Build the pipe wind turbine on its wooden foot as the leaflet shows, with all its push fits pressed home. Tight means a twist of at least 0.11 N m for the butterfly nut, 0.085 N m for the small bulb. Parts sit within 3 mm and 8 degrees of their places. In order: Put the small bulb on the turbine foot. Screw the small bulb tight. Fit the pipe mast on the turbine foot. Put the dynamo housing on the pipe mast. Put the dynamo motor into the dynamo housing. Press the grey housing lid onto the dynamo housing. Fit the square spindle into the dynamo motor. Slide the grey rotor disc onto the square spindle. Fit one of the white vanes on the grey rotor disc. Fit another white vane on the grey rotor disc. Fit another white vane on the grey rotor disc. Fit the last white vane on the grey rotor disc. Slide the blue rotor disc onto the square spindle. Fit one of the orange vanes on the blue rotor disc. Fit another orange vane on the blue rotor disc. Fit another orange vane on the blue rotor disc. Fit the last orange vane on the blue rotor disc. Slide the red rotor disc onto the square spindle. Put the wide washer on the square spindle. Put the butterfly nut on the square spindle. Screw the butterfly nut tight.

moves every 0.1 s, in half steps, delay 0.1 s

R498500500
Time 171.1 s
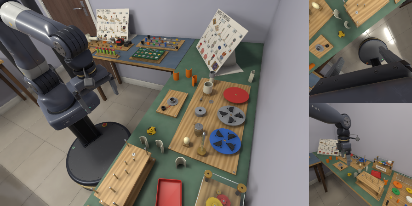C545 R436595353500600500427500432110e368506391

B502502502
B507508506
B513516511
B520525516
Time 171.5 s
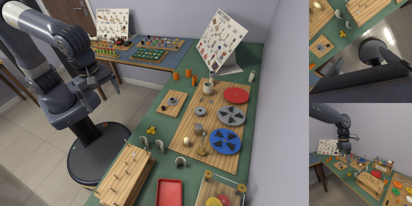C545 R439595354500600500428500431110e370506392

B526532521
B531538526
B534543530
B537547532
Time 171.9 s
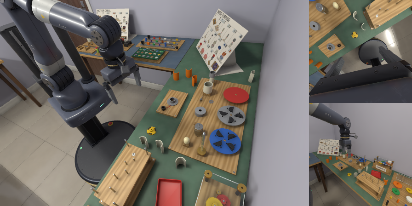C545 R466595365500600500434500425110e395506397

B540550533
B542552535
B541552536
B540552535
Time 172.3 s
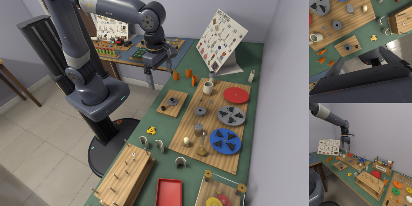C545 R495595379500600500441500419110e417506403

B538549533
R498498500 B536545530
B532539527
B527533523
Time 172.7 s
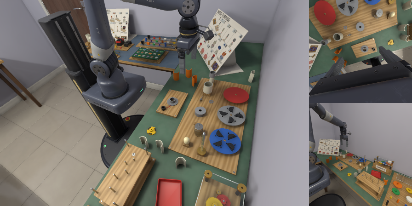C545 R524595398500600500449500414110e445506415

B521526518
B515519513
B509511508
hold
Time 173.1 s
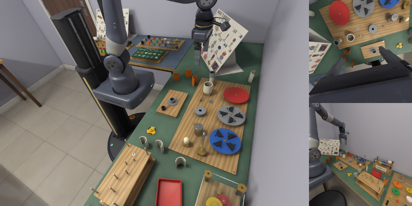C545 R538595409500600500454500411110e460506422

hold
hold
hold
R497480494500500500460
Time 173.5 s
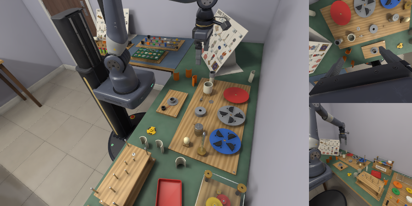C545 R539595409500600500454500411110e462506423

R492464483500500500460
R484472462500500500460
R478494443500500500460
R470518424500500500460
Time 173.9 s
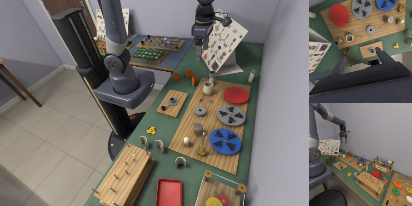C545 R536590401500600500454500411081e459505422

R465538414500500500464
R464550411
R463554413
R465556414
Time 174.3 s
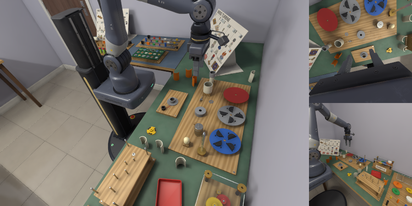C545 R529599385500600501454501411050e460506418

R465558414
R467556414
R465558416
R465558416
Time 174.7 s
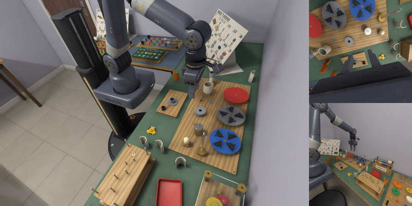C545 R522612366500600501454501411045e464509409

R467558418
R469562420
R470568424
R473576435
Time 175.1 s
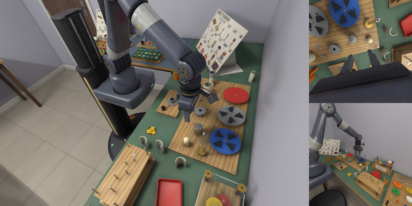C545 R515626348500600501454501411045e469514397

R478580445
R486570466
R494550485
R496526496
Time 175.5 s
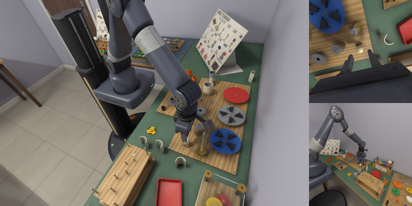C545 R511642338500600501454501411045e473522384

hold
hold
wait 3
R498498502
hold
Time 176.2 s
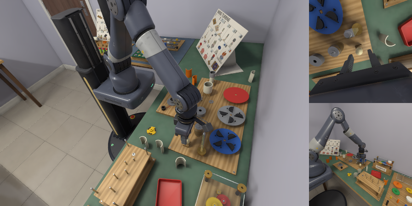C545 R511644338500600500454500411045e475524382

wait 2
R504510504
R505522509
R503532506
R500536502
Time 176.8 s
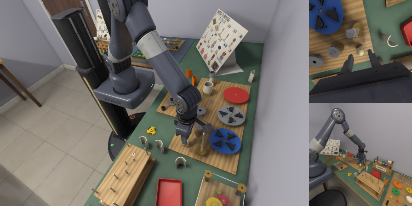C545 R511647339500600500454500411045e477526381

R498538502
R498530500
R500518500
hold
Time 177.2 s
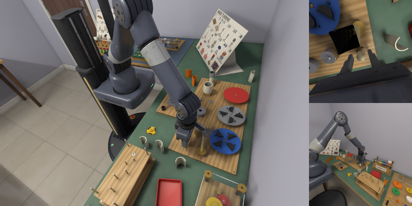C545 R511654339500600500454500411045e479529378

hold
R498498500500500500476
hold
hold
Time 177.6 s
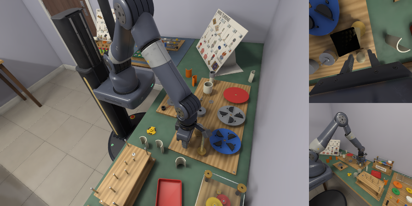C545 R512655339500600500454500411040e479529378

hold
hold
hold
R498498502498500500496
hold
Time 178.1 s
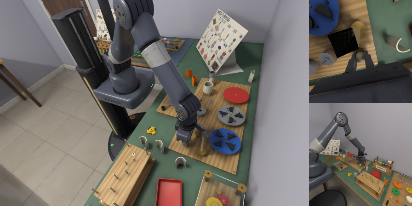C545 R511655339500600500454500411024e479529378

R500500502500500500500
R500500500
hold
hold
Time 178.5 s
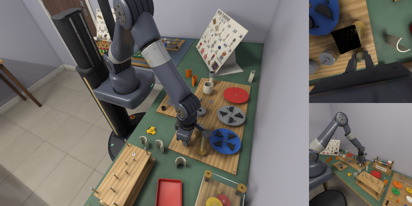C545 R512655339500600500454500411024e479529378

hold
R498474502
R498448502
R495436511500494500500
R487438525500486500500
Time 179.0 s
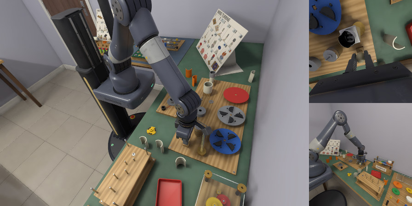C545 R511649339500600500454500411024e477526381

R476446552500476500500
R467462575500472500500
R462478592500466500500
R457490596502464500500
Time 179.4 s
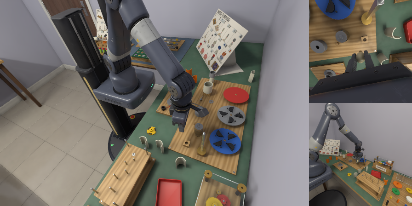C545 R507638349500600499468499405024e470517391

R455498600502462500500
R457504598500464500500
R457508598500464500500
R457510598502466500500
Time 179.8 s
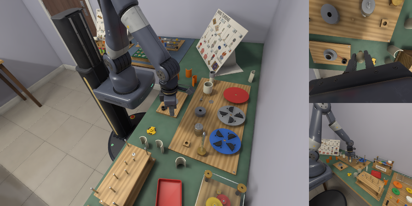C545 R498638371500600499496499400024e463510404

R460518592502470500500
R465528579502478500500
R476536552502488500500
R487536527
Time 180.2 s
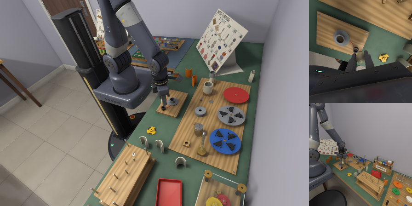C545 R489642391500600499518499402024e460507412

R495522508500500500500
R498506502
hold
hold
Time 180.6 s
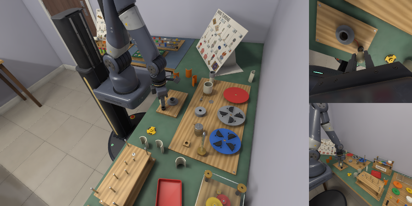C545 R487647394500600500520500402024e465509410

hold
hold
R500500498
R500500496
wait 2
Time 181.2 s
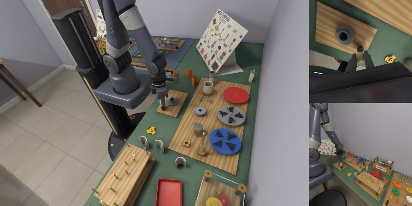C545 R488647394500600500520500402024e465509409

hold
R500502500
R500504500
R502506500
R500510500
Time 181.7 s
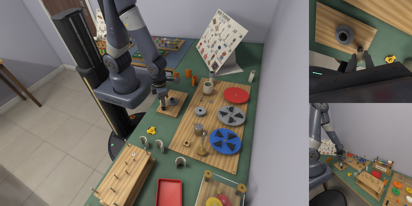C545 R488648394500600500520500402024e465509409

R500510500
R498510500
R498510500
R498512500
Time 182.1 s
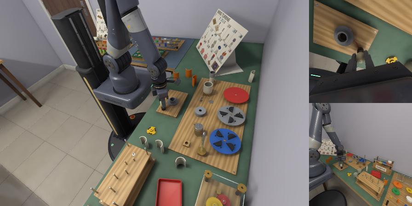C545 R488650394500600500520500402024e468510407

R500512500
R500500500
hold
R498500500
hold
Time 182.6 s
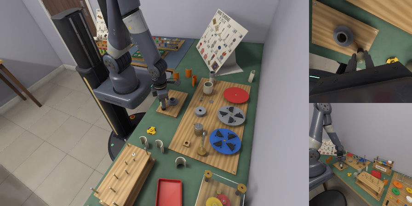C545 R488651394500600500520500402024e469511406

hold
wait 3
R498502500500508500500
R498502500500544500500
R498502500500586500500
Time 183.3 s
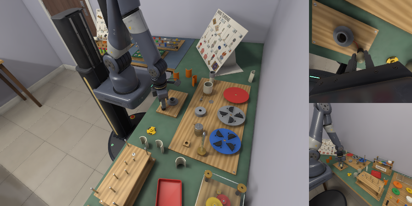C545 R488651394500600500518500402024e469511406

R498502500500606500500
R498502500500608500500
R498502500500608500500
R498502502500610500500
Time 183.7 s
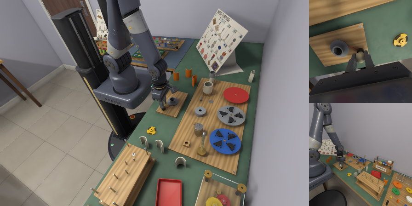C545 R488651394500600500440500420024e470511406

R498502502500610498500
R498502502500610498500
R500502502500610500500
R500502502500610500500
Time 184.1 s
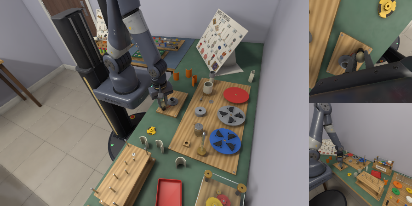C545 R488651394500600500402500478024e470511406

R500502502500612498500
R500502502500612498500
R500502502500610498500
R502502502500610498500
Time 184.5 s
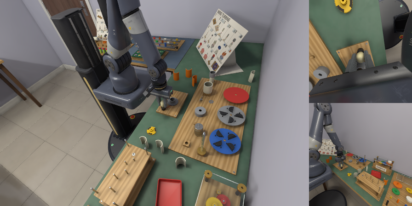C545 R487651394500600500418500557024e470511406

R502502502500608500500
R502502502500608498500
R502502500500608498500
R502502500500604500500
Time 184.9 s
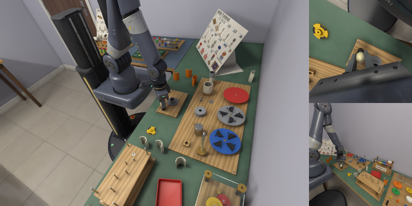C545 R487651394500600500495500600024e470511406

R502502500498564500500
R502502500498524500500
hold
hold
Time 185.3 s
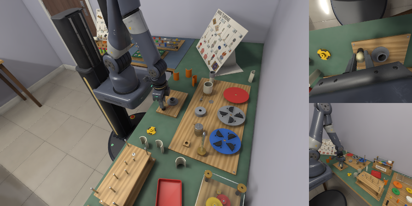C545 R487651394500600500533500594024e470511406

R500500500500500500500
hold
hold
hold
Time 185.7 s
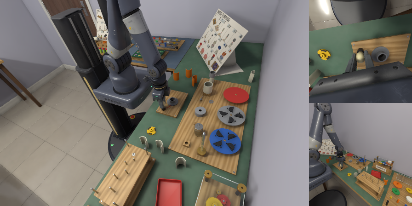C545 R487651394500600500533500594024e470511406

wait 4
R500500500500500500510
R500500500500500500509
hold
hold
hold
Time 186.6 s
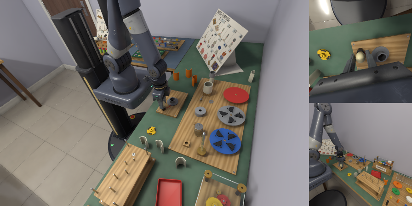C545 R488651394500600500533500594033e470511406

R500500500500472500500
R500500500500428500500
R500500498500400500500
R500500500500392500500
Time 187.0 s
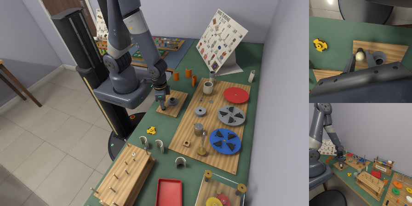C545 R488651394500600500499500600033e470511406

R500500500500390500500
R498500500500390500500
R498500500500390500500
R500500500502390500500
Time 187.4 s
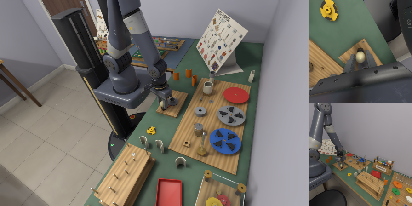C545 R488651394500600499425500567033e470511406

R500500500502390500500
R498500500500390500500
R498500500500392500500
R500498500500392500500
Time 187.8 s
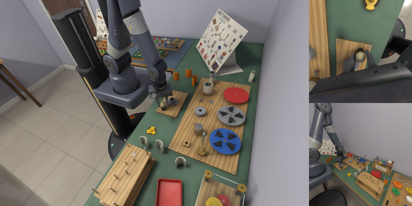C545 R488652394500600500401500489033e470512406

R500498500500392500500
R498500500500390500500
R498500500500390500500
R500500500500392500500
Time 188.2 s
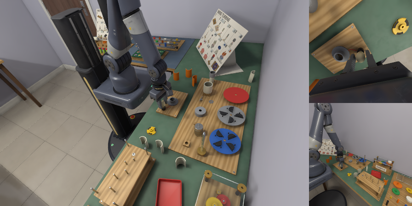C545 R488652394500600500440500420033e470511406

R500500500500390500500
R500500500500390500500
R498498500500392500500
R498498498498390500500
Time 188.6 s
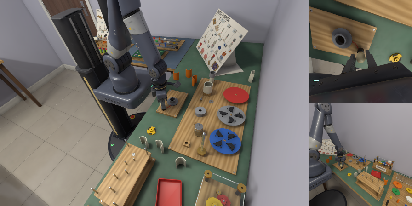C545 R488652394500600500518500402033e470512406

R498500498498390500500
R500500500500392500500
R500500500500390502500
R500500500500390500500
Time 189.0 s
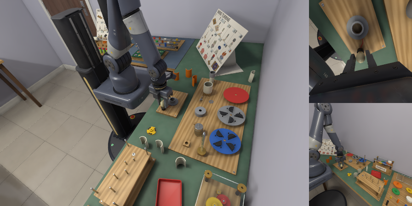C545 R488651394500600500585500448033e470511406

R498500500500392500500
R498500500500390500500
R500498500500390500500
R500498500500392500500
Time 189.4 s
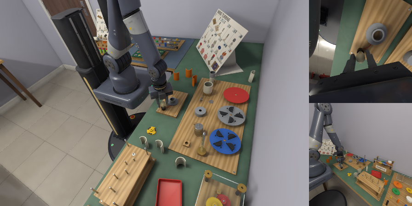C545 R488652394500600500596500528033e470512406

R498500500500420500500
R498500500500464500500
R500500500500492500500
hold
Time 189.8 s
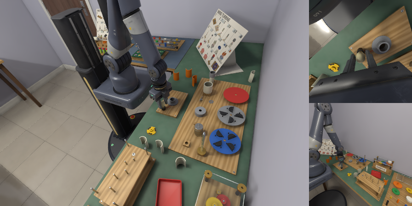C545 R488652394500600500573500568033e470512406

R500500500500500500488
hold
hold
hold
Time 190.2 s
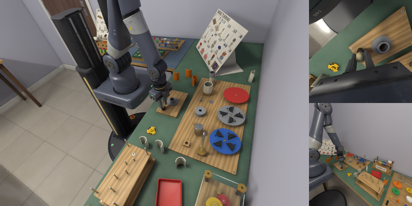C545 R488652394500600500573500568024e470512406

R500500500500512500500
R500500500500552500496
R500500500500590500500
R500500500500606500500
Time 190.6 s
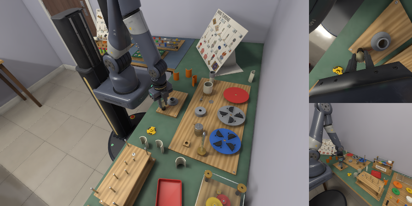C545 R488652394500600500593500538024e470512406

R500500500500610500500
R500500500500610500500
R500500500500608500500
R500500500500610500500
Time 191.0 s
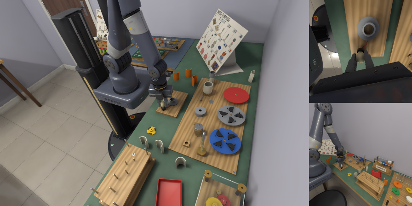C545 R488652394500600500594500467024e470512406

R500500500500610500500
R500500500500610500500
R500500500500610500500
R500500500500610500500
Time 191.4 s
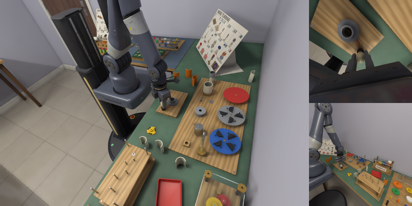C545 R488652394500600500539500408024e470512406

R500500500500610500500
R500500500500610500500
R500500500500610500500
R500500500500608500500
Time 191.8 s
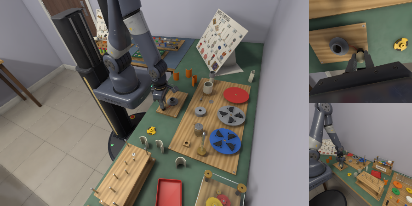C545 R488652394500600500450500414024e471512406

R500500500500610500500
R500500500498610500500
R500500500498610500500
R500500500500608500500
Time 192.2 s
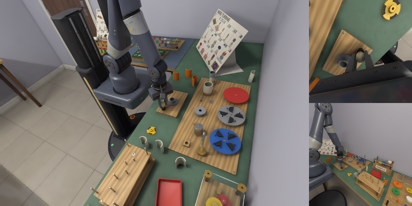C545 R488652394500600500405500468024e471512406

R500500500500610500500
R500500500500610500500
R500500500500610500500
R500500500500610500500
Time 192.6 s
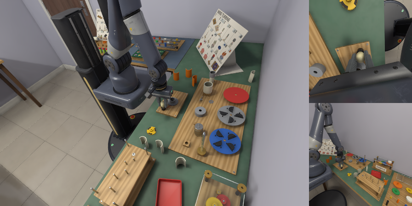C545 R488652394500600500413500549024e471512405

R500500500500610500500
R500500500500610500500
R500500500498610500500
R500500500498610500500
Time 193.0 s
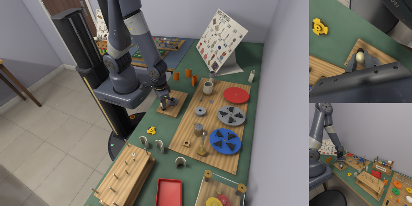C545 R488652394500600500476500597024e471512405

R500500500500600500500
R500500500500560500500
R500500500500520500500
hold
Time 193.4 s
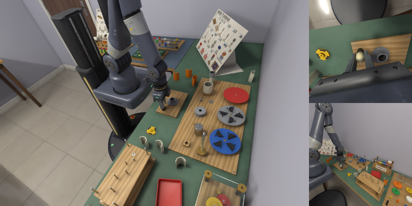C545 R488652394500600500533500594024e471512405

hold
R500500500500500500510
R500500500500500500509
hold
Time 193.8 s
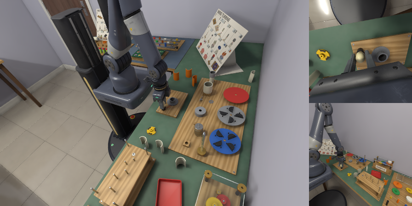C545 R488652394500600500534500594033e471512405

hold
R498498500500490500500
R498498500500450500500
R498500500500410500500
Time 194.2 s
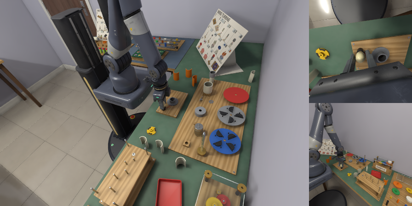C545 R488652394500600500526500597033e471512405

R500500500500392500500
R500500500500390500500
R498500500500390500500
R498500500500390500500
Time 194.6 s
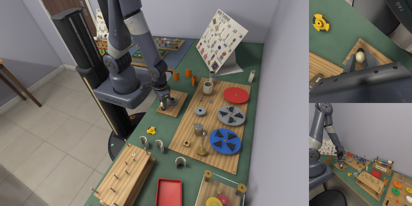C545 R488652394500600500441500580033e471512405

R500498500500390500500
R500498500500390500500
R498500500500392500500
R498500500500392500500
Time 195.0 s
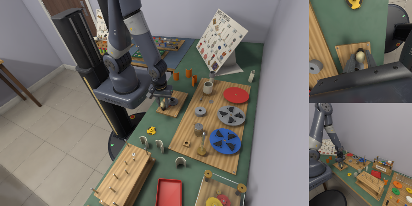C545 R488652394500600499401500510033e471512406

R500500500500392500500
R500500500500390500500
R500500500500392502500
R500498500500390502500
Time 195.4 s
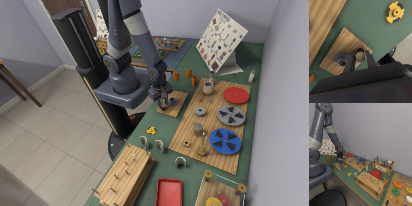C545 R488652394500600500418500442033e471512405

R500498500500390500500
R498500500500390500500
R498500500500390500500
R498500498500392500500
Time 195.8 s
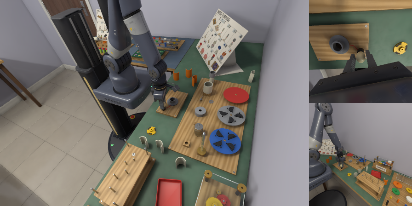C545 R488652394500600500488500401033e471512406

R500500498500392500500
R500500500500390502500
R500498500500390502500
R498498500500390500500
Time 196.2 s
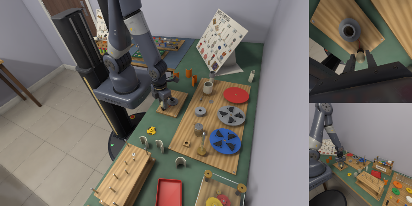C545 R488652394500600500565500424033e471512405

R498500500500392500500
R498500500500392500500
R500500500500390500500
R500500500500390500500
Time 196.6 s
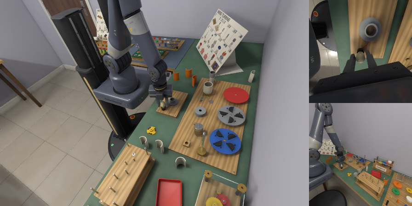C545 R488652394500600500600500496033e471512405

R500500500500392500500
R498498500500400500500
R498498500500442500500
R498500500500480500500
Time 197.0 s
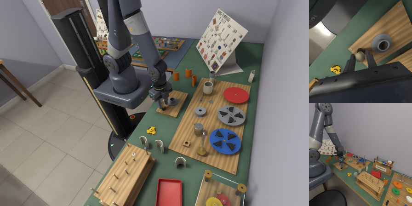C545 R488652394500600500576500565033e471512405

hold
hold
R500500500500502500488
hold
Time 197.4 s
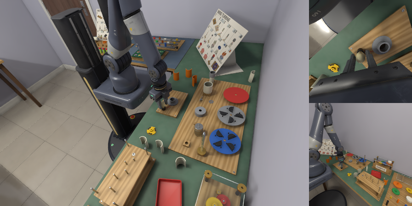C545 R488652394500600500574500567033e471512405

hold
hold
R500498500500510500500
R500498500500550500496
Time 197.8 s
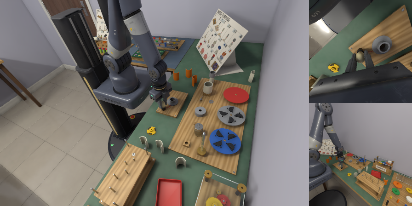C545 R488652394500600500575500566024e471512405

R500498500500590500500
R500500500500606500500
R500500500500610500500
R500500500500612500500
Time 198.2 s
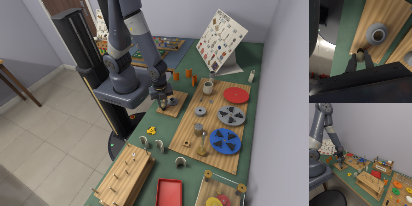C545 R488652394500600500600500507024e471512405

R500500500500608500500
R500498500500608500500
R500498500500610498500
R498498500500610498500
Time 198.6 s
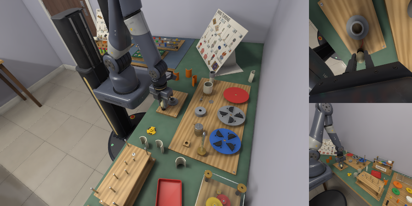C545 R488652394500600500572500431024e471512405

R500498500500608500500
R500498500500610500500
R498498500500610500500
R498500500500608500500
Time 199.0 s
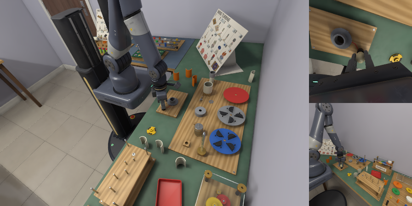C545 R488653394500600500498500400024e471512405

R498500500500610500500
R498500500500608500500
R500500500500610500500
R500500500500610500500
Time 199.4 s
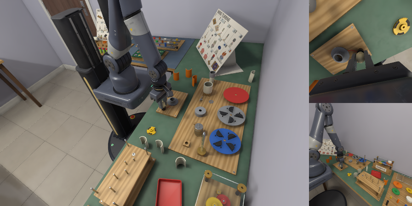C545 R488653394500600500425500434024e471512405

R500500500500608500500
R500498500500610500500
R500498500500612500500
R500498500500610500500
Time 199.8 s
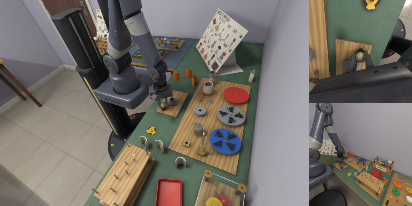C545 R488653394500600500401500510024e471512405

R500498500500608500500
R500498500500610500500
R500498500500610500500
R500498500500608500500
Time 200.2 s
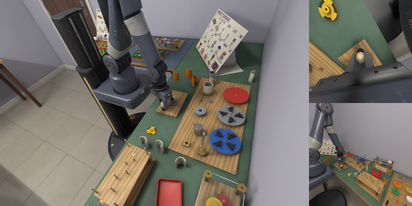C545 R488653394500600500440500580024e471512405

R500500500500610500500
R500500500500610500500
R500500500500600500500
R500498500500560500500
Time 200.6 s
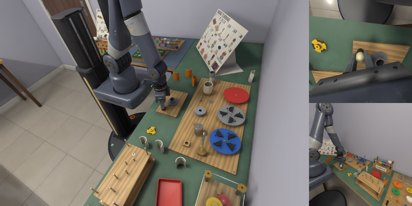C545 R488653394500600500518500598024e472512405

R500498500500520500500
hold
hold
R500498500500500500510
R500498500500500500509
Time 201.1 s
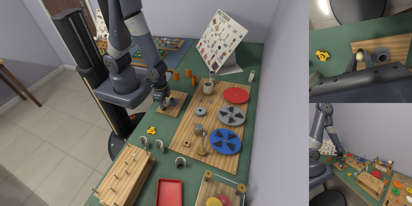C545 R488653394500600500534500594024e472512405

hold
hold
R498500500500490500500
R498500500500454500500
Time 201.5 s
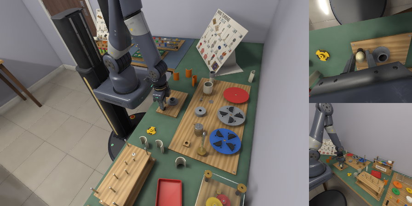C545 R488653394500600500534500594033e472512405

R498500500500416500500
R500500500500400500500
R500500500500398500500
R500500500500396500500
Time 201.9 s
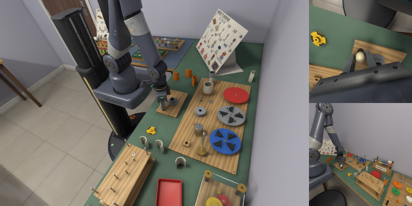C545 R488653394500600500482500598033e472512405

R498500500500396500500
R498498500500398500500
R498498500500398500500
R500500500500396500500
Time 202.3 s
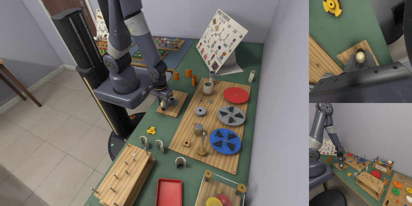C545 R488653394500600500418500558033e472512405

R500500500500396500500
R500500500500398500500
R498500500500400500500
R498500500500398502500
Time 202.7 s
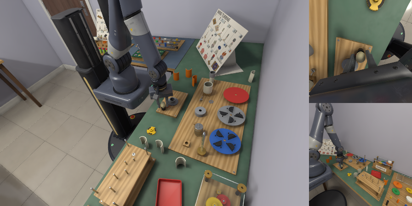C545 R488653394500600500401500484033e472512405

R498498500500398502500
R500498500500396500500
R500500500500396500500
R500500500500398500500
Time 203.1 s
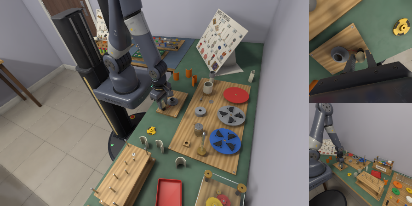C545 R488653394500600500441500419033e471512405

R500500500500396500500
R498500500500398500500
R498500500500396500500
R498498500500396500500
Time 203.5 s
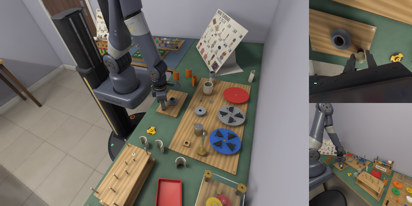C545 R488653394500600500515500401033e472512405

R500498500500398500500
R500500500500398500500
R500500498500396500500
R498500498500398500500
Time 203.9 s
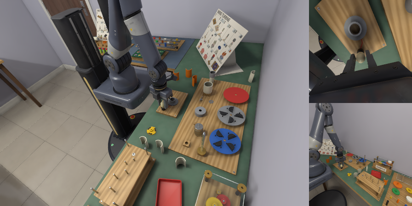C545 R488653394500600500580500440033e472512405

R498500500500408500500
R498500500500446500500
R500498500500482500500
hold
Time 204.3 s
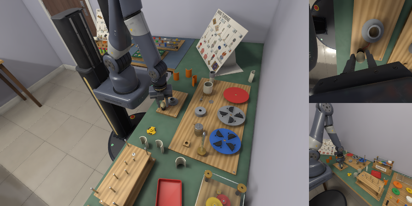C545 R488653394500600500600500498033e472512405

hold
R498500500500500500488
hold
hold
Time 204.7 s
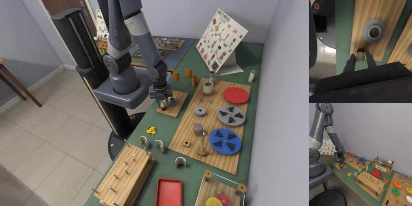C545 R488653394500600500600500499028e471512405

hold
hold
R500500500500528500496
R500500500500570500500
R500500500500596500500
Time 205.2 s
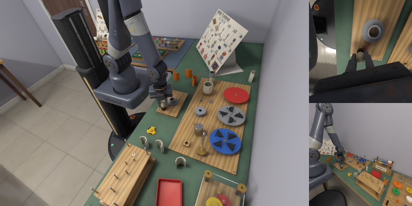C545 R488653394500600500600500491024e471512405

R500500500500602500500
R500500500500604500500
R500500500500604500500
R500500500500606500500
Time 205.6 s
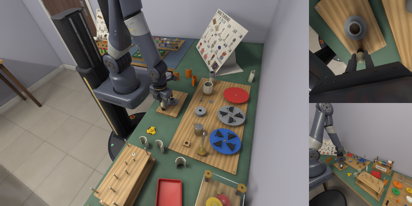C545 R488653394500600500567500426024e472512405

R498500500500604500500
R498500500500604500500
R500500500500604500500
R500500500500604500500
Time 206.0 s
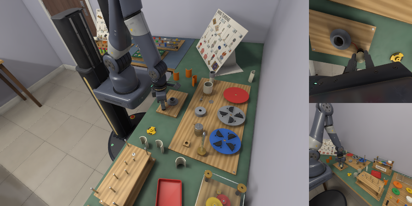C545 R488653394500600500485500401024e472512405

R500500500500604500500
R500500500500604500500
R500500500500604500500
R500500500500588500500
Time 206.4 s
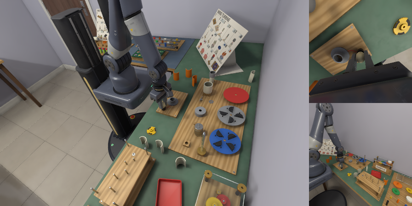C545 R488653394500600500425500434024e472513405

R500500500500558500500
R500500500500542500500
R500500500500538500500
R500500500500538500500
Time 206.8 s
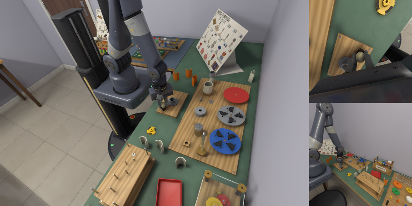C545 R488653394500600500402500482024e472513405

R500500500500538500500
R500500500500538500500
R500500500500538500500
R500500500500538500500
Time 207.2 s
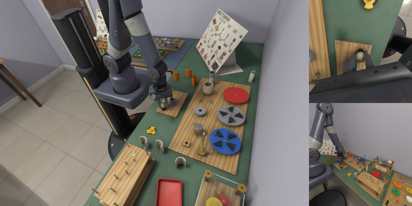C545 R488653394500600500400500508024e472513405

R500500500500538500500
R500500500500500500500
hold
hold
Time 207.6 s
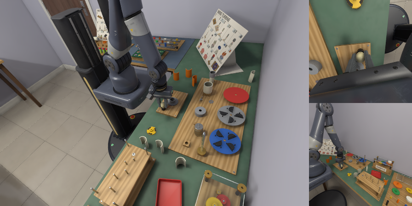C545 R488653394500600500403500525024e472513405

hold
hold
R500500500500498500514
hold
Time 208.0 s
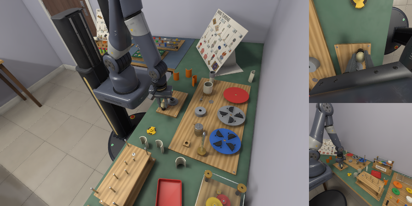C545 R488653394500600500403500522025e472513405

R498500500500500500500
hold
hold
R500484500
R500460500
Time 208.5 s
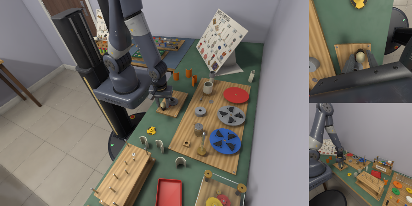C545 R488653394500600500402500522038e471512406

R502442502500496500500
R506432505500488500514
R523434513500478500500
R545440525500470500500
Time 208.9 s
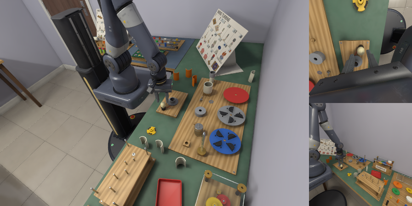C545 R489640395500600500401500516045e456505416

R564450537500462500500
R577464545500456500500
R585476550502452500500
R589482552502448500500
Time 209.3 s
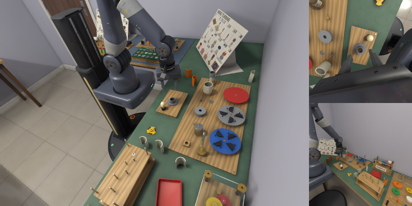C545 R504630403500600499401500486052e457505421

R589488552502446500500
R591490554500446500500
R591490552500444500500
R589490552502444498500
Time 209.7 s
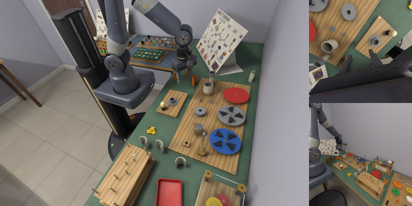C545 R521628413499600499412499452052e465507423

R589492552502446498500
R589492552500448498500
R589496552500448500500
R587504552502450500500
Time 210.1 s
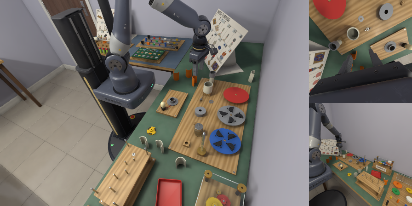C545 R541625425500600499439500421052e478512427

R577518545502458498500
R566530540500464498500
R545538527500472498500
R525542513500480500500
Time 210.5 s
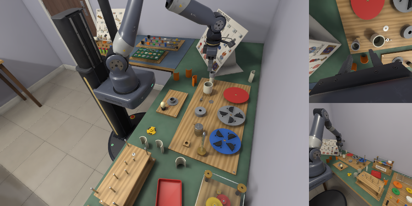C545 R559629435500600500469500405052e491520431

R508530503500488500500
R500512500
hold
hold
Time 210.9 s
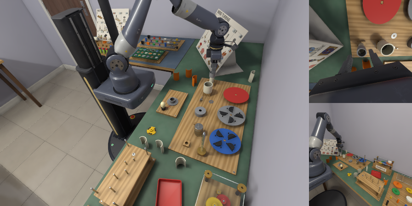C545 R562636437499600500479499402052e497525432

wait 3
R496496500
hold
hold
R498502498
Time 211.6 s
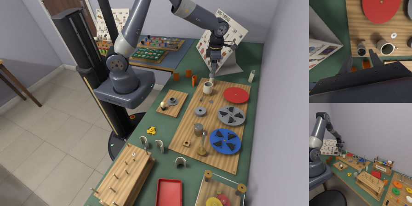C545 R562635437500600500478500402052e496524432

R498516496
R499530494502500498500
R497538494
R496536496
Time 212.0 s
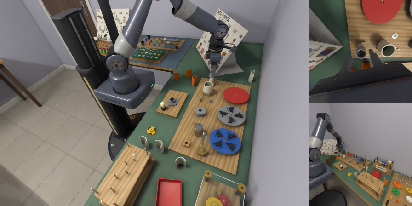C545 R562639436500600500478500402052e498526432

R498522500
hold
hold
R498496498500500500460
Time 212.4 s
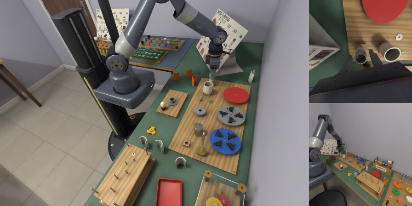C545 R562644436500600500478501402052e500528432

R498498498500500500460
R498498500500500500460
R498498500500500500462
hold
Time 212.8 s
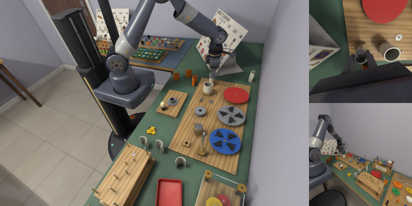C545 R562644436500600500478500402033e500528432

hold
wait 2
R496474498
R496450498
R489444495
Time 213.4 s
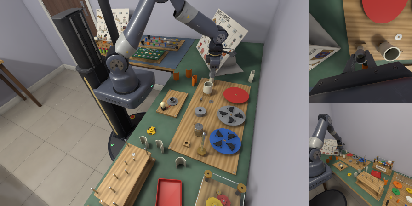C545 R562642436500600500478500402032e499527432

R477448489
R454458477
R432468464
R414480456
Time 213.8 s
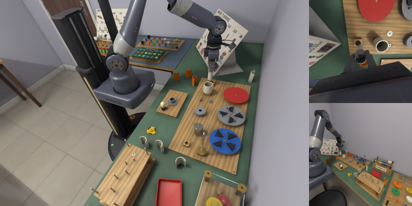C545 R557631434500600500479500402032e491520430

R409490454
R405496453
R407496453
R405496451
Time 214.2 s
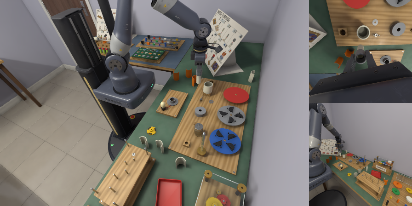C545 R537629424501600501479501402032e477512426

R407496451
R407498453
R409502454
R418512457
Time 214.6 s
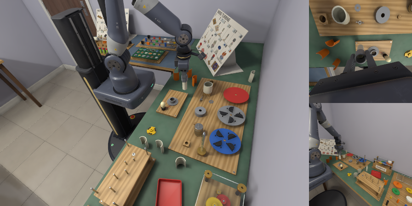C545 R517628414501600501478501402032e462506423

R430522464
R452530477
R475530487
R492518495
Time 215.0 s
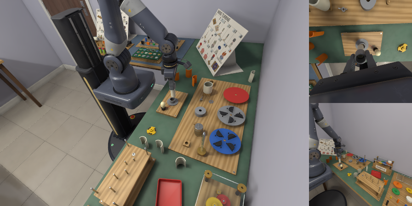C545 R502633407501600501478501402032e457505421

R498506498
hold
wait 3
R502500500
hold
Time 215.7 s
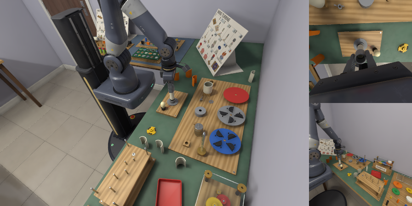C545 R501636406500600500478500402032e459506420

hold
R500500500
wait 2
R498500500
R498504500
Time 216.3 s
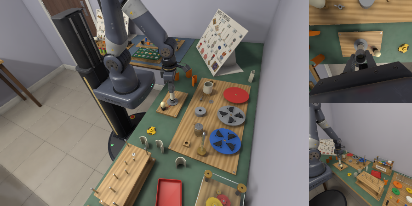C545 R501636406500600500478500402032e459506420

R498506500
R500508500
R500510500
R498512500
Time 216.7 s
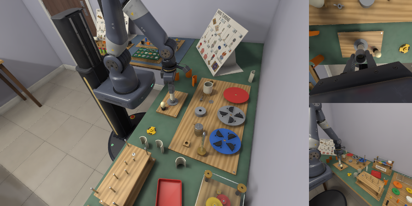C545 R501637406500600500478500402032e461506420

R498500500
hold
hold
hold
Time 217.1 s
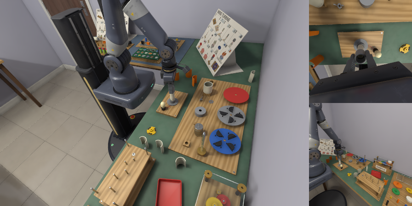C545 R501638406500600500478500402032e461506420

hold
hold
R498502500
R498504500
R500504500
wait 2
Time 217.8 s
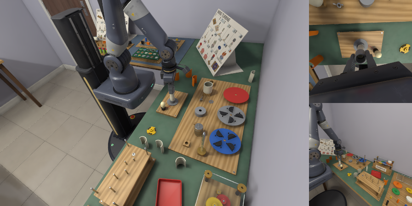C545 R501638406500600500478500402032e462506419

hold
hold
R500498500
R502496500
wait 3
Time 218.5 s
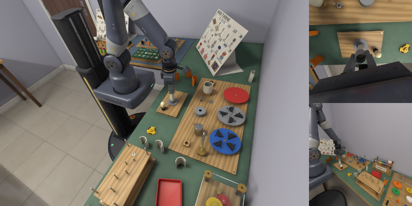C545 R501638406500600500478500402032e462506419

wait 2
R502502500
R502506500
R502510500
R502512500
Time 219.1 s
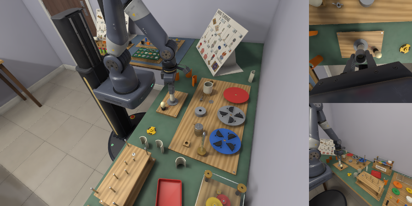C545 R501639406500600500478500402032e463507419

R500512500
R498512500
R498512500
R500510500
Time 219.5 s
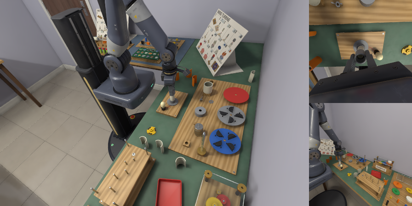C545 R501642406500600500478500402032e465508418

R500510500
R500510500
R500500500
hold
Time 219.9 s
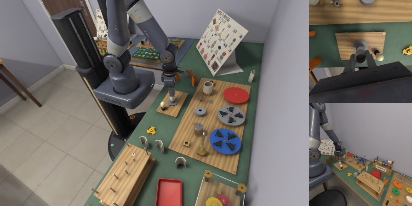C545 R501643406500600500478500402032e467508418

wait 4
R498504500
R498508500
R498510500
R498514500
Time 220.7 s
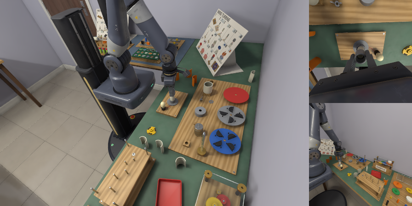C545 R501643406501600500478500402032e467508418

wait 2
R498518502
R498520502
R498524502
R498528502
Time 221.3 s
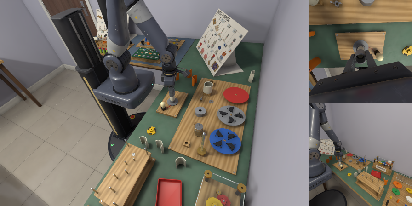C545 R501643406501600500478500402032e467508418

hold
hold
R500514500
R500502500
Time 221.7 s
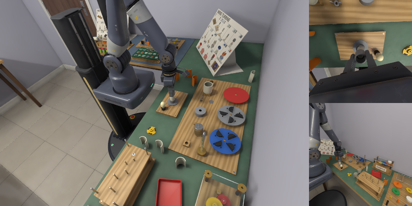C545 R501643406501600500478500402032e467508417

R498500500
R500500500500500502516
hold
hold
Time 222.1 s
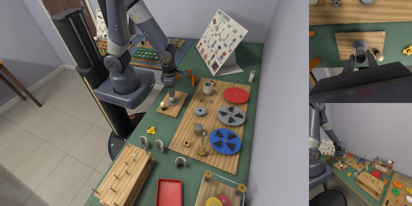C545 R501643406500600500478500402045e467508418

hold
R498496500
R498478500
R500456500
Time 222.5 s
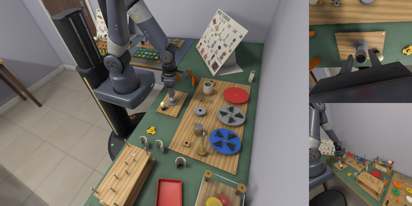C545 R501641406500600500478500402048e465507418

R504448500
R514450502500500500518
R538460506
R561474511
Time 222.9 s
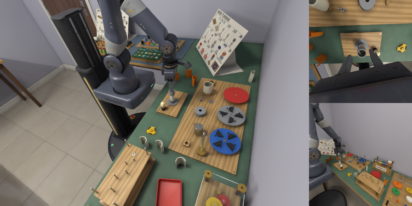C545 R504631407500600500478500402057e457505421

R581488517
R591500518
R597506519
R597508519
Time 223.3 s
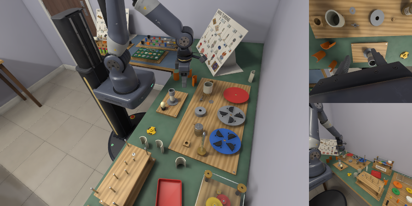C545 R522629410500600500478499402066e465507422

R597508519
R593512518
R583520517
R571530516
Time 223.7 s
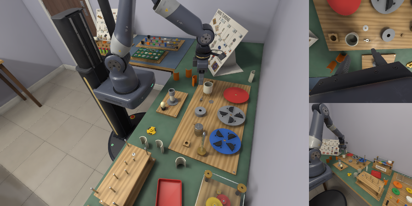C545 R545632415499600500478500402066e485516422

R545534509
R522532504
R506518501
R500506498
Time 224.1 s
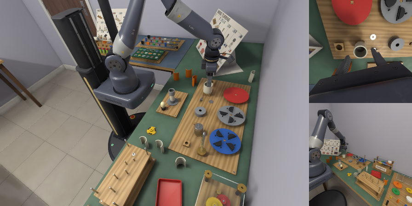C545 R552639416499600500478500402066e492521422

hold
hold
R498498500
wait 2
R496498500
hold
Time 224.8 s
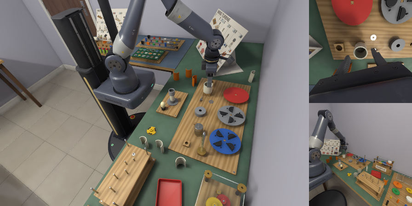C545 R552639416500600500478500402066e492521422

hold
hold
R498512500
R500528500
R500536500
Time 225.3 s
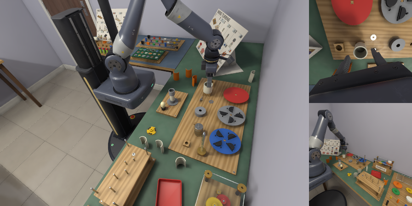C545 R552641416500600500478500402066e494523422

R498536500
R496532500
R498526500
R498514500
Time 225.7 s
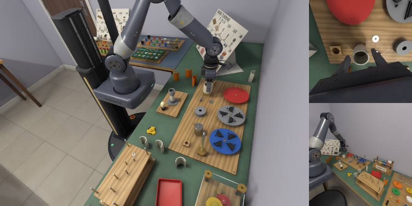C545 R552648416500600500478500402066e497525422

hold
hold
R498498500500500498460
R498498500500500500460
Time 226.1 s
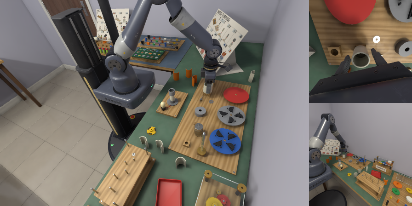C545 R552650416500600500478500402066e498526422

R498498498500500500460
R500498498500500500460
R498498500500500500490
R498498500500500500490
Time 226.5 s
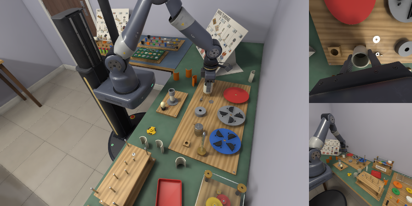C545 R552650416500600500478500402046e498526422

R498498500500500500490
hold
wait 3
R498476500
R496452498
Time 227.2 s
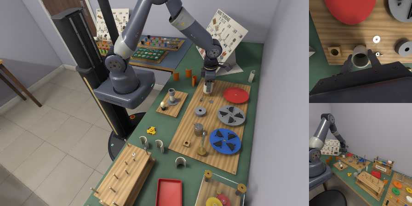C545 R552649416500600500478500402046e497525422

R488440497
R476438495
R453440491
R429444484
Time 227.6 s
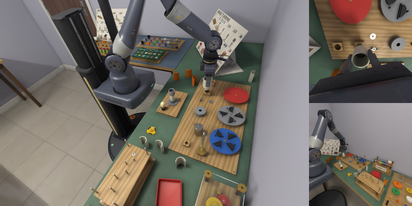C545 R548636416500600500478500402046e487517422

R412454480
R406460479
R405464481
R405466481
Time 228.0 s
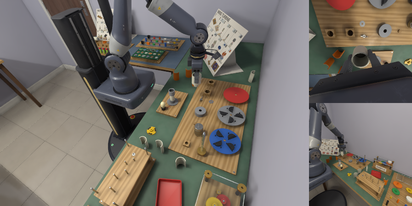C545 R532628412500600500478500402046e473510422

R406466479
R406470479
R415484482
R433500486
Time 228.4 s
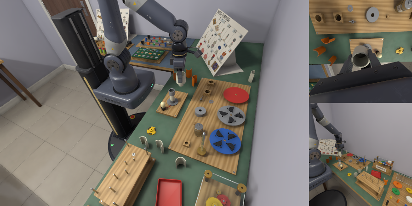C545 R509621408501600500478500402046e449503424

R459516489
R479524494
R492516497
hold
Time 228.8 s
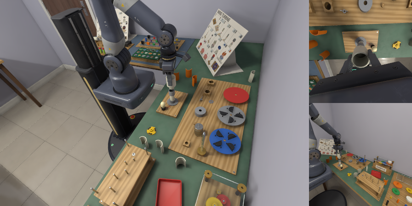C545 R501624406500600500478500402046e447503424

R500500500
hold
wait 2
R500500498
hold
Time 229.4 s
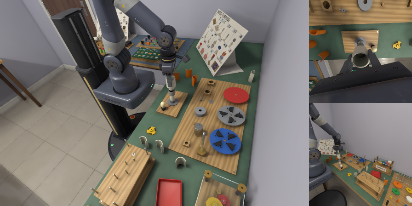C545 R501624406500600500478500402046e448503424

hold
hold
R500502500
R500504500
R498506500
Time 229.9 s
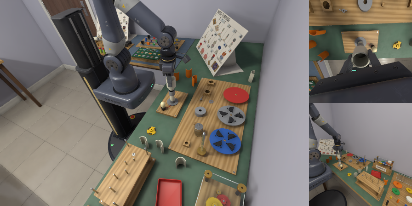C545 R501625406500600500478500402046e448503424

R498508500
R498510498
R500512498
R500510500
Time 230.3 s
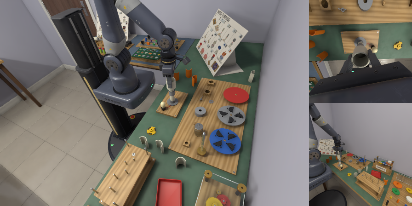C545 R501627406500600500478500402046e450504423

R500510500
R498512500
R498512500
R498510500
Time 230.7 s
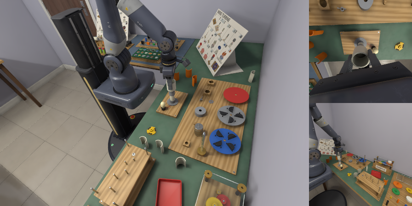C545 R501630406500600500478500402046e452504423

R500510500
R500510498
R500500500
hold
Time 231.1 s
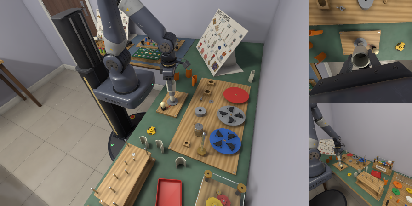C545 R501631406500600500478500402046e454504422

hold
R498500498
hold
hold
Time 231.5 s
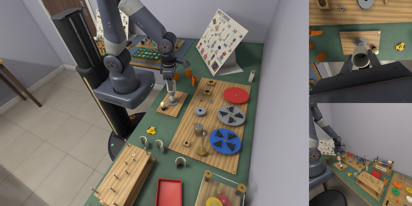C545 R501631406500600500478500402046e454504422

R498504500
R498508500
R498512500
R498514500
R498514500
R498514500500500500500
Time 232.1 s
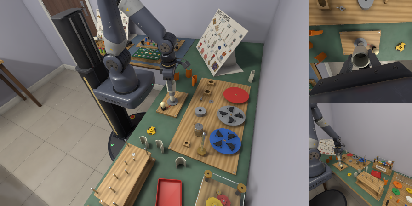C545 R501631406500600500478500402046e454504422

hold
hold
R498506500
R498502498
R498500498
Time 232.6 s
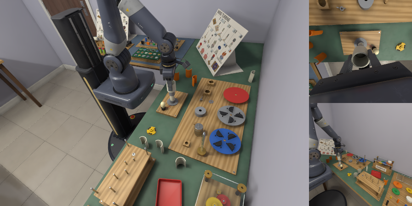C545 R501631406500600500478500402046e454504422

R498500498500500500514
hold
hold
R500500500
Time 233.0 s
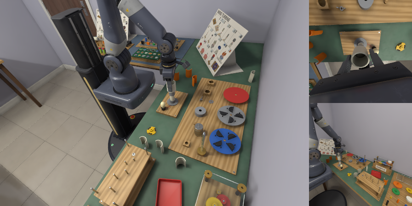C545 R501631406500600500478501402060e454504422

R500496500
R500476500
R500452500
R500440496
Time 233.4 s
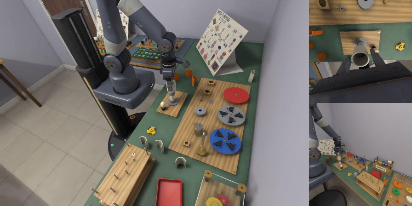C545 R501629406500600500478500402060e452504423

R503440488500502500495
R511452473500506500500
R521470454500506500500
R532494431500508502500
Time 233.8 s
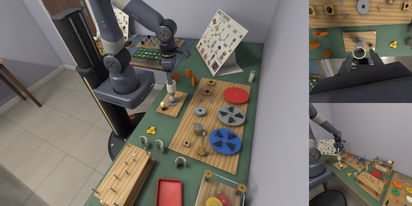C545 R503616402501600500476500403055e444503425

R540510416500510500500
R540524410500512500500
R540532410500512500500
R542538410498512500500
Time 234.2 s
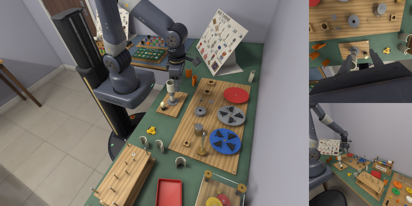C545 R510618387500600501469501405055e454505418

R540538414498512500500
R540540414498512500500
R540542414498512500500
R537550420498510498500
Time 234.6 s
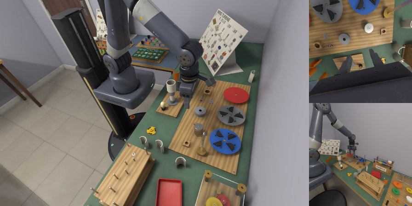C545 R519626367500600501461501408055e469512404

R530554433500510498500
R521552456
R510542479498504500500
R503524492
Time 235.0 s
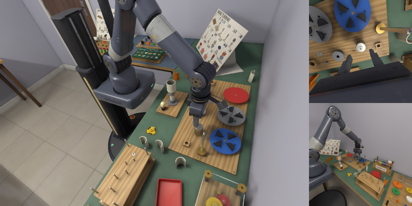C545 R526637353500600501455501411055e479521392

hold
hold
hold
hold
hold
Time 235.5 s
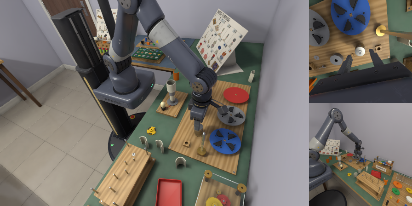C545 R526640351500600500454500411055e481523390

R498498504
hold
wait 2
R500516500
R502534500
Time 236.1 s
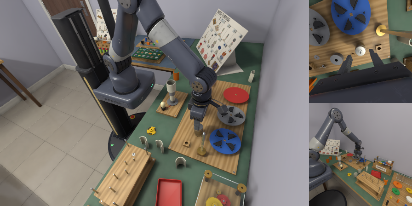C545 R526640352500600500454500411055e481523391

R502540500
R500534500
R498520500
hold
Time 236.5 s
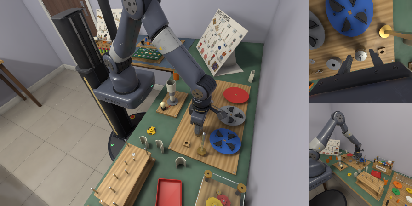C545 R527649352500600500454500411055e484526388

R498500502
R498500502500500500460
R498498500500500500460
R498498500500500500460
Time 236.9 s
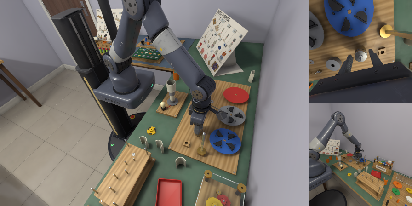C545 R527649352500600500454500411047e485527388

R500498500500500500460
R500500502500500500465
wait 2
R498500500
hold
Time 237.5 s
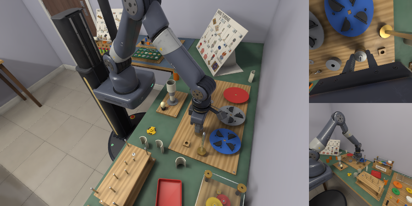C545 R527649352500600500454500411035e485527388

hold
R498474502
R498448504
R492424513
R485412528
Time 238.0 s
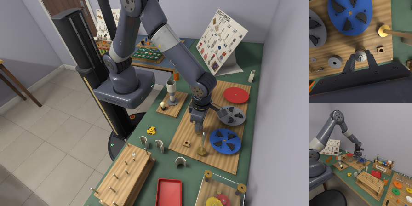C545 R526642352500600500454500411035e480522392

R477412546
R471422557
R466434567
R464442574
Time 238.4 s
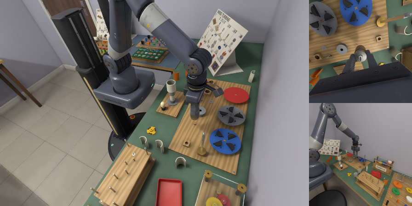C545 R522626361500600500454500411035e471513401

R461450578
R461456580
R460458584
R460460584
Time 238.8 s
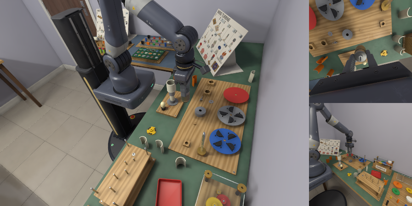C545 R514615378500600500454500411035e457506415

R458462584
R459468582
R466482573
R473496559
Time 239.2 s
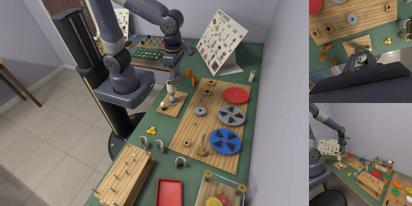C545 R505607397500600500454500411035e441503426

R482512538
R490522517
R497516506
hold
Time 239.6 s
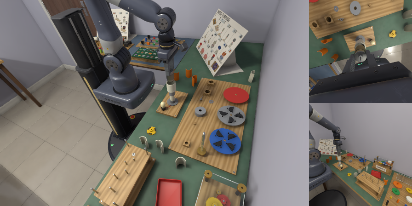C545 R501610406500600500454500411035e436503428

hold
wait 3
R500500498
hold
hold
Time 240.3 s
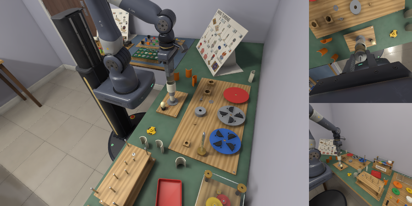C545 R501610406500600500454500411035e436503428

hold
R500500498
R498502498
R498506500
R498508500
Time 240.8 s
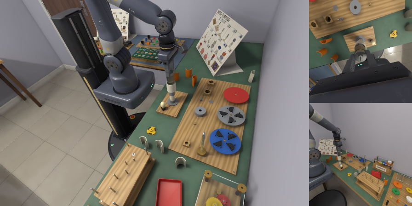C545 R501611406500600500454500411035e437503428

R500510500
R500510500
R498510500
R498510500
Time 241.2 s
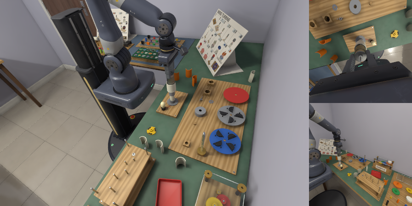C545 R501613406500600500454500411035e438503427

R498510500
R500510500
R500510498
R500508498
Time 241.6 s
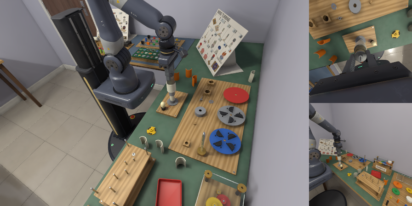C545 R501616406500600500454500411035e440503427

R500508500
R498510500
R498510500
R498510500
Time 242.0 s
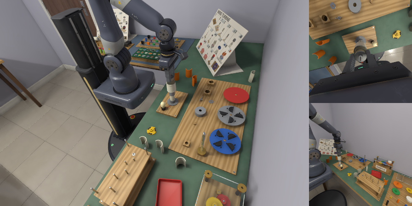C545 R501618406500600500454500411035e442503426

R500510500
R500510500
R500510498
R500510498
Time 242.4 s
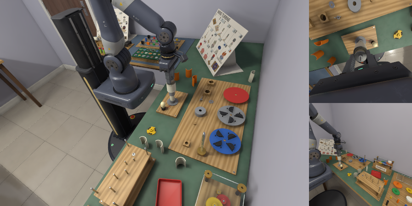C545 R501621406500600500454500411035e445503425

R498510500
R498510500
R500508500
R500506500
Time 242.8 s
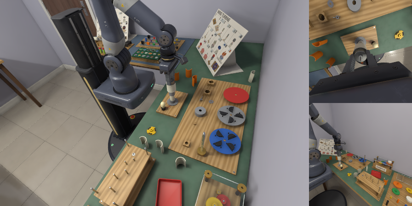C545 R501623406500600500454500411035e447503424

R498498500
hold
hold
hold
hold
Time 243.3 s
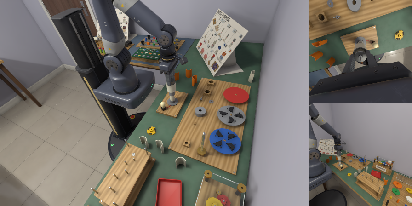C545 R501623406500600500454500411035e447503424

hold
R500500500500500500515
hold
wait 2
R500492498
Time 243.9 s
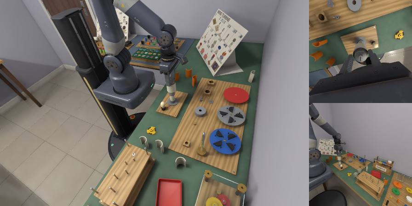C545 R501623406500600500454500411050e447503424

R500472498
R505458494500500498522
R516466486
R533490476
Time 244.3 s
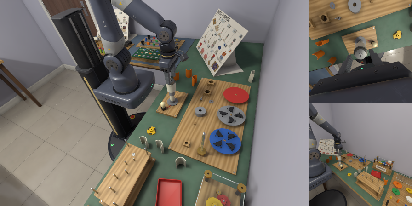C545 R502617405501600500454500411063e443503426

R555520462
R568542451
R574556446
R574564446
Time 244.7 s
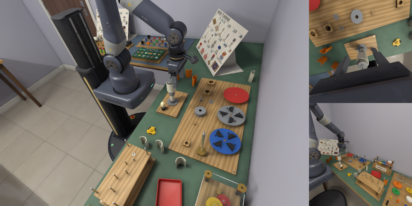C545 R512621398500600500454501411072e455505420

R572568448
R566572453
R557580458
R546584467
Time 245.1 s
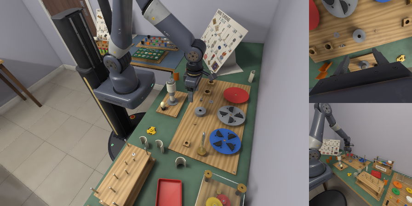C545 R530638386500600501454501411072e482517407

R526568481
R511548491
R502524498
hold
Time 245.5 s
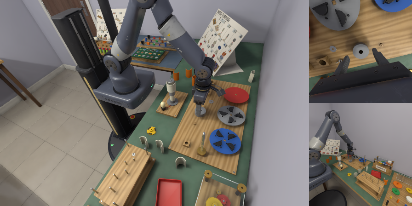C545 R535651382500600500454500411072e491524403

hold
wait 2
R498498500
hold
R498498500
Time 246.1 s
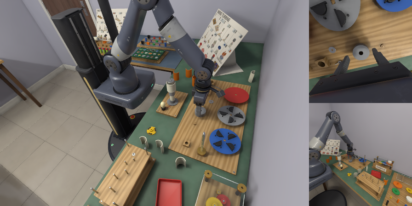C545 R535652382501600500454500411072e491524403

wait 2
R498514500
R496530500
R496534500
R498528500
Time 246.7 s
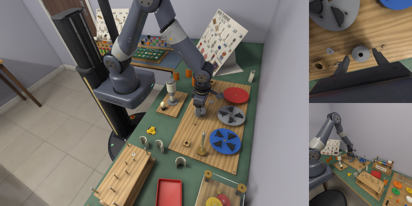C545 R535656382500600500454500411072e493526402

R498516500
hold
hold
R498498500500500500460
R498498500500500500460
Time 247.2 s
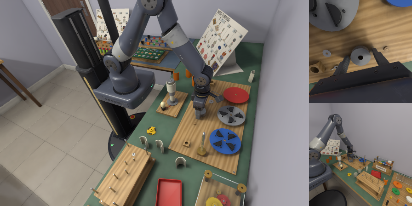C545 R535659382500600500454500411072e495528401

R500498500500500500460
R500498500500500500460
R498500500500500500460
R498500500500500500490
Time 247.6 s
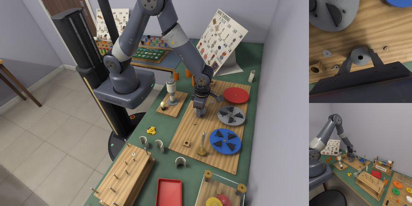C545 R535659382500600500454500411054e495528401

R498500500500500500490
R498500500500500500490
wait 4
R498472500
R496442504
R483416510
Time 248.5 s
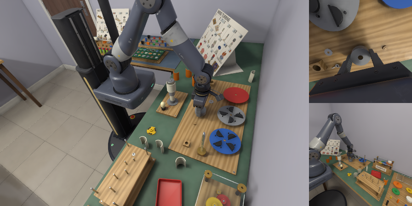C545 R535653382500600500454500411054e491525402

R470402519
R458400530
R450406535
R445412538
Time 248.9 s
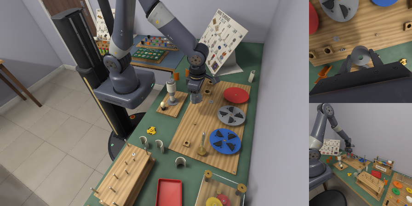C545 R528634387501600500454500411054e479515409

R441414542
R437418543
R435422545
R434434547
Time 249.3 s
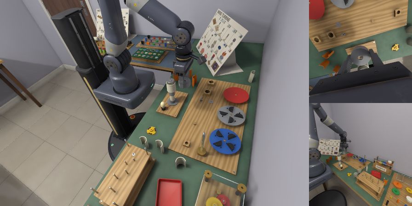C545 R515616396501600500454500411054e457505419

R439454543
R450484535
R463516526
R480536514
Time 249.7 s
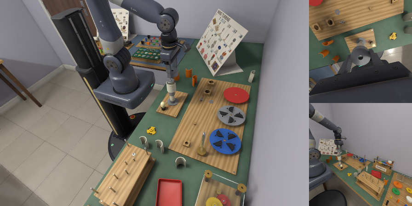C545 R502610405500600500454500411054e437503427

R491542507
R498528502
hold
hold
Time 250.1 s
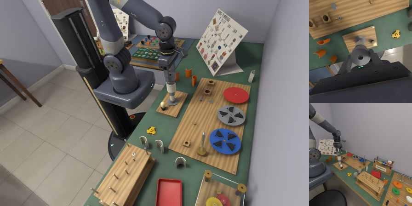C545 R501616406500600500454500411054e440503426

hold
hold
hold
R500500498
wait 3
R500502500
R500504500
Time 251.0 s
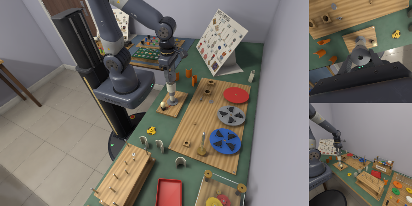C545 R501616406500600500454500411054e441503426

R498508500
R498510498
R498510498
R500510500
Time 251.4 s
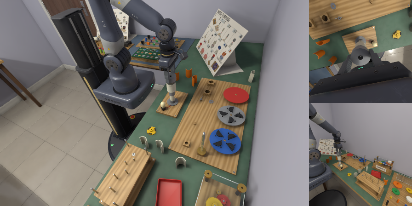C545 R501618406500600500454500411054e442503426

R500510500
R498512500
R498512500
R500510500
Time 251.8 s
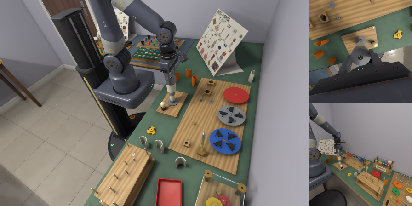C545 R501621406500600500454500411054e444503425

R500510498
R500510498
R500510500
R500510500
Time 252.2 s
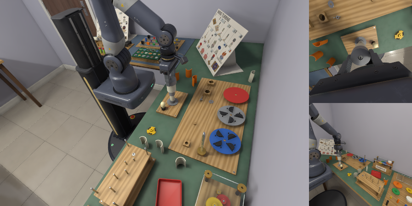C545 R501623406500600500454500411054e446503424

R500508500
R500500500
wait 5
R498504498
R498508500
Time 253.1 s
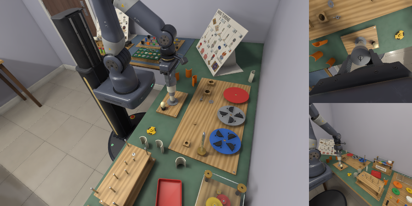C545 R501623406500600500454500411054e447503424

R498512500
R498514500
hold
hold
R500506500
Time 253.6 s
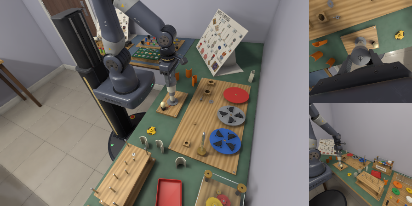C545 R501624406500600500454500411054e447503424

R500500500
hold
R500500498500500500514
hold
hold
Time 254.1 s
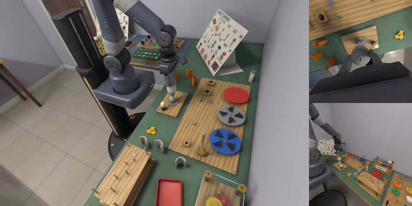C545 R501624406500600500454500411059e447503424

hold
R498494500
R498472500
R500446498500502500460
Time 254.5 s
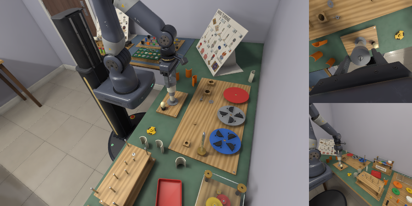C545 R501623406500600500454500411068e445503425

R503422488
R507412475500500500500
R514420451
R520436430
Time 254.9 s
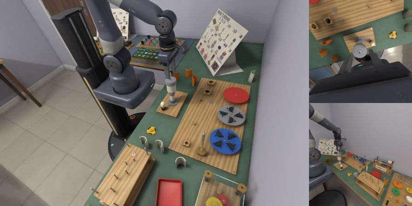C545 R502608403500600500453500412048e436503428

R528456409
R532476397
R532494393
R532506391
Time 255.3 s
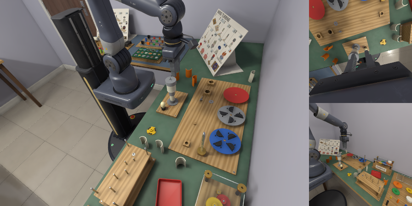C545 R508597382500600501453501412028e446503422

R532514391
R532518393
R532518393
R532520395
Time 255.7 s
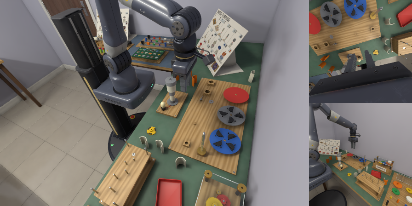C545 R515600359500600501453501411028e460508407

R532526397
R531534401
R528546409
R523556424
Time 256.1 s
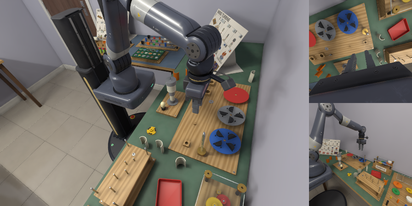C545 R521605339500600501453501411028e468514395

R514558451
R507548477
R503526494
R500508500
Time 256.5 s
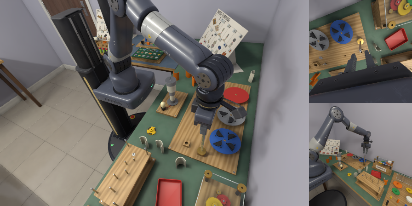C545 R525616327500600501453501412028e475523385

hold
hold
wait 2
R498498502
R498498504
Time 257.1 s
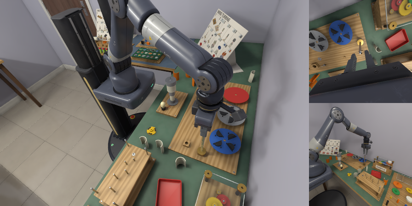C545 R525617327500600500453500412028e475523384

hold
hold
hold
R498518502
R500538502
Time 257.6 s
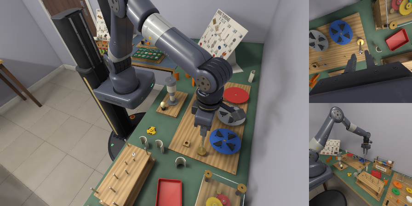C545 R525618327500600500453500411028e475523385

R500550502
R500556502
R498558502
R498560502
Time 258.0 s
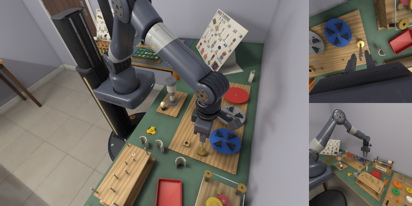C545 R525629328500600500453500412028e478526382

R498548500
R498534500
R498518502
hold
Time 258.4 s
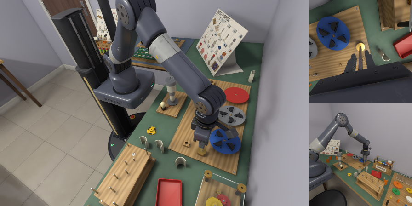C545 R525639327500600500453500412028e481530379

hold
R500498500500500500472
hold
hold
hold
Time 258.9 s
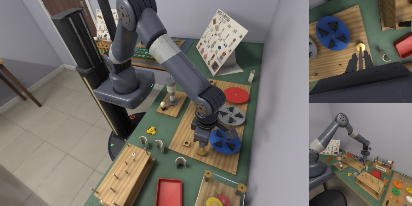C545 R525639328500600500453500412018e481531378

hold
hold
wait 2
R498474500
R498446502
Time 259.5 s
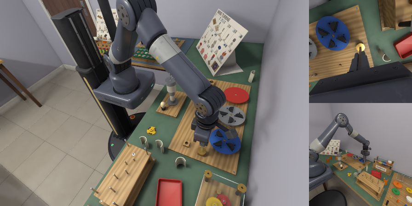C545 R525639327500600500453500412008e481531378

R495426511
R491418525
R485420547
R479426566
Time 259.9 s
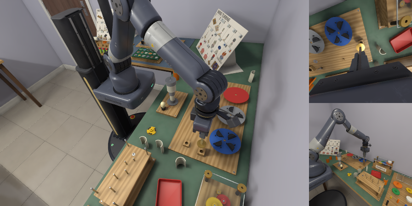C545 R524625330500600500453500412008e476524384

R475432580
R472440585
R470446589
R470450591
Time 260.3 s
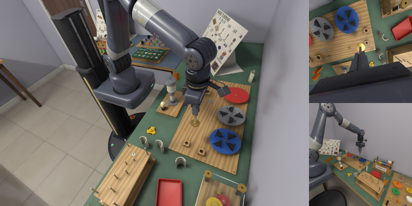C545 R519610346500600500453500411008e467512399

R472452589
R472452591
R470452591
R469452593
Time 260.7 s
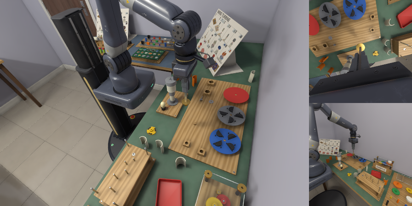C545 R513600366500600500453500411008e454505414

R472454591
R471456593
R471462593
R472470591
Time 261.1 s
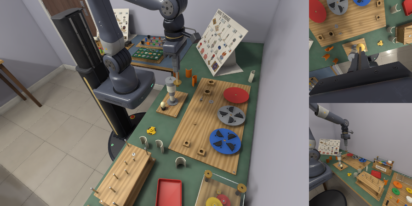C545 R506589389500600500453500412008e435503429

R475488578
R481510560
R490526539
R494532519
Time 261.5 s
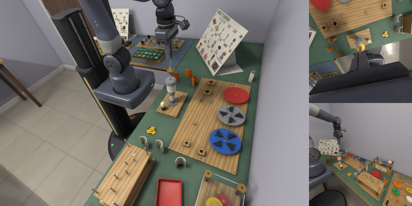C545 R501589405500600500454500411008e426504431

R497522506
hold
hold
hold
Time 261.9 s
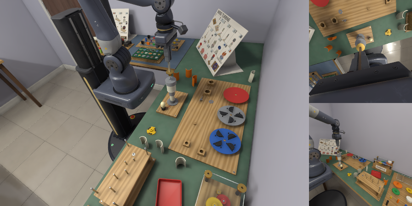C545 R501592406500600500453500412008e427503431

hold
R500500498
R500500496
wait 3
R500502500
R500504500
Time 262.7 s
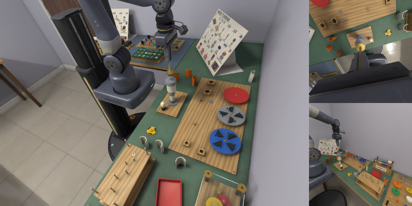C545 R501592406500600500453500412008e427503431

R500506500500498500500
R498508500
R498510500
R500510500
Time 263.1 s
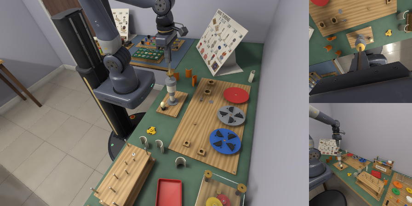C545 R501594406500600500454500411008e427503431

R500510500
R500510500
R498512500
R498512498
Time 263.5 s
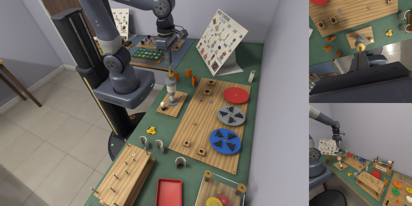C545 R501597406500600500454500411008e429503430

R500508498
R500504500
R500500500
hold
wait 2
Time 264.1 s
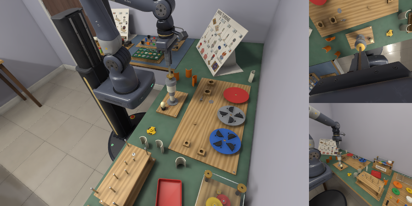C545 R501598406500600500454500411008e429503430

hold
hold
R498504500
R498508500
R498510500
R498514500
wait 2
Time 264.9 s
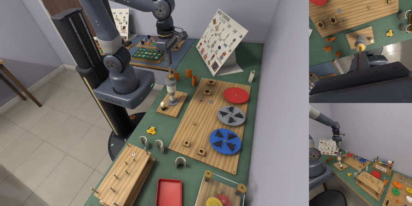C545 R501598406500600500454500411008e429503430

R500506500
R500500500
hold
R498500500500500500535
hold
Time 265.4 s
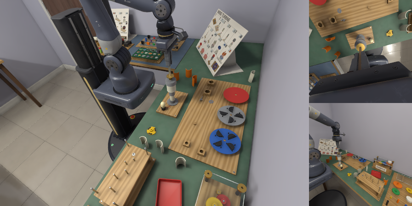C545 R501598406500600500454500411008e429503430

R500498498
R500498498
hold
hold
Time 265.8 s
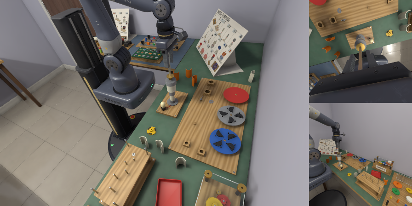C545 R501598406500600500454500411040e429503430

R500496500
R500480500
R500458498
R498440498
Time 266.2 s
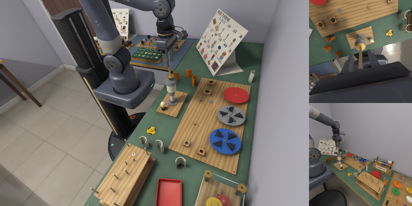C545 R501596406500600500454500411043e428503431

R498432500
R500428500
R500430498
R500444498
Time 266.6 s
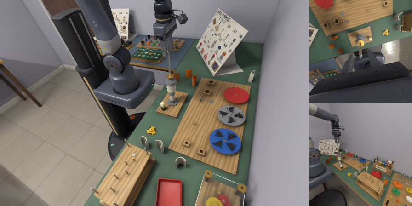C545 R501582406500600500454500411043e423504432

R500460500
R500478500
hold
hold
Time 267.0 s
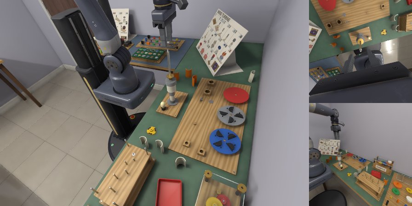C545 R501572406500600500454500411043e422504433

hold
B503499500
B512496500
B519493500
B517493500
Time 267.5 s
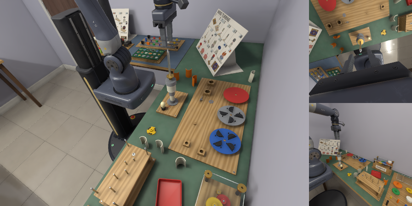C545 R503572404500600500454500411043e425504429

hold
hold
hold
hold
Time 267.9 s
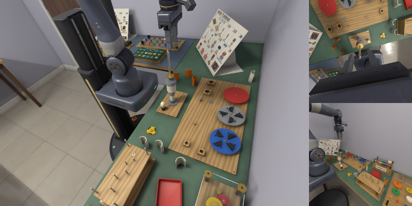C545 R505572401500600500454500411043e426504427

hold
R504482496
R513468493
R530480485
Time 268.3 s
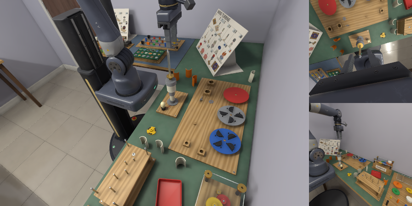C545 R506571401500600500454500411043e426504428

R549502477
R566530469
R574554464
R576566464
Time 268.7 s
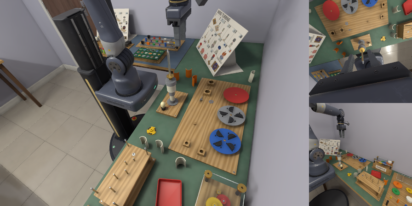C545 R518572396500600500454500411043e442503422

R574570466
R572572466
R572572466
R572572466500502498500
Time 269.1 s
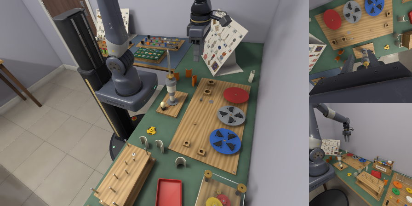C545 R532586389499600500454500411043e457504417

R574572466
R574572466
R572572468
R570574468
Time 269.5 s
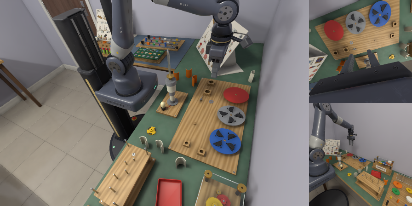C545 R550604381500600500453500412043e481513407

R568574467
R568576467
R564578471
R559584472
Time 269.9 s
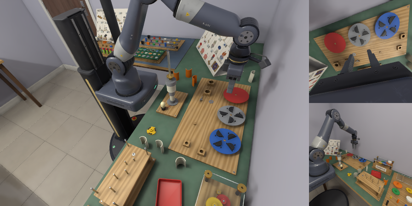C545 R566620374500600500453500412043e498526400

R553588476
R542590481
R532590483
R519576490
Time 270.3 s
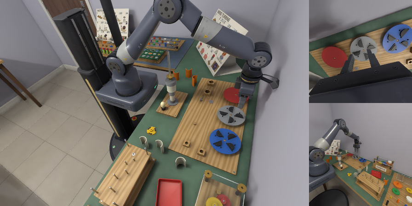C545 R576637369500600500453500412043e508537396

R506554497
R500526500
R498506500500502500500
hold
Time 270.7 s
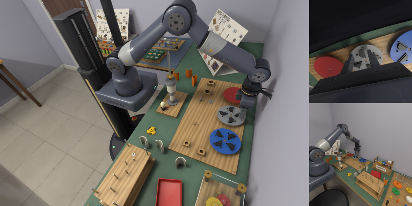C545 R579650368500600500453500412043e514545394

hold
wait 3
R496496502
hold
R498498500
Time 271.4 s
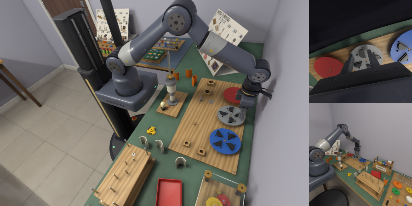C545 R579650368500600500453500412043e514545394

hold
hold
R498510504
R497520506498498500500
R498524504
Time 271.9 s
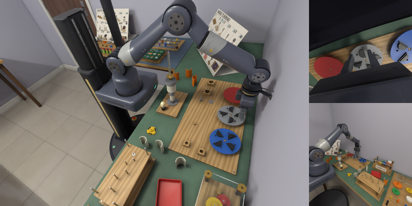C545 R579651368500600500453500412043e514545394

R498518502
R498512500
hold
hold
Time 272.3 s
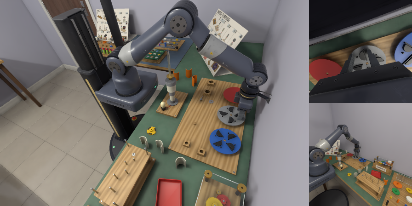C545 R579655369500600499453499412043e515547394

R498498500500500498460
R498498500500500498460
R498500500500500500462
hold
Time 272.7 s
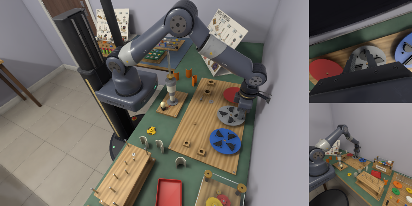C545 R579655369500600500453500412029e515547394

hold
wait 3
R498472500
R498444500
R498416500
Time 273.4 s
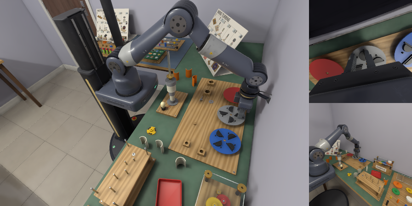C545 R579653369500600500453500412028e514546394

R498400500
R494394501
R487396505
R481398510
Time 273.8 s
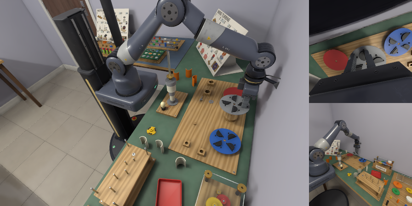C545 R578630369500600500453500412028e506534398

R472398513
R462402518
R453408523
R445412528
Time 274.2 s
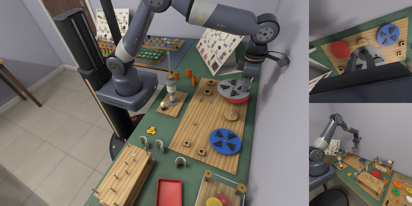C545 R573611372501600499453500412028e498525401

R438418531
R430426534
R423434538
R421442539
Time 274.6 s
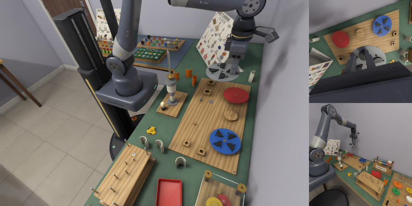C545 R559594378501600499453500412028e483514407

R419448541
R417450541
R415450541
R415452543
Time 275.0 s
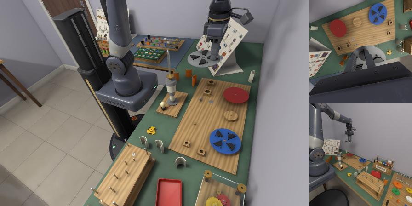C545 R542582388501600499453500412028e464506415

R415454543
R413460543
R415470543
R427490538
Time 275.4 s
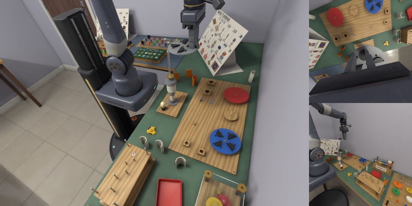C545 R523573397501600499453500412028e444503422

R445510528
R466524514
R483530506
R496522502
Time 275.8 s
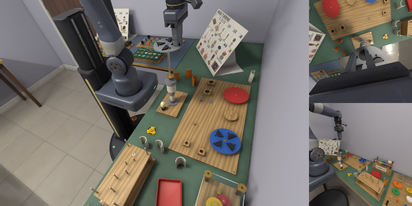C545 R511574404500600499453500412028e431504425

hold
R500500500
hold
hold
hold
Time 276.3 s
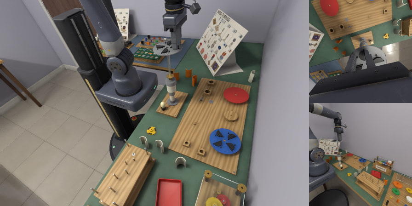C545 R510577404500600500453500411028e431504425

R500500498
R500502496
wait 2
R500498500
hold
R498500500
R498502500
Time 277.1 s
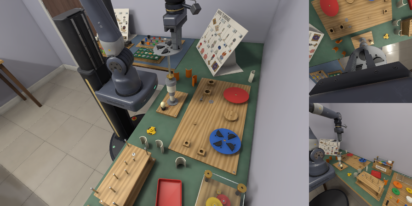C545 R511577404500600500453500411028e431503425

R498504500
R498508498
R500510498
R500510500
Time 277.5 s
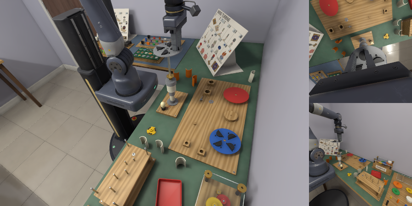C545 R510578404500600500453500411028e431503425

R500510500
R498510498
R498510498
R500510500
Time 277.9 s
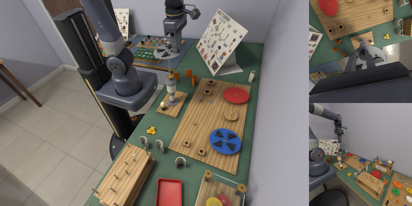C545 R510581404500600500453500411028e431503425

R500508500
hold
hold
R498518498
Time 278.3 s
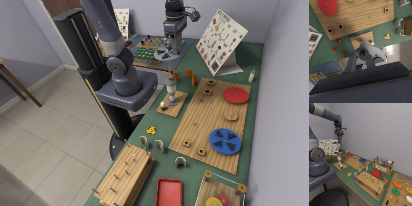C545 R510582404500600500453500411028e432503425

R498542500
R500556500
R500560500
R500564498
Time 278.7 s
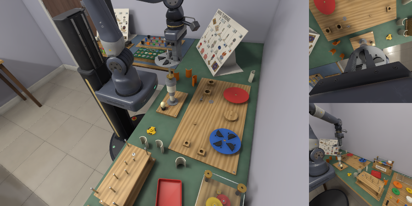C545 R511594404500600500453500412028e436503424

R498562500
R498562500
R500560500
R500552498
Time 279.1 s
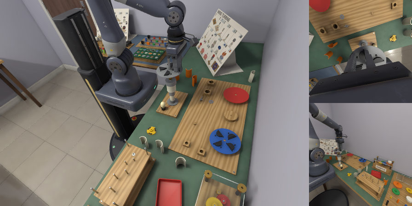C545 R510606404500600500453500412028e441503423

R498540500
R498520500
hold
hold
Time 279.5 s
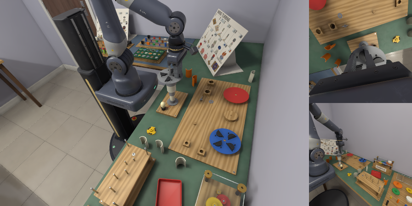C545 R511613404500600500453500412029e446503421

hold
hold
R500500500502500500512
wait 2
R498500498
R498496498
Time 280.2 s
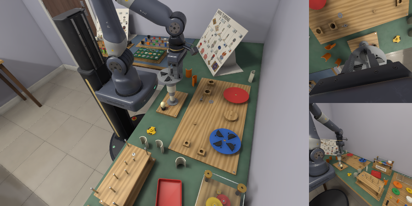C545 R511613404500600500453500412040e446503421

R498472498500502500500
R498444496500506500481
R492428483500508500500
R488432466500510500500
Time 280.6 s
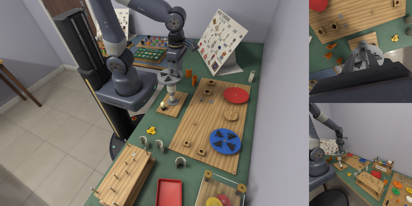C545 R510607404500600500452500413035e442503422

R480454447500512500500
R472482430500512500500
R467512416500514500500
R464534407498516500500
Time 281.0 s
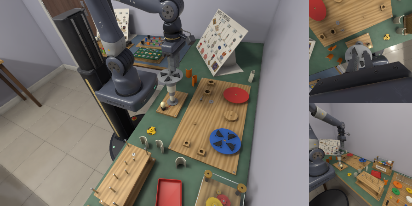C545 R506597393500600501444501417022e437503425

R462550405498518502500
R464558409500520502500
R466562410500520500500
R466564412498520500500
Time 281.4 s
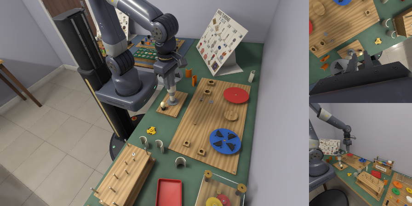C545 R498606373500600501434501425022e445503420

R465564414498518502500
R465564414498518502500
R465570414498518500500
R469576420498518500500
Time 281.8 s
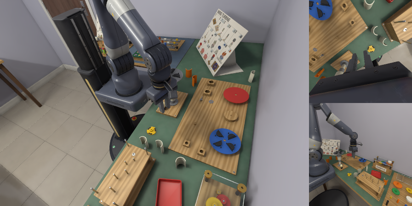C545 R491619354500600501424501435022e454505405

R474582429498516500500
R476586443498514500500
R486574464498512500500
R494556483500508502500
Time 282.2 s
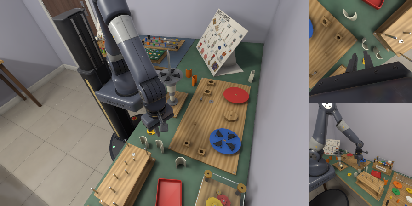C545 R485637339501600501416501445022e461513386

R498530496
R498510500
hold
hold
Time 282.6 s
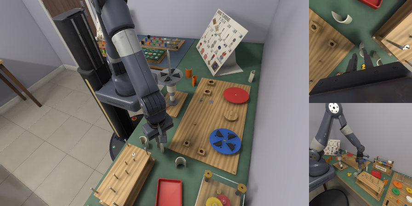C545 R484644337500600501414500448022e463517379

hold
hold
hold
R500498502
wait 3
R502512502500504500500
R502526502500508498500
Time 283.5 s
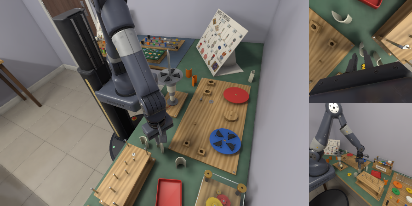C545 R484645337500600500414500449022e464517379

R500528502
R500522502
R500512502
hold
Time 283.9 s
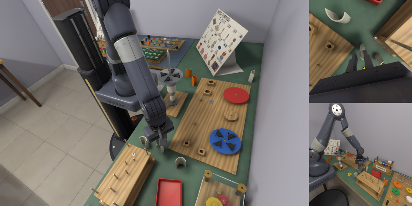C545 R484650337501600501413501451022e465519375

hold
R498500500498500500479
hold
hold
hold
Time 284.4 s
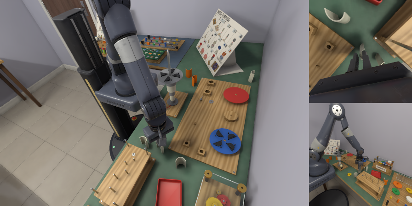C545 R484650337501600500413500451010e465519375

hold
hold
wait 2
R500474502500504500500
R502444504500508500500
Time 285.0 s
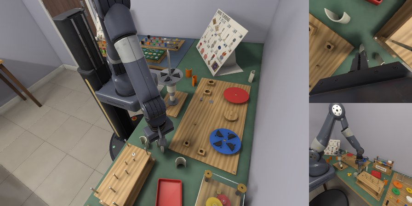C545 R484650337501600500413500451004e465519375

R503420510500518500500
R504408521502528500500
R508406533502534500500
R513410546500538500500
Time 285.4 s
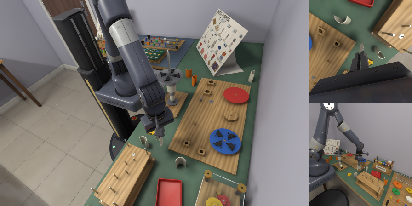C545 R485632340501600500406501467006e458509392

R516418556500540500500
R517420566502542500500
R518428572502542500500
R522434577500544500500
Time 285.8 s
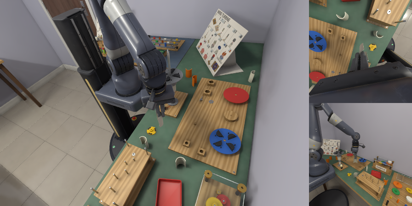C545 R488616351500600500400500493004e453505406

R523440579500544500500
R523444583502542500500
R523446585502540500500
R524450587502538498500
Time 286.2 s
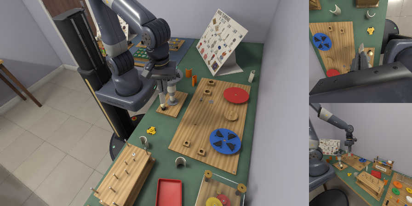C545 R493602369500600499403500525004e443503422

R524458587502534498500
R525466585502530500500
R522486573502520500500
R516508554
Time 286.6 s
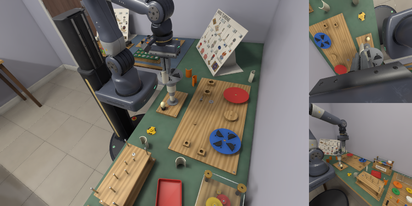C545 R498593388500600500413500550004e432504429

R511526531
R506532517500502500500
R503520506
hold
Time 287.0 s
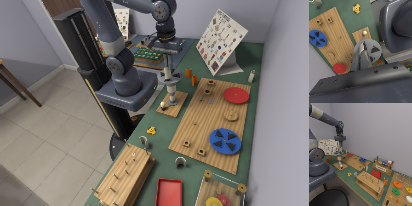C545 R501597396500600500415500553004e431504427

hold
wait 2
R500500498
R500500496
hold
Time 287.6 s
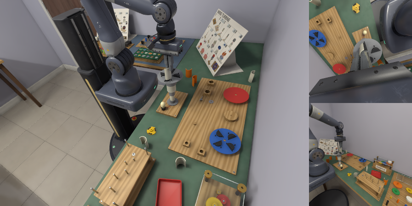C545 R501598396500600500416500553004e431503427

R498500498
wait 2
R500500500
R498502500500504500500
R496506502500508500500
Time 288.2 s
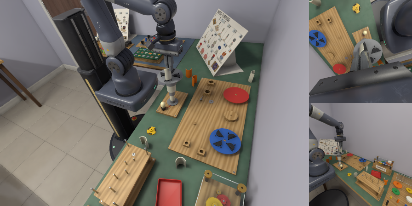C545 R501598396500600500416500554004e432503427

R496508500500506500500
R498510500
R498512500
R500512500
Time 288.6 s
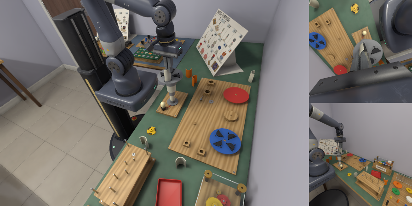C545 R500600396500600500418500557004e432503427

R500508498
R500500500
hold
hold
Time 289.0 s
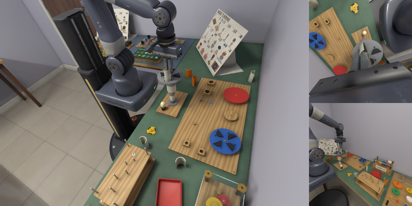C545 R500601396500600500418500557004e433503427

R498500498
hold
hold
R500500500500500500512
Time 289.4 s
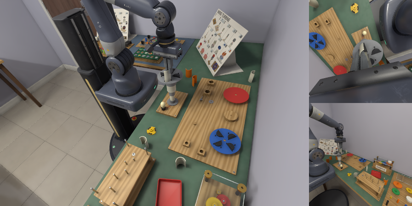C545 R500601396500600500418500557004e432503427

hold
hold
hold
R500498498
R498480498
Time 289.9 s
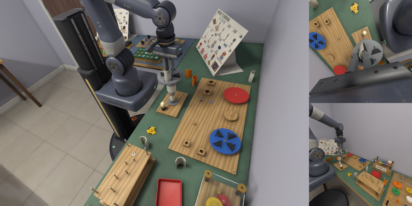C545 R500601396500600500418500557016e432503427

R498458498500498500505
R493452491500492500500
R486462478500486500500
R474486459500478500500
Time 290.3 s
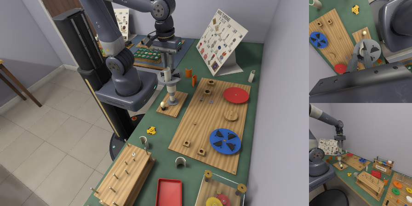C545 R500594396500600500416500554021e429504428

R464512442500472500500
R457536431500464500500
R454552426500458500500
R454560428500454500500
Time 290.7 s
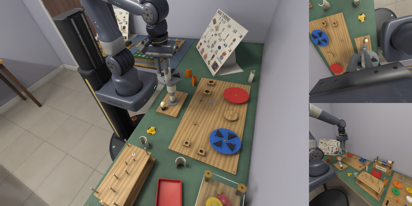C545 R492595384501600500407500536021e431504431

R454562428500450502500
R454564428498448502500
R454564428498450500500
R455566431500450500500
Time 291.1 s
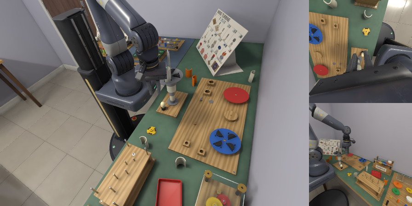C545 R481610367500600501400500495021e443503421

R455568431500450502500
R457570431498450502500
R459574435498452500500
R464580446498456500500
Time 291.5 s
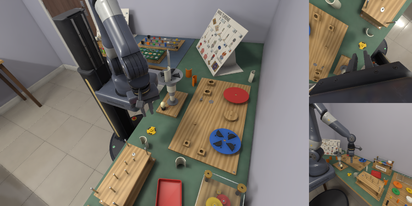C545 R472625352500600501409501459021e450506402

R471586454498460500500
R481572470498470500500
R492556485500480500500
R496530496498490502500
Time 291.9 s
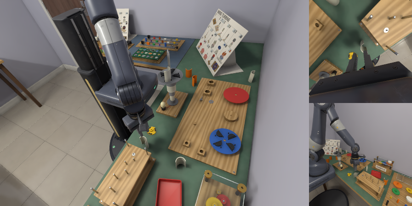C545 R466642344501600501423501437021e454512384

R498510500498496502500
hold
hold
R502500500
hold
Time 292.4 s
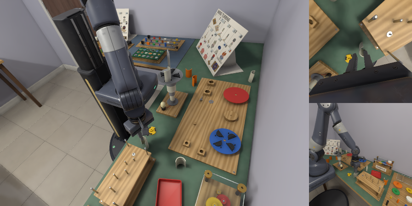C545 R466644343500600500425500434021e454513383

R500504500
R502516502500504500500
R502526504
R502526504500502500500
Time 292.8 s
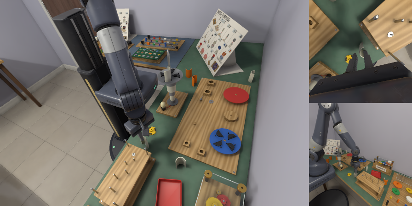C545 R466647344500600500423500436021e455514380

R500520502
R500510500
hold
hold
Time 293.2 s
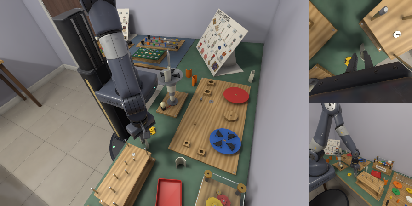C545 R467650344500600500423500436021e456516378

R500498500500500498479
hold
hold
hold
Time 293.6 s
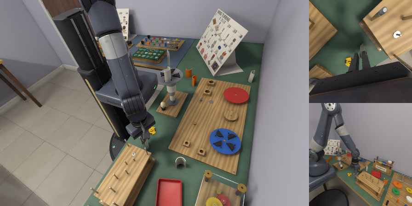C545 R467650344501600500423501436005e456516378

hold
hold
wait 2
R500472502
R504442504
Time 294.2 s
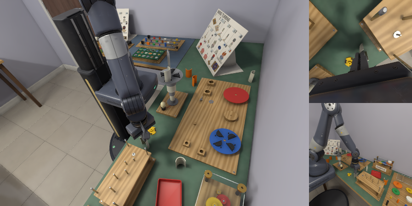C545 R467650344501600500423501436004e455514380

R516420518500498500500
R531410530500496502500
R544410541500494500500
R551416550500494500500
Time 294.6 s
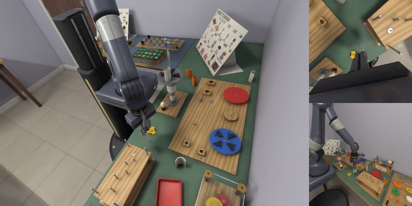C545 R470634347500600500424500435004e453508394

R554424554502496500500
R558428557502496500500
R562430557502494498500
R562432559500492498500
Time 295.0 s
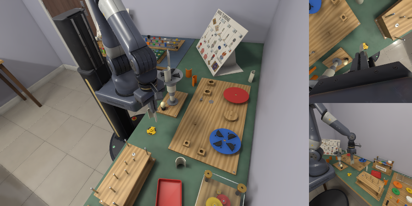C545 R482617359499600500427499432004e448503413

R562432559500494498500
R562432559502494500500
R562432559502494500500
R564432559502494498500
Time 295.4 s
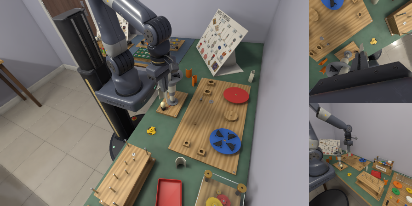C545 R495602372500600499430499428004e442503422

R562432559502494498500
R562432559502494500500
R562434559500494500500
R560436559500494500500
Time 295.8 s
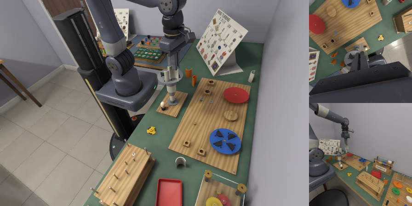C545 R509587385500600500434500425004e439503424

R544442559
R520454557502496498500
R493474547502496498500
R474496537
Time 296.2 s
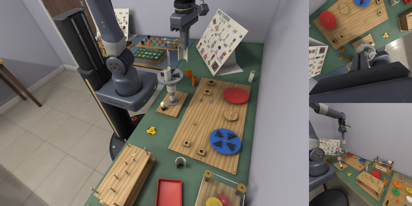C545 R517573399500600499437500422004e437503424

R469526529502498500500
R471556521
R481582512500498500500
R491594505
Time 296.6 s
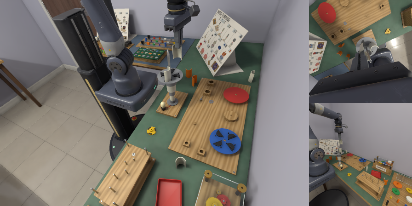C545 R511582405500600500438500422004e433503425

R496580502
R498556500
R498528498
hold
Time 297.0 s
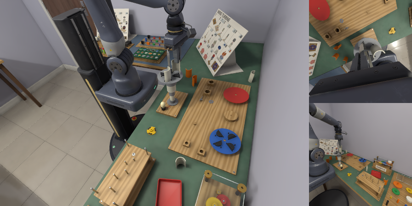C545 R511596406500600500438500421004e436503424

hold
R500498500
hold
hold
R500502498
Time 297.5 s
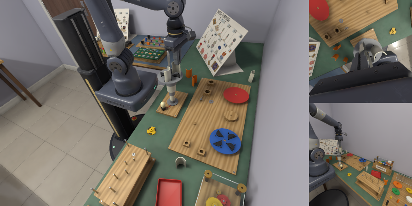C545 R511597406500600500438500421004e437503424

R500504498
R500506500
R500510500
R500512500
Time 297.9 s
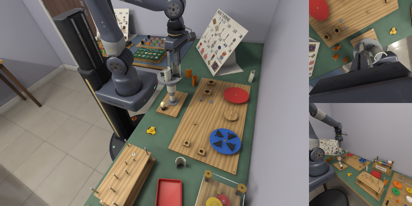C545 R511599406500600500438500421004e437503424

R500510498
R500510500
R498508500
R498500500
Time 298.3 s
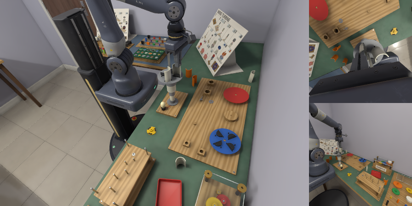C545 R511600406500600500438500421004e439503423

hold
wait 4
R500500498500500500512
hold
hold
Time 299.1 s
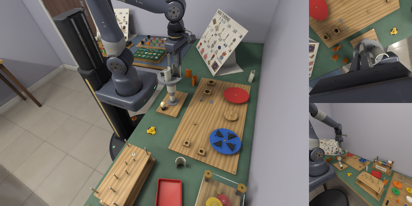C545 R511601405500600500438500421011e439503423

hold
R498498500
R498478500500498500500
R498454496500498500505
R498448484500496500500
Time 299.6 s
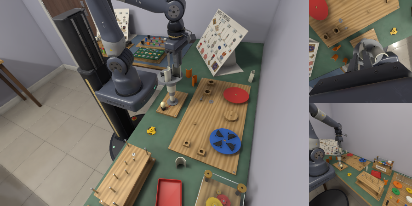C545 R511599405500600500439500421016e438503423

R496460467500494500500
R495486439500490500500
R493510415500486500500
R491530402500484502500
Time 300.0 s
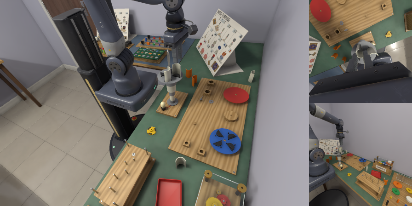C545 R510591396500600500444500417021e438503424

R489544398500482500500
R489552400500480500500
R489554398498478500500
R491554400498478500500
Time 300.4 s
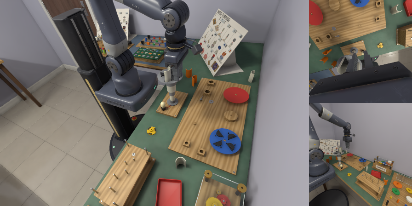C545 R508601374500600501456501410021e450503417

R489556400498478500500
R489556400498478500500
R489556400498478500500
R491556400498478500500
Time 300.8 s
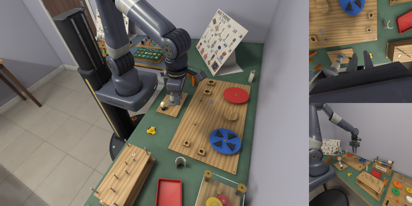C545 R506611355500600501469501405021e458506406

R491556402498480500500
R491562404498480500500
R490566408498480500500
R491576417500482502500
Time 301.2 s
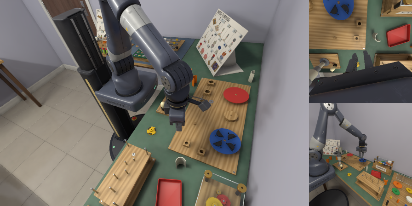C545 R504623334500600501484501401021e466513388

R494582429498484500500
R495576453498486500500
R496558477498490500500
R499534492
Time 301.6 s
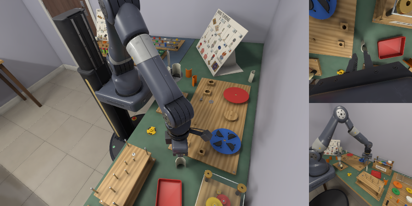C545 R502641318500600501498501400021e472526370

hold
R500500502
hold
hold
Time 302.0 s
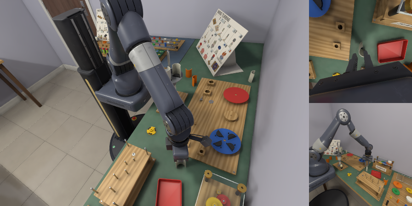C545 R502644318500600500499500400021e473526369

hold
R500498502
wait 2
R500512504
R499524506
R500526504
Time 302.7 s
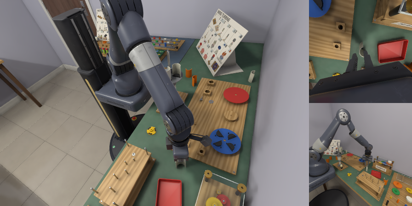C545 R502645318500600500499500400021e473527369

R500522502
R500514502
hold
hold
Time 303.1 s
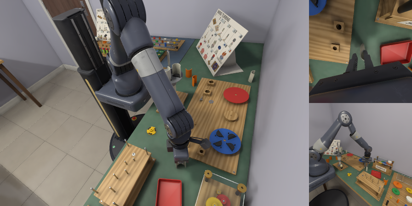C545 R502650319500600500499500400021e474529367

R498498500500500500479
hold
hold
hold
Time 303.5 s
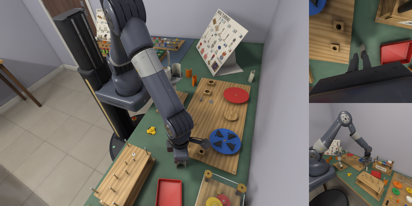C545 R502650318500600500499500400010e474529367

hold
hold
hold
hold
R500470504500494500500
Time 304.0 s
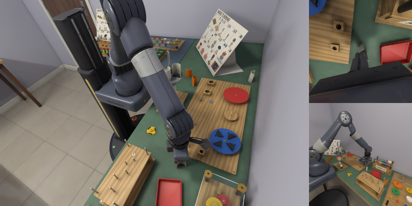C545 R502650318500600500499500400004e474529367

R497440510500484500500
R491420529500466500500
R484416551500452500500
R478420568500444500500
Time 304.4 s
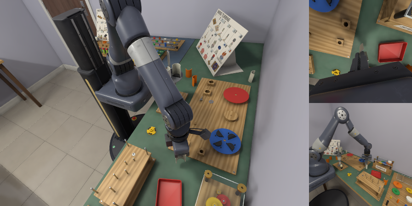C545 R501639321500600500513500401004e471522374

R475428578502440500500
R477440582502438500500
R477448582502438500500
R475450582500436500500
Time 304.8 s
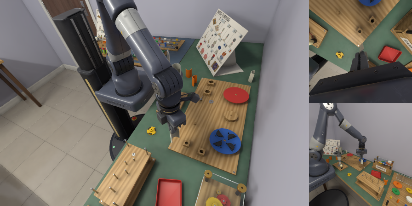C545 R496623340500600500559500419004e460509396

R475452580500436500500
R477454578502438502500
R479454576502438500500
R477454576502438500500
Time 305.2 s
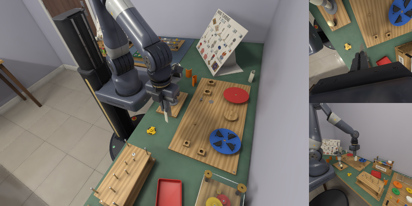C545 R491612357500600500590500456004e449503414

R475456576500440500500
R477456576500438500500
R477454578502438500500
R477454578502438500500
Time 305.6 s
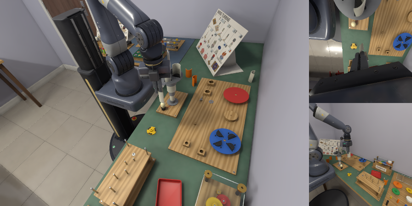C545 R487604372500600499600500496004e438503426

R477452580502436500500
R477452582502438502500
R479450584502440500500
R491452581502444500500
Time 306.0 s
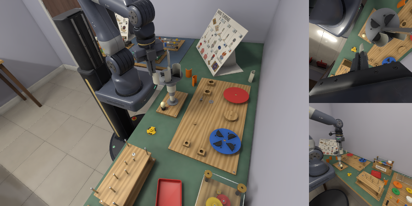C545 R482594390500600500591500542004e420507440

R506460571502454500500
R529476548502462500500
R545494527502470500500
R549524514502476500500
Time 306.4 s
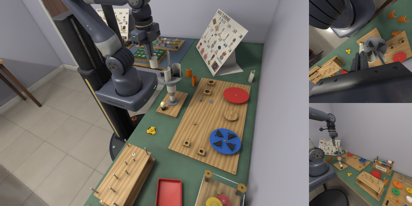C545 R482585405500600500569500572004e407511437

R540546506500482500500
R524554503500490498500
R510548499500496498500
R502528498
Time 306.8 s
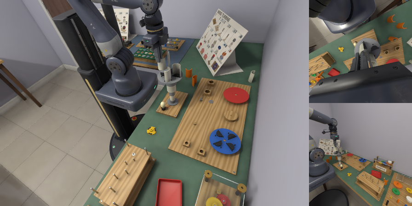C545 R491594407500600500559500581004e415507431

hold
hold
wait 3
R500500498
R502502496
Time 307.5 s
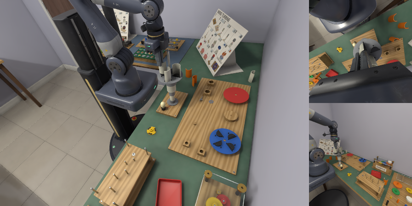C545 R491597407500600500558500581004e417507430

hold
R500500498
hold
hold
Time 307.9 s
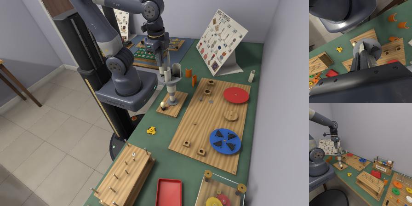C545 R491597406500600500558500581004e418506430

hold
R500502500500496500500
R500506500500494500500
R500508500
R500510500
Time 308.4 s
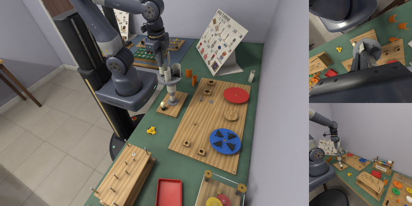C545 R491598407500600500556500583004e418506430

R500510500
R500510500
R500510498
R500500498
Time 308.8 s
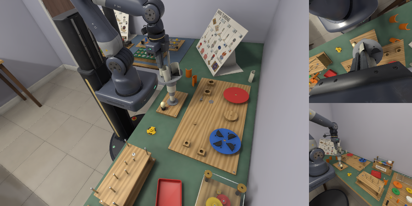C545 R491600407500600500556500583004e419506430

hold
hold
hold
hold
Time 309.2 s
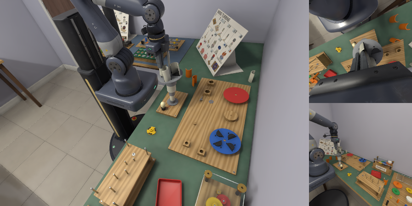C545 R491600407500600500556500583004e419506430

hold
R500496498
R500492498
hold
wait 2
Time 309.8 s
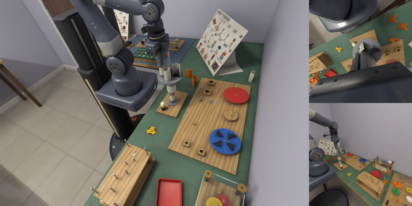C545 R491599407500600500556500583004e418506430

R498500500500498500500
R498502498
R498504498500498500500
R498506498
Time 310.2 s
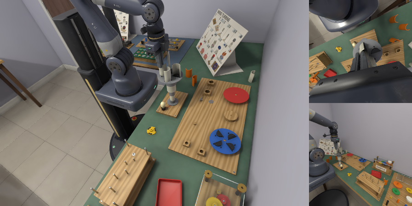C545 R491599406500600500555500583004e418506430

R500508498
R500510498
R500500498
hold
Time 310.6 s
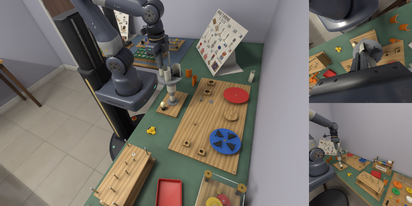C545 R491600406500600500555499584004e419506430

R500500500
hold
hold
hold
R500500498500500500512
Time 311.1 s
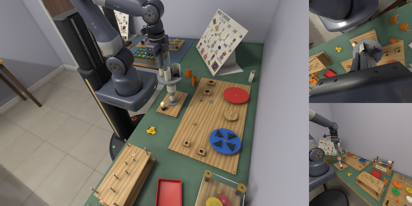C545 R491600406500600500555500584004e419506430

hold
hold
hold
R500498500
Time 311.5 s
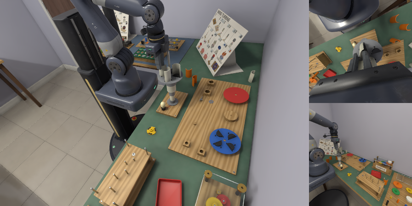C545 R491600406500600500555500584016e419506430

R500480500
R500454500500502500505
R497434508502508500500
R494426519502514500500
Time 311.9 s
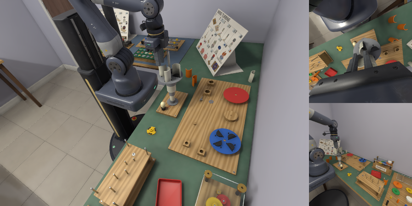C545 R491591407500600500557499582021e414507431

R492442533502514498500
R493470545502514498500
R509498549502514498500
R533514546502514500500
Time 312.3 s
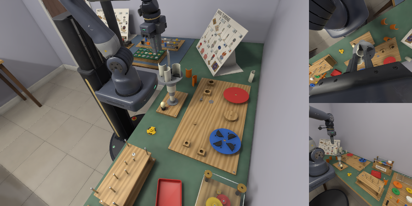C545 R490584416502600501566498575021e408509427

R564526537502518498500
R590534526504524496500
R600538519504528496500
R605538516502528496500
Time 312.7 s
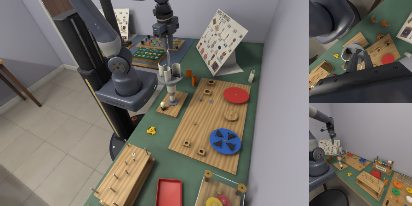C545 R508590423503600503578496563021e427504423

R605538516502530496500
R607540514503532494500
R607540514503532494500
R605538514503530494500
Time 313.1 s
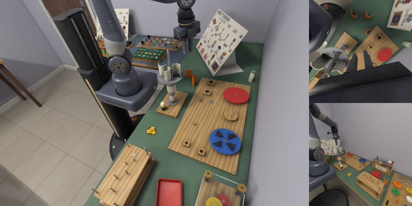C545 R528598426506600503589494546021e446503422

R607538514503532494500
R605538512503532492500
R603538512501532492500
R605538512501532494500
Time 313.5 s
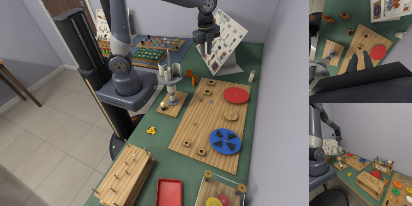C545 R551606429510599503597490524021e469507424

R605538512501532494500
R605538512501532494500
R605538512501530494500
R603536512501530492500
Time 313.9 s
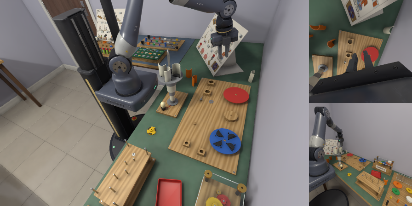C545 R574615433513599500599487500021e490516426

R604536510499530492500
R604538510499528494500
R600542509498526496500
R598548509499526494500
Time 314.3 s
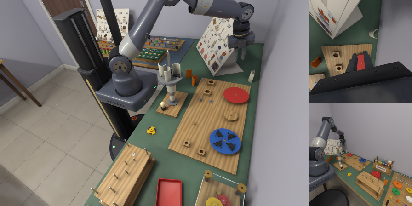C545 R597623436516599496596483478021e508531430

R590558508499526494500
R578568507500524496500
R554566504500518496500
R528556499498512496500
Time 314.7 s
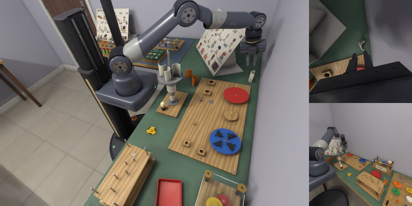C545 R616637438517598492590481461021e523554433

R510532497498506496500
R502512498500502498500
R498498498
hold
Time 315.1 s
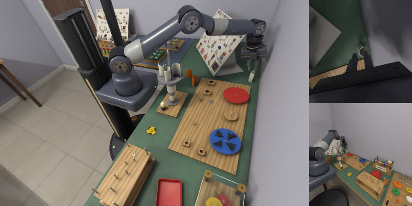C545 R618643438518598491588480458021e527562434

hold
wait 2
R496496500
hold
hold
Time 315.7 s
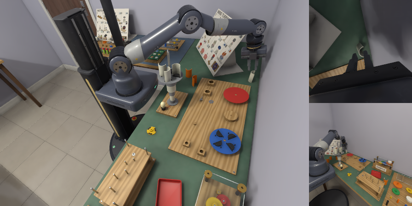C545 R618643438518598491588479458021e527562433

R496512498500498500500
R494526495500496500500
R494530495500496500500
R498526498
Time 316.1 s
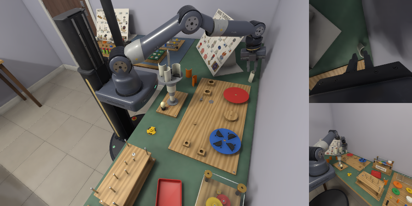C545 R618646438518598491589480459021e527562433

R498516500
R498504500500500498479
R498494500
R496492500500500500500
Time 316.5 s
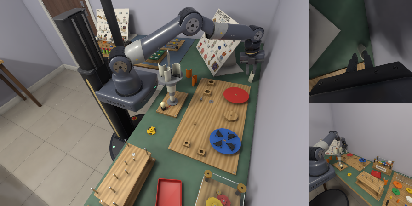C545 R618650437519598492589479460017e528564433

hold
R498496500
hold
hold
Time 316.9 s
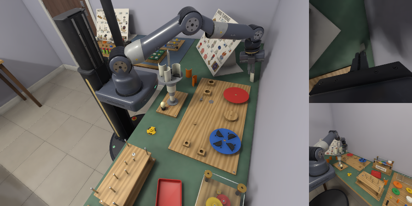C545 R618649437519598491589479460004e527564433

R496470500
R488442499
R466422496502500502500
R442420496502500504500
R420422493502500504500
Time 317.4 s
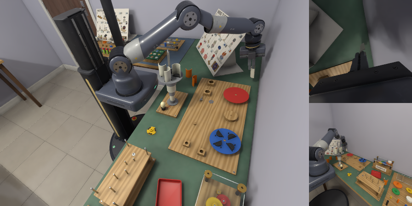C545 R613637437518598492589480460004e521549432

R408436492502500504500
R400444491502500504500
R396450490501500506500
R394454492501502506500
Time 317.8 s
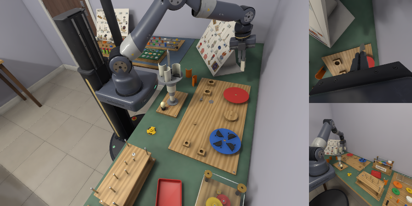C545 R596625436516598493590482460004e509533431

R394454492503502506500
R392454490503500506500
R392456490501500506500
R394456490501500506500
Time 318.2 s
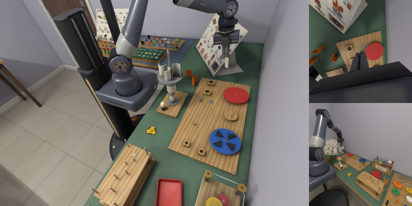C545 R570614434512599495590487459004e487515428

R394454492501500506500
R394454490503500506500
R394456490503500506500
R396456490501500506500
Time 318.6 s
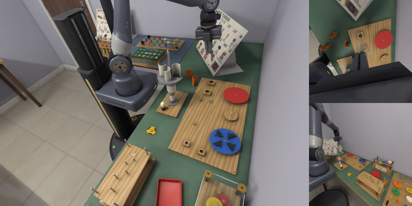C545 R547604432508600497591491458004e465506425

R394454490501500506500
R394454490501500506500
R396456490501500506500
R396454490503500506500
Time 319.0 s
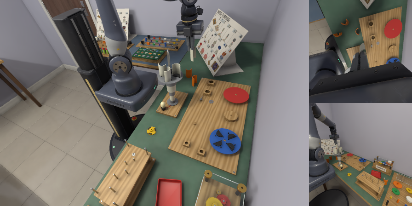C545 R527596431505600498591494458004e448503423

R397454488
R408460480502502504500
R427466468
R461480455502500504500
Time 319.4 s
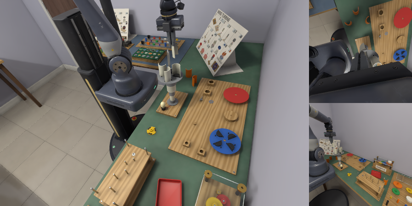C545 R505587428503600499591497458004e423505420

R486496448
R503522454500500504500
R506544460
R505554474
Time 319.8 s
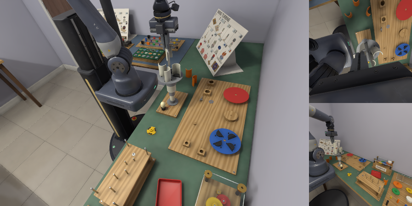C545 R500587419500600500591500458004e419506424

R503550488
R500528496
R500508498
hold
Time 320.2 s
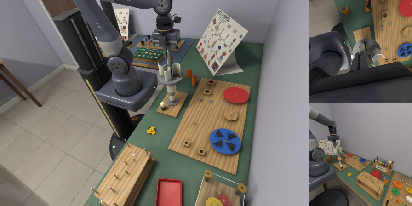C545 R500597415500600500591500458004e424505424

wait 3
R502500500
R502502500
hold
hold
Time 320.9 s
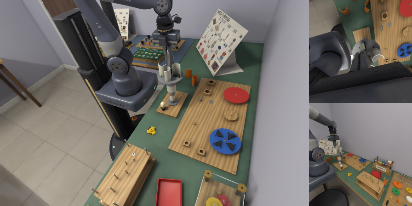C545 R501597416500600500591500458004e424504424

hold
R500500498500498500500
R500504498500496500500
R498506498
R498508498
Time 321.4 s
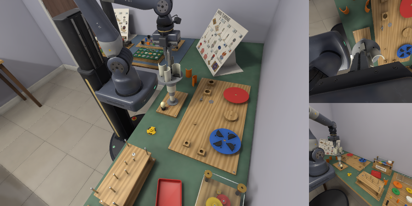C545 R501598415500600500591500459004e425504424

R500510500
R500512500
R500512498
R500508498
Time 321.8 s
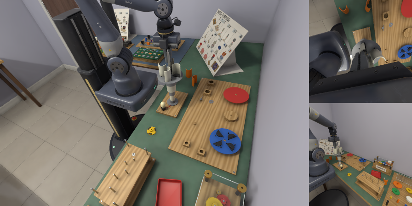C545 R501600415500600500591500459004e426504424

hold
R500500498
hold
hold
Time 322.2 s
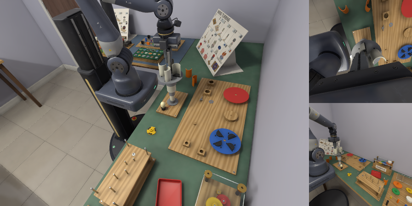C545 R501600415500600500591500459004e426504424

hold
hold
hold
R498500500500500500512
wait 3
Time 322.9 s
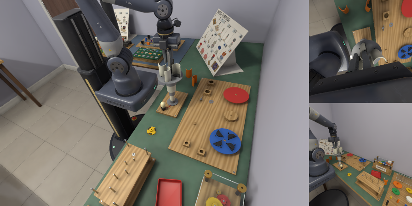C545 R501600415500600500591500459016e426504424

R500488498
R500462498
R508440499500504500526
R521432496500508500500
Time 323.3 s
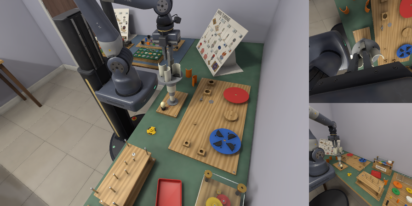C545 R501593415500600500591500458019e423505425

R541442495500512500500
R567460491500514500500
R582484483500516500500
R586508469500516500500
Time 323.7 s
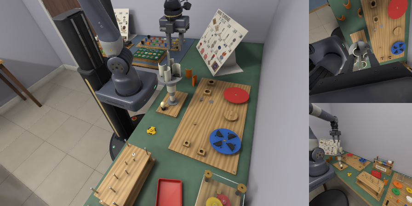C545 R514584413500600500586500449042e434503423

R582528455500518500500
R573542440500520500500
R562552428500522498500
R551558423500522498500
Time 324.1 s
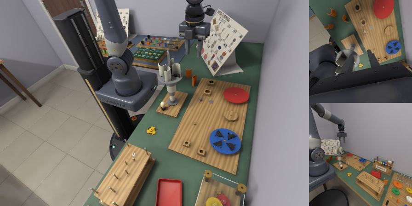C545 R531592401499600500577501437042e455504419

R545560421500522498500
R541562420500522498500
R539564418498524500500
R537564418498524500500
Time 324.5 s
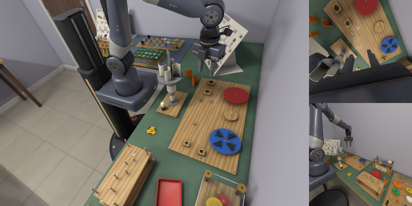C545 R539604386500600501567501426042e468507413

R537562420498522498500
R537562420498522498500
R537562422500522500500
R537564422500522500500
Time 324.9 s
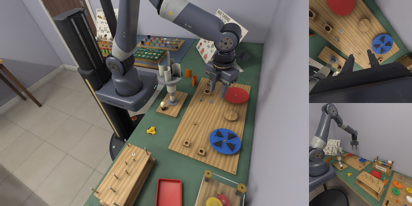C545 R549620366499600501551501414042e486518399

R535566423498520498500
R535570425498520498500
R532574433500518500500
R527582443500518500500
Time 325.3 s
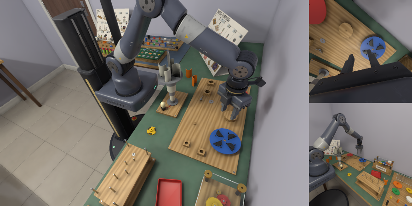C545 R557635350499600501538501407042e498531387

R519578456498516498500
R511564475498510498500
R503542492498506500500
R500516498
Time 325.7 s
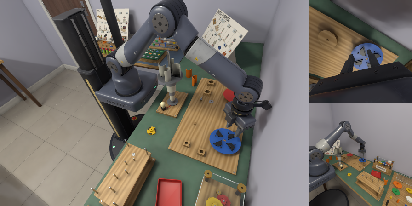C545 R560649343500600500530501405042e503540382

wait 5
R498498502
hold
hold
R496510500
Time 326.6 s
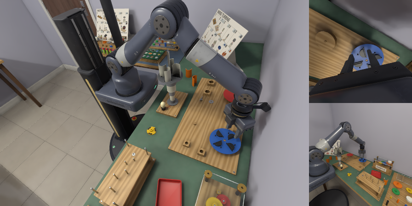C545 R560650343500600500529500404042e504542381

R494520499
R496524500
R498520500
R498510500
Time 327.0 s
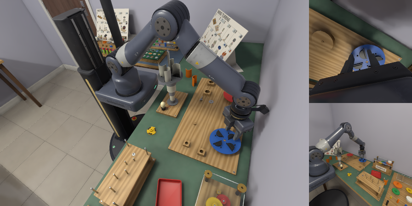C545 R560654343500600500529500404042e506544380

hold
hold
R498500500500500498460
R498500500500500498460
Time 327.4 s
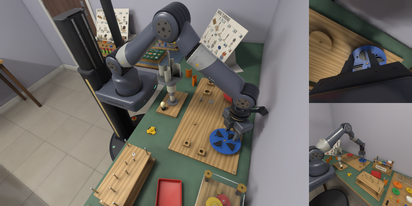C545 R560655343500600500529500404042e506544380

R498500500500500500464
hold
hold
hold
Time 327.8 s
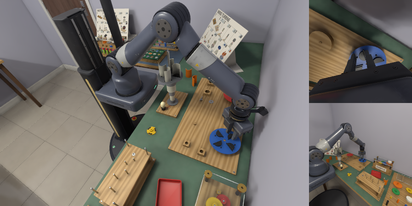C545 R560655343500600500529500404028e505544380

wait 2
R498472502
R498442502
R493414509
R486402517
R479398526
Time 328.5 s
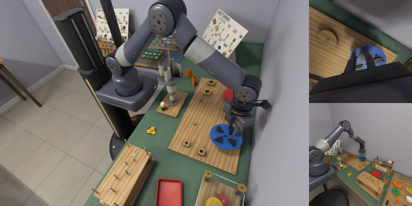C545 R559644344500600500529500404028e502538383

R472400535
R467406545
R462410550
R458416556
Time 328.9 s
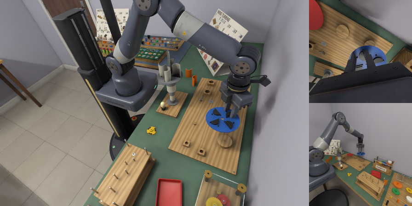C545 R553621353501600500530500404028e488521394

R453420559502502500500
R451426561
R451428563
R448430567500500502500
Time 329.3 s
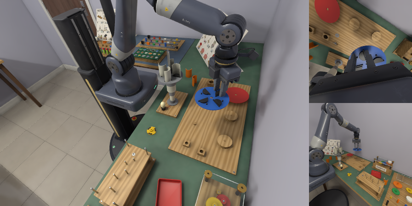C545 R544606364501600500529500404028e477512402

R448430567
R450430567
R448430567
R448432567
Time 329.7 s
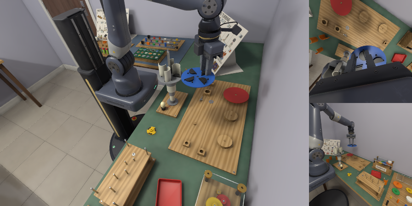C545 R533590379500600500529500404028e461505413

R450432567502502500500
R450436569
R446438570
R446450572
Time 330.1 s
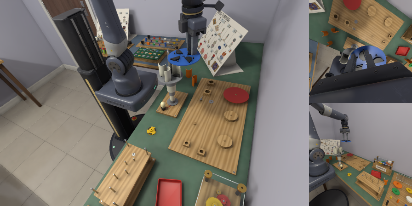C545 R522576394501600500528500404028e444503422

R450466567
R458494556
R469518539
R483534522
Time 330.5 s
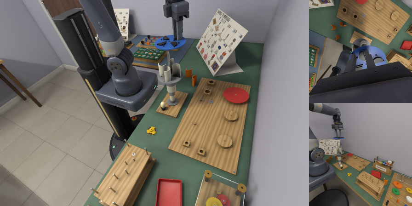C545 R511569408500600500528500404028e429504425

R493538511500500500500
R498526504
hold
R500500498
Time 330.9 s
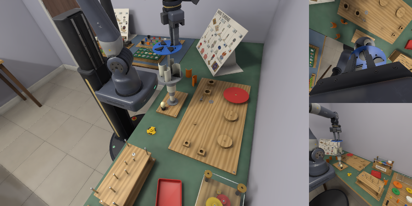C545 R509576412500600500528500404028e427504425

hold
hold
hold
R500500498
hold
R500500498
R500500498
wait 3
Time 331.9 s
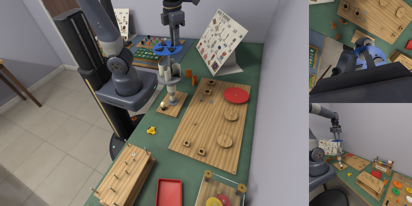C545 R509577411500600500528500404028e427504425

R500502498
R502504498
R500508500
R500510500
R498510498
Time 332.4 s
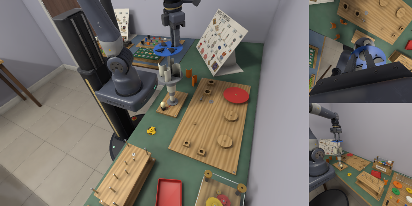C545 R509578411500600500528500404028e428504425

R498510498
R500510500
R500510500
R498510500
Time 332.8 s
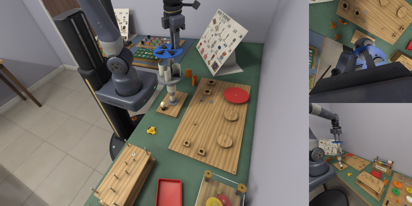C545 R509580411500600500528500404028e428504425

R498508498
R500504498
hold
hold
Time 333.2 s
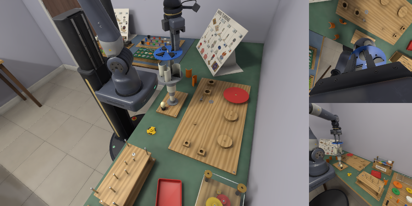C545 R509582411500600500528500404028e429504425

R500518500
R500538500
R498550500
R498554498
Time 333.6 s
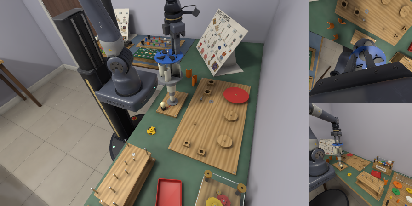C545 R509589411500600500528500404028e431503424

R498546498
R500534500
R500518500
hold
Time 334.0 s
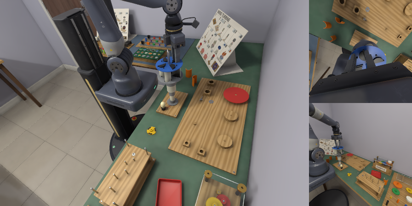C545 R509597411500600500528500404028e434503424

hold
R498500498500500500512
hold
hold
hold
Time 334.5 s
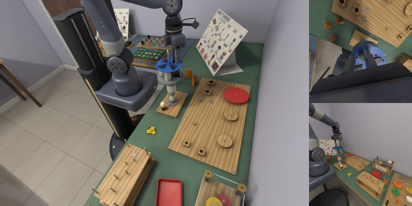C545 R509597411500600500528500404039e434503424

R500488500
R500466502500498500500
R507456509500494500481
R516464518500492500500
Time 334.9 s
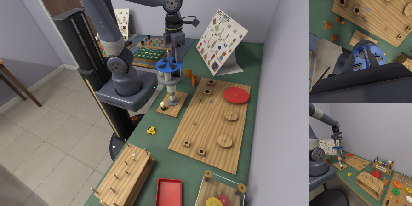C545 R509594412500600500528500404040e433503424

R528486533500488500500
R542512553500484500500
R551536564500480500500
R553552566500476500500
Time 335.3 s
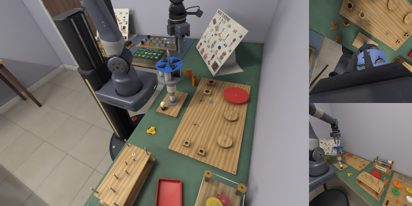C545 R515590419500600500537500407021e437503423

R551564564502472500500
R549570562502472500500
R544578555500472498500
R537586546500472498500
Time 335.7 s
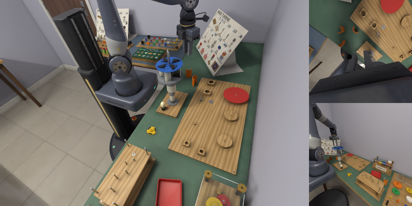C545 R527603433499600500554500416021e455504424

R530592538502472498500
R523596529502472500500
R516598520500474500500
R510598515500478498500
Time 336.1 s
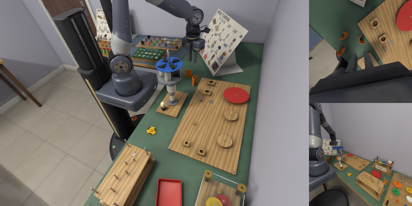C545 R534623442499600500571500429021e473509429

R505588509502482498500
R502566502502486498500
R500538500500492500500
R498516500
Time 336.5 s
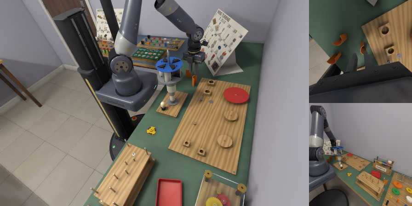C545 R536642444500600500580500440021e488516433

hold
hold
R498498498
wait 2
R498498498
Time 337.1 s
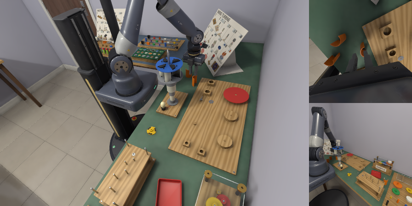C545 R536644444500600500581500441021e489517434

hold
R496498498
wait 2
R498514498500502498500
R498528496500506498500
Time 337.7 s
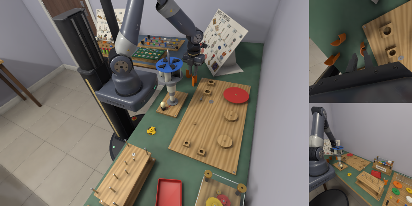C545 R536644444500600500581500441021e489517434

R498532496
R498526498
R498514498
hold
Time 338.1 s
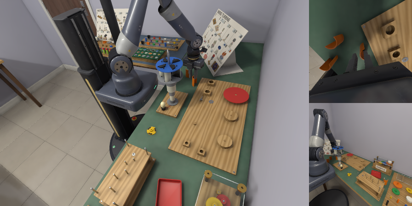C545 R536650444500600500579500439021e493520434

hold
R498500500500500500479
hold
hold
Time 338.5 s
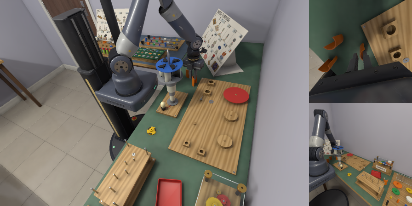C545 R536651444500600500579500439013e494520435

hold
hold
hold
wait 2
R498472498502502500500
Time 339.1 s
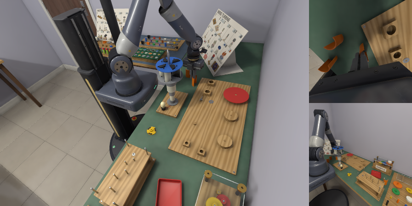C545 R536651444500600500579500439004e494520435

R500440498502506500500
R500414498500512500500
R500400500500516500500
R498392500500520500500
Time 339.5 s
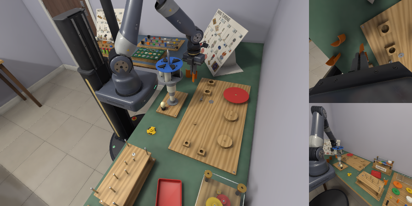C545 R536640444500600500576500435004e486515432

R496392498500522500500
R496394496500522500500
R493394491500524502500
R488396485500524502500
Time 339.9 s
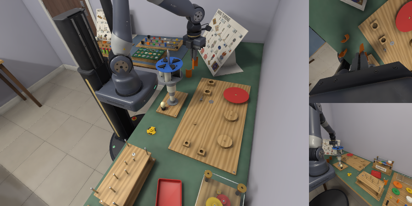C545 R536616443501600500565500424004e470507429

R482396480500524500500
R473400471500524500500
R464408460500526500500
R454426447500524500500
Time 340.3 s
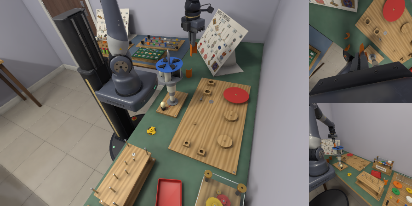C545 R532594439500600500550500413004e455504425

R443440435500522502500
R434456426500522502500
R432470422498520500500
R438488429498516500500
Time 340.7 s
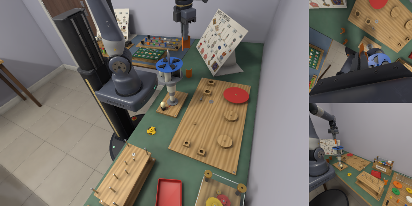C545 R520580426500600501533501406004e438503422

R447504438500512502500
R466520460
R482526478
R493520491498500500500
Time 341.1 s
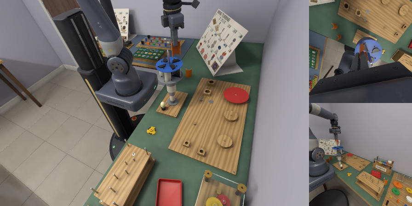C545 R508580414500600501525501403004e427504424

hold
hold
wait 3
R502500500
hold
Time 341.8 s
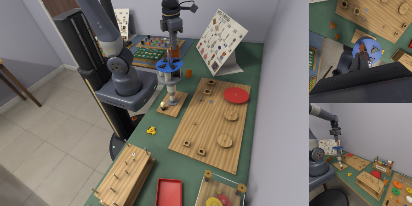C545 R508583413500600500525500403004e427504425

hold
hold
R500502500
R498504500
R498508500
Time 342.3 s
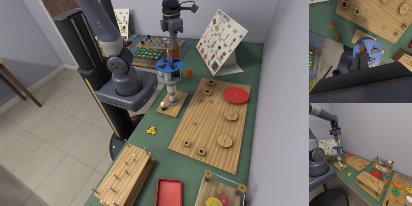C545 R508583413500600500525500403004e427504424

R498510500
R500510500
R500510498
R500510498
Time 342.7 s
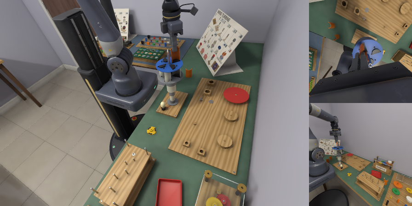C545 R508585413500600500525500403004e428504424

R498508500
R498500500
hold
R500500498
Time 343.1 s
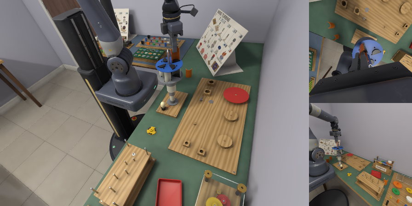C545 R508586413500600500525500403004e428504424

hold
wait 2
R498500500500500500512
hold
hold
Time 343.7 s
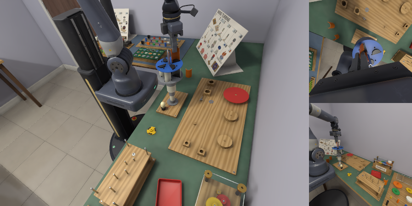C545 R508586413500600500525500403014e428504424

hold
R500494498
R500474498
R500454502500502500505
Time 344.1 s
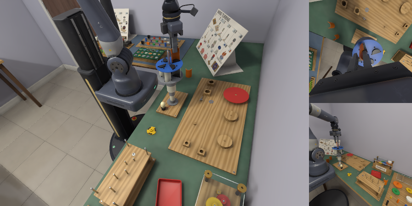C545 R508585413500600500525500403016e428504424

R501450510500506500500
R502464522500508500500
R501492542500510500500
R501522561500514500500
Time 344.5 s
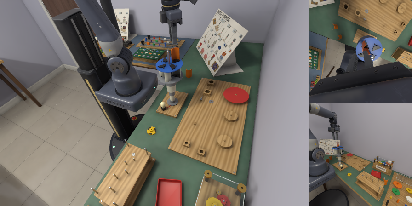C545 R508576418500600500519500402021e425504423

R502550573500520500500
R503566579502524500500
R503574577502524500500
R504580575502526500500
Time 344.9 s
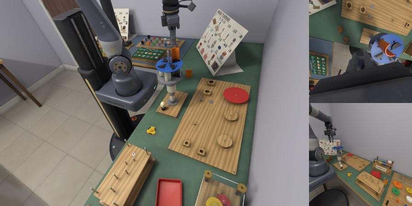C545 R509587433500600500505500400021e429504421

R502584571502528498500
R503588567502528498500
R502590557502528500500
R502596551502528500500
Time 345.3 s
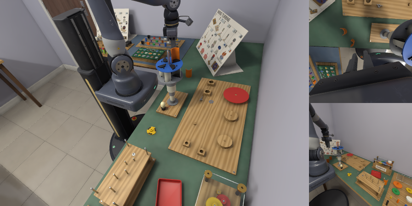C545 R509606448500600500484500401021e441503422

R501600542500526498500
R500602532500524498500
R500606522502524500500
R500602516502522500500
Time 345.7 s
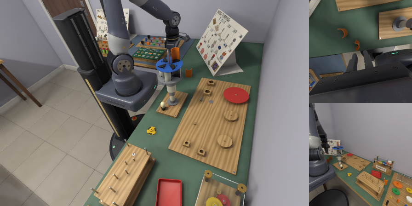C545 R510628457500600499465499406021e459505431

R499582508502516498500
R498556502502510498500
R498528498
R498508498500502500500
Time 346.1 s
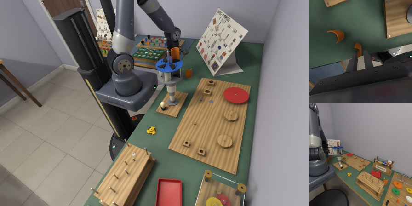C545 R510644458500600500455500411021e474510440

hold
hold
R500510498500504500500
R500524496500508500500
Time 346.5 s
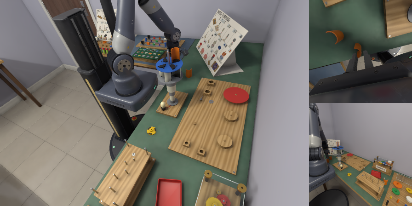C545 R510645458500600500454500411021e476511441

R500532496500506500500
R500530498
R500518500
hold
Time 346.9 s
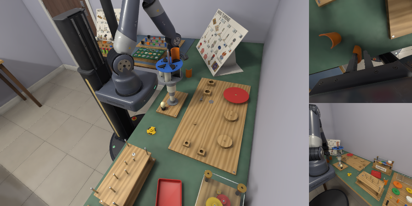C545 R510651458500600500451500413021e481514443

hold
R498498498500500500479
hold
hold
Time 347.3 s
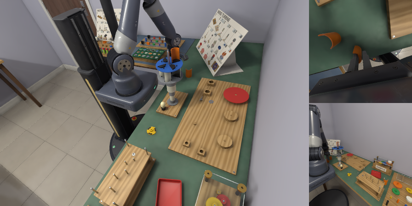C545 R510651458500600500451500413010e482515443

hold
hold
hold
hold
hold
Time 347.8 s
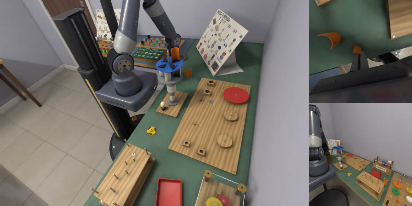C545 R510651458500600500451500413004e482515443

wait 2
R496472498500504500500
R494444495500506500500
R487420487500510500500
R480408478500516500500
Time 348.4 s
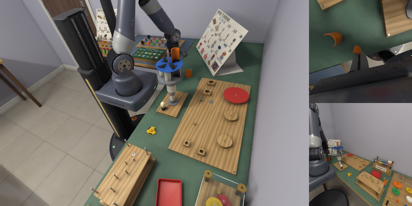C545 R509640457500600500447500415004e471509438

R473402471500518500500
R466404464500520500500
R462408460500522500500
R460412457500522500500
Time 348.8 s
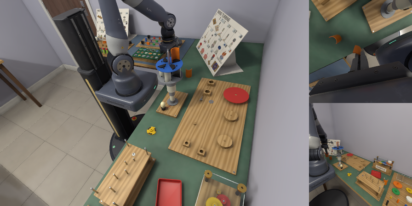C545 R503622451500600500437501422004e453504428

R459412455500522502500
R459412455500524502500
R459412455498524502500
R459414453498524502500
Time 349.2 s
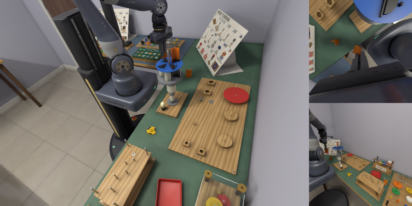C545 R493600440500600501423501436004e421505415

R459412451500524500500
R463414450500522500500
R474420443498520502500
R491432439498520502500
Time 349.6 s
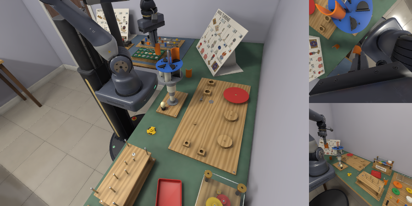C545 R485584431501600501414501448004e406511414

R511454439500516502500
R529476441500512502500
R540502444498512500500
R542522450498510500500
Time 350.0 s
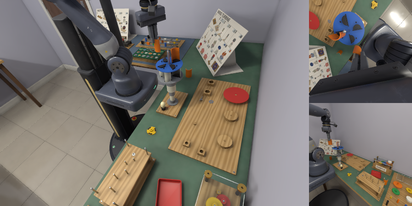C545 R488576419500600501409500458004e404511425

R530534465
R516536482
R507524493
hold
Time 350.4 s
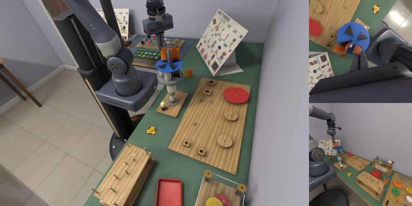C545 R494583413500600500408500462004e413508428

hold
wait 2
R500504498
R500508498
R500510498500498500500
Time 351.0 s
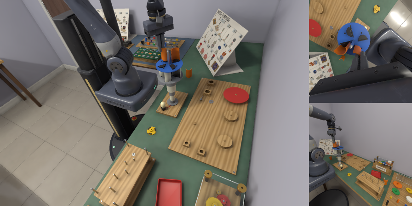C545 R494583412500600500408500462004e413508428

R500510500
R500510500
R500512498
R500508498
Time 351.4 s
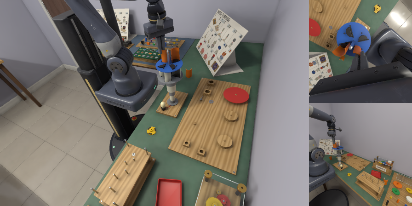C545 R494585413500600500408500461004e414507428

R500500500
hold
R500500498
hold
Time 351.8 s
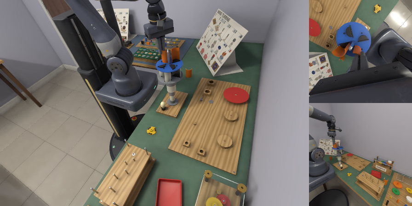C545 R494586413500600500408500461004e414507428

hold
hold
R500500498500500500512
hold
R498500500
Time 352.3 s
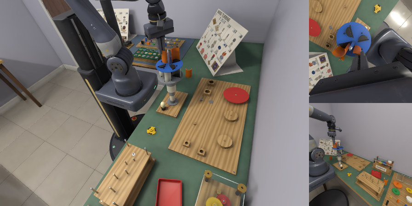C545 R494586412500600500408500461007e414507428

hold
R500496500
R500476498
R502454500500498500505
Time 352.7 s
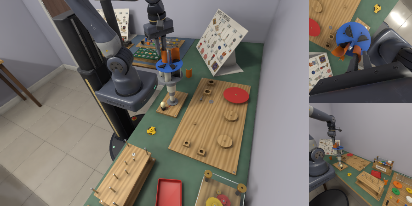C545 R494585413500600500408500461016e413508428

R507448509500496500500
R516456520500490500500
R532480540500484500500
R546504557500480500500
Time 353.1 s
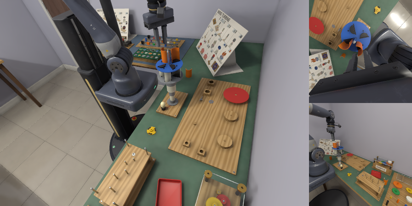C545 R496575416500600500410500456021e415507425

R555528569502476500500
R560544577502474500500
R560556577500470500500
R558560577500468498500
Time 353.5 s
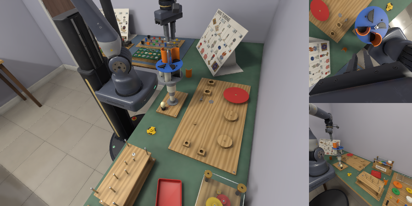C545 R507580429500600500418500442021e426504421

R554562572502468498500
R553566568502466500500
R549576564502464500500
R544582557502466498500
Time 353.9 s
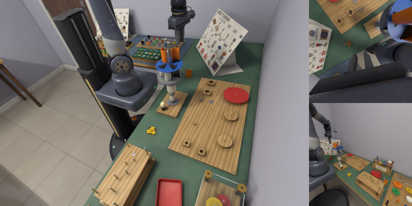C545 R521596447499600499438499422021e450503425

R539588551502468498500
R533594544502468498500
R528602535502468498500
R521604527500468498500
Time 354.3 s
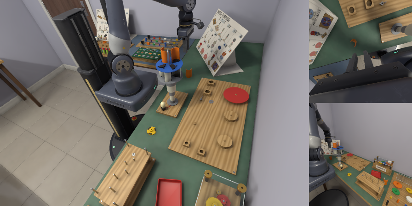C545 R528613457500600500456500410021e464506431

R514604518500472500500
R509602511500476500500
R504584504502480498500
R500558500502486498500
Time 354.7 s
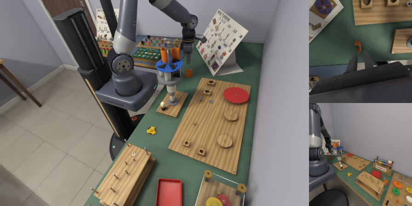C545 R532636462499600499476499403021e482514440

R498530498
R500510498
R498500498500500500500
hold
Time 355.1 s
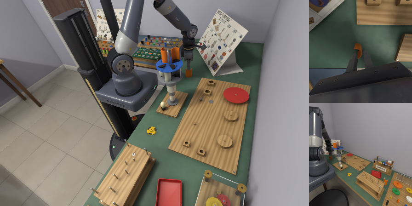C545 R532644462500600500482500402021e487517442

R500500500
R500512498
R498526498
R498530498500502500500
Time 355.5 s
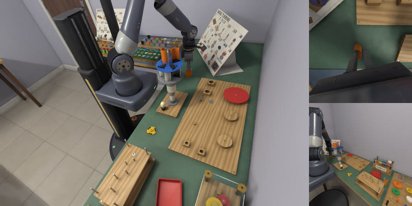C545 R532647462500600500482500402021e489519443

R498528498
R500516498
hold
hold
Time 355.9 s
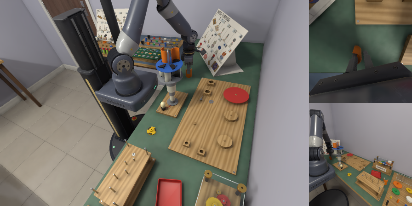C545 R532651461500600500481500402021e492521444

R498498498500500498479
hold
hold
hold
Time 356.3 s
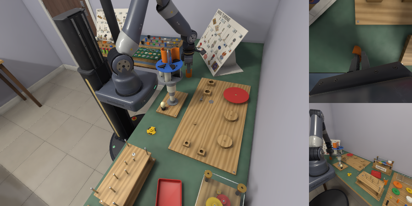C545 R532651461500600500481500402005e492521444

hold
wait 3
R498472500500494500500
R498444498500488500500
R497418490500476500500
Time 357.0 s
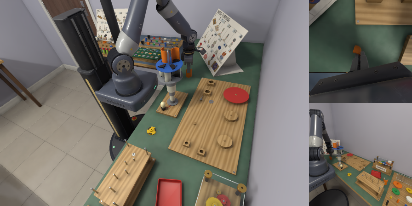C545 R532649461500600500483500401004e490519443

R496404479500464502500
R495398469500456502500
R493400459500452500500
R491406451500452500500
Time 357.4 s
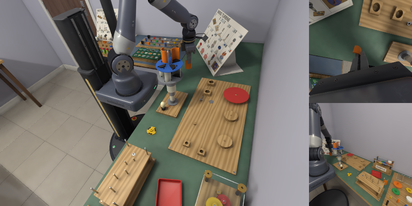C545 R532629457500600500508500400004e476511436

R490410445500450500500
R489414438498446500500
R487418432498444500500
R488420428498442502500
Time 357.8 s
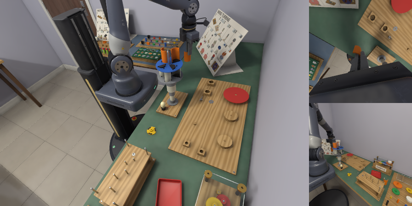C545 R530609446501600501545500411004e461505428

R488424426498442502500
R486428424500442500500
R487426422500442500500
R487426422498442500500
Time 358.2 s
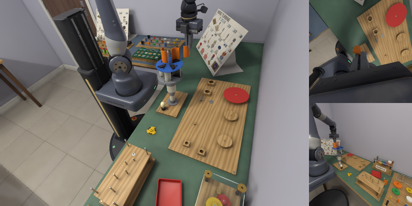C545 R527592430500600501579500438004e449503423

R489426422498442500500
R489428422498444502500
R487428422498446502500
R484428424500448500500
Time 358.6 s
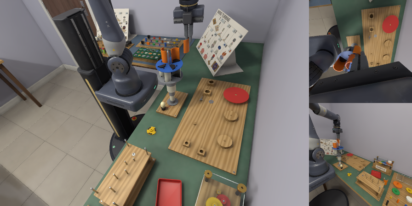C545 R524576413500600500597500477004e442503422

R482428428500450500500
R474440443498458500500
R464456462498468500500
R457478487500474500500
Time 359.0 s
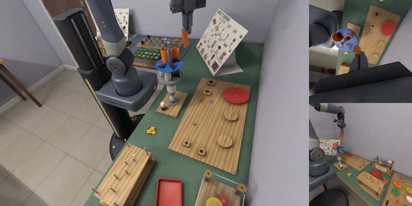C545 R519561399500600500599500513004e439503423

R455502505500478502500
R460532512500478502500
R468558513500478500500
R481582508500486500500
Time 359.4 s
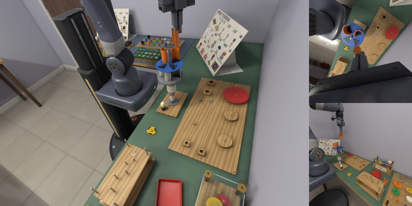C545 R509563399500600500594500534004e430504427

R492590503
R498576500
R498554498
R498528498
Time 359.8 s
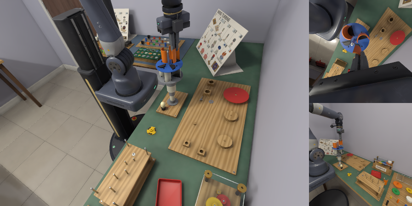C545 R508579400499600500593500537004e430504426

hold
hold
R500498500
hold
hold
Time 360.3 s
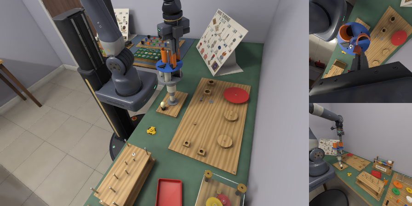C545 R508583399500600500593500537004e431503426

R500500500500498500500
R498504502500494500500
R498508502500494500500
R500508500
R500510498
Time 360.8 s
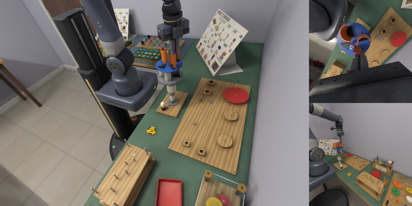C545 R507584400500600500592500540004e431503426

R500512500
R498510500
hold
R500500500
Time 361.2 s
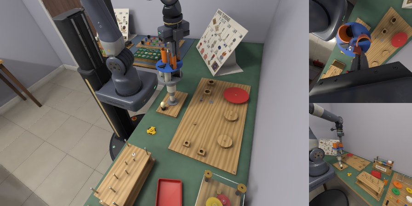C545 R508586400500600500592500540004e432503426

R500500500
hold
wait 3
R498500498500500500512
hold
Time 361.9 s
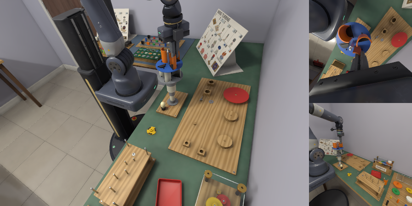C545 R508586400500600500592500540004e432503426

hold
hold
R500486500
R500460500500502500500
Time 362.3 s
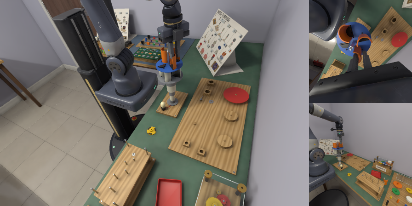C545 R507586400500600500592500540016e432503426

R497442492500510498505
R494436481500522500500
R486444462500534500500
R479462439500540500500
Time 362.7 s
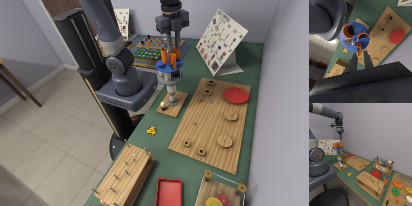C545 R507573397500600500596500529021e429504428

R471484418500546500500
R466506404500554500500
R465522401500558500500
R465532403500560502500
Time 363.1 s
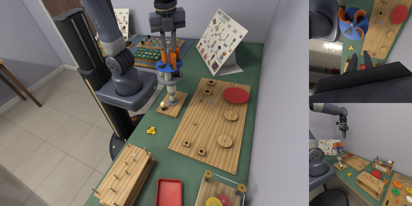C545 R500571379501600501600499492021e434503429

R468536408498560502500
R470538412498560502500
R468540412500562500500
R469540414498562500500
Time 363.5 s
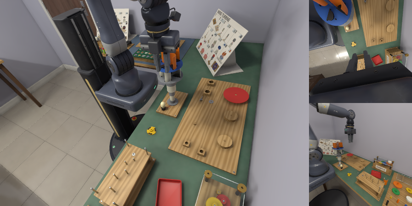C545 R494578362500600501589500454021e441503424

R471538416498562502500
R471536420498560502500
R471536420498560500500
R471536420500560500500
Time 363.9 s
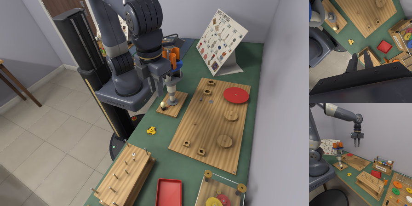C545 R487586344500600501559501419021e447503413

R473536420500560500500
R472536422498560500500
R472534424498560502500
R472534424498560502500
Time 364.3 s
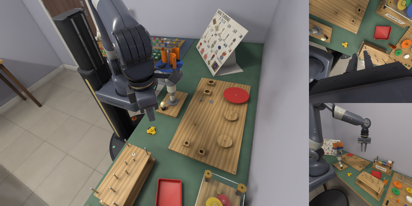C545 R481593326500600501516501401021e452506399

R472534422498560500500
R471534420500560500500
R470534422500560500500
R470536422498560500500
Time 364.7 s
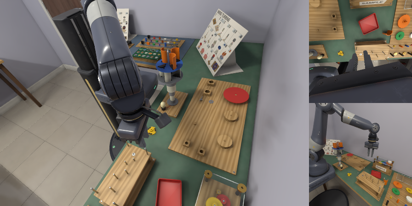C545 R475601309500600501470501405021e453512384

R471538420498560500500
R471544420498560500500
R470550422498560500500
R472556424500560502500
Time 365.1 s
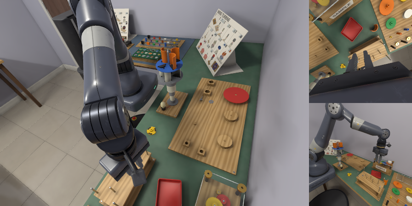C545 R468611289500600500427501432021e453524364

R474566427500560502500
R477576433498558500500
R478584445498556500500
R483592458498552500500
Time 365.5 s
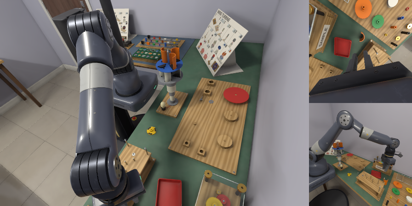C545 R463624275500600501406500466021e452536353

R491584475498544500500
R495566489498532500500
R498540498498518500500
hold
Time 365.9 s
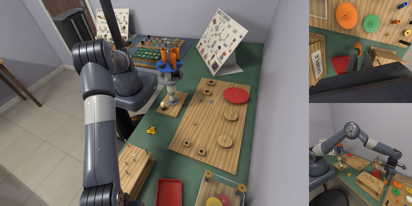C545 R460643268500600500400500500021e452549344

R500500502500502500500
hold
hold
hold
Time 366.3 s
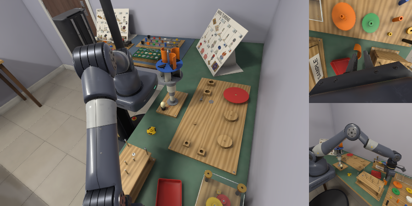C545 R460644268500600501400500502021e452549343

hold
R502498504
hold
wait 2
R500512500
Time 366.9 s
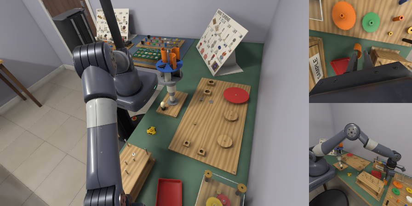C545 R460644269500600501400500502021e452549344

R500526500500502500500
R500532500
R498526502498502500500
R498514502
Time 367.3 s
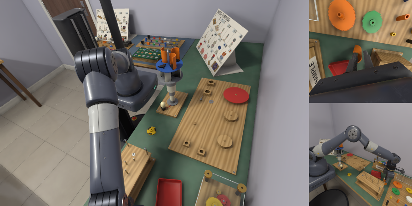C545 R460650268500600501400500503021e452552342

R500504502
hold
R500498502500500500479
R500498502
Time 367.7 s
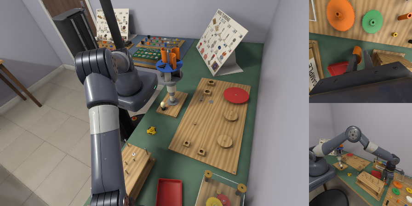C545 R460651268500600500400500503021e452552342

hold
hold
hold
hold
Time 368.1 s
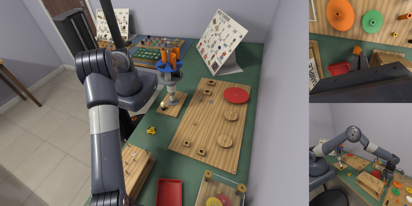C545 R460651268500600500400500503004e452552342

hold
hold
R502470504500496500500
R505442511500490500500
R515422528500480500500
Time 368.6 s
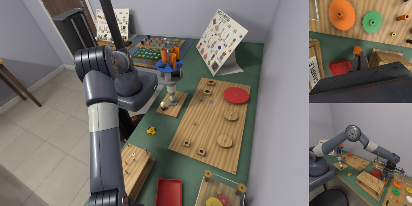C545 R460647269500600500400500501004e452551343

R525418549500470500500
R535422566500466500500
R543430579502462500500
R547440586502460500500
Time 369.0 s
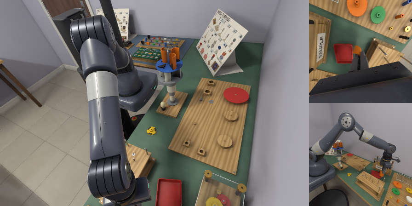C545 R467631280500600499402500478004e454536353

R547448588502460500500
R548450590500458500500
R548450590500456500500
R544450591502454500500
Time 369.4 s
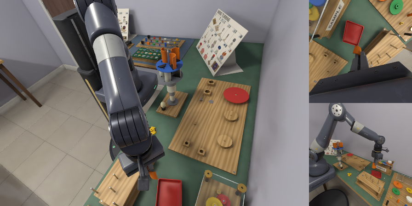C545 R477619299500600499414500449004e457522369

R542452591502452500500
R538452593502452500500
R535450597502452500500
R532450596500454500500
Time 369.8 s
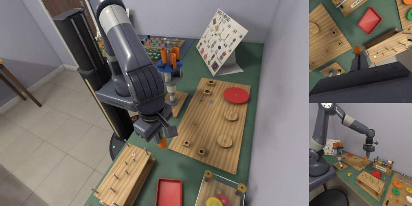C545 R487607323500600500442500419004e457510390

R528450596500454500500
R521450599502452500500
R517450599502454500500
R513450600502454500500
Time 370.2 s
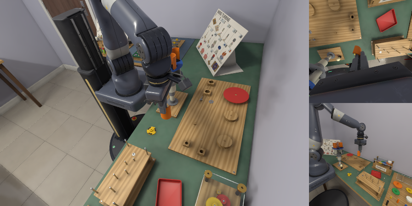C545 R492598341500600499470499405004e453505404

R511452598502456498500
R507450601502456498500
R503450603502458500500
R501452601502460500500
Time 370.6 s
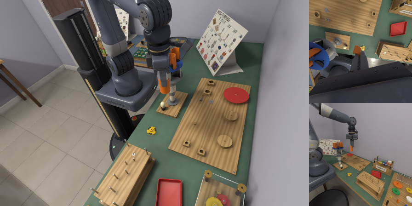C545 R494587363500600500503500400004e443503421

R501454601502462500500
R500456605502464500500
R500466605502466500500
R500486589502476500500
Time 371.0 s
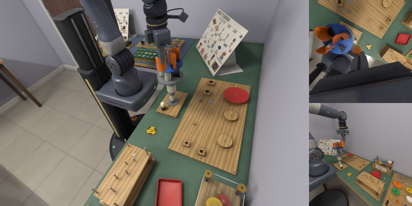C545 R494578386500600499532500405004e428504432

R500508570502486500500
R501526544
R502532522
R503522506
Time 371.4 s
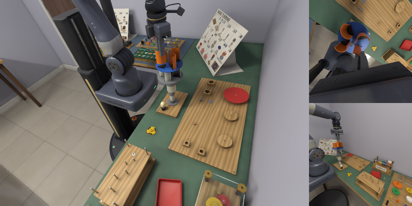C545 R494581399500600500541500409004e419506433

hold
R500500498
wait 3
R500500498
R500502496
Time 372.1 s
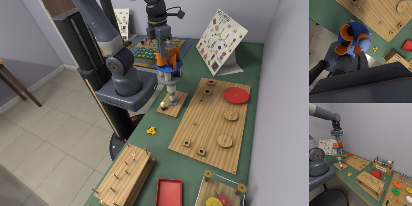C545 R494583400500600500540500408004e419506432

hold
hold
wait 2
R500504500
R500508500
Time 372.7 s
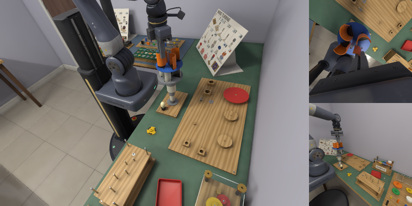C545 R494583399500600500540500408004e420506432

R500510500500498500500
R500510498
R500510498
R500510498
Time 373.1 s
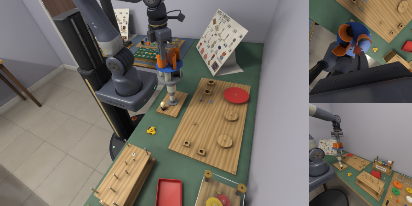C545 R494585399500600500541500409004e420506432

R500510500
hold
R500500500
hold
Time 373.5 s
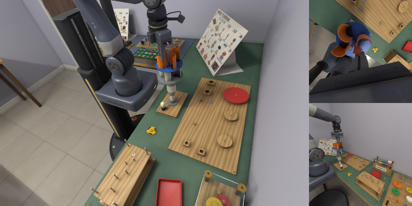C545 R495586400500600500541500409004e421506432

R500500498
hold
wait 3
R500500500500500500512
hold
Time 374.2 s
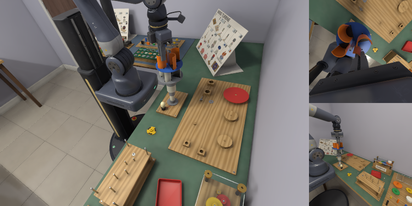C545 R495586399500600500541500409004e421506432

hold
hold
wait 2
R500496498
R500486498e498486500
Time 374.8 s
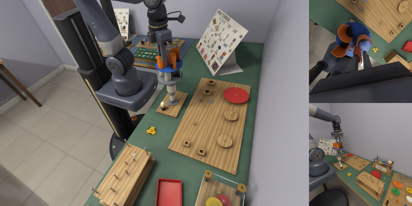C545 R495586400500600500541500409016e421506432

R498470500e498468500
R498456500e498458500
R500448500e498458502
R500450498e498460502
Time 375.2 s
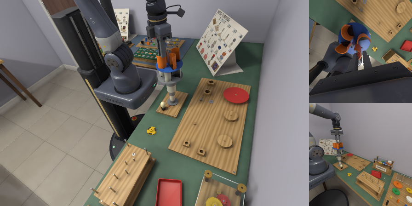C545 R494580400500600500541500409016e420500432

R500456498e498460500
R500462498e500460500
R500464500e500460500
R500462500e500460500
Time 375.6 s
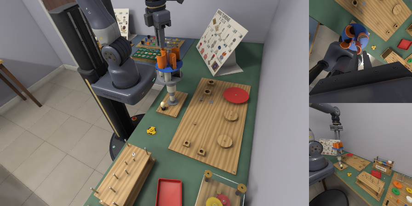C545 R494569399500600500541500409016e420489432

R500460498e500460500
R500462498e500460500
R500466498e500458500
R500478500e502464498
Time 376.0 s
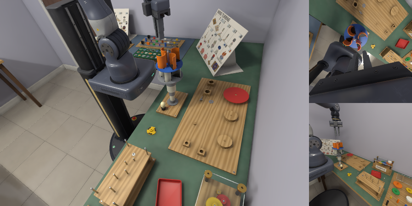C545 R495561399500600500541500409016e420483432

Re502482498
hold
hold
hold
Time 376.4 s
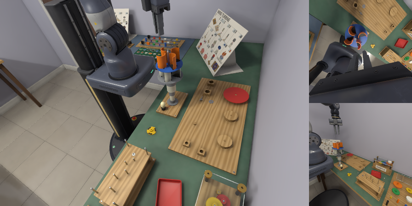C545 R495559400500600500541500409016e421478432

hold
R504480498502504500508
R513468495504506502500
R531482493508506503500
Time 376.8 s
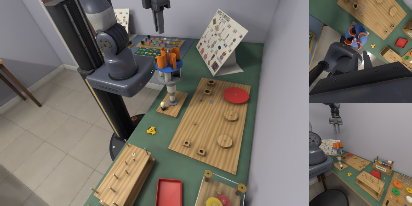C545 R495556399500600501539501408022e421478432

R547508489510508503500
R562538487511512505500
R572560486515516506500
R576574484520518504500
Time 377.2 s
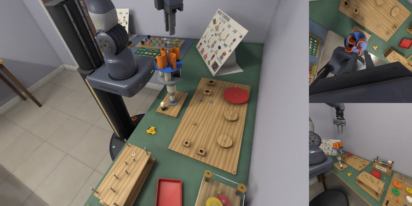C545 R506560397496599509532510406024e433476426

R574576486520520504500
R572578488520522504500
R572578488522522502500
R572576488522522502500
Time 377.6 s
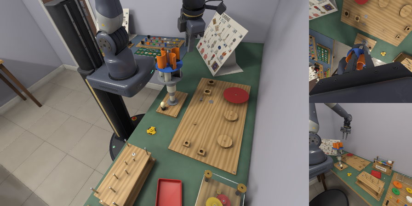C545 R525579394495596527515528405024e464479411

R574576486522522500500
R574576488524522499500
R572576488524524499500
R572574488522524498500
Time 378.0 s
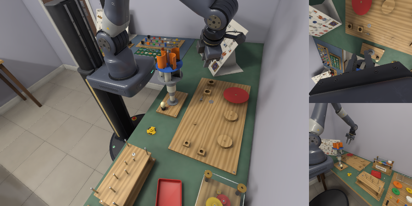C545 R539594392499590543501543410024e481487401

R574574488523522496500
R574576488523522494500
R574578486523522494500
R570578488523522494500
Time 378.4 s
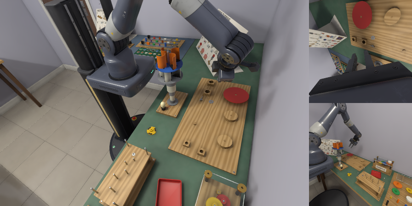C545 R558613388510580559486560421024e501507386

R566580489523522494500
R562582489519522492500
R557588490519520492500
R545588491517518492500
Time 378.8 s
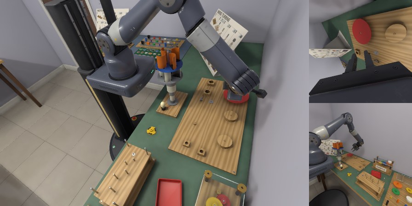C545 R571629386522571567478570433024e509523379

R535588494515516492500
R523574496511514493500
R512552497507510495500
R504524498
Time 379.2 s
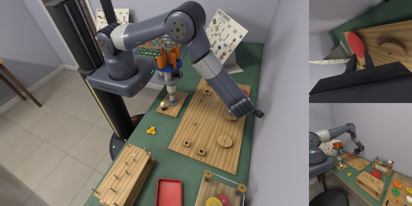C545 R578647385532562571474578443024e515543373

hold
R498498500500500500500
hold
R498500502
R503510508
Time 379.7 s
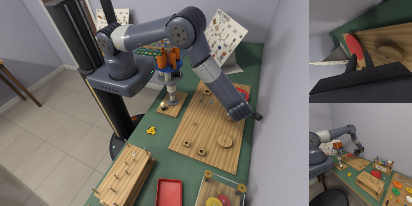C545 R578649385533562571474579444024e516547372

R508520519
R511522525
R513518530
R513510530
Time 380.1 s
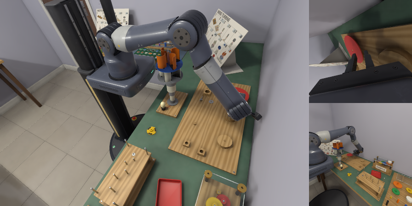C545 R580653389533562571474579444024e518550374

R511504525
hold
R500498504500500500475
R500494502
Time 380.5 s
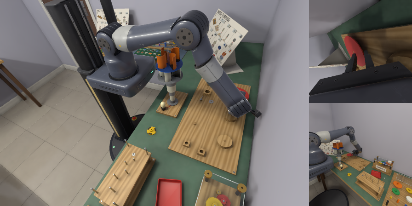C545 R582655393533562571474579444024e520551377

R500488502
R498486500
R496490500500500500500
R496500498
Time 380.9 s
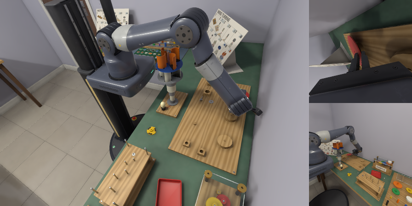C545 R583652394534561572475579445009e520549377

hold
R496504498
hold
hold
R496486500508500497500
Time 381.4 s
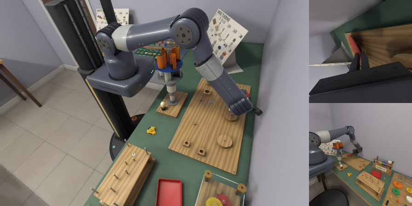C545 R583651394534560573475580446008e519549377

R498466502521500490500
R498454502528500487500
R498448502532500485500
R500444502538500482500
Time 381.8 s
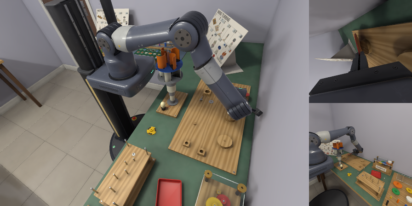C545 R583643394538543582482591461003e518552373

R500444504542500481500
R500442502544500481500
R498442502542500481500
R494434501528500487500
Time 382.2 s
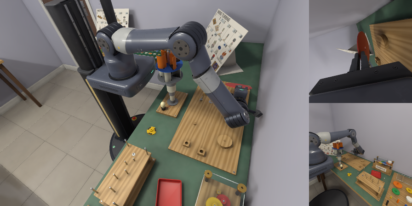C545 R583633395541514590494599488003e517558371

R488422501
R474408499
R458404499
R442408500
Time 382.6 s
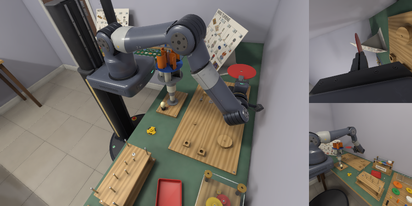C545 R580616395542500591500600500002e515548371

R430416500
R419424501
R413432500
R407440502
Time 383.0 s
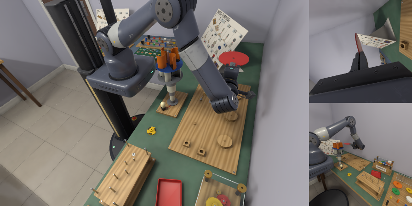C545 R566598395542501591500600500002e506527371

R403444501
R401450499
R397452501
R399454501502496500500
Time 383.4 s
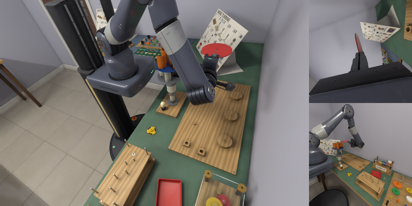C545 R545586395543501590500600499002e493511370

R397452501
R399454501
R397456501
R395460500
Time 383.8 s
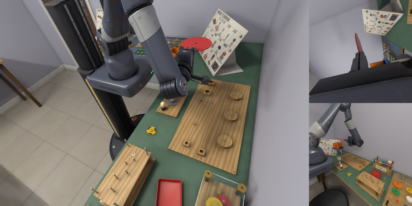C545 R524576396542500591500600500002e479500372

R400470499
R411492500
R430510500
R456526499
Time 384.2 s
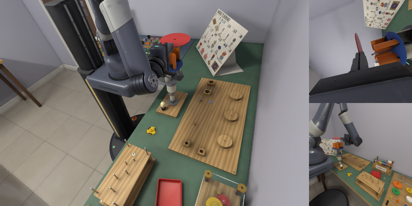C545 R503570396542500591500600500002e465493373

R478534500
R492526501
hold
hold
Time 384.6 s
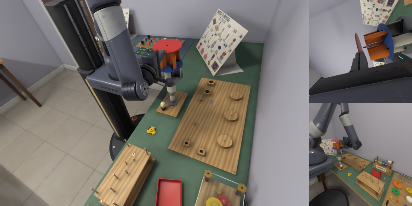C545 R496575396541500591500600501002e463496368

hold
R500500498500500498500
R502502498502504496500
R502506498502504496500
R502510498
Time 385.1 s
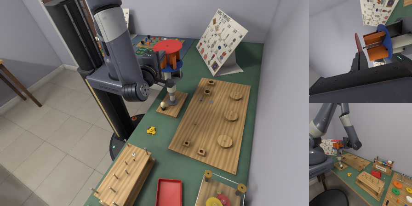C545 R497576396543498590501600501002e463498366

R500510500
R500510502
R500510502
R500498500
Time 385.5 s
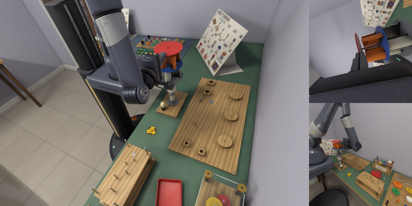C545 R497578396543498590502600502002e464499365

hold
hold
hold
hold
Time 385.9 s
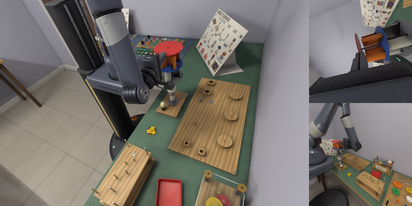C545 R497578395543498590502600501002e464499365

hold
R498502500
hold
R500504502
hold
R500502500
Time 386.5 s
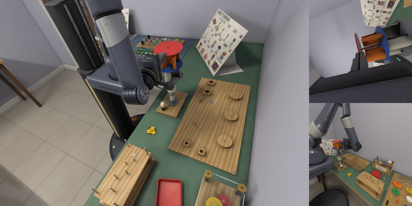C545 R497578396543497590502600502002e464499365

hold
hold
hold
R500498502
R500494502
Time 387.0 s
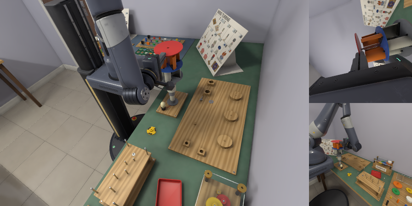C545 R497578395543498590502600502002e464499365

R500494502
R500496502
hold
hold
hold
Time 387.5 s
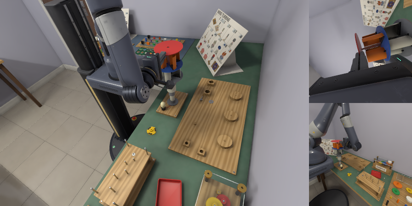C545 R497577396543498590502600501002e464498366

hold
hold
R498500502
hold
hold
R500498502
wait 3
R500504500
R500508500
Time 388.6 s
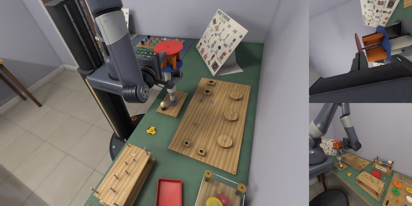C545 R497577396543498590502600501002e464498365

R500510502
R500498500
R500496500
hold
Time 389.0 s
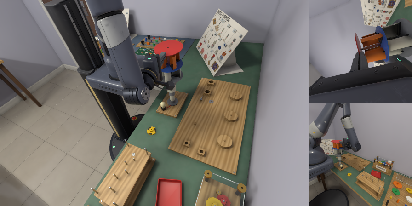C545 R497578396543497590502600502002e464499365

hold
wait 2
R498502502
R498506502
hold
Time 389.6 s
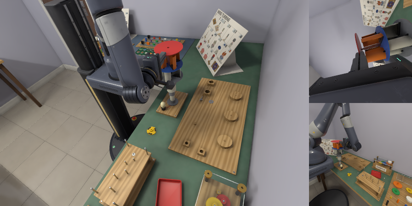C545 R497578396543498590502600501002e464499365

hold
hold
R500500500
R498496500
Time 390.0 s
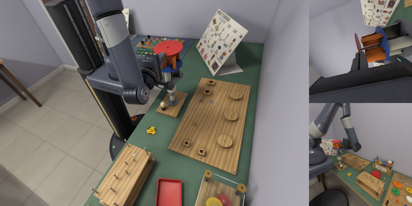C545 R497578396543497590502600502002e464499364

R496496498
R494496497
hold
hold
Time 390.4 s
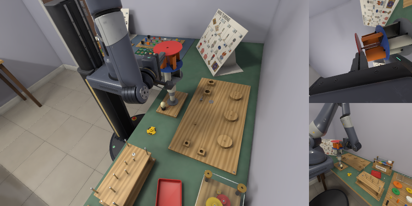C545 R496578396543498590502600501002e463498365

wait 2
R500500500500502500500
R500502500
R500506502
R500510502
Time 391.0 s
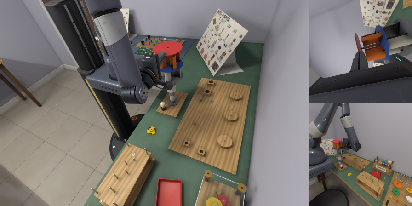C545 R496578396543498590502600502002e463499365

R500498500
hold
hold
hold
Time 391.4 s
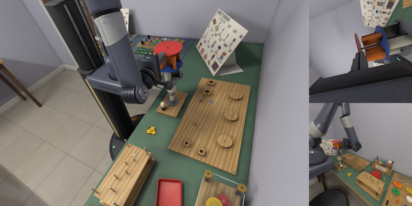C545 R496578396543499590501600501002e463498365

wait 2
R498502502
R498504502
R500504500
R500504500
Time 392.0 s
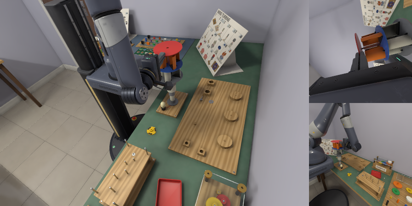C545 R496578396543497590502600502002e463499365

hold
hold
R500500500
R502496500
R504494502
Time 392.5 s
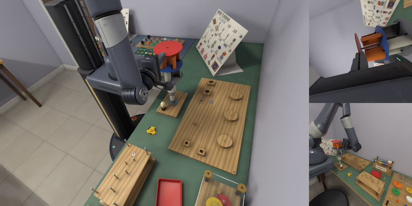C545 R496578396543497590502600502002e463499364

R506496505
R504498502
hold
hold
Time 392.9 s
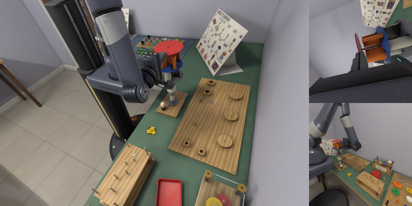C545 R497578396543499590501600501002e464498366

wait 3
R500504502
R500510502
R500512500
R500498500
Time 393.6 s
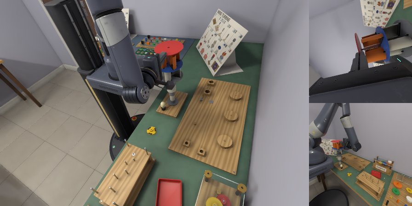C545 R497578396543497590502600503002e464500364

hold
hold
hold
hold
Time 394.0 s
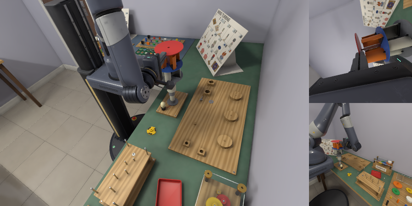C545 R498578396543498590502600501002e464499365

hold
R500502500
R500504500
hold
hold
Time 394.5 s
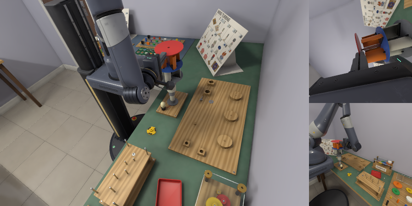C545 R498578396543497590502600502002e464499365

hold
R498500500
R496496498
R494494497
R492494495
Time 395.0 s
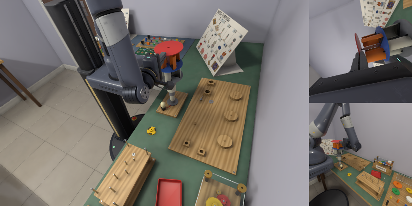C545 R497578396543498590501600501002e464499365

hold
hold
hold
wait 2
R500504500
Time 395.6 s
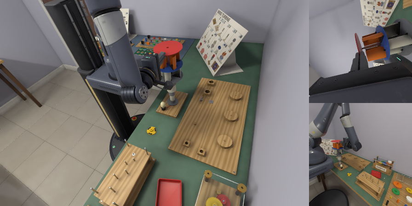C545 R496577395543498590502600501002e463498365

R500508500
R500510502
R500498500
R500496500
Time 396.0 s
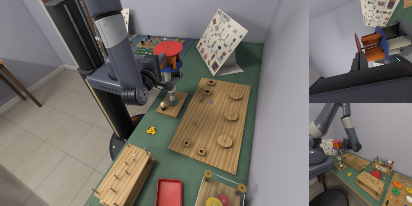C545 R496578395543497590502600502002e463499364

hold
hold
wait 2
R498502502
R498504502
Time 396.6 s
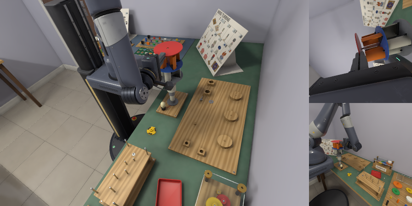C545 R497578395543498590502600501002e463499365

R500504500
R500504500
hold
hold
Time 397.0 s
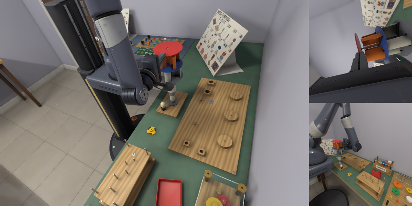C545 R496578395543497590502600502002e463499364

R502498502
R502496504
R503494508
R503496510
R503498506
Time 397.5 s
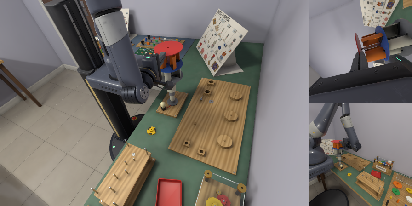C545 R497578396543499590501600501002e463498366

hold
hold
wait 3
R498502502
R498508502
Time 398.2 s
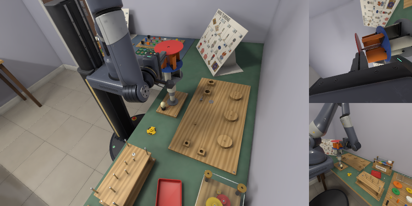C545 R497577397543498590502600501002e464498366

R500510500
R500498500
hold
hold
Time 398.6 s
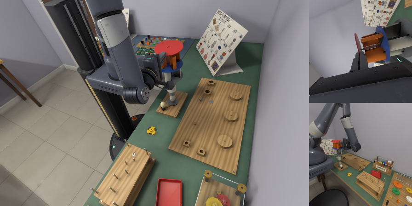C545 R497578397543498590502600501002e464498366

hold
hold
hold
R500502500
R500506500
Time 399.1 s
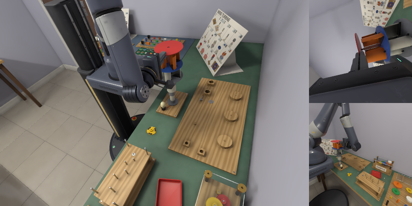C545 R497578397543498590502600501002e464498366

hold
hold
hold
R500500500
R500496498
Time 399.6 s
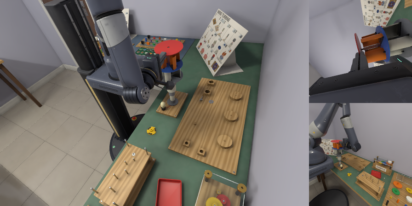C545 R497578397543497590502600502002e464499365

R498496496
R498496496
R498496496
hold
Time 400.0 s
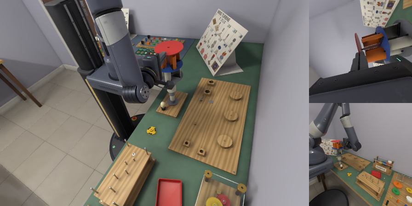C545 R497578396543499590501600501002e463498366

hold
R500500502
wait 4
R500502500
R500506500
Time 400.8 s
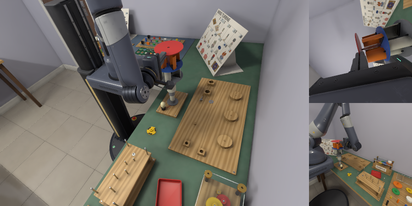C545 R497578396543498590502600501002e464498366

R500510502
R500498500
R500496500
hold
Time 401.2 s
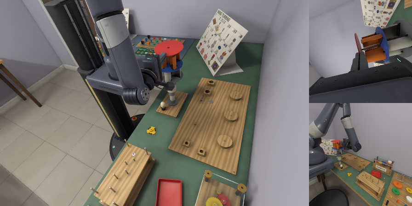C545 R497578395543497590502600502002e464499365

hold
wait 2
R498502500
R498504502
R500504502500498500500
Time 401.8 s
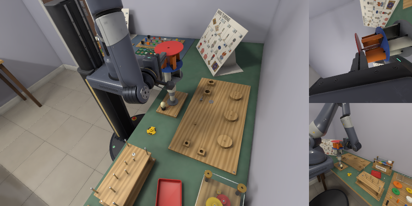C545 R497578395543498590502600501002e464499365

R500504500
hold
hold
hold
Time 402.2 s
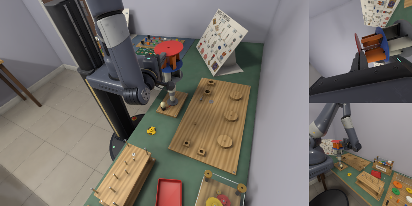C545 R497578395543497590502600502002e464500364

R500500502
R498496502
R496496504
R493496505
hold
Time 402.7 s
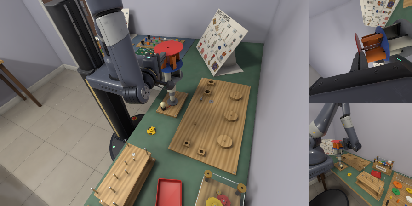C545 R497578396543498590502600501002e464499365

hold
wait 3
R500502500
R500506500
R500510502
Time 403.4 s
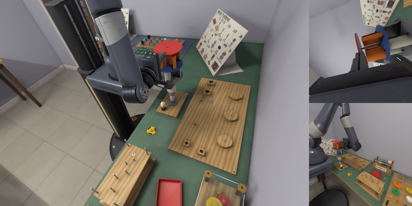C545 R497578396543498590502600501002e464499365

R500498500
R500496500
hold
hold
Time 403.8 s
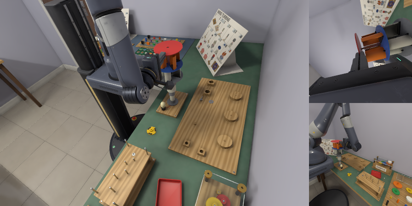C545 R497578396543498590502600501002e464499365

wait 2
R498502502
R498504502
hold
R500504500
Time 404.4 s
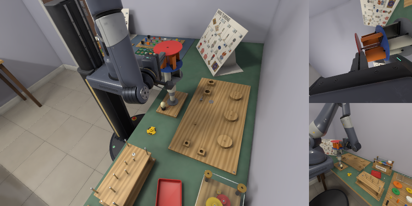C545 R496578396543497590502600502002e464499365

hold
hold
R502500500
R502496500
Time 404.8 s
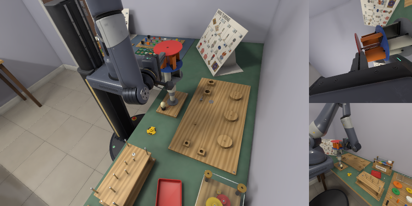C545 R497578396543497590502600502002e464499364

R504494502
R506496503
hold
R502498500
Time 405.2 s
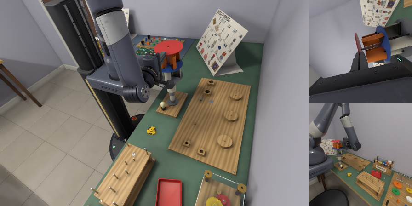C545 R498578396543498591501600501002e464498366

hold
hold
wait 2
R498502500
R498506500
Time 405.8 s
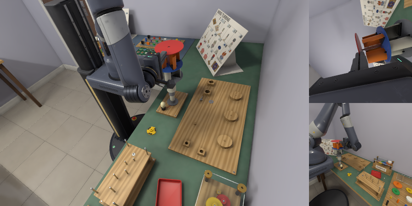C545 R498577396543498590502600501002e464498366

R500508500
R500500500
hold
hold
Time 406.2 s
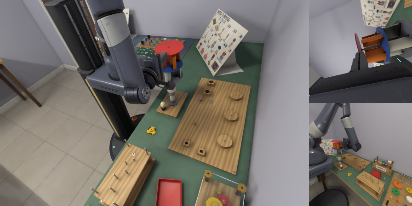C545 R498578396543498590502600502002e465499365

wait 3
R500502502
R500504502
hold
hold
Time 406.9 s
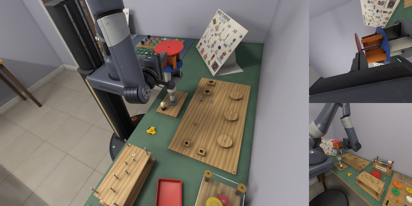C545 R498578396543497590502600502002e465499365

hold
R498500500
R496496500
R494494497
R492494497
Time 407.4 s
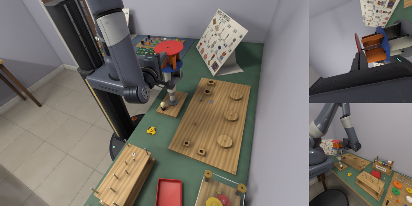C545 R497578396543498590502600501002e464499365

hold
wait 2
R498500500
hold
R498502500
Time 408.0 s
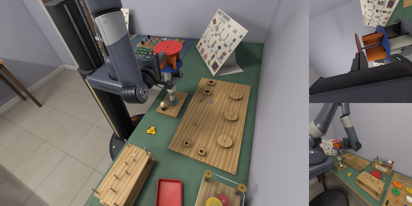C545 R497577396543498590502600501002e463498366

R500506502
R500510502500502500500
R500500500500500500500
hold
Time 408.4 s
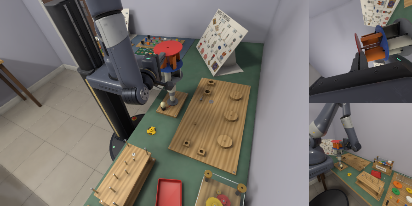C545 R496578396543497590502600503002e464499364

hold
hold
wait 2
R500502502
R500504502
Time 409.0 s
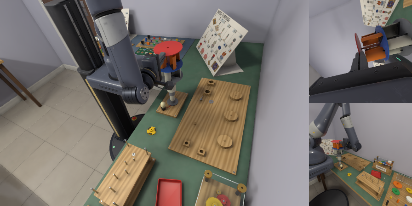C545 R497578396543498590502600501002e464499365

hold
R498504500
hold
hold
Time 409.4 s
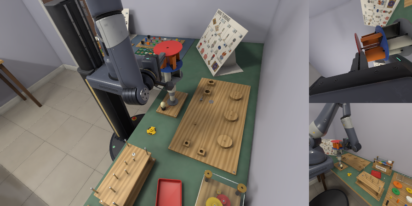C545 R496578396543497590502600503002e464499364

hold
R500498500
R498494498
R496492496
R497494494500502500500
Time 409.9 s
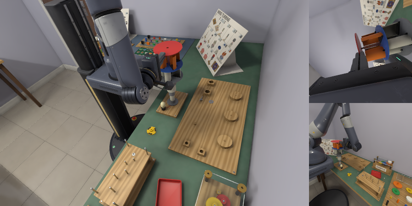C545 R496577395543498590502600501002e463498365

hold
R498498498
hold
hold
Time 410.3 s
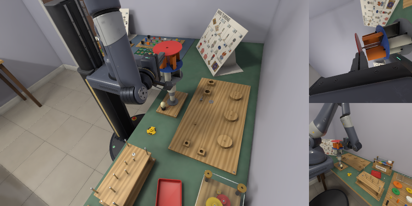C545 R496577394543498590502600501002e462498365

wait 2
R500502502
R500506502
R500508500
R500510500
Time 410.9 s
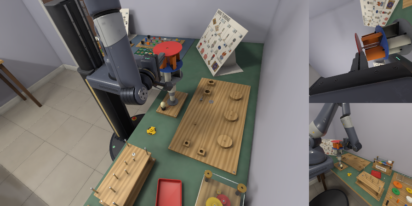C545 R496578394543498590502600501002e463499365

R500510500
R500510502
R500512502
R498512502
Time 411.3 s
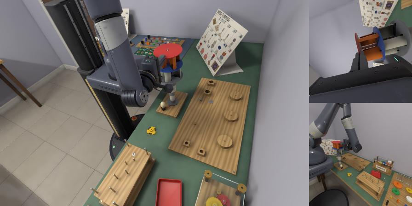C545 R496580394543498590502600501002e463500363

R498508500
R500498500
R502498502
hold
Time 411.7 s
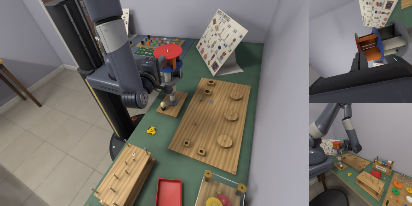C545 R496581394543498590502600502002e464502362

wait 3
R498502500
R498504500
hold
hold
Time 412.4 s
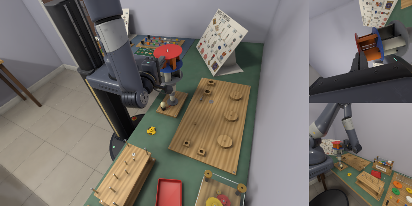C545 R496581394543497590502600502002e464502362

hold
R500502502
R498500500498500500510
R498500500498500500507
hold
R500500502
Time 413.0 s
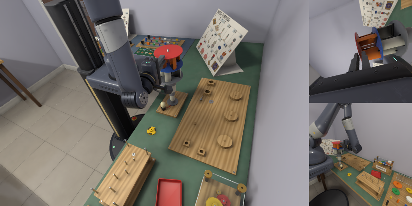C545 R496581394543498590502600501009e463502362

R498500498
R490500479
R480500460500500502500
R478506447494498503500
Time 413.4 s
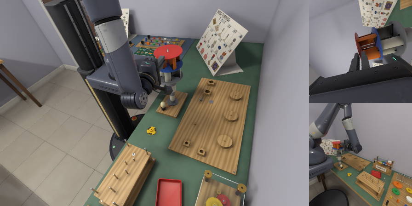C545 R494581391543498590502600501009e461502360

R486516442487498507527
R510528449481496508500
R533544457477496509500
R558558470470496513500
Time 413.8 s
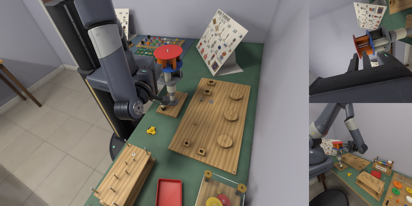C545 R494586379541510591497599490024e462504359

R572566482464496516500
R580570491460494518500
R583572497456494517500
R582572507454494517500
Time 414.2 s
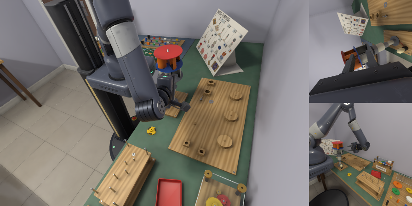C545 R508599375535535587487594468036e470505361

R577568515454496517500
R574568522452496515500
R571570530452494515500
R566568538452494515500
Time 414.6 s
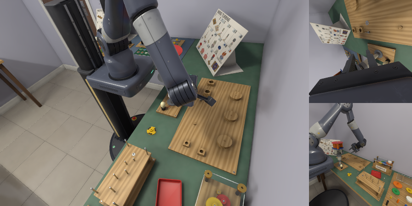C545 R525614378525566571478575437036e484504371

R564564543452494515500
R559560549452494513500
R555562552454494513500
R553566552456494511500
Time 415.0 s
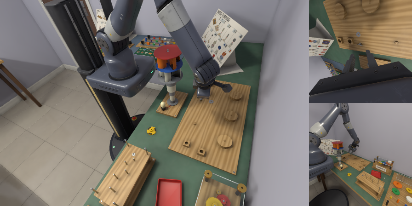C545 R539629387513589544475546415036e497504385

R549568548459494509500
R542574541461494508500
R533578532465496506500
R520566518475498505500
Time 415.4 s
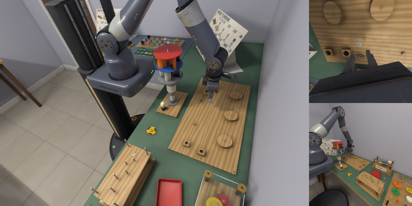C545 R550645397503599514477514404036e512512401

R507548507483498504500
R500524500492500501500
hold
hold
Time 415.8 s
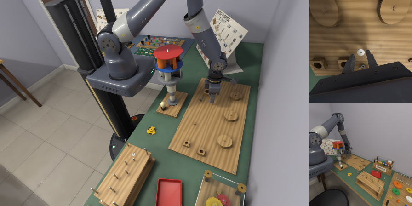C545 R553656400500600500478500402036e520521407

hold
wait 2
R496498498
hold
hold
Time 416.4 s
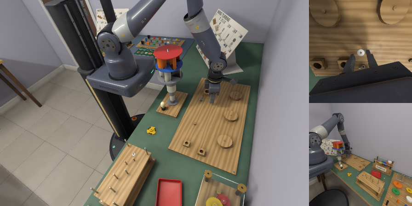C545 R553656400500600500478500402036e520521407

hold
R498500500
R500504500
R500508500
R498510500
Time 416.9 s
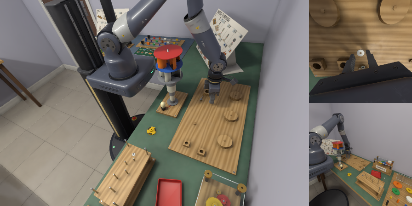C545 R554657400500600500478500402036e520521407

R498512500
R498510500
R498508500
R498508500
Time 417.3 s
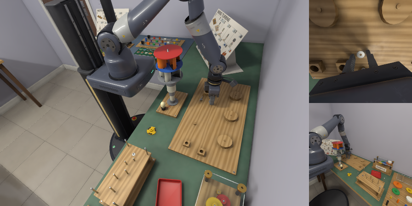C545 R554659400500600500478500402036e521523406

R498506500
R498498500500500500465
hold
hold
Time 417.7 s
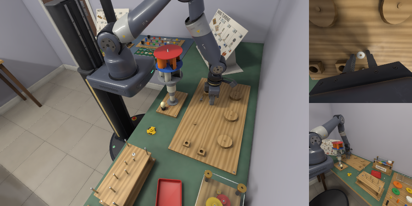C545 R554660400500600500478500402029e521524406

hold
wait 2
R498494500
R498472500
R498446500
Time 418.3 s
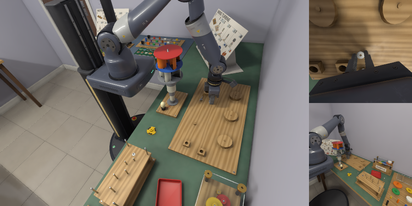C545 R554660400500600500478500402024e521524406

R498420500
R498402498
R498394498
R498394500
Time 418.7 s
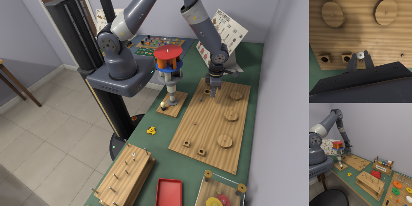C545 R554644400500600500478500402024e514511408

R494394501
R490392501
R482398500
R474398501
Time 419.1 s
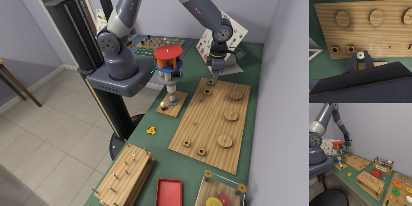C545 R553620400500600500478500402024e500497411

R466398502
R457404503
R445410504
R437416507
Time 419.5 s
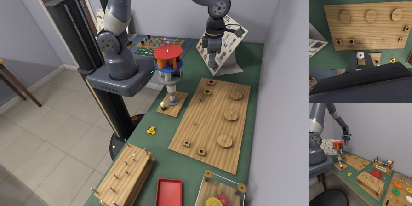C545 R546598400500600500478500402024e483485414

R429422508
R421430507
R415438507
R411444508
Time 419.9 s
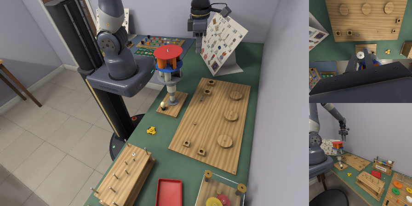C545 R530581402501600500478500402024e461477418

R406452510
R406462510
R423484507
R441506505
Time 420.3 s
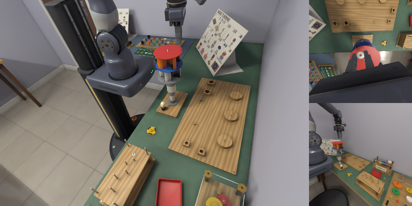C545 R510571405501600500478501402024e437475424

R465524504
R484530500
R494520499
hold
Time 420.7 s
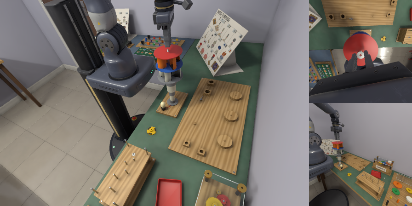C545 R501576406500600500478500402024e431476425

hold
R500500498
hold
R498502500
R496506502
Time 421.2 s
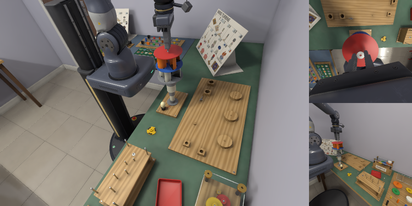C545 R501576406500600500478500402024e431476425

R498508502
R498510500
R498512498
R500512498
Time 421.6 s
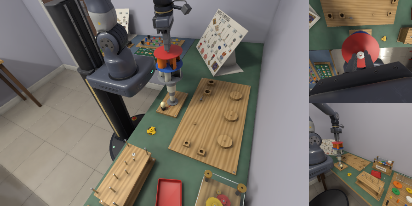C545 R501578406500600500478500402024e432476425

R500510500
R500510500
R500510498
R500512498
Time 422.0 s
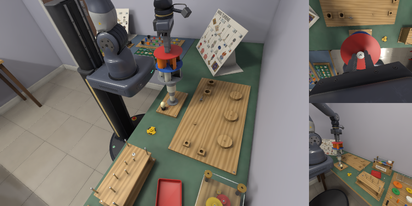C545 R501580406500600500478500402024e433476425

R498508500
R498500500
hold
hold
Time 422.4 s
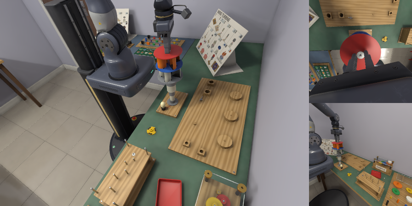C545 R501581406500600500478500402024e434475425

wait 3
R500500500500500500510
R498500500500500500508
hold
hold
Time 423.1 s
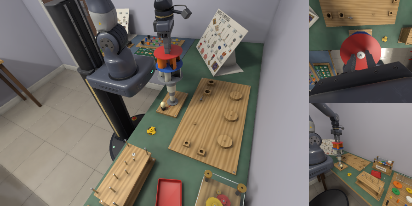C545 R501581406500600500478500402032e434475425

R500496498
R502474498500496500500
R504452498500490500494
R516446498500482500500
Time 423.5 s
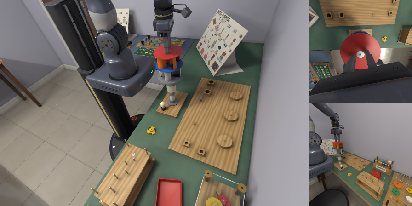C545 R501577406500600500480500402027e431476425

R536454498500472500500
R563472497500460500500
R585492495500452500500
R593512494500446500500
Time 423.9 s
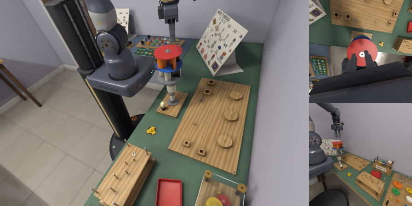C545 R511569406500600500505500400026e440475423

R593526496500442500500
R581544497500442500500
R571562496500440498500
R555578496500442498500
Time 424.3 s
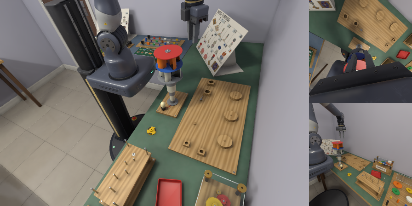C545 R531576405499600500547501412026e462477419

R543592497500444498500
R528598497500448498500
R518602498498458498500
R510604499498476498500
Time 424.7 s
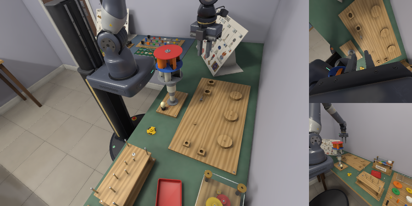C545 R539594404500600500576501435026e476482416

R504606500500490500500
R500604500
R498602500500500498500
R496604500
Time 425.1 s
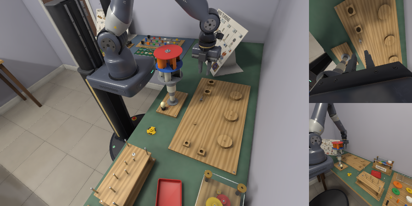C545 R541617404499600500583500444026e492491413

R498604498
R498602498
R498596500
R496576500
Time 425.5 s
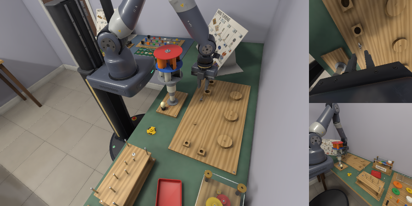C545 R541640404500600500583500444026e508505410

R498552500
R498524500
hold
R498498500
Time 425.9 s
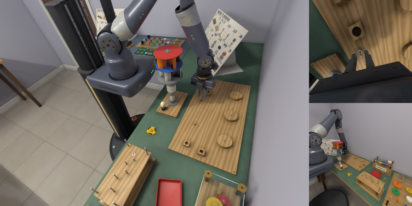C545 R541653404500600500583500444026e516514409

hold
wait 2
R498502500
R498506500500502500500
R498510500
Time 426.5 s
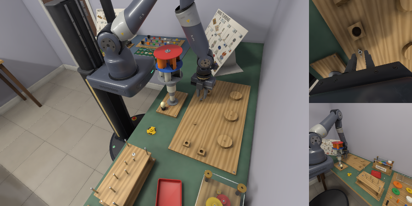C545 R541653404500600500583500444026e516514409

R498510500
R498510500
R498510500
R498510500
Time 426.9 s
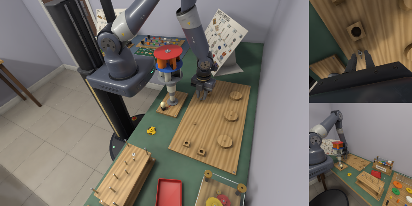C545 R541655404500600500582500443026e517516409

R498510500
R498510500
R498510500
R498510500
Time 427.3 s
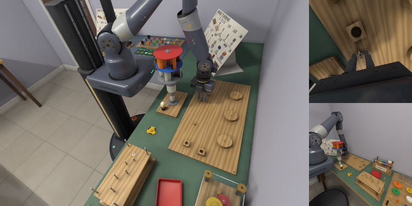C545 R541658404500600500582500443026e519519409

R498508500
R498508500
R498506500
R498498500500500500474
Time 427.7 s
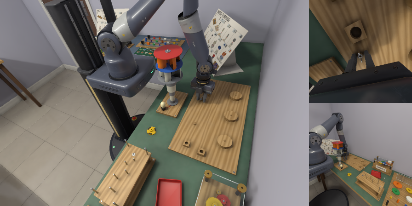C545 R541660404500600500582500443026e520520409

hold
hold
hold
hold
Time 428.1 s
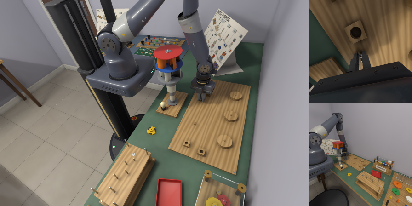C545 R541660404500600500582500443013e519520409

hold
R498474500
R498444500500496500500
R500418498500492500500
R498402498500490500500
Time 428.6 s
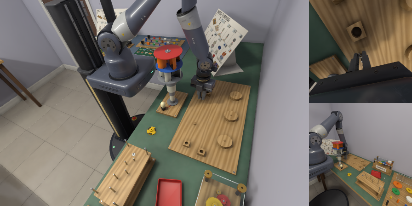C545 R541654404500600500583500444013e517515409

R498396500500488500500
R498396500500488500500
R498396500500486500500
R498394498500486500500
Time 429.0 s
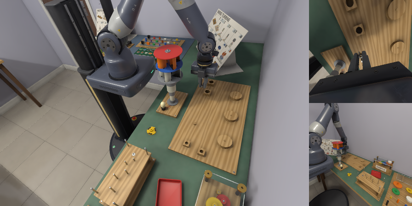C545 R541632404501600500587499451013e503499412

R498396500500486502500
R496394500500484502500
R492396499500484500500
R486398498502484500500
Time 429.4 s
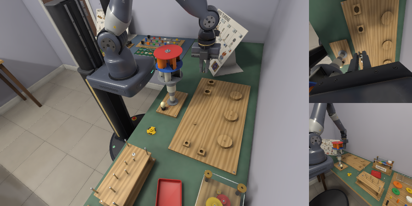C545 R540609404500600499592500462014e486487415

R476400499502484500500
R466400500500484500500
R454406501500486500500
R439416501500486502500
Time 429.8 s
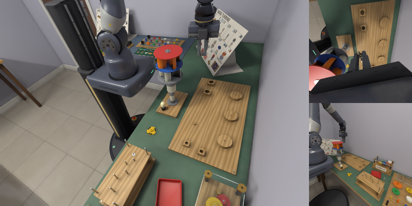C545 R536587404501600500596499473013e468479417

R425432504500486502500
R413446504500486500500
R403464503500488500500
R405482503500490502500
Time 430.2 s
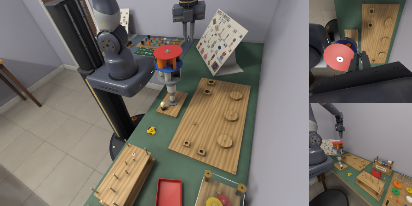C545 R520571405501600500599499484013e446475422

R421502501
R443520502500496502500
R468534500
R484538500
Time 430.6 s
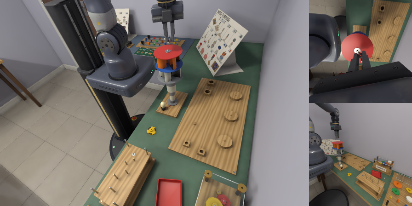C545 R503571406500600500599500489013e430476426

R494524499
hold
hold
hold
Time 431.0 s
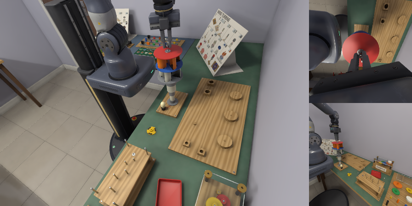C545 R501576406500600500599500490013e431476425

hold
hold
R502500498
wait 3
R498502500
R498504500
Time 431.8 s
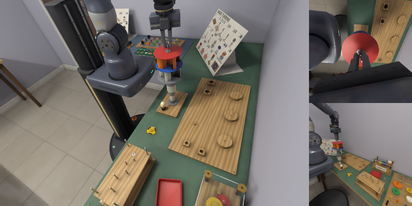C545 R501576406500600500599500490013e431476425

R498508498
R498510498
R500510500
R500510500
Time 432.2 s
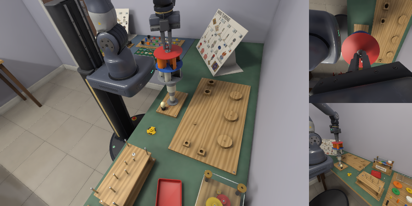C545 R501578406500600500599500490013e432476425

R500510498
R500510498
R500500500
R498500500
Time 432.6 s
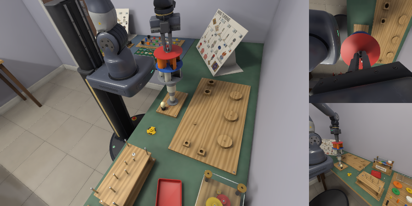C545 R501580406500600500599500490013e433476425

hold
hold
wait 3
R500502498500508500500
R500502498500542500500
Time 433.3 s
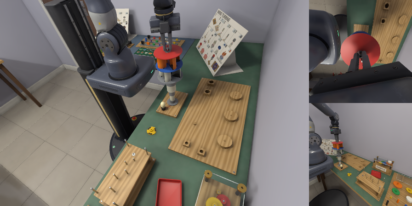C545 R501580406500600500599500490013e433476425

R500502500500580500500
R500502500500600500500
R500502498500604500500
R500502498500602500500
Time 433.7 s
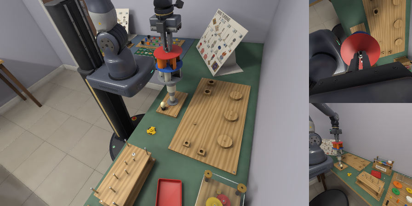C545 R501580406500600500582500443013e433476425

R498502498500604498500
R498502498500604498500
R500502498500606500500
R500502498500602500500
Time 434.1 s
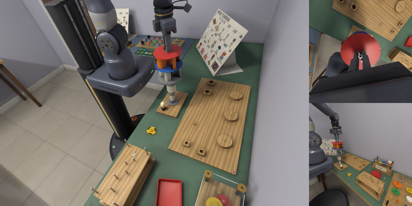C545 R501580406500600500509500400013e433476425

R500502500500604500500
R498502500500604498500
R500502498500604500500
R500502498500604500500
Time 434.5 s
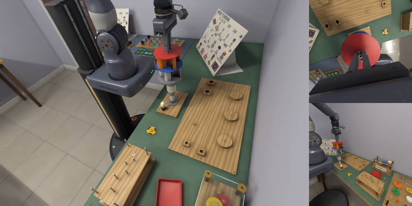C545 R501580406500600500444500417013e433476425

R500502498500604500500
R498502500500604498500
R498502500500604500500
R498502500500604500500
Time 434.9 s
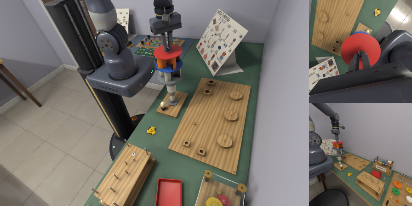C545 R501580406500600500402500480013e433476425

R500502498500604500500
R500502498500604500500
R500502500500604500500
R498502500500604500500
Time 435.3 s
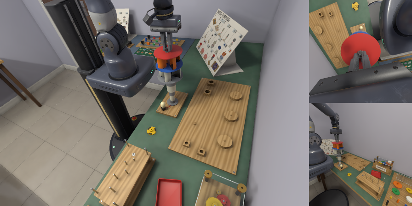C545 R501580406500600500422500562013e433476425

R498502500500604500500
R498502500500602500500
R500502500500596500500
R500502500500560500500
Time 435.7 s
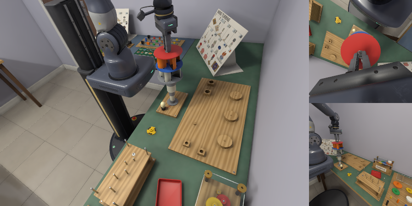C545 R501580406500600500478500598013e433476425

R500502498500524500500
hold
hold
R498502500500500500529
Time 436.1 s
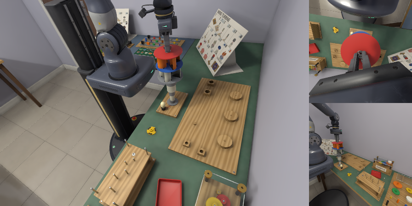C545 R501580406500600500504500600013e433476425

hold
hold
hold
hold
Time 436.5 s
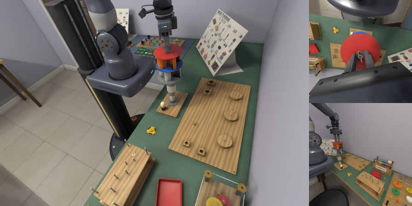C545 R501580406500600500504500600031e433476425

hold
R500498498
R500488498
R500478498500492500500
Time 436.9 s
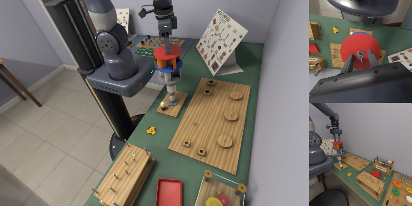C545 R501580406500600500504500600042e433476425

R500482500500454500500
R500494500500414500500
R500500500500394500500
R500500498500390500500
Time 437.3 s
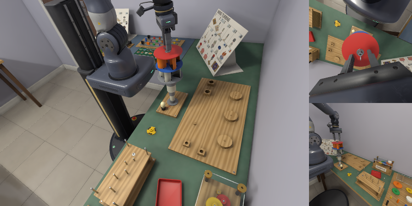C545 R501577406500600500471500596042e431476426

R500500498500388500500
R500500498500388502500
R500500500500390500500
R500500500500390500500
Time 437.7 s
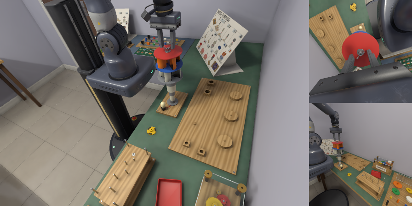C545 R501577406500600500406500533042e431476425

R498500500500392500500
R498500498500390500500
R498500498500390500500
R500500500500388500500
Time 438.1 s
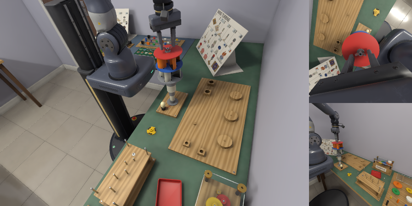C545 R501577406500600500407500463042e431476425

R500500500500390500500
R500500498500390500500
R500498498500390502500
R500498500500392502500
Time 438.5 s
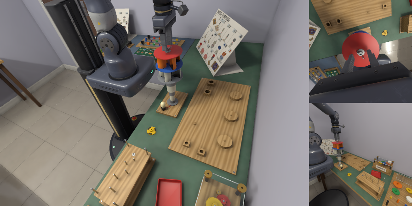C545 R501577406500600500466500406042e431476425

R498500500500390500500
R498500498500388500500
R500500498500390500500
R500500500500390500500
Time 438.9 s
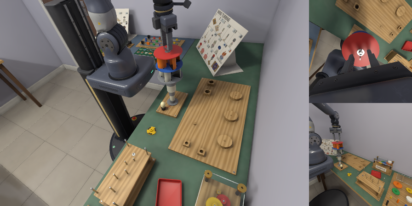C545 R501577406500600500546500411042e431476425

R500500500500390500500
R500500498500390500500
R500500498500390500500
R498500500500390500500
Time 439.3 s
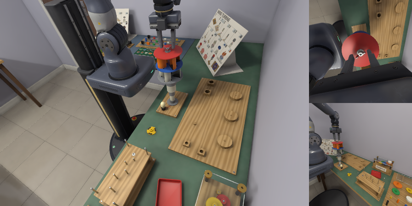C545 R501577406500600500599500485042e431476425

R498500500500390500500
R500498498500390500500
R500498498500390500500
R500500500500398500500
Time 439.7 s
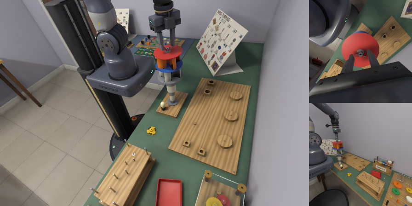C545 R501577406500600500584500555042e431476425

R498500500500438500500
R498500500500476500500
hold
R500500498500500500460
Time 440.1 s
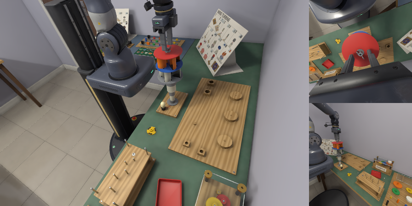C545 R501577406500600500548500588042e431476425

R500500498500502500460
R500500498500502500464
R500500500500500500500
hold
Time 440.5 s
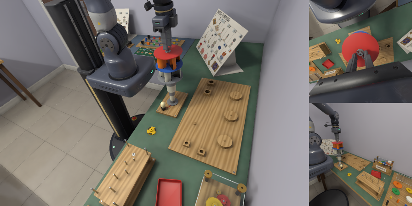C545 R501577406500600500548500588014e431476425

hold
hold
hold
R498500498500508500500
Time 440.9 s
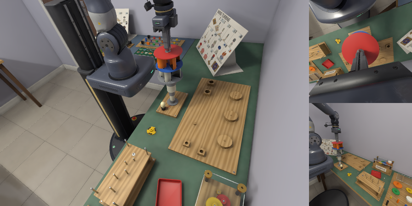C545 R501577406500600500548500588002e431476425

R498500498500546500500
R500500500500588500500
R500500500500606500500
R500500498500608500500
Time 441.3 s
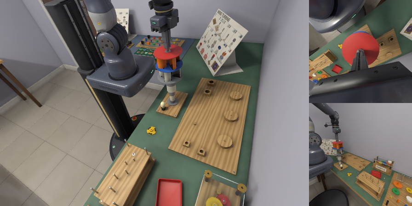C545 R501577406500600500575500566002e431476425

R500500498500608500500
R500502500500612500500
R498502500500610498500
R498502500500608498500
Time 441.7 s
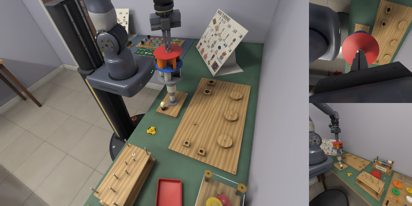C545 R501577406500600500599500490002e431476425

R500502498500610500500
R500502498500612500500
R500502500500608500500
R498502500500610500500
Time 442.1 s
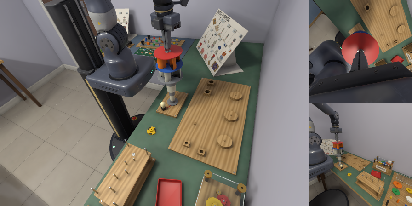C545 R501577406500600500560500420002e431476425

R498502500500610500500
R498502498500610500500
R500502498500612500500
R500502500500612500500
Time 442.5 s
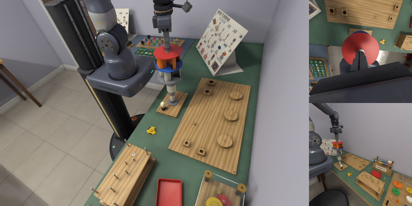C545 R501577406500600500471500404002e431476425

R500502500500610498500
R498502500500610498500
R498502498500610498500
R500502498500610500500
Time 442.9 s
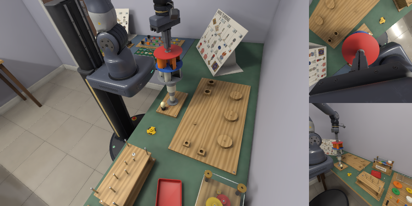C545 R501577406500600500414500448002e431476425

R500502498500612500500
R500502500500610500500
R498502500500610500500
R498502498500608500500
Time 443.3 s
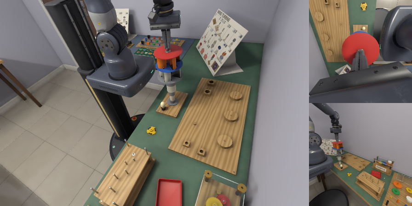C545 R501577406500600500404500529002e431476425

R498502498500610500500
R500502500500610500500
R500502500500610500500
R500502500500604500500
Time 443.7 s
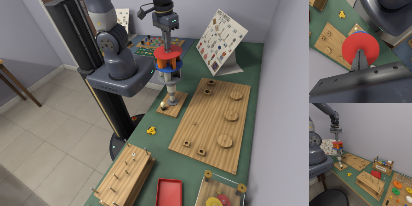C545 R501577406500600500456500590002e431476425

R498502498500564500500
R498502498500524500500
hold
R500502500
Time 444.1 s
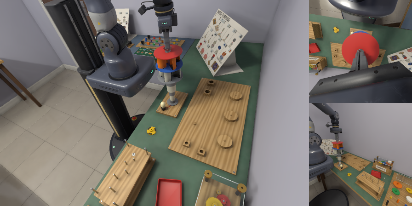C545 R501577406500600500505500600002e431476425

R500502500500498500540
hold
hold
R498500498500500500500
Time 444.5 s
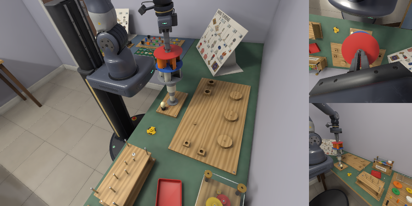C545 R501577406500600500505500600012e431476425

hold
R500500500
hold
hold
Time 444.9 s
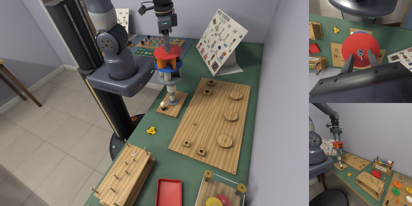C545 R501578406500600500505500600042e431476425

R500498498500492500500
R500498498500454500500
R498500500500412500500
R498500500500394500500
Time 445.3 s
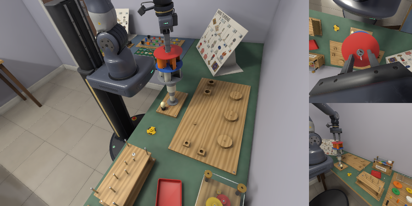C545 R501577406500600500481500598042e431476425

R500498498500390500500
R500498498500392500500
R500500500500390500500
R498500500500390500500
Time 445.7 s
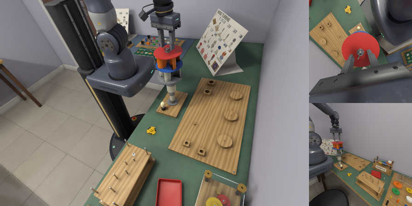C545 R501577406500600500420500560042e431476425

R498500500500388500500
R500498498500390500500
R500498498500392500500
R500500498500390502500
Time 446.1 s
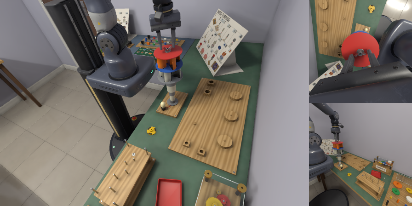C545 R501577406500600500402501482042e431476425

R500500500500390502500
R500500500500390500500
R498500500500390500500
R498500498500390500500
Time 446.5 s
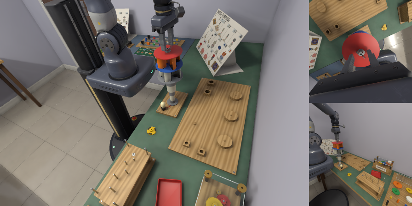C545 R501577406500600500447500415042e431476425

R500500498500390500500
R500500500500390500500
R500500500500390500500
R498500498500390500500
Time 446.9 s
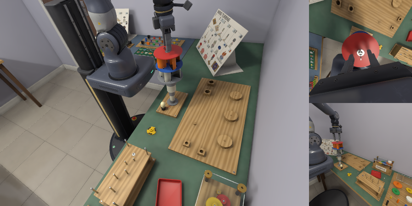C545 R501577406500600500527500404042e431476425

R498498498500390500500
R500498500500388500500
R500500500500392500500
R500500498500390500500
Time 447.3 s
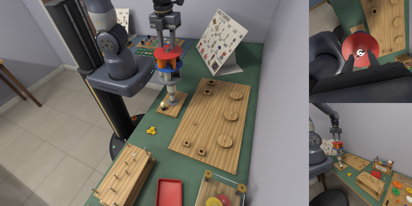C545 R501577406500600500594500465042e431476425

R500500498500390500500
R500500500498390500500
R498500500498390500500
R498500498500390500500
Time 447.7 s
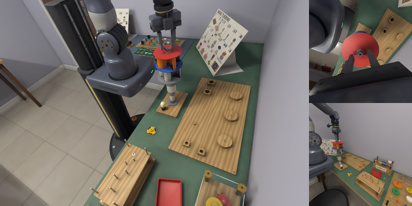C545 R501577406500600500593500536042e431476425

R500500498500398500500
R500500500500436500500
hold
hold
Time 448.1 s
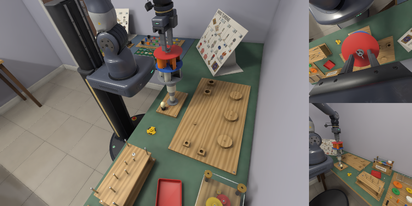C545 R501577406500600500549500587042e431476425

R500498498500500500460
R500498498500500500460
R500500498500500500462
hold
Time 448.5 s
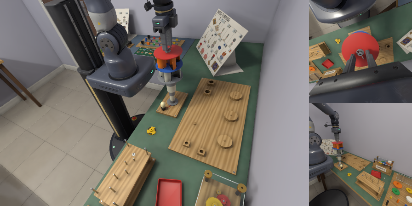C545 R501577406500600500548500588024e431476425

R498500500
hold
hold
hold
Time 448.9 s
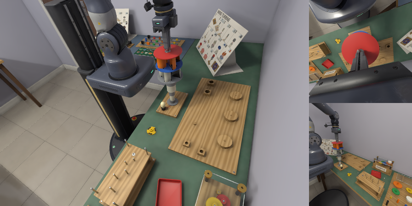C545 R501577406500600500548500588002e431476425

R500500498500508500500
R500500498500546500500
R500500500500588500500
R500500500500606500500
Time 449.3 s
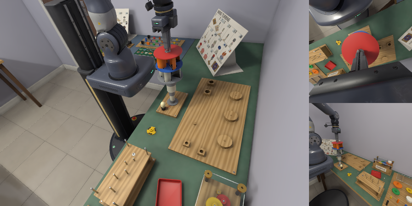C545 R501577406500600500567500574002e431476425

R500500500500610500500
R498500498500610500500
R498502498500610500500
R500502500500612500500
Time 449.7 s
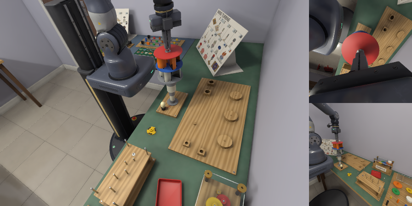C545 R501577406500600500600500501002e431476425

R500502500500610500500
R500502500500608498500
R498502498500610498500
R498502500500612500500
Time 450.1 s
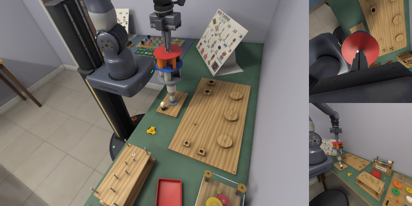C545 R501577406500600500575500434002e431476425

R500502500500610500500
R500502500500612500500
R500502498500610500500
R500502498500610500500
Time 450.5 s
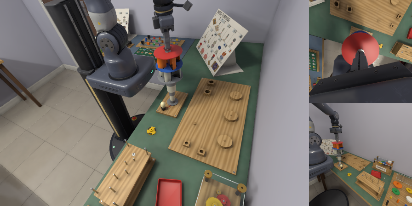C545 R501577406500600500490500400002e431476425

R500502498500608498500
R500502500500610498500
R500502500500610498500
R500502498500608500500
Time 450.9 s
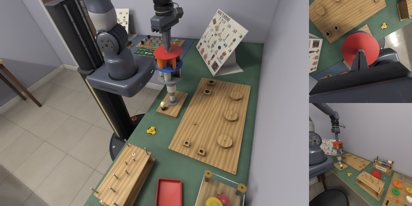C545 R501577406500600500427500432002e431476425

R498502498500608500500
R498502498500612500500
R498502500500612500500
R500502500500610500500
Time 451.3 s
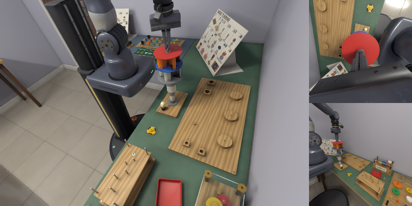C545 R501577406500600500402500518002e431476425

R500502500500610500500
R500502498500610500500
R500502498500610500500
R498502500500610500500
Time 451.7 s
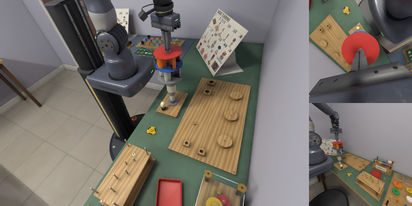C545 R501577406500600500439500579002e432476425

R498502500500604500500
R498502500500564500500
R500502498500524500500
hold
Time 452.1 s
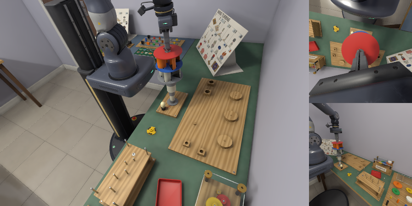C545 R501577406500600500503500600002e431476425

hold
R500502500500498500540
hold
hold
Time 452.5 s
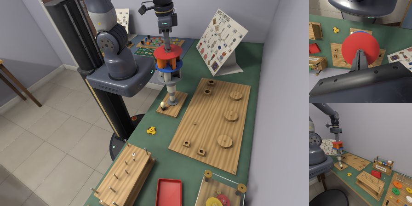C545 R501577406500600500505500600004e431476425

hold
hold
hold
hold
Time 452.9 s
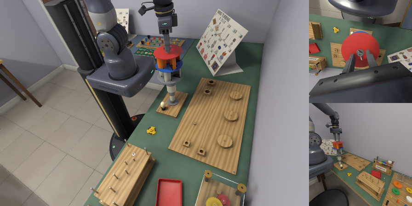C545 R501578406500600500505500600040e432476425

hold
R498500498500492500500
R498500498500454500500
R500500500500414500500
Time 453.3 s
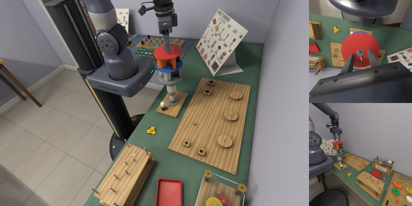C545 R501578406500600500502500600042e432476425

R500498500500394500500
R500498498500390500500
R500498498500390500500
R498500500500388500500
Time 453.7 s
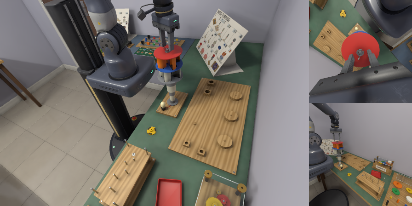C545 R501577406500600500435500576042e431476425

R498500500500390500500
R500500500500390500500
R500498498500390500500
R500498498500390500500
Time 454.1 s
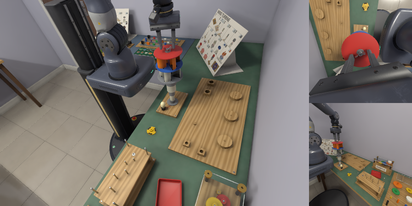C545 R501577406500600500400500492042e431476425

R500500500500390500500
R500500500500388500500
R498500498500390502500
R498500498500392500500
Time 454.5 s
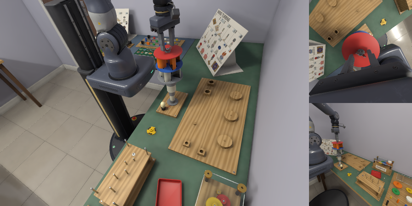C545 R501577406500600500439500421042e431476425

R500500500500390500500
R500500500500390500500
R500500498500390500500
R498500498500390500500
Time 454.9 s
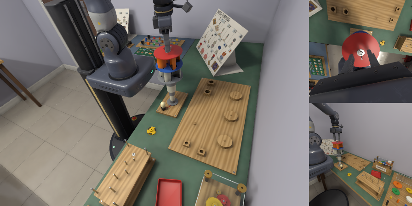C545 R501577406500600500507500400042e431476425

R498500500500388500500
R500500500500390500500
R500498498500390500500
R500498498500388500500
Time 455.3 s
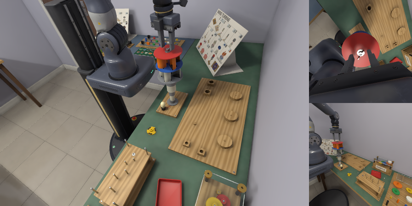C545 R501577406500600500578500437042e431476425

R498500500500388500500
R498500500500390500500
R500500498500390500500
R500500498500392500500
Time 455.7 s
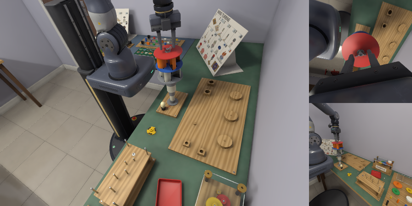C545 R501577406500600500596500527042e432476425

R500500500500390500500
R500500500500398500500
R500500498500436500500
R498500498500478500500
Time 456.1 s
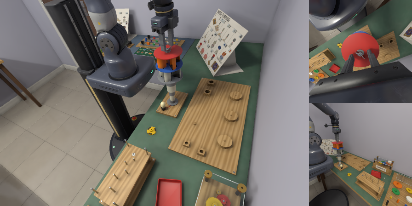C545 R501577406500600500556500583042e432476425

hold
R500498500500500498460
R500498500500500498460
R498500500500500500461
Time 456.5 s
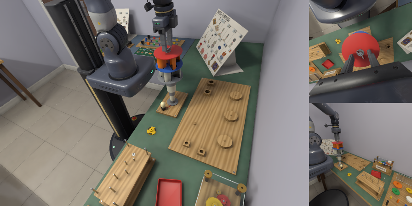C545 R501577406500600500548500588039e431476425

hold
hold
hold
hold
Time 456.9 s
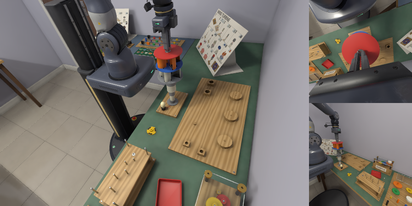C545 R501577406500600500548500588003e431476425

hold
R500500498500508500500
R500500498500546500500
R500500498500588500500
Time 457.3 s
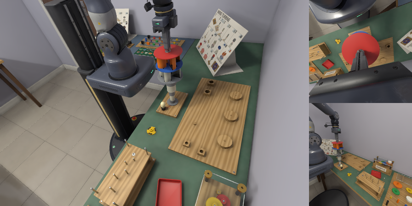C545 R501577406500600500550500587002e431476425

R500500500500606500500
R500500500500608500500
R500500500500610500500
R500502498500612500500
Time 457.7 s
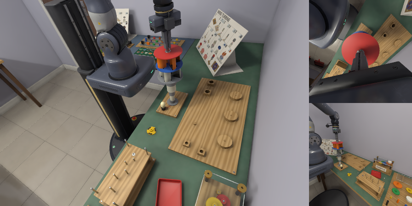C545 R501577406500600500595500532002e431476425

R500502498500612500500
R498502498500610500500
R498502500500610500500
R498502500500610500500
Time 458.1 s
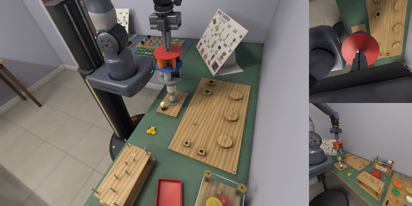C545 R501577406500600500587500451002e432476425

R500502500500612500500
R500502498500610500500
R498502498500610500500
R498502500500610500500
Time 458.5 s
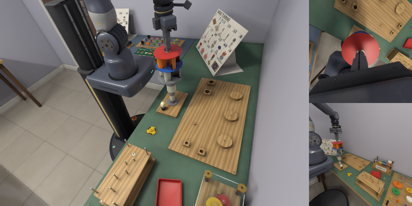C545 R501578406500600500522500402002e432476425

R498502500500610500500
R500502500500608500500
R500502498500610500500
R500502498500608500500
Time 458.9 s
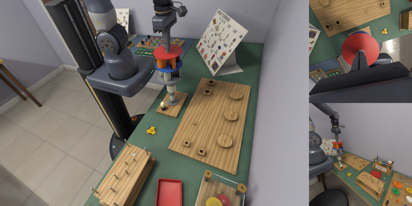C545 R501578406500600500442500418002e431476425

R498502500500612500500
R498502500500610500500
R498502500500610498500
R500502498500610500500
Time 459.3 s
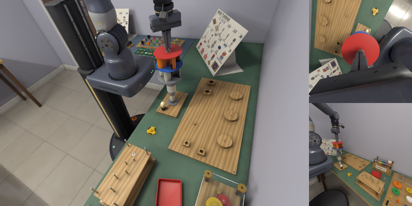C545 R501578406500600500401500487002e432476425

R500502498500610500500
R500502500500610500500
R498502500500608500500
R498502500500610500500
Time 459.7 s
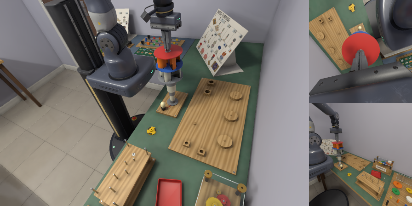C545 R501578406500600500431500572002e432476425

R498502500500612500500
R500502500500604500500
R500502498500566500500
hold
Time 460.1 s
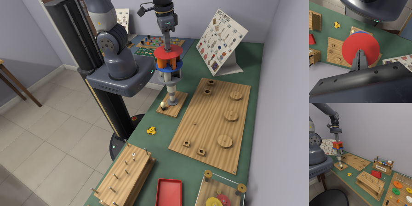C545 R501578406500600500501500600002e432476425

hold
hold
R498502500500500500540
hold
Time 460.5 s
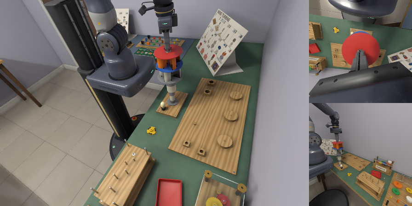C545 R501578406500600500505500600002e432476425

hold
hold
hold
hold
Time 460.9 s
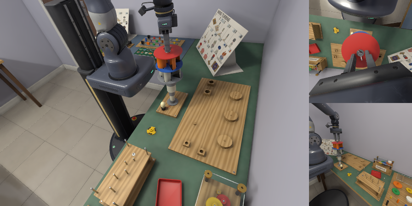C545 R501578406500600500505500600034e432476425

hold
hold
R500500498500474500500
R500500498500430500500
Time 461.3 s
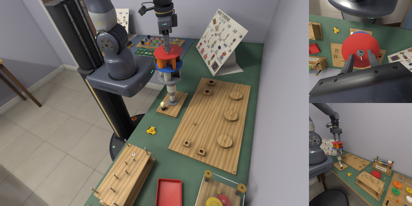C545 R501578406500600500497500600042e432476425

R500500500500400500500
R500498500500392500500
R500498500500392500500
R500498498500390500500
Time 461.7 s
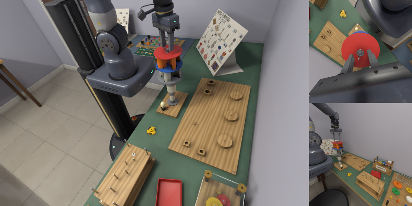C545 R501578406500600500427500569042e432476425

R498500498500390500500
R498500498500390500500
R500500500500390500500
R500498500500390500500
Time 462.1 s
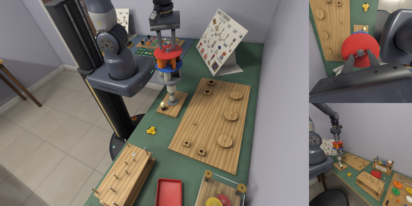C545 R501578406500600500400500503042e431476425

R500498500500388502500
R500500498500390502500
R500500498500390500500
R498500500502390500500
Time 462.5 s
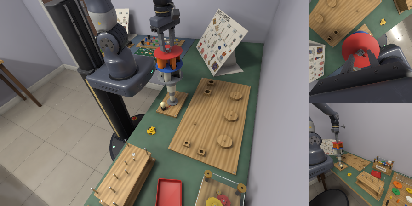C545 R501578406500600500431500428042e432476425

R498500500500390500500
R500500498500390500500
R500500498500390500500
R500500500500392500500
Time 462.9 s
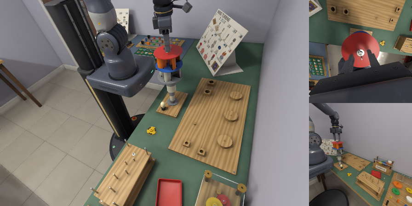C545 R501578406500600500507500400042e431476425

R498500500500390500500
R498498498500390500500
R500498498500388500500
R500500500498390500500
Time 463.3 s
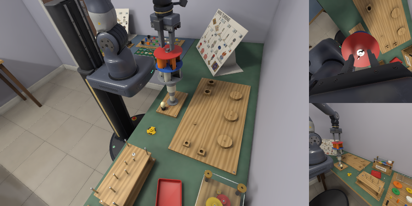C545 R501578406500600501578500438042e431476425

R500500500498390500500
R498500498500390500500
R500500498500390502500
R500500500500390500500
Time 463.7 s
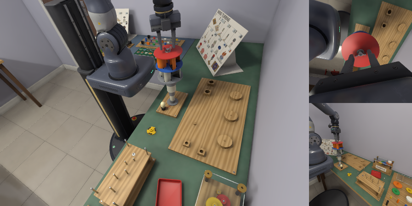C545 R501578406500600500599500516042e431476425

R500500500500390500500
R498500500500388500500
R500500498500414500500
R500500498500460500500
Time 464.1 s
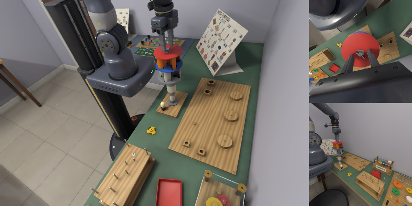C545 R501578406500600500556500583042e432476425

hold
hold
R498498500500500500460
R498498500500500500460
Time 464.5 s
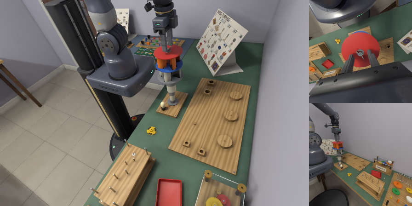C545 R501578406500600500548500588042e432476425

R500500500500500500460
R500500498
hold
hold
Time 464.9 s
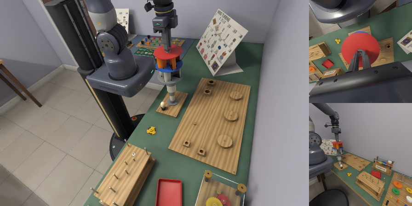C545 R501578406500600500548500588009e432476425

hold
hold
R498502500
R498506500
R498510500
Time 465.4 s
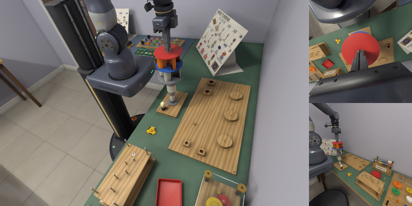C545 R501578406500600500548500588002e431476425

R498514500
R498520500
R498524500
R498528500
R496530500
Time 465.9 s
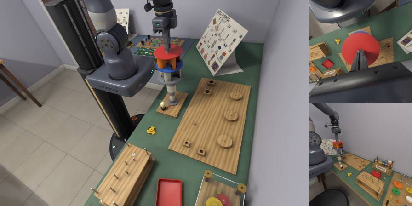C545 R501578406501600500548500588002e432476425

R496530500
R496530500
hold
hold
R496528500502544502500
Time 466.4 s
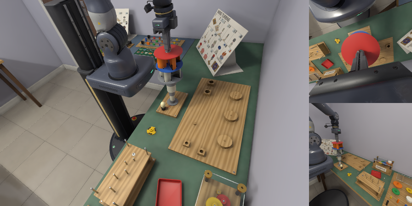C545 R501578406501600500548500588002e432476425

R496528500502590502500
R496528500502606502500
R496528502502608502500
R496528502502608502500
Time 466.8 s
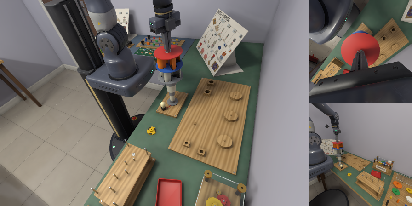C545 R501578406501600500590499543002e432476425

R496528500502608502500
R496528500502608502500
R496528502502606502500
R496528502502606500500
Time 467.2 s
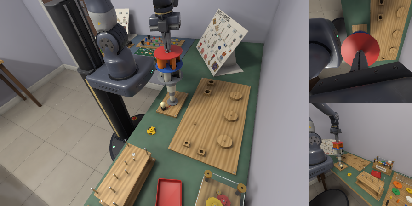C545 R501579406501600499594499466002e432476425

R496528500502608500500
R498528500502610500500
R498528500502610500500
R498528500502608500500
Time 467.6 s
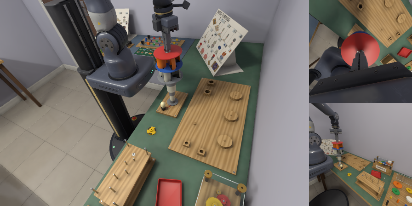C545 R501579406501600499540499408002e432476425

R498528500502606500500
R498528500502606500500
R498528500502604500500
R498528500500580500500
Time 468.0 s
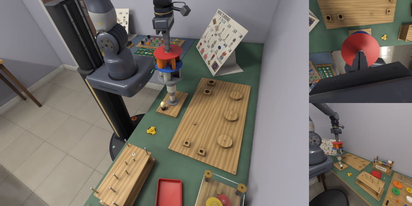C545 R501579406500600500463500407002e432476425

R498528500500552500500
R496528500500540500500
R496528500500538500500
R498528500500536500500
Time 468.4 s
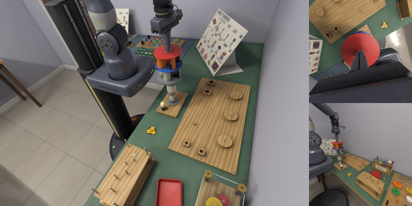C545 R501579406500600500428500431002e432476425

R498528500500536500500
R498528500500536500500
R498528500500536500500
R498528500500538502500
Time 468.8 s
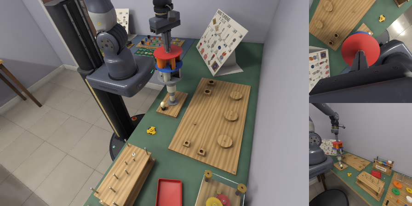C545 R501579406501600500414501449002e432476425

R496528498500538502500
R496528498500536500500
R496528500500536500500
R498528500500526502500
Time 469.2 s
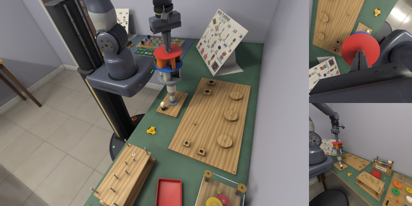C545 R501579406501600500404501474002e432476425

R498528500500516502500
R496528500500512502500
R496528500500512500500
R496528500500512502500
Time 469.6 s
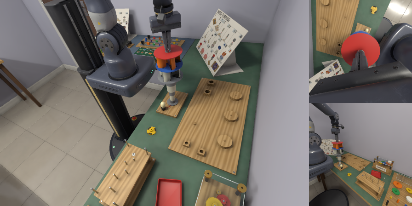C545 R501579406501600500401501485002e432476425

R496528500500512502500
R496528500500512502500
R496528500500512502500
R498528500500510502500
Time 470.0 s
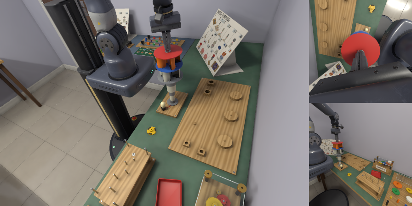C545 R501579406501600500400501494002e432476425

R496528500500510502500
R496528498500512502500
R496528498500514502500
R496528500500520502500
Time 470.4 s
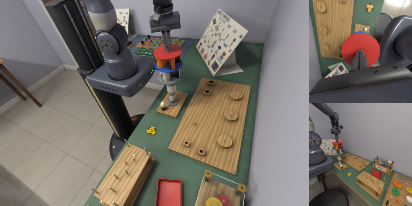C545 R501579406501600500400501501002e432476425

R496528500500526502500
R496528500500522502500
R496528500500514502500
R496528500500512502500
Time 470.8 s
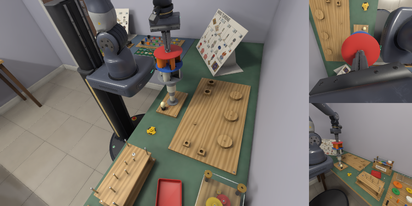C545 R501579406501600500401501516002e432476425

R496528500500512502500
R498528500500512502500
R496528500500512502500
R496528500502520500500
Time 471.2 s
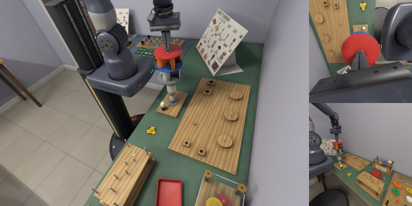C545 R501579406501600500403501525002e432476425

R496528500502528500500
R498528500500530502500
R498528500500530502500
R496528500502532502500
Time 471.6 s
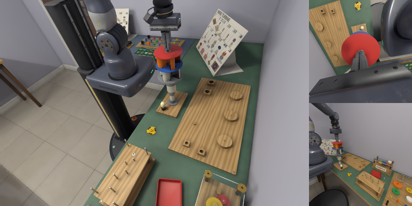C545 R501579406501600500410501544002e432476425

R496528500502530502500
R496528500500522502500
R496528500500516502500
R496528500500514500500
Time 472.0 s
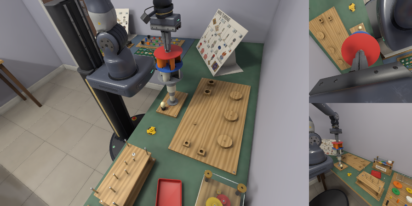C545 R501579406501600500418501557002e432476425

R496528500500512502500
R498528500502510502500
R498528500502512502500
R496528500500520502500
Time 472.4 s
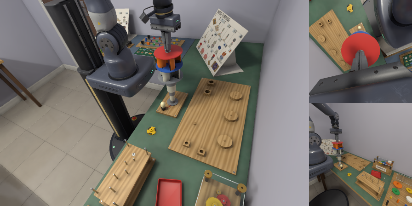C545 R501579406501600500423501564002e432476425

R496528500500526500500
R496528500502524500500
R502500498500492500500
hold
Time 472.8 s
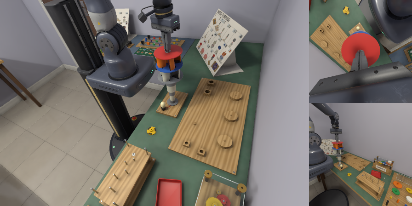C545 R501579406501600500432501573002e432476425

hold
hold
hold
R500500500500488500500
R500502500500478500500
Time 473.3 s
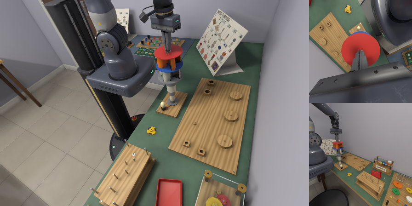C545 R501579406501600500427501569002e432476425

R500502498500474500500
R500502498500474500500
R500502498500484500500
R500502500500494500522
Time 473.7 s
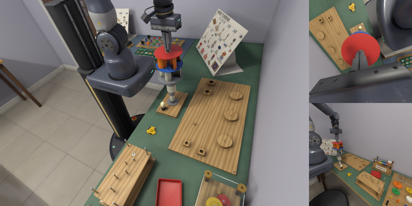C545 R501579406500600500416500554002e432476425

hold
hold
hold
hold
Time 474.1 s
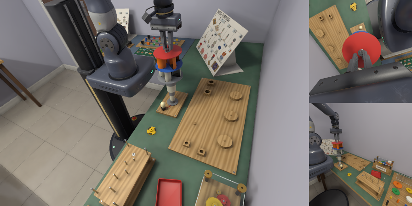C545 R501579406500600500415500552023e432476425

R498500498
R500496498
R508476499
R521454496
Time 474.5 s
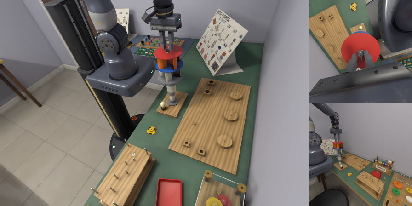C545 R501578406500600500415500552024e432476425

R543444491
R568444487
R586454485
R588466484
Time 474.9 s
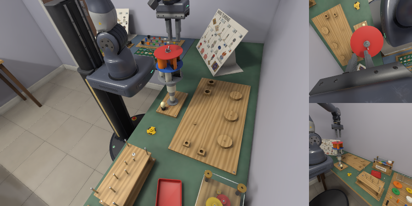C545 R511567404501600500415500552024e436475424

R574478486
R551486490
R527492495
hold
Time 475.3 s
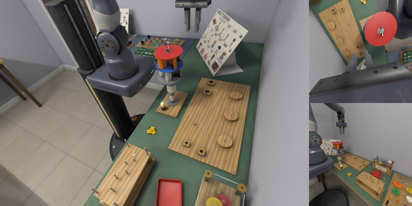C545 R526561402500600500415500552024e449475421

hold
hold
hold
hold
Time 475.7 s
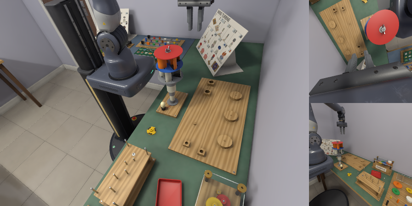C545 R528561402500600500415500552024e450475420

hold
R498500500
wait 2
R478506502
R455512505
R439514509
R432520511
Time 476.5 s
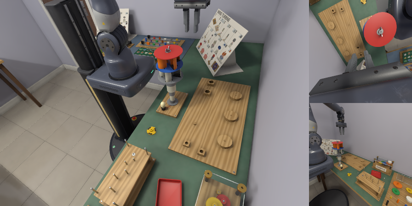C545 R521563403500600500415500552024e443475422

R430526510
R433532509
R441542507
R451548507
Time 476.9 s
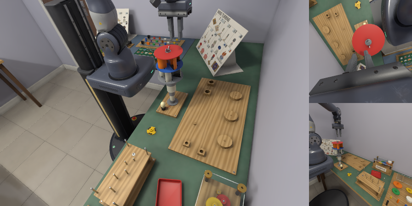C545 R507570405501600500415501552024e432476425

R469544505
R484536502
R494520499
hold
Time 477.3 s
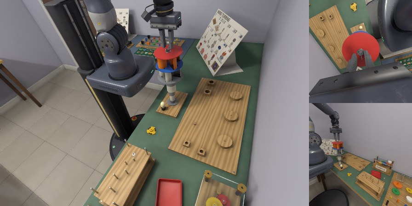C545 R501578406501600500415500552024e432476425

R500500500
R500500500500500500476
hold
hold
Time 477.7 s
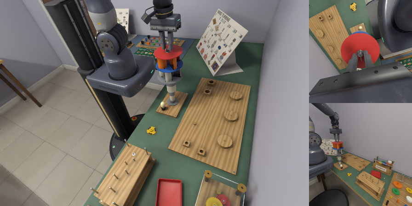C545 R501579406500600500415500552014e432476425

hold
hold
R500502498500506500500
R500502498500512500500
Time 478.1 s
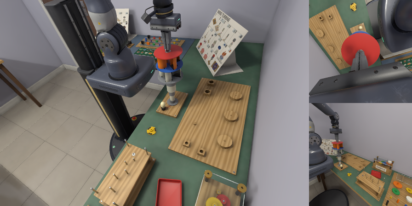C545 R501578406501600500415500552002e432476425

hold
R498502500500504500522
hold
hold
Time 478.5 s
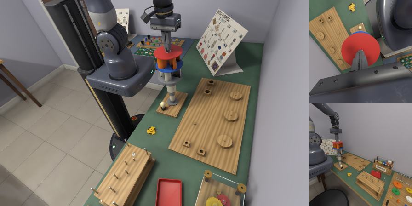C545 R501578406501600500418500557002e432476425

hold
hold
hold
hold
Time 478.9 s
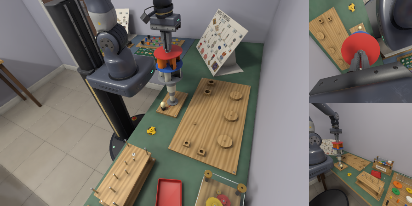C545 R501579406501600500418500557013e432476425

hold
R502496498
R508476497
R519454494
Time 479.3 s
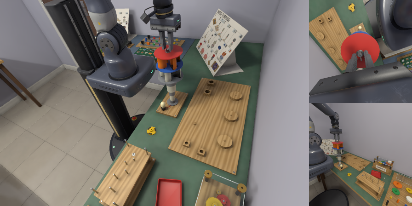C545 R501578406500600500418500557024e432476425

R544444489
R568444483
R585452481
R589464480
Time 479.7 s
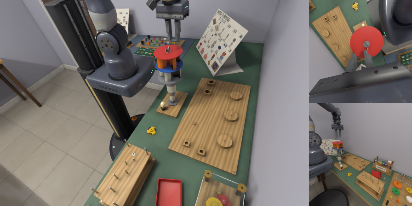C545 R510567404500600500418500557024e436475424

R572478484
R552486488
R525492493
hold
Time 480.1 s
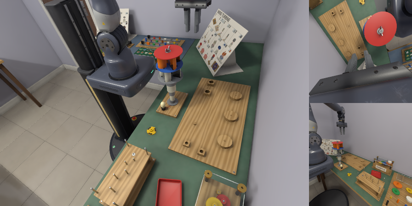C545 R527561400500600500418500557024e450475420

R498500500
hold
hold
hold
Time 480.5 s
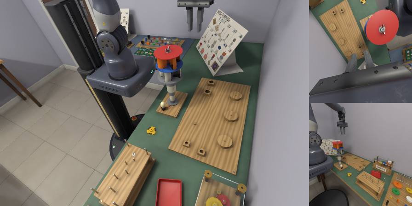C545 R527561400500600500418500557024e450475420

hold
hold
hold
hold
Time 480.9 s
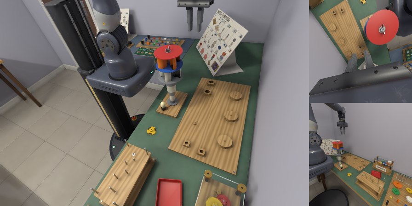C545 R527561400500600500418500557024e450475420

hold
hold
hold
hold
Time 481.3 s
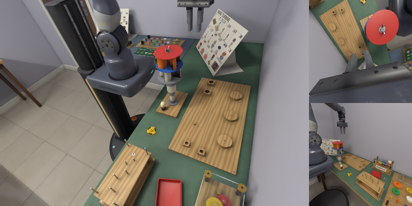C545 R527561400500600500418500557024e450475420

done
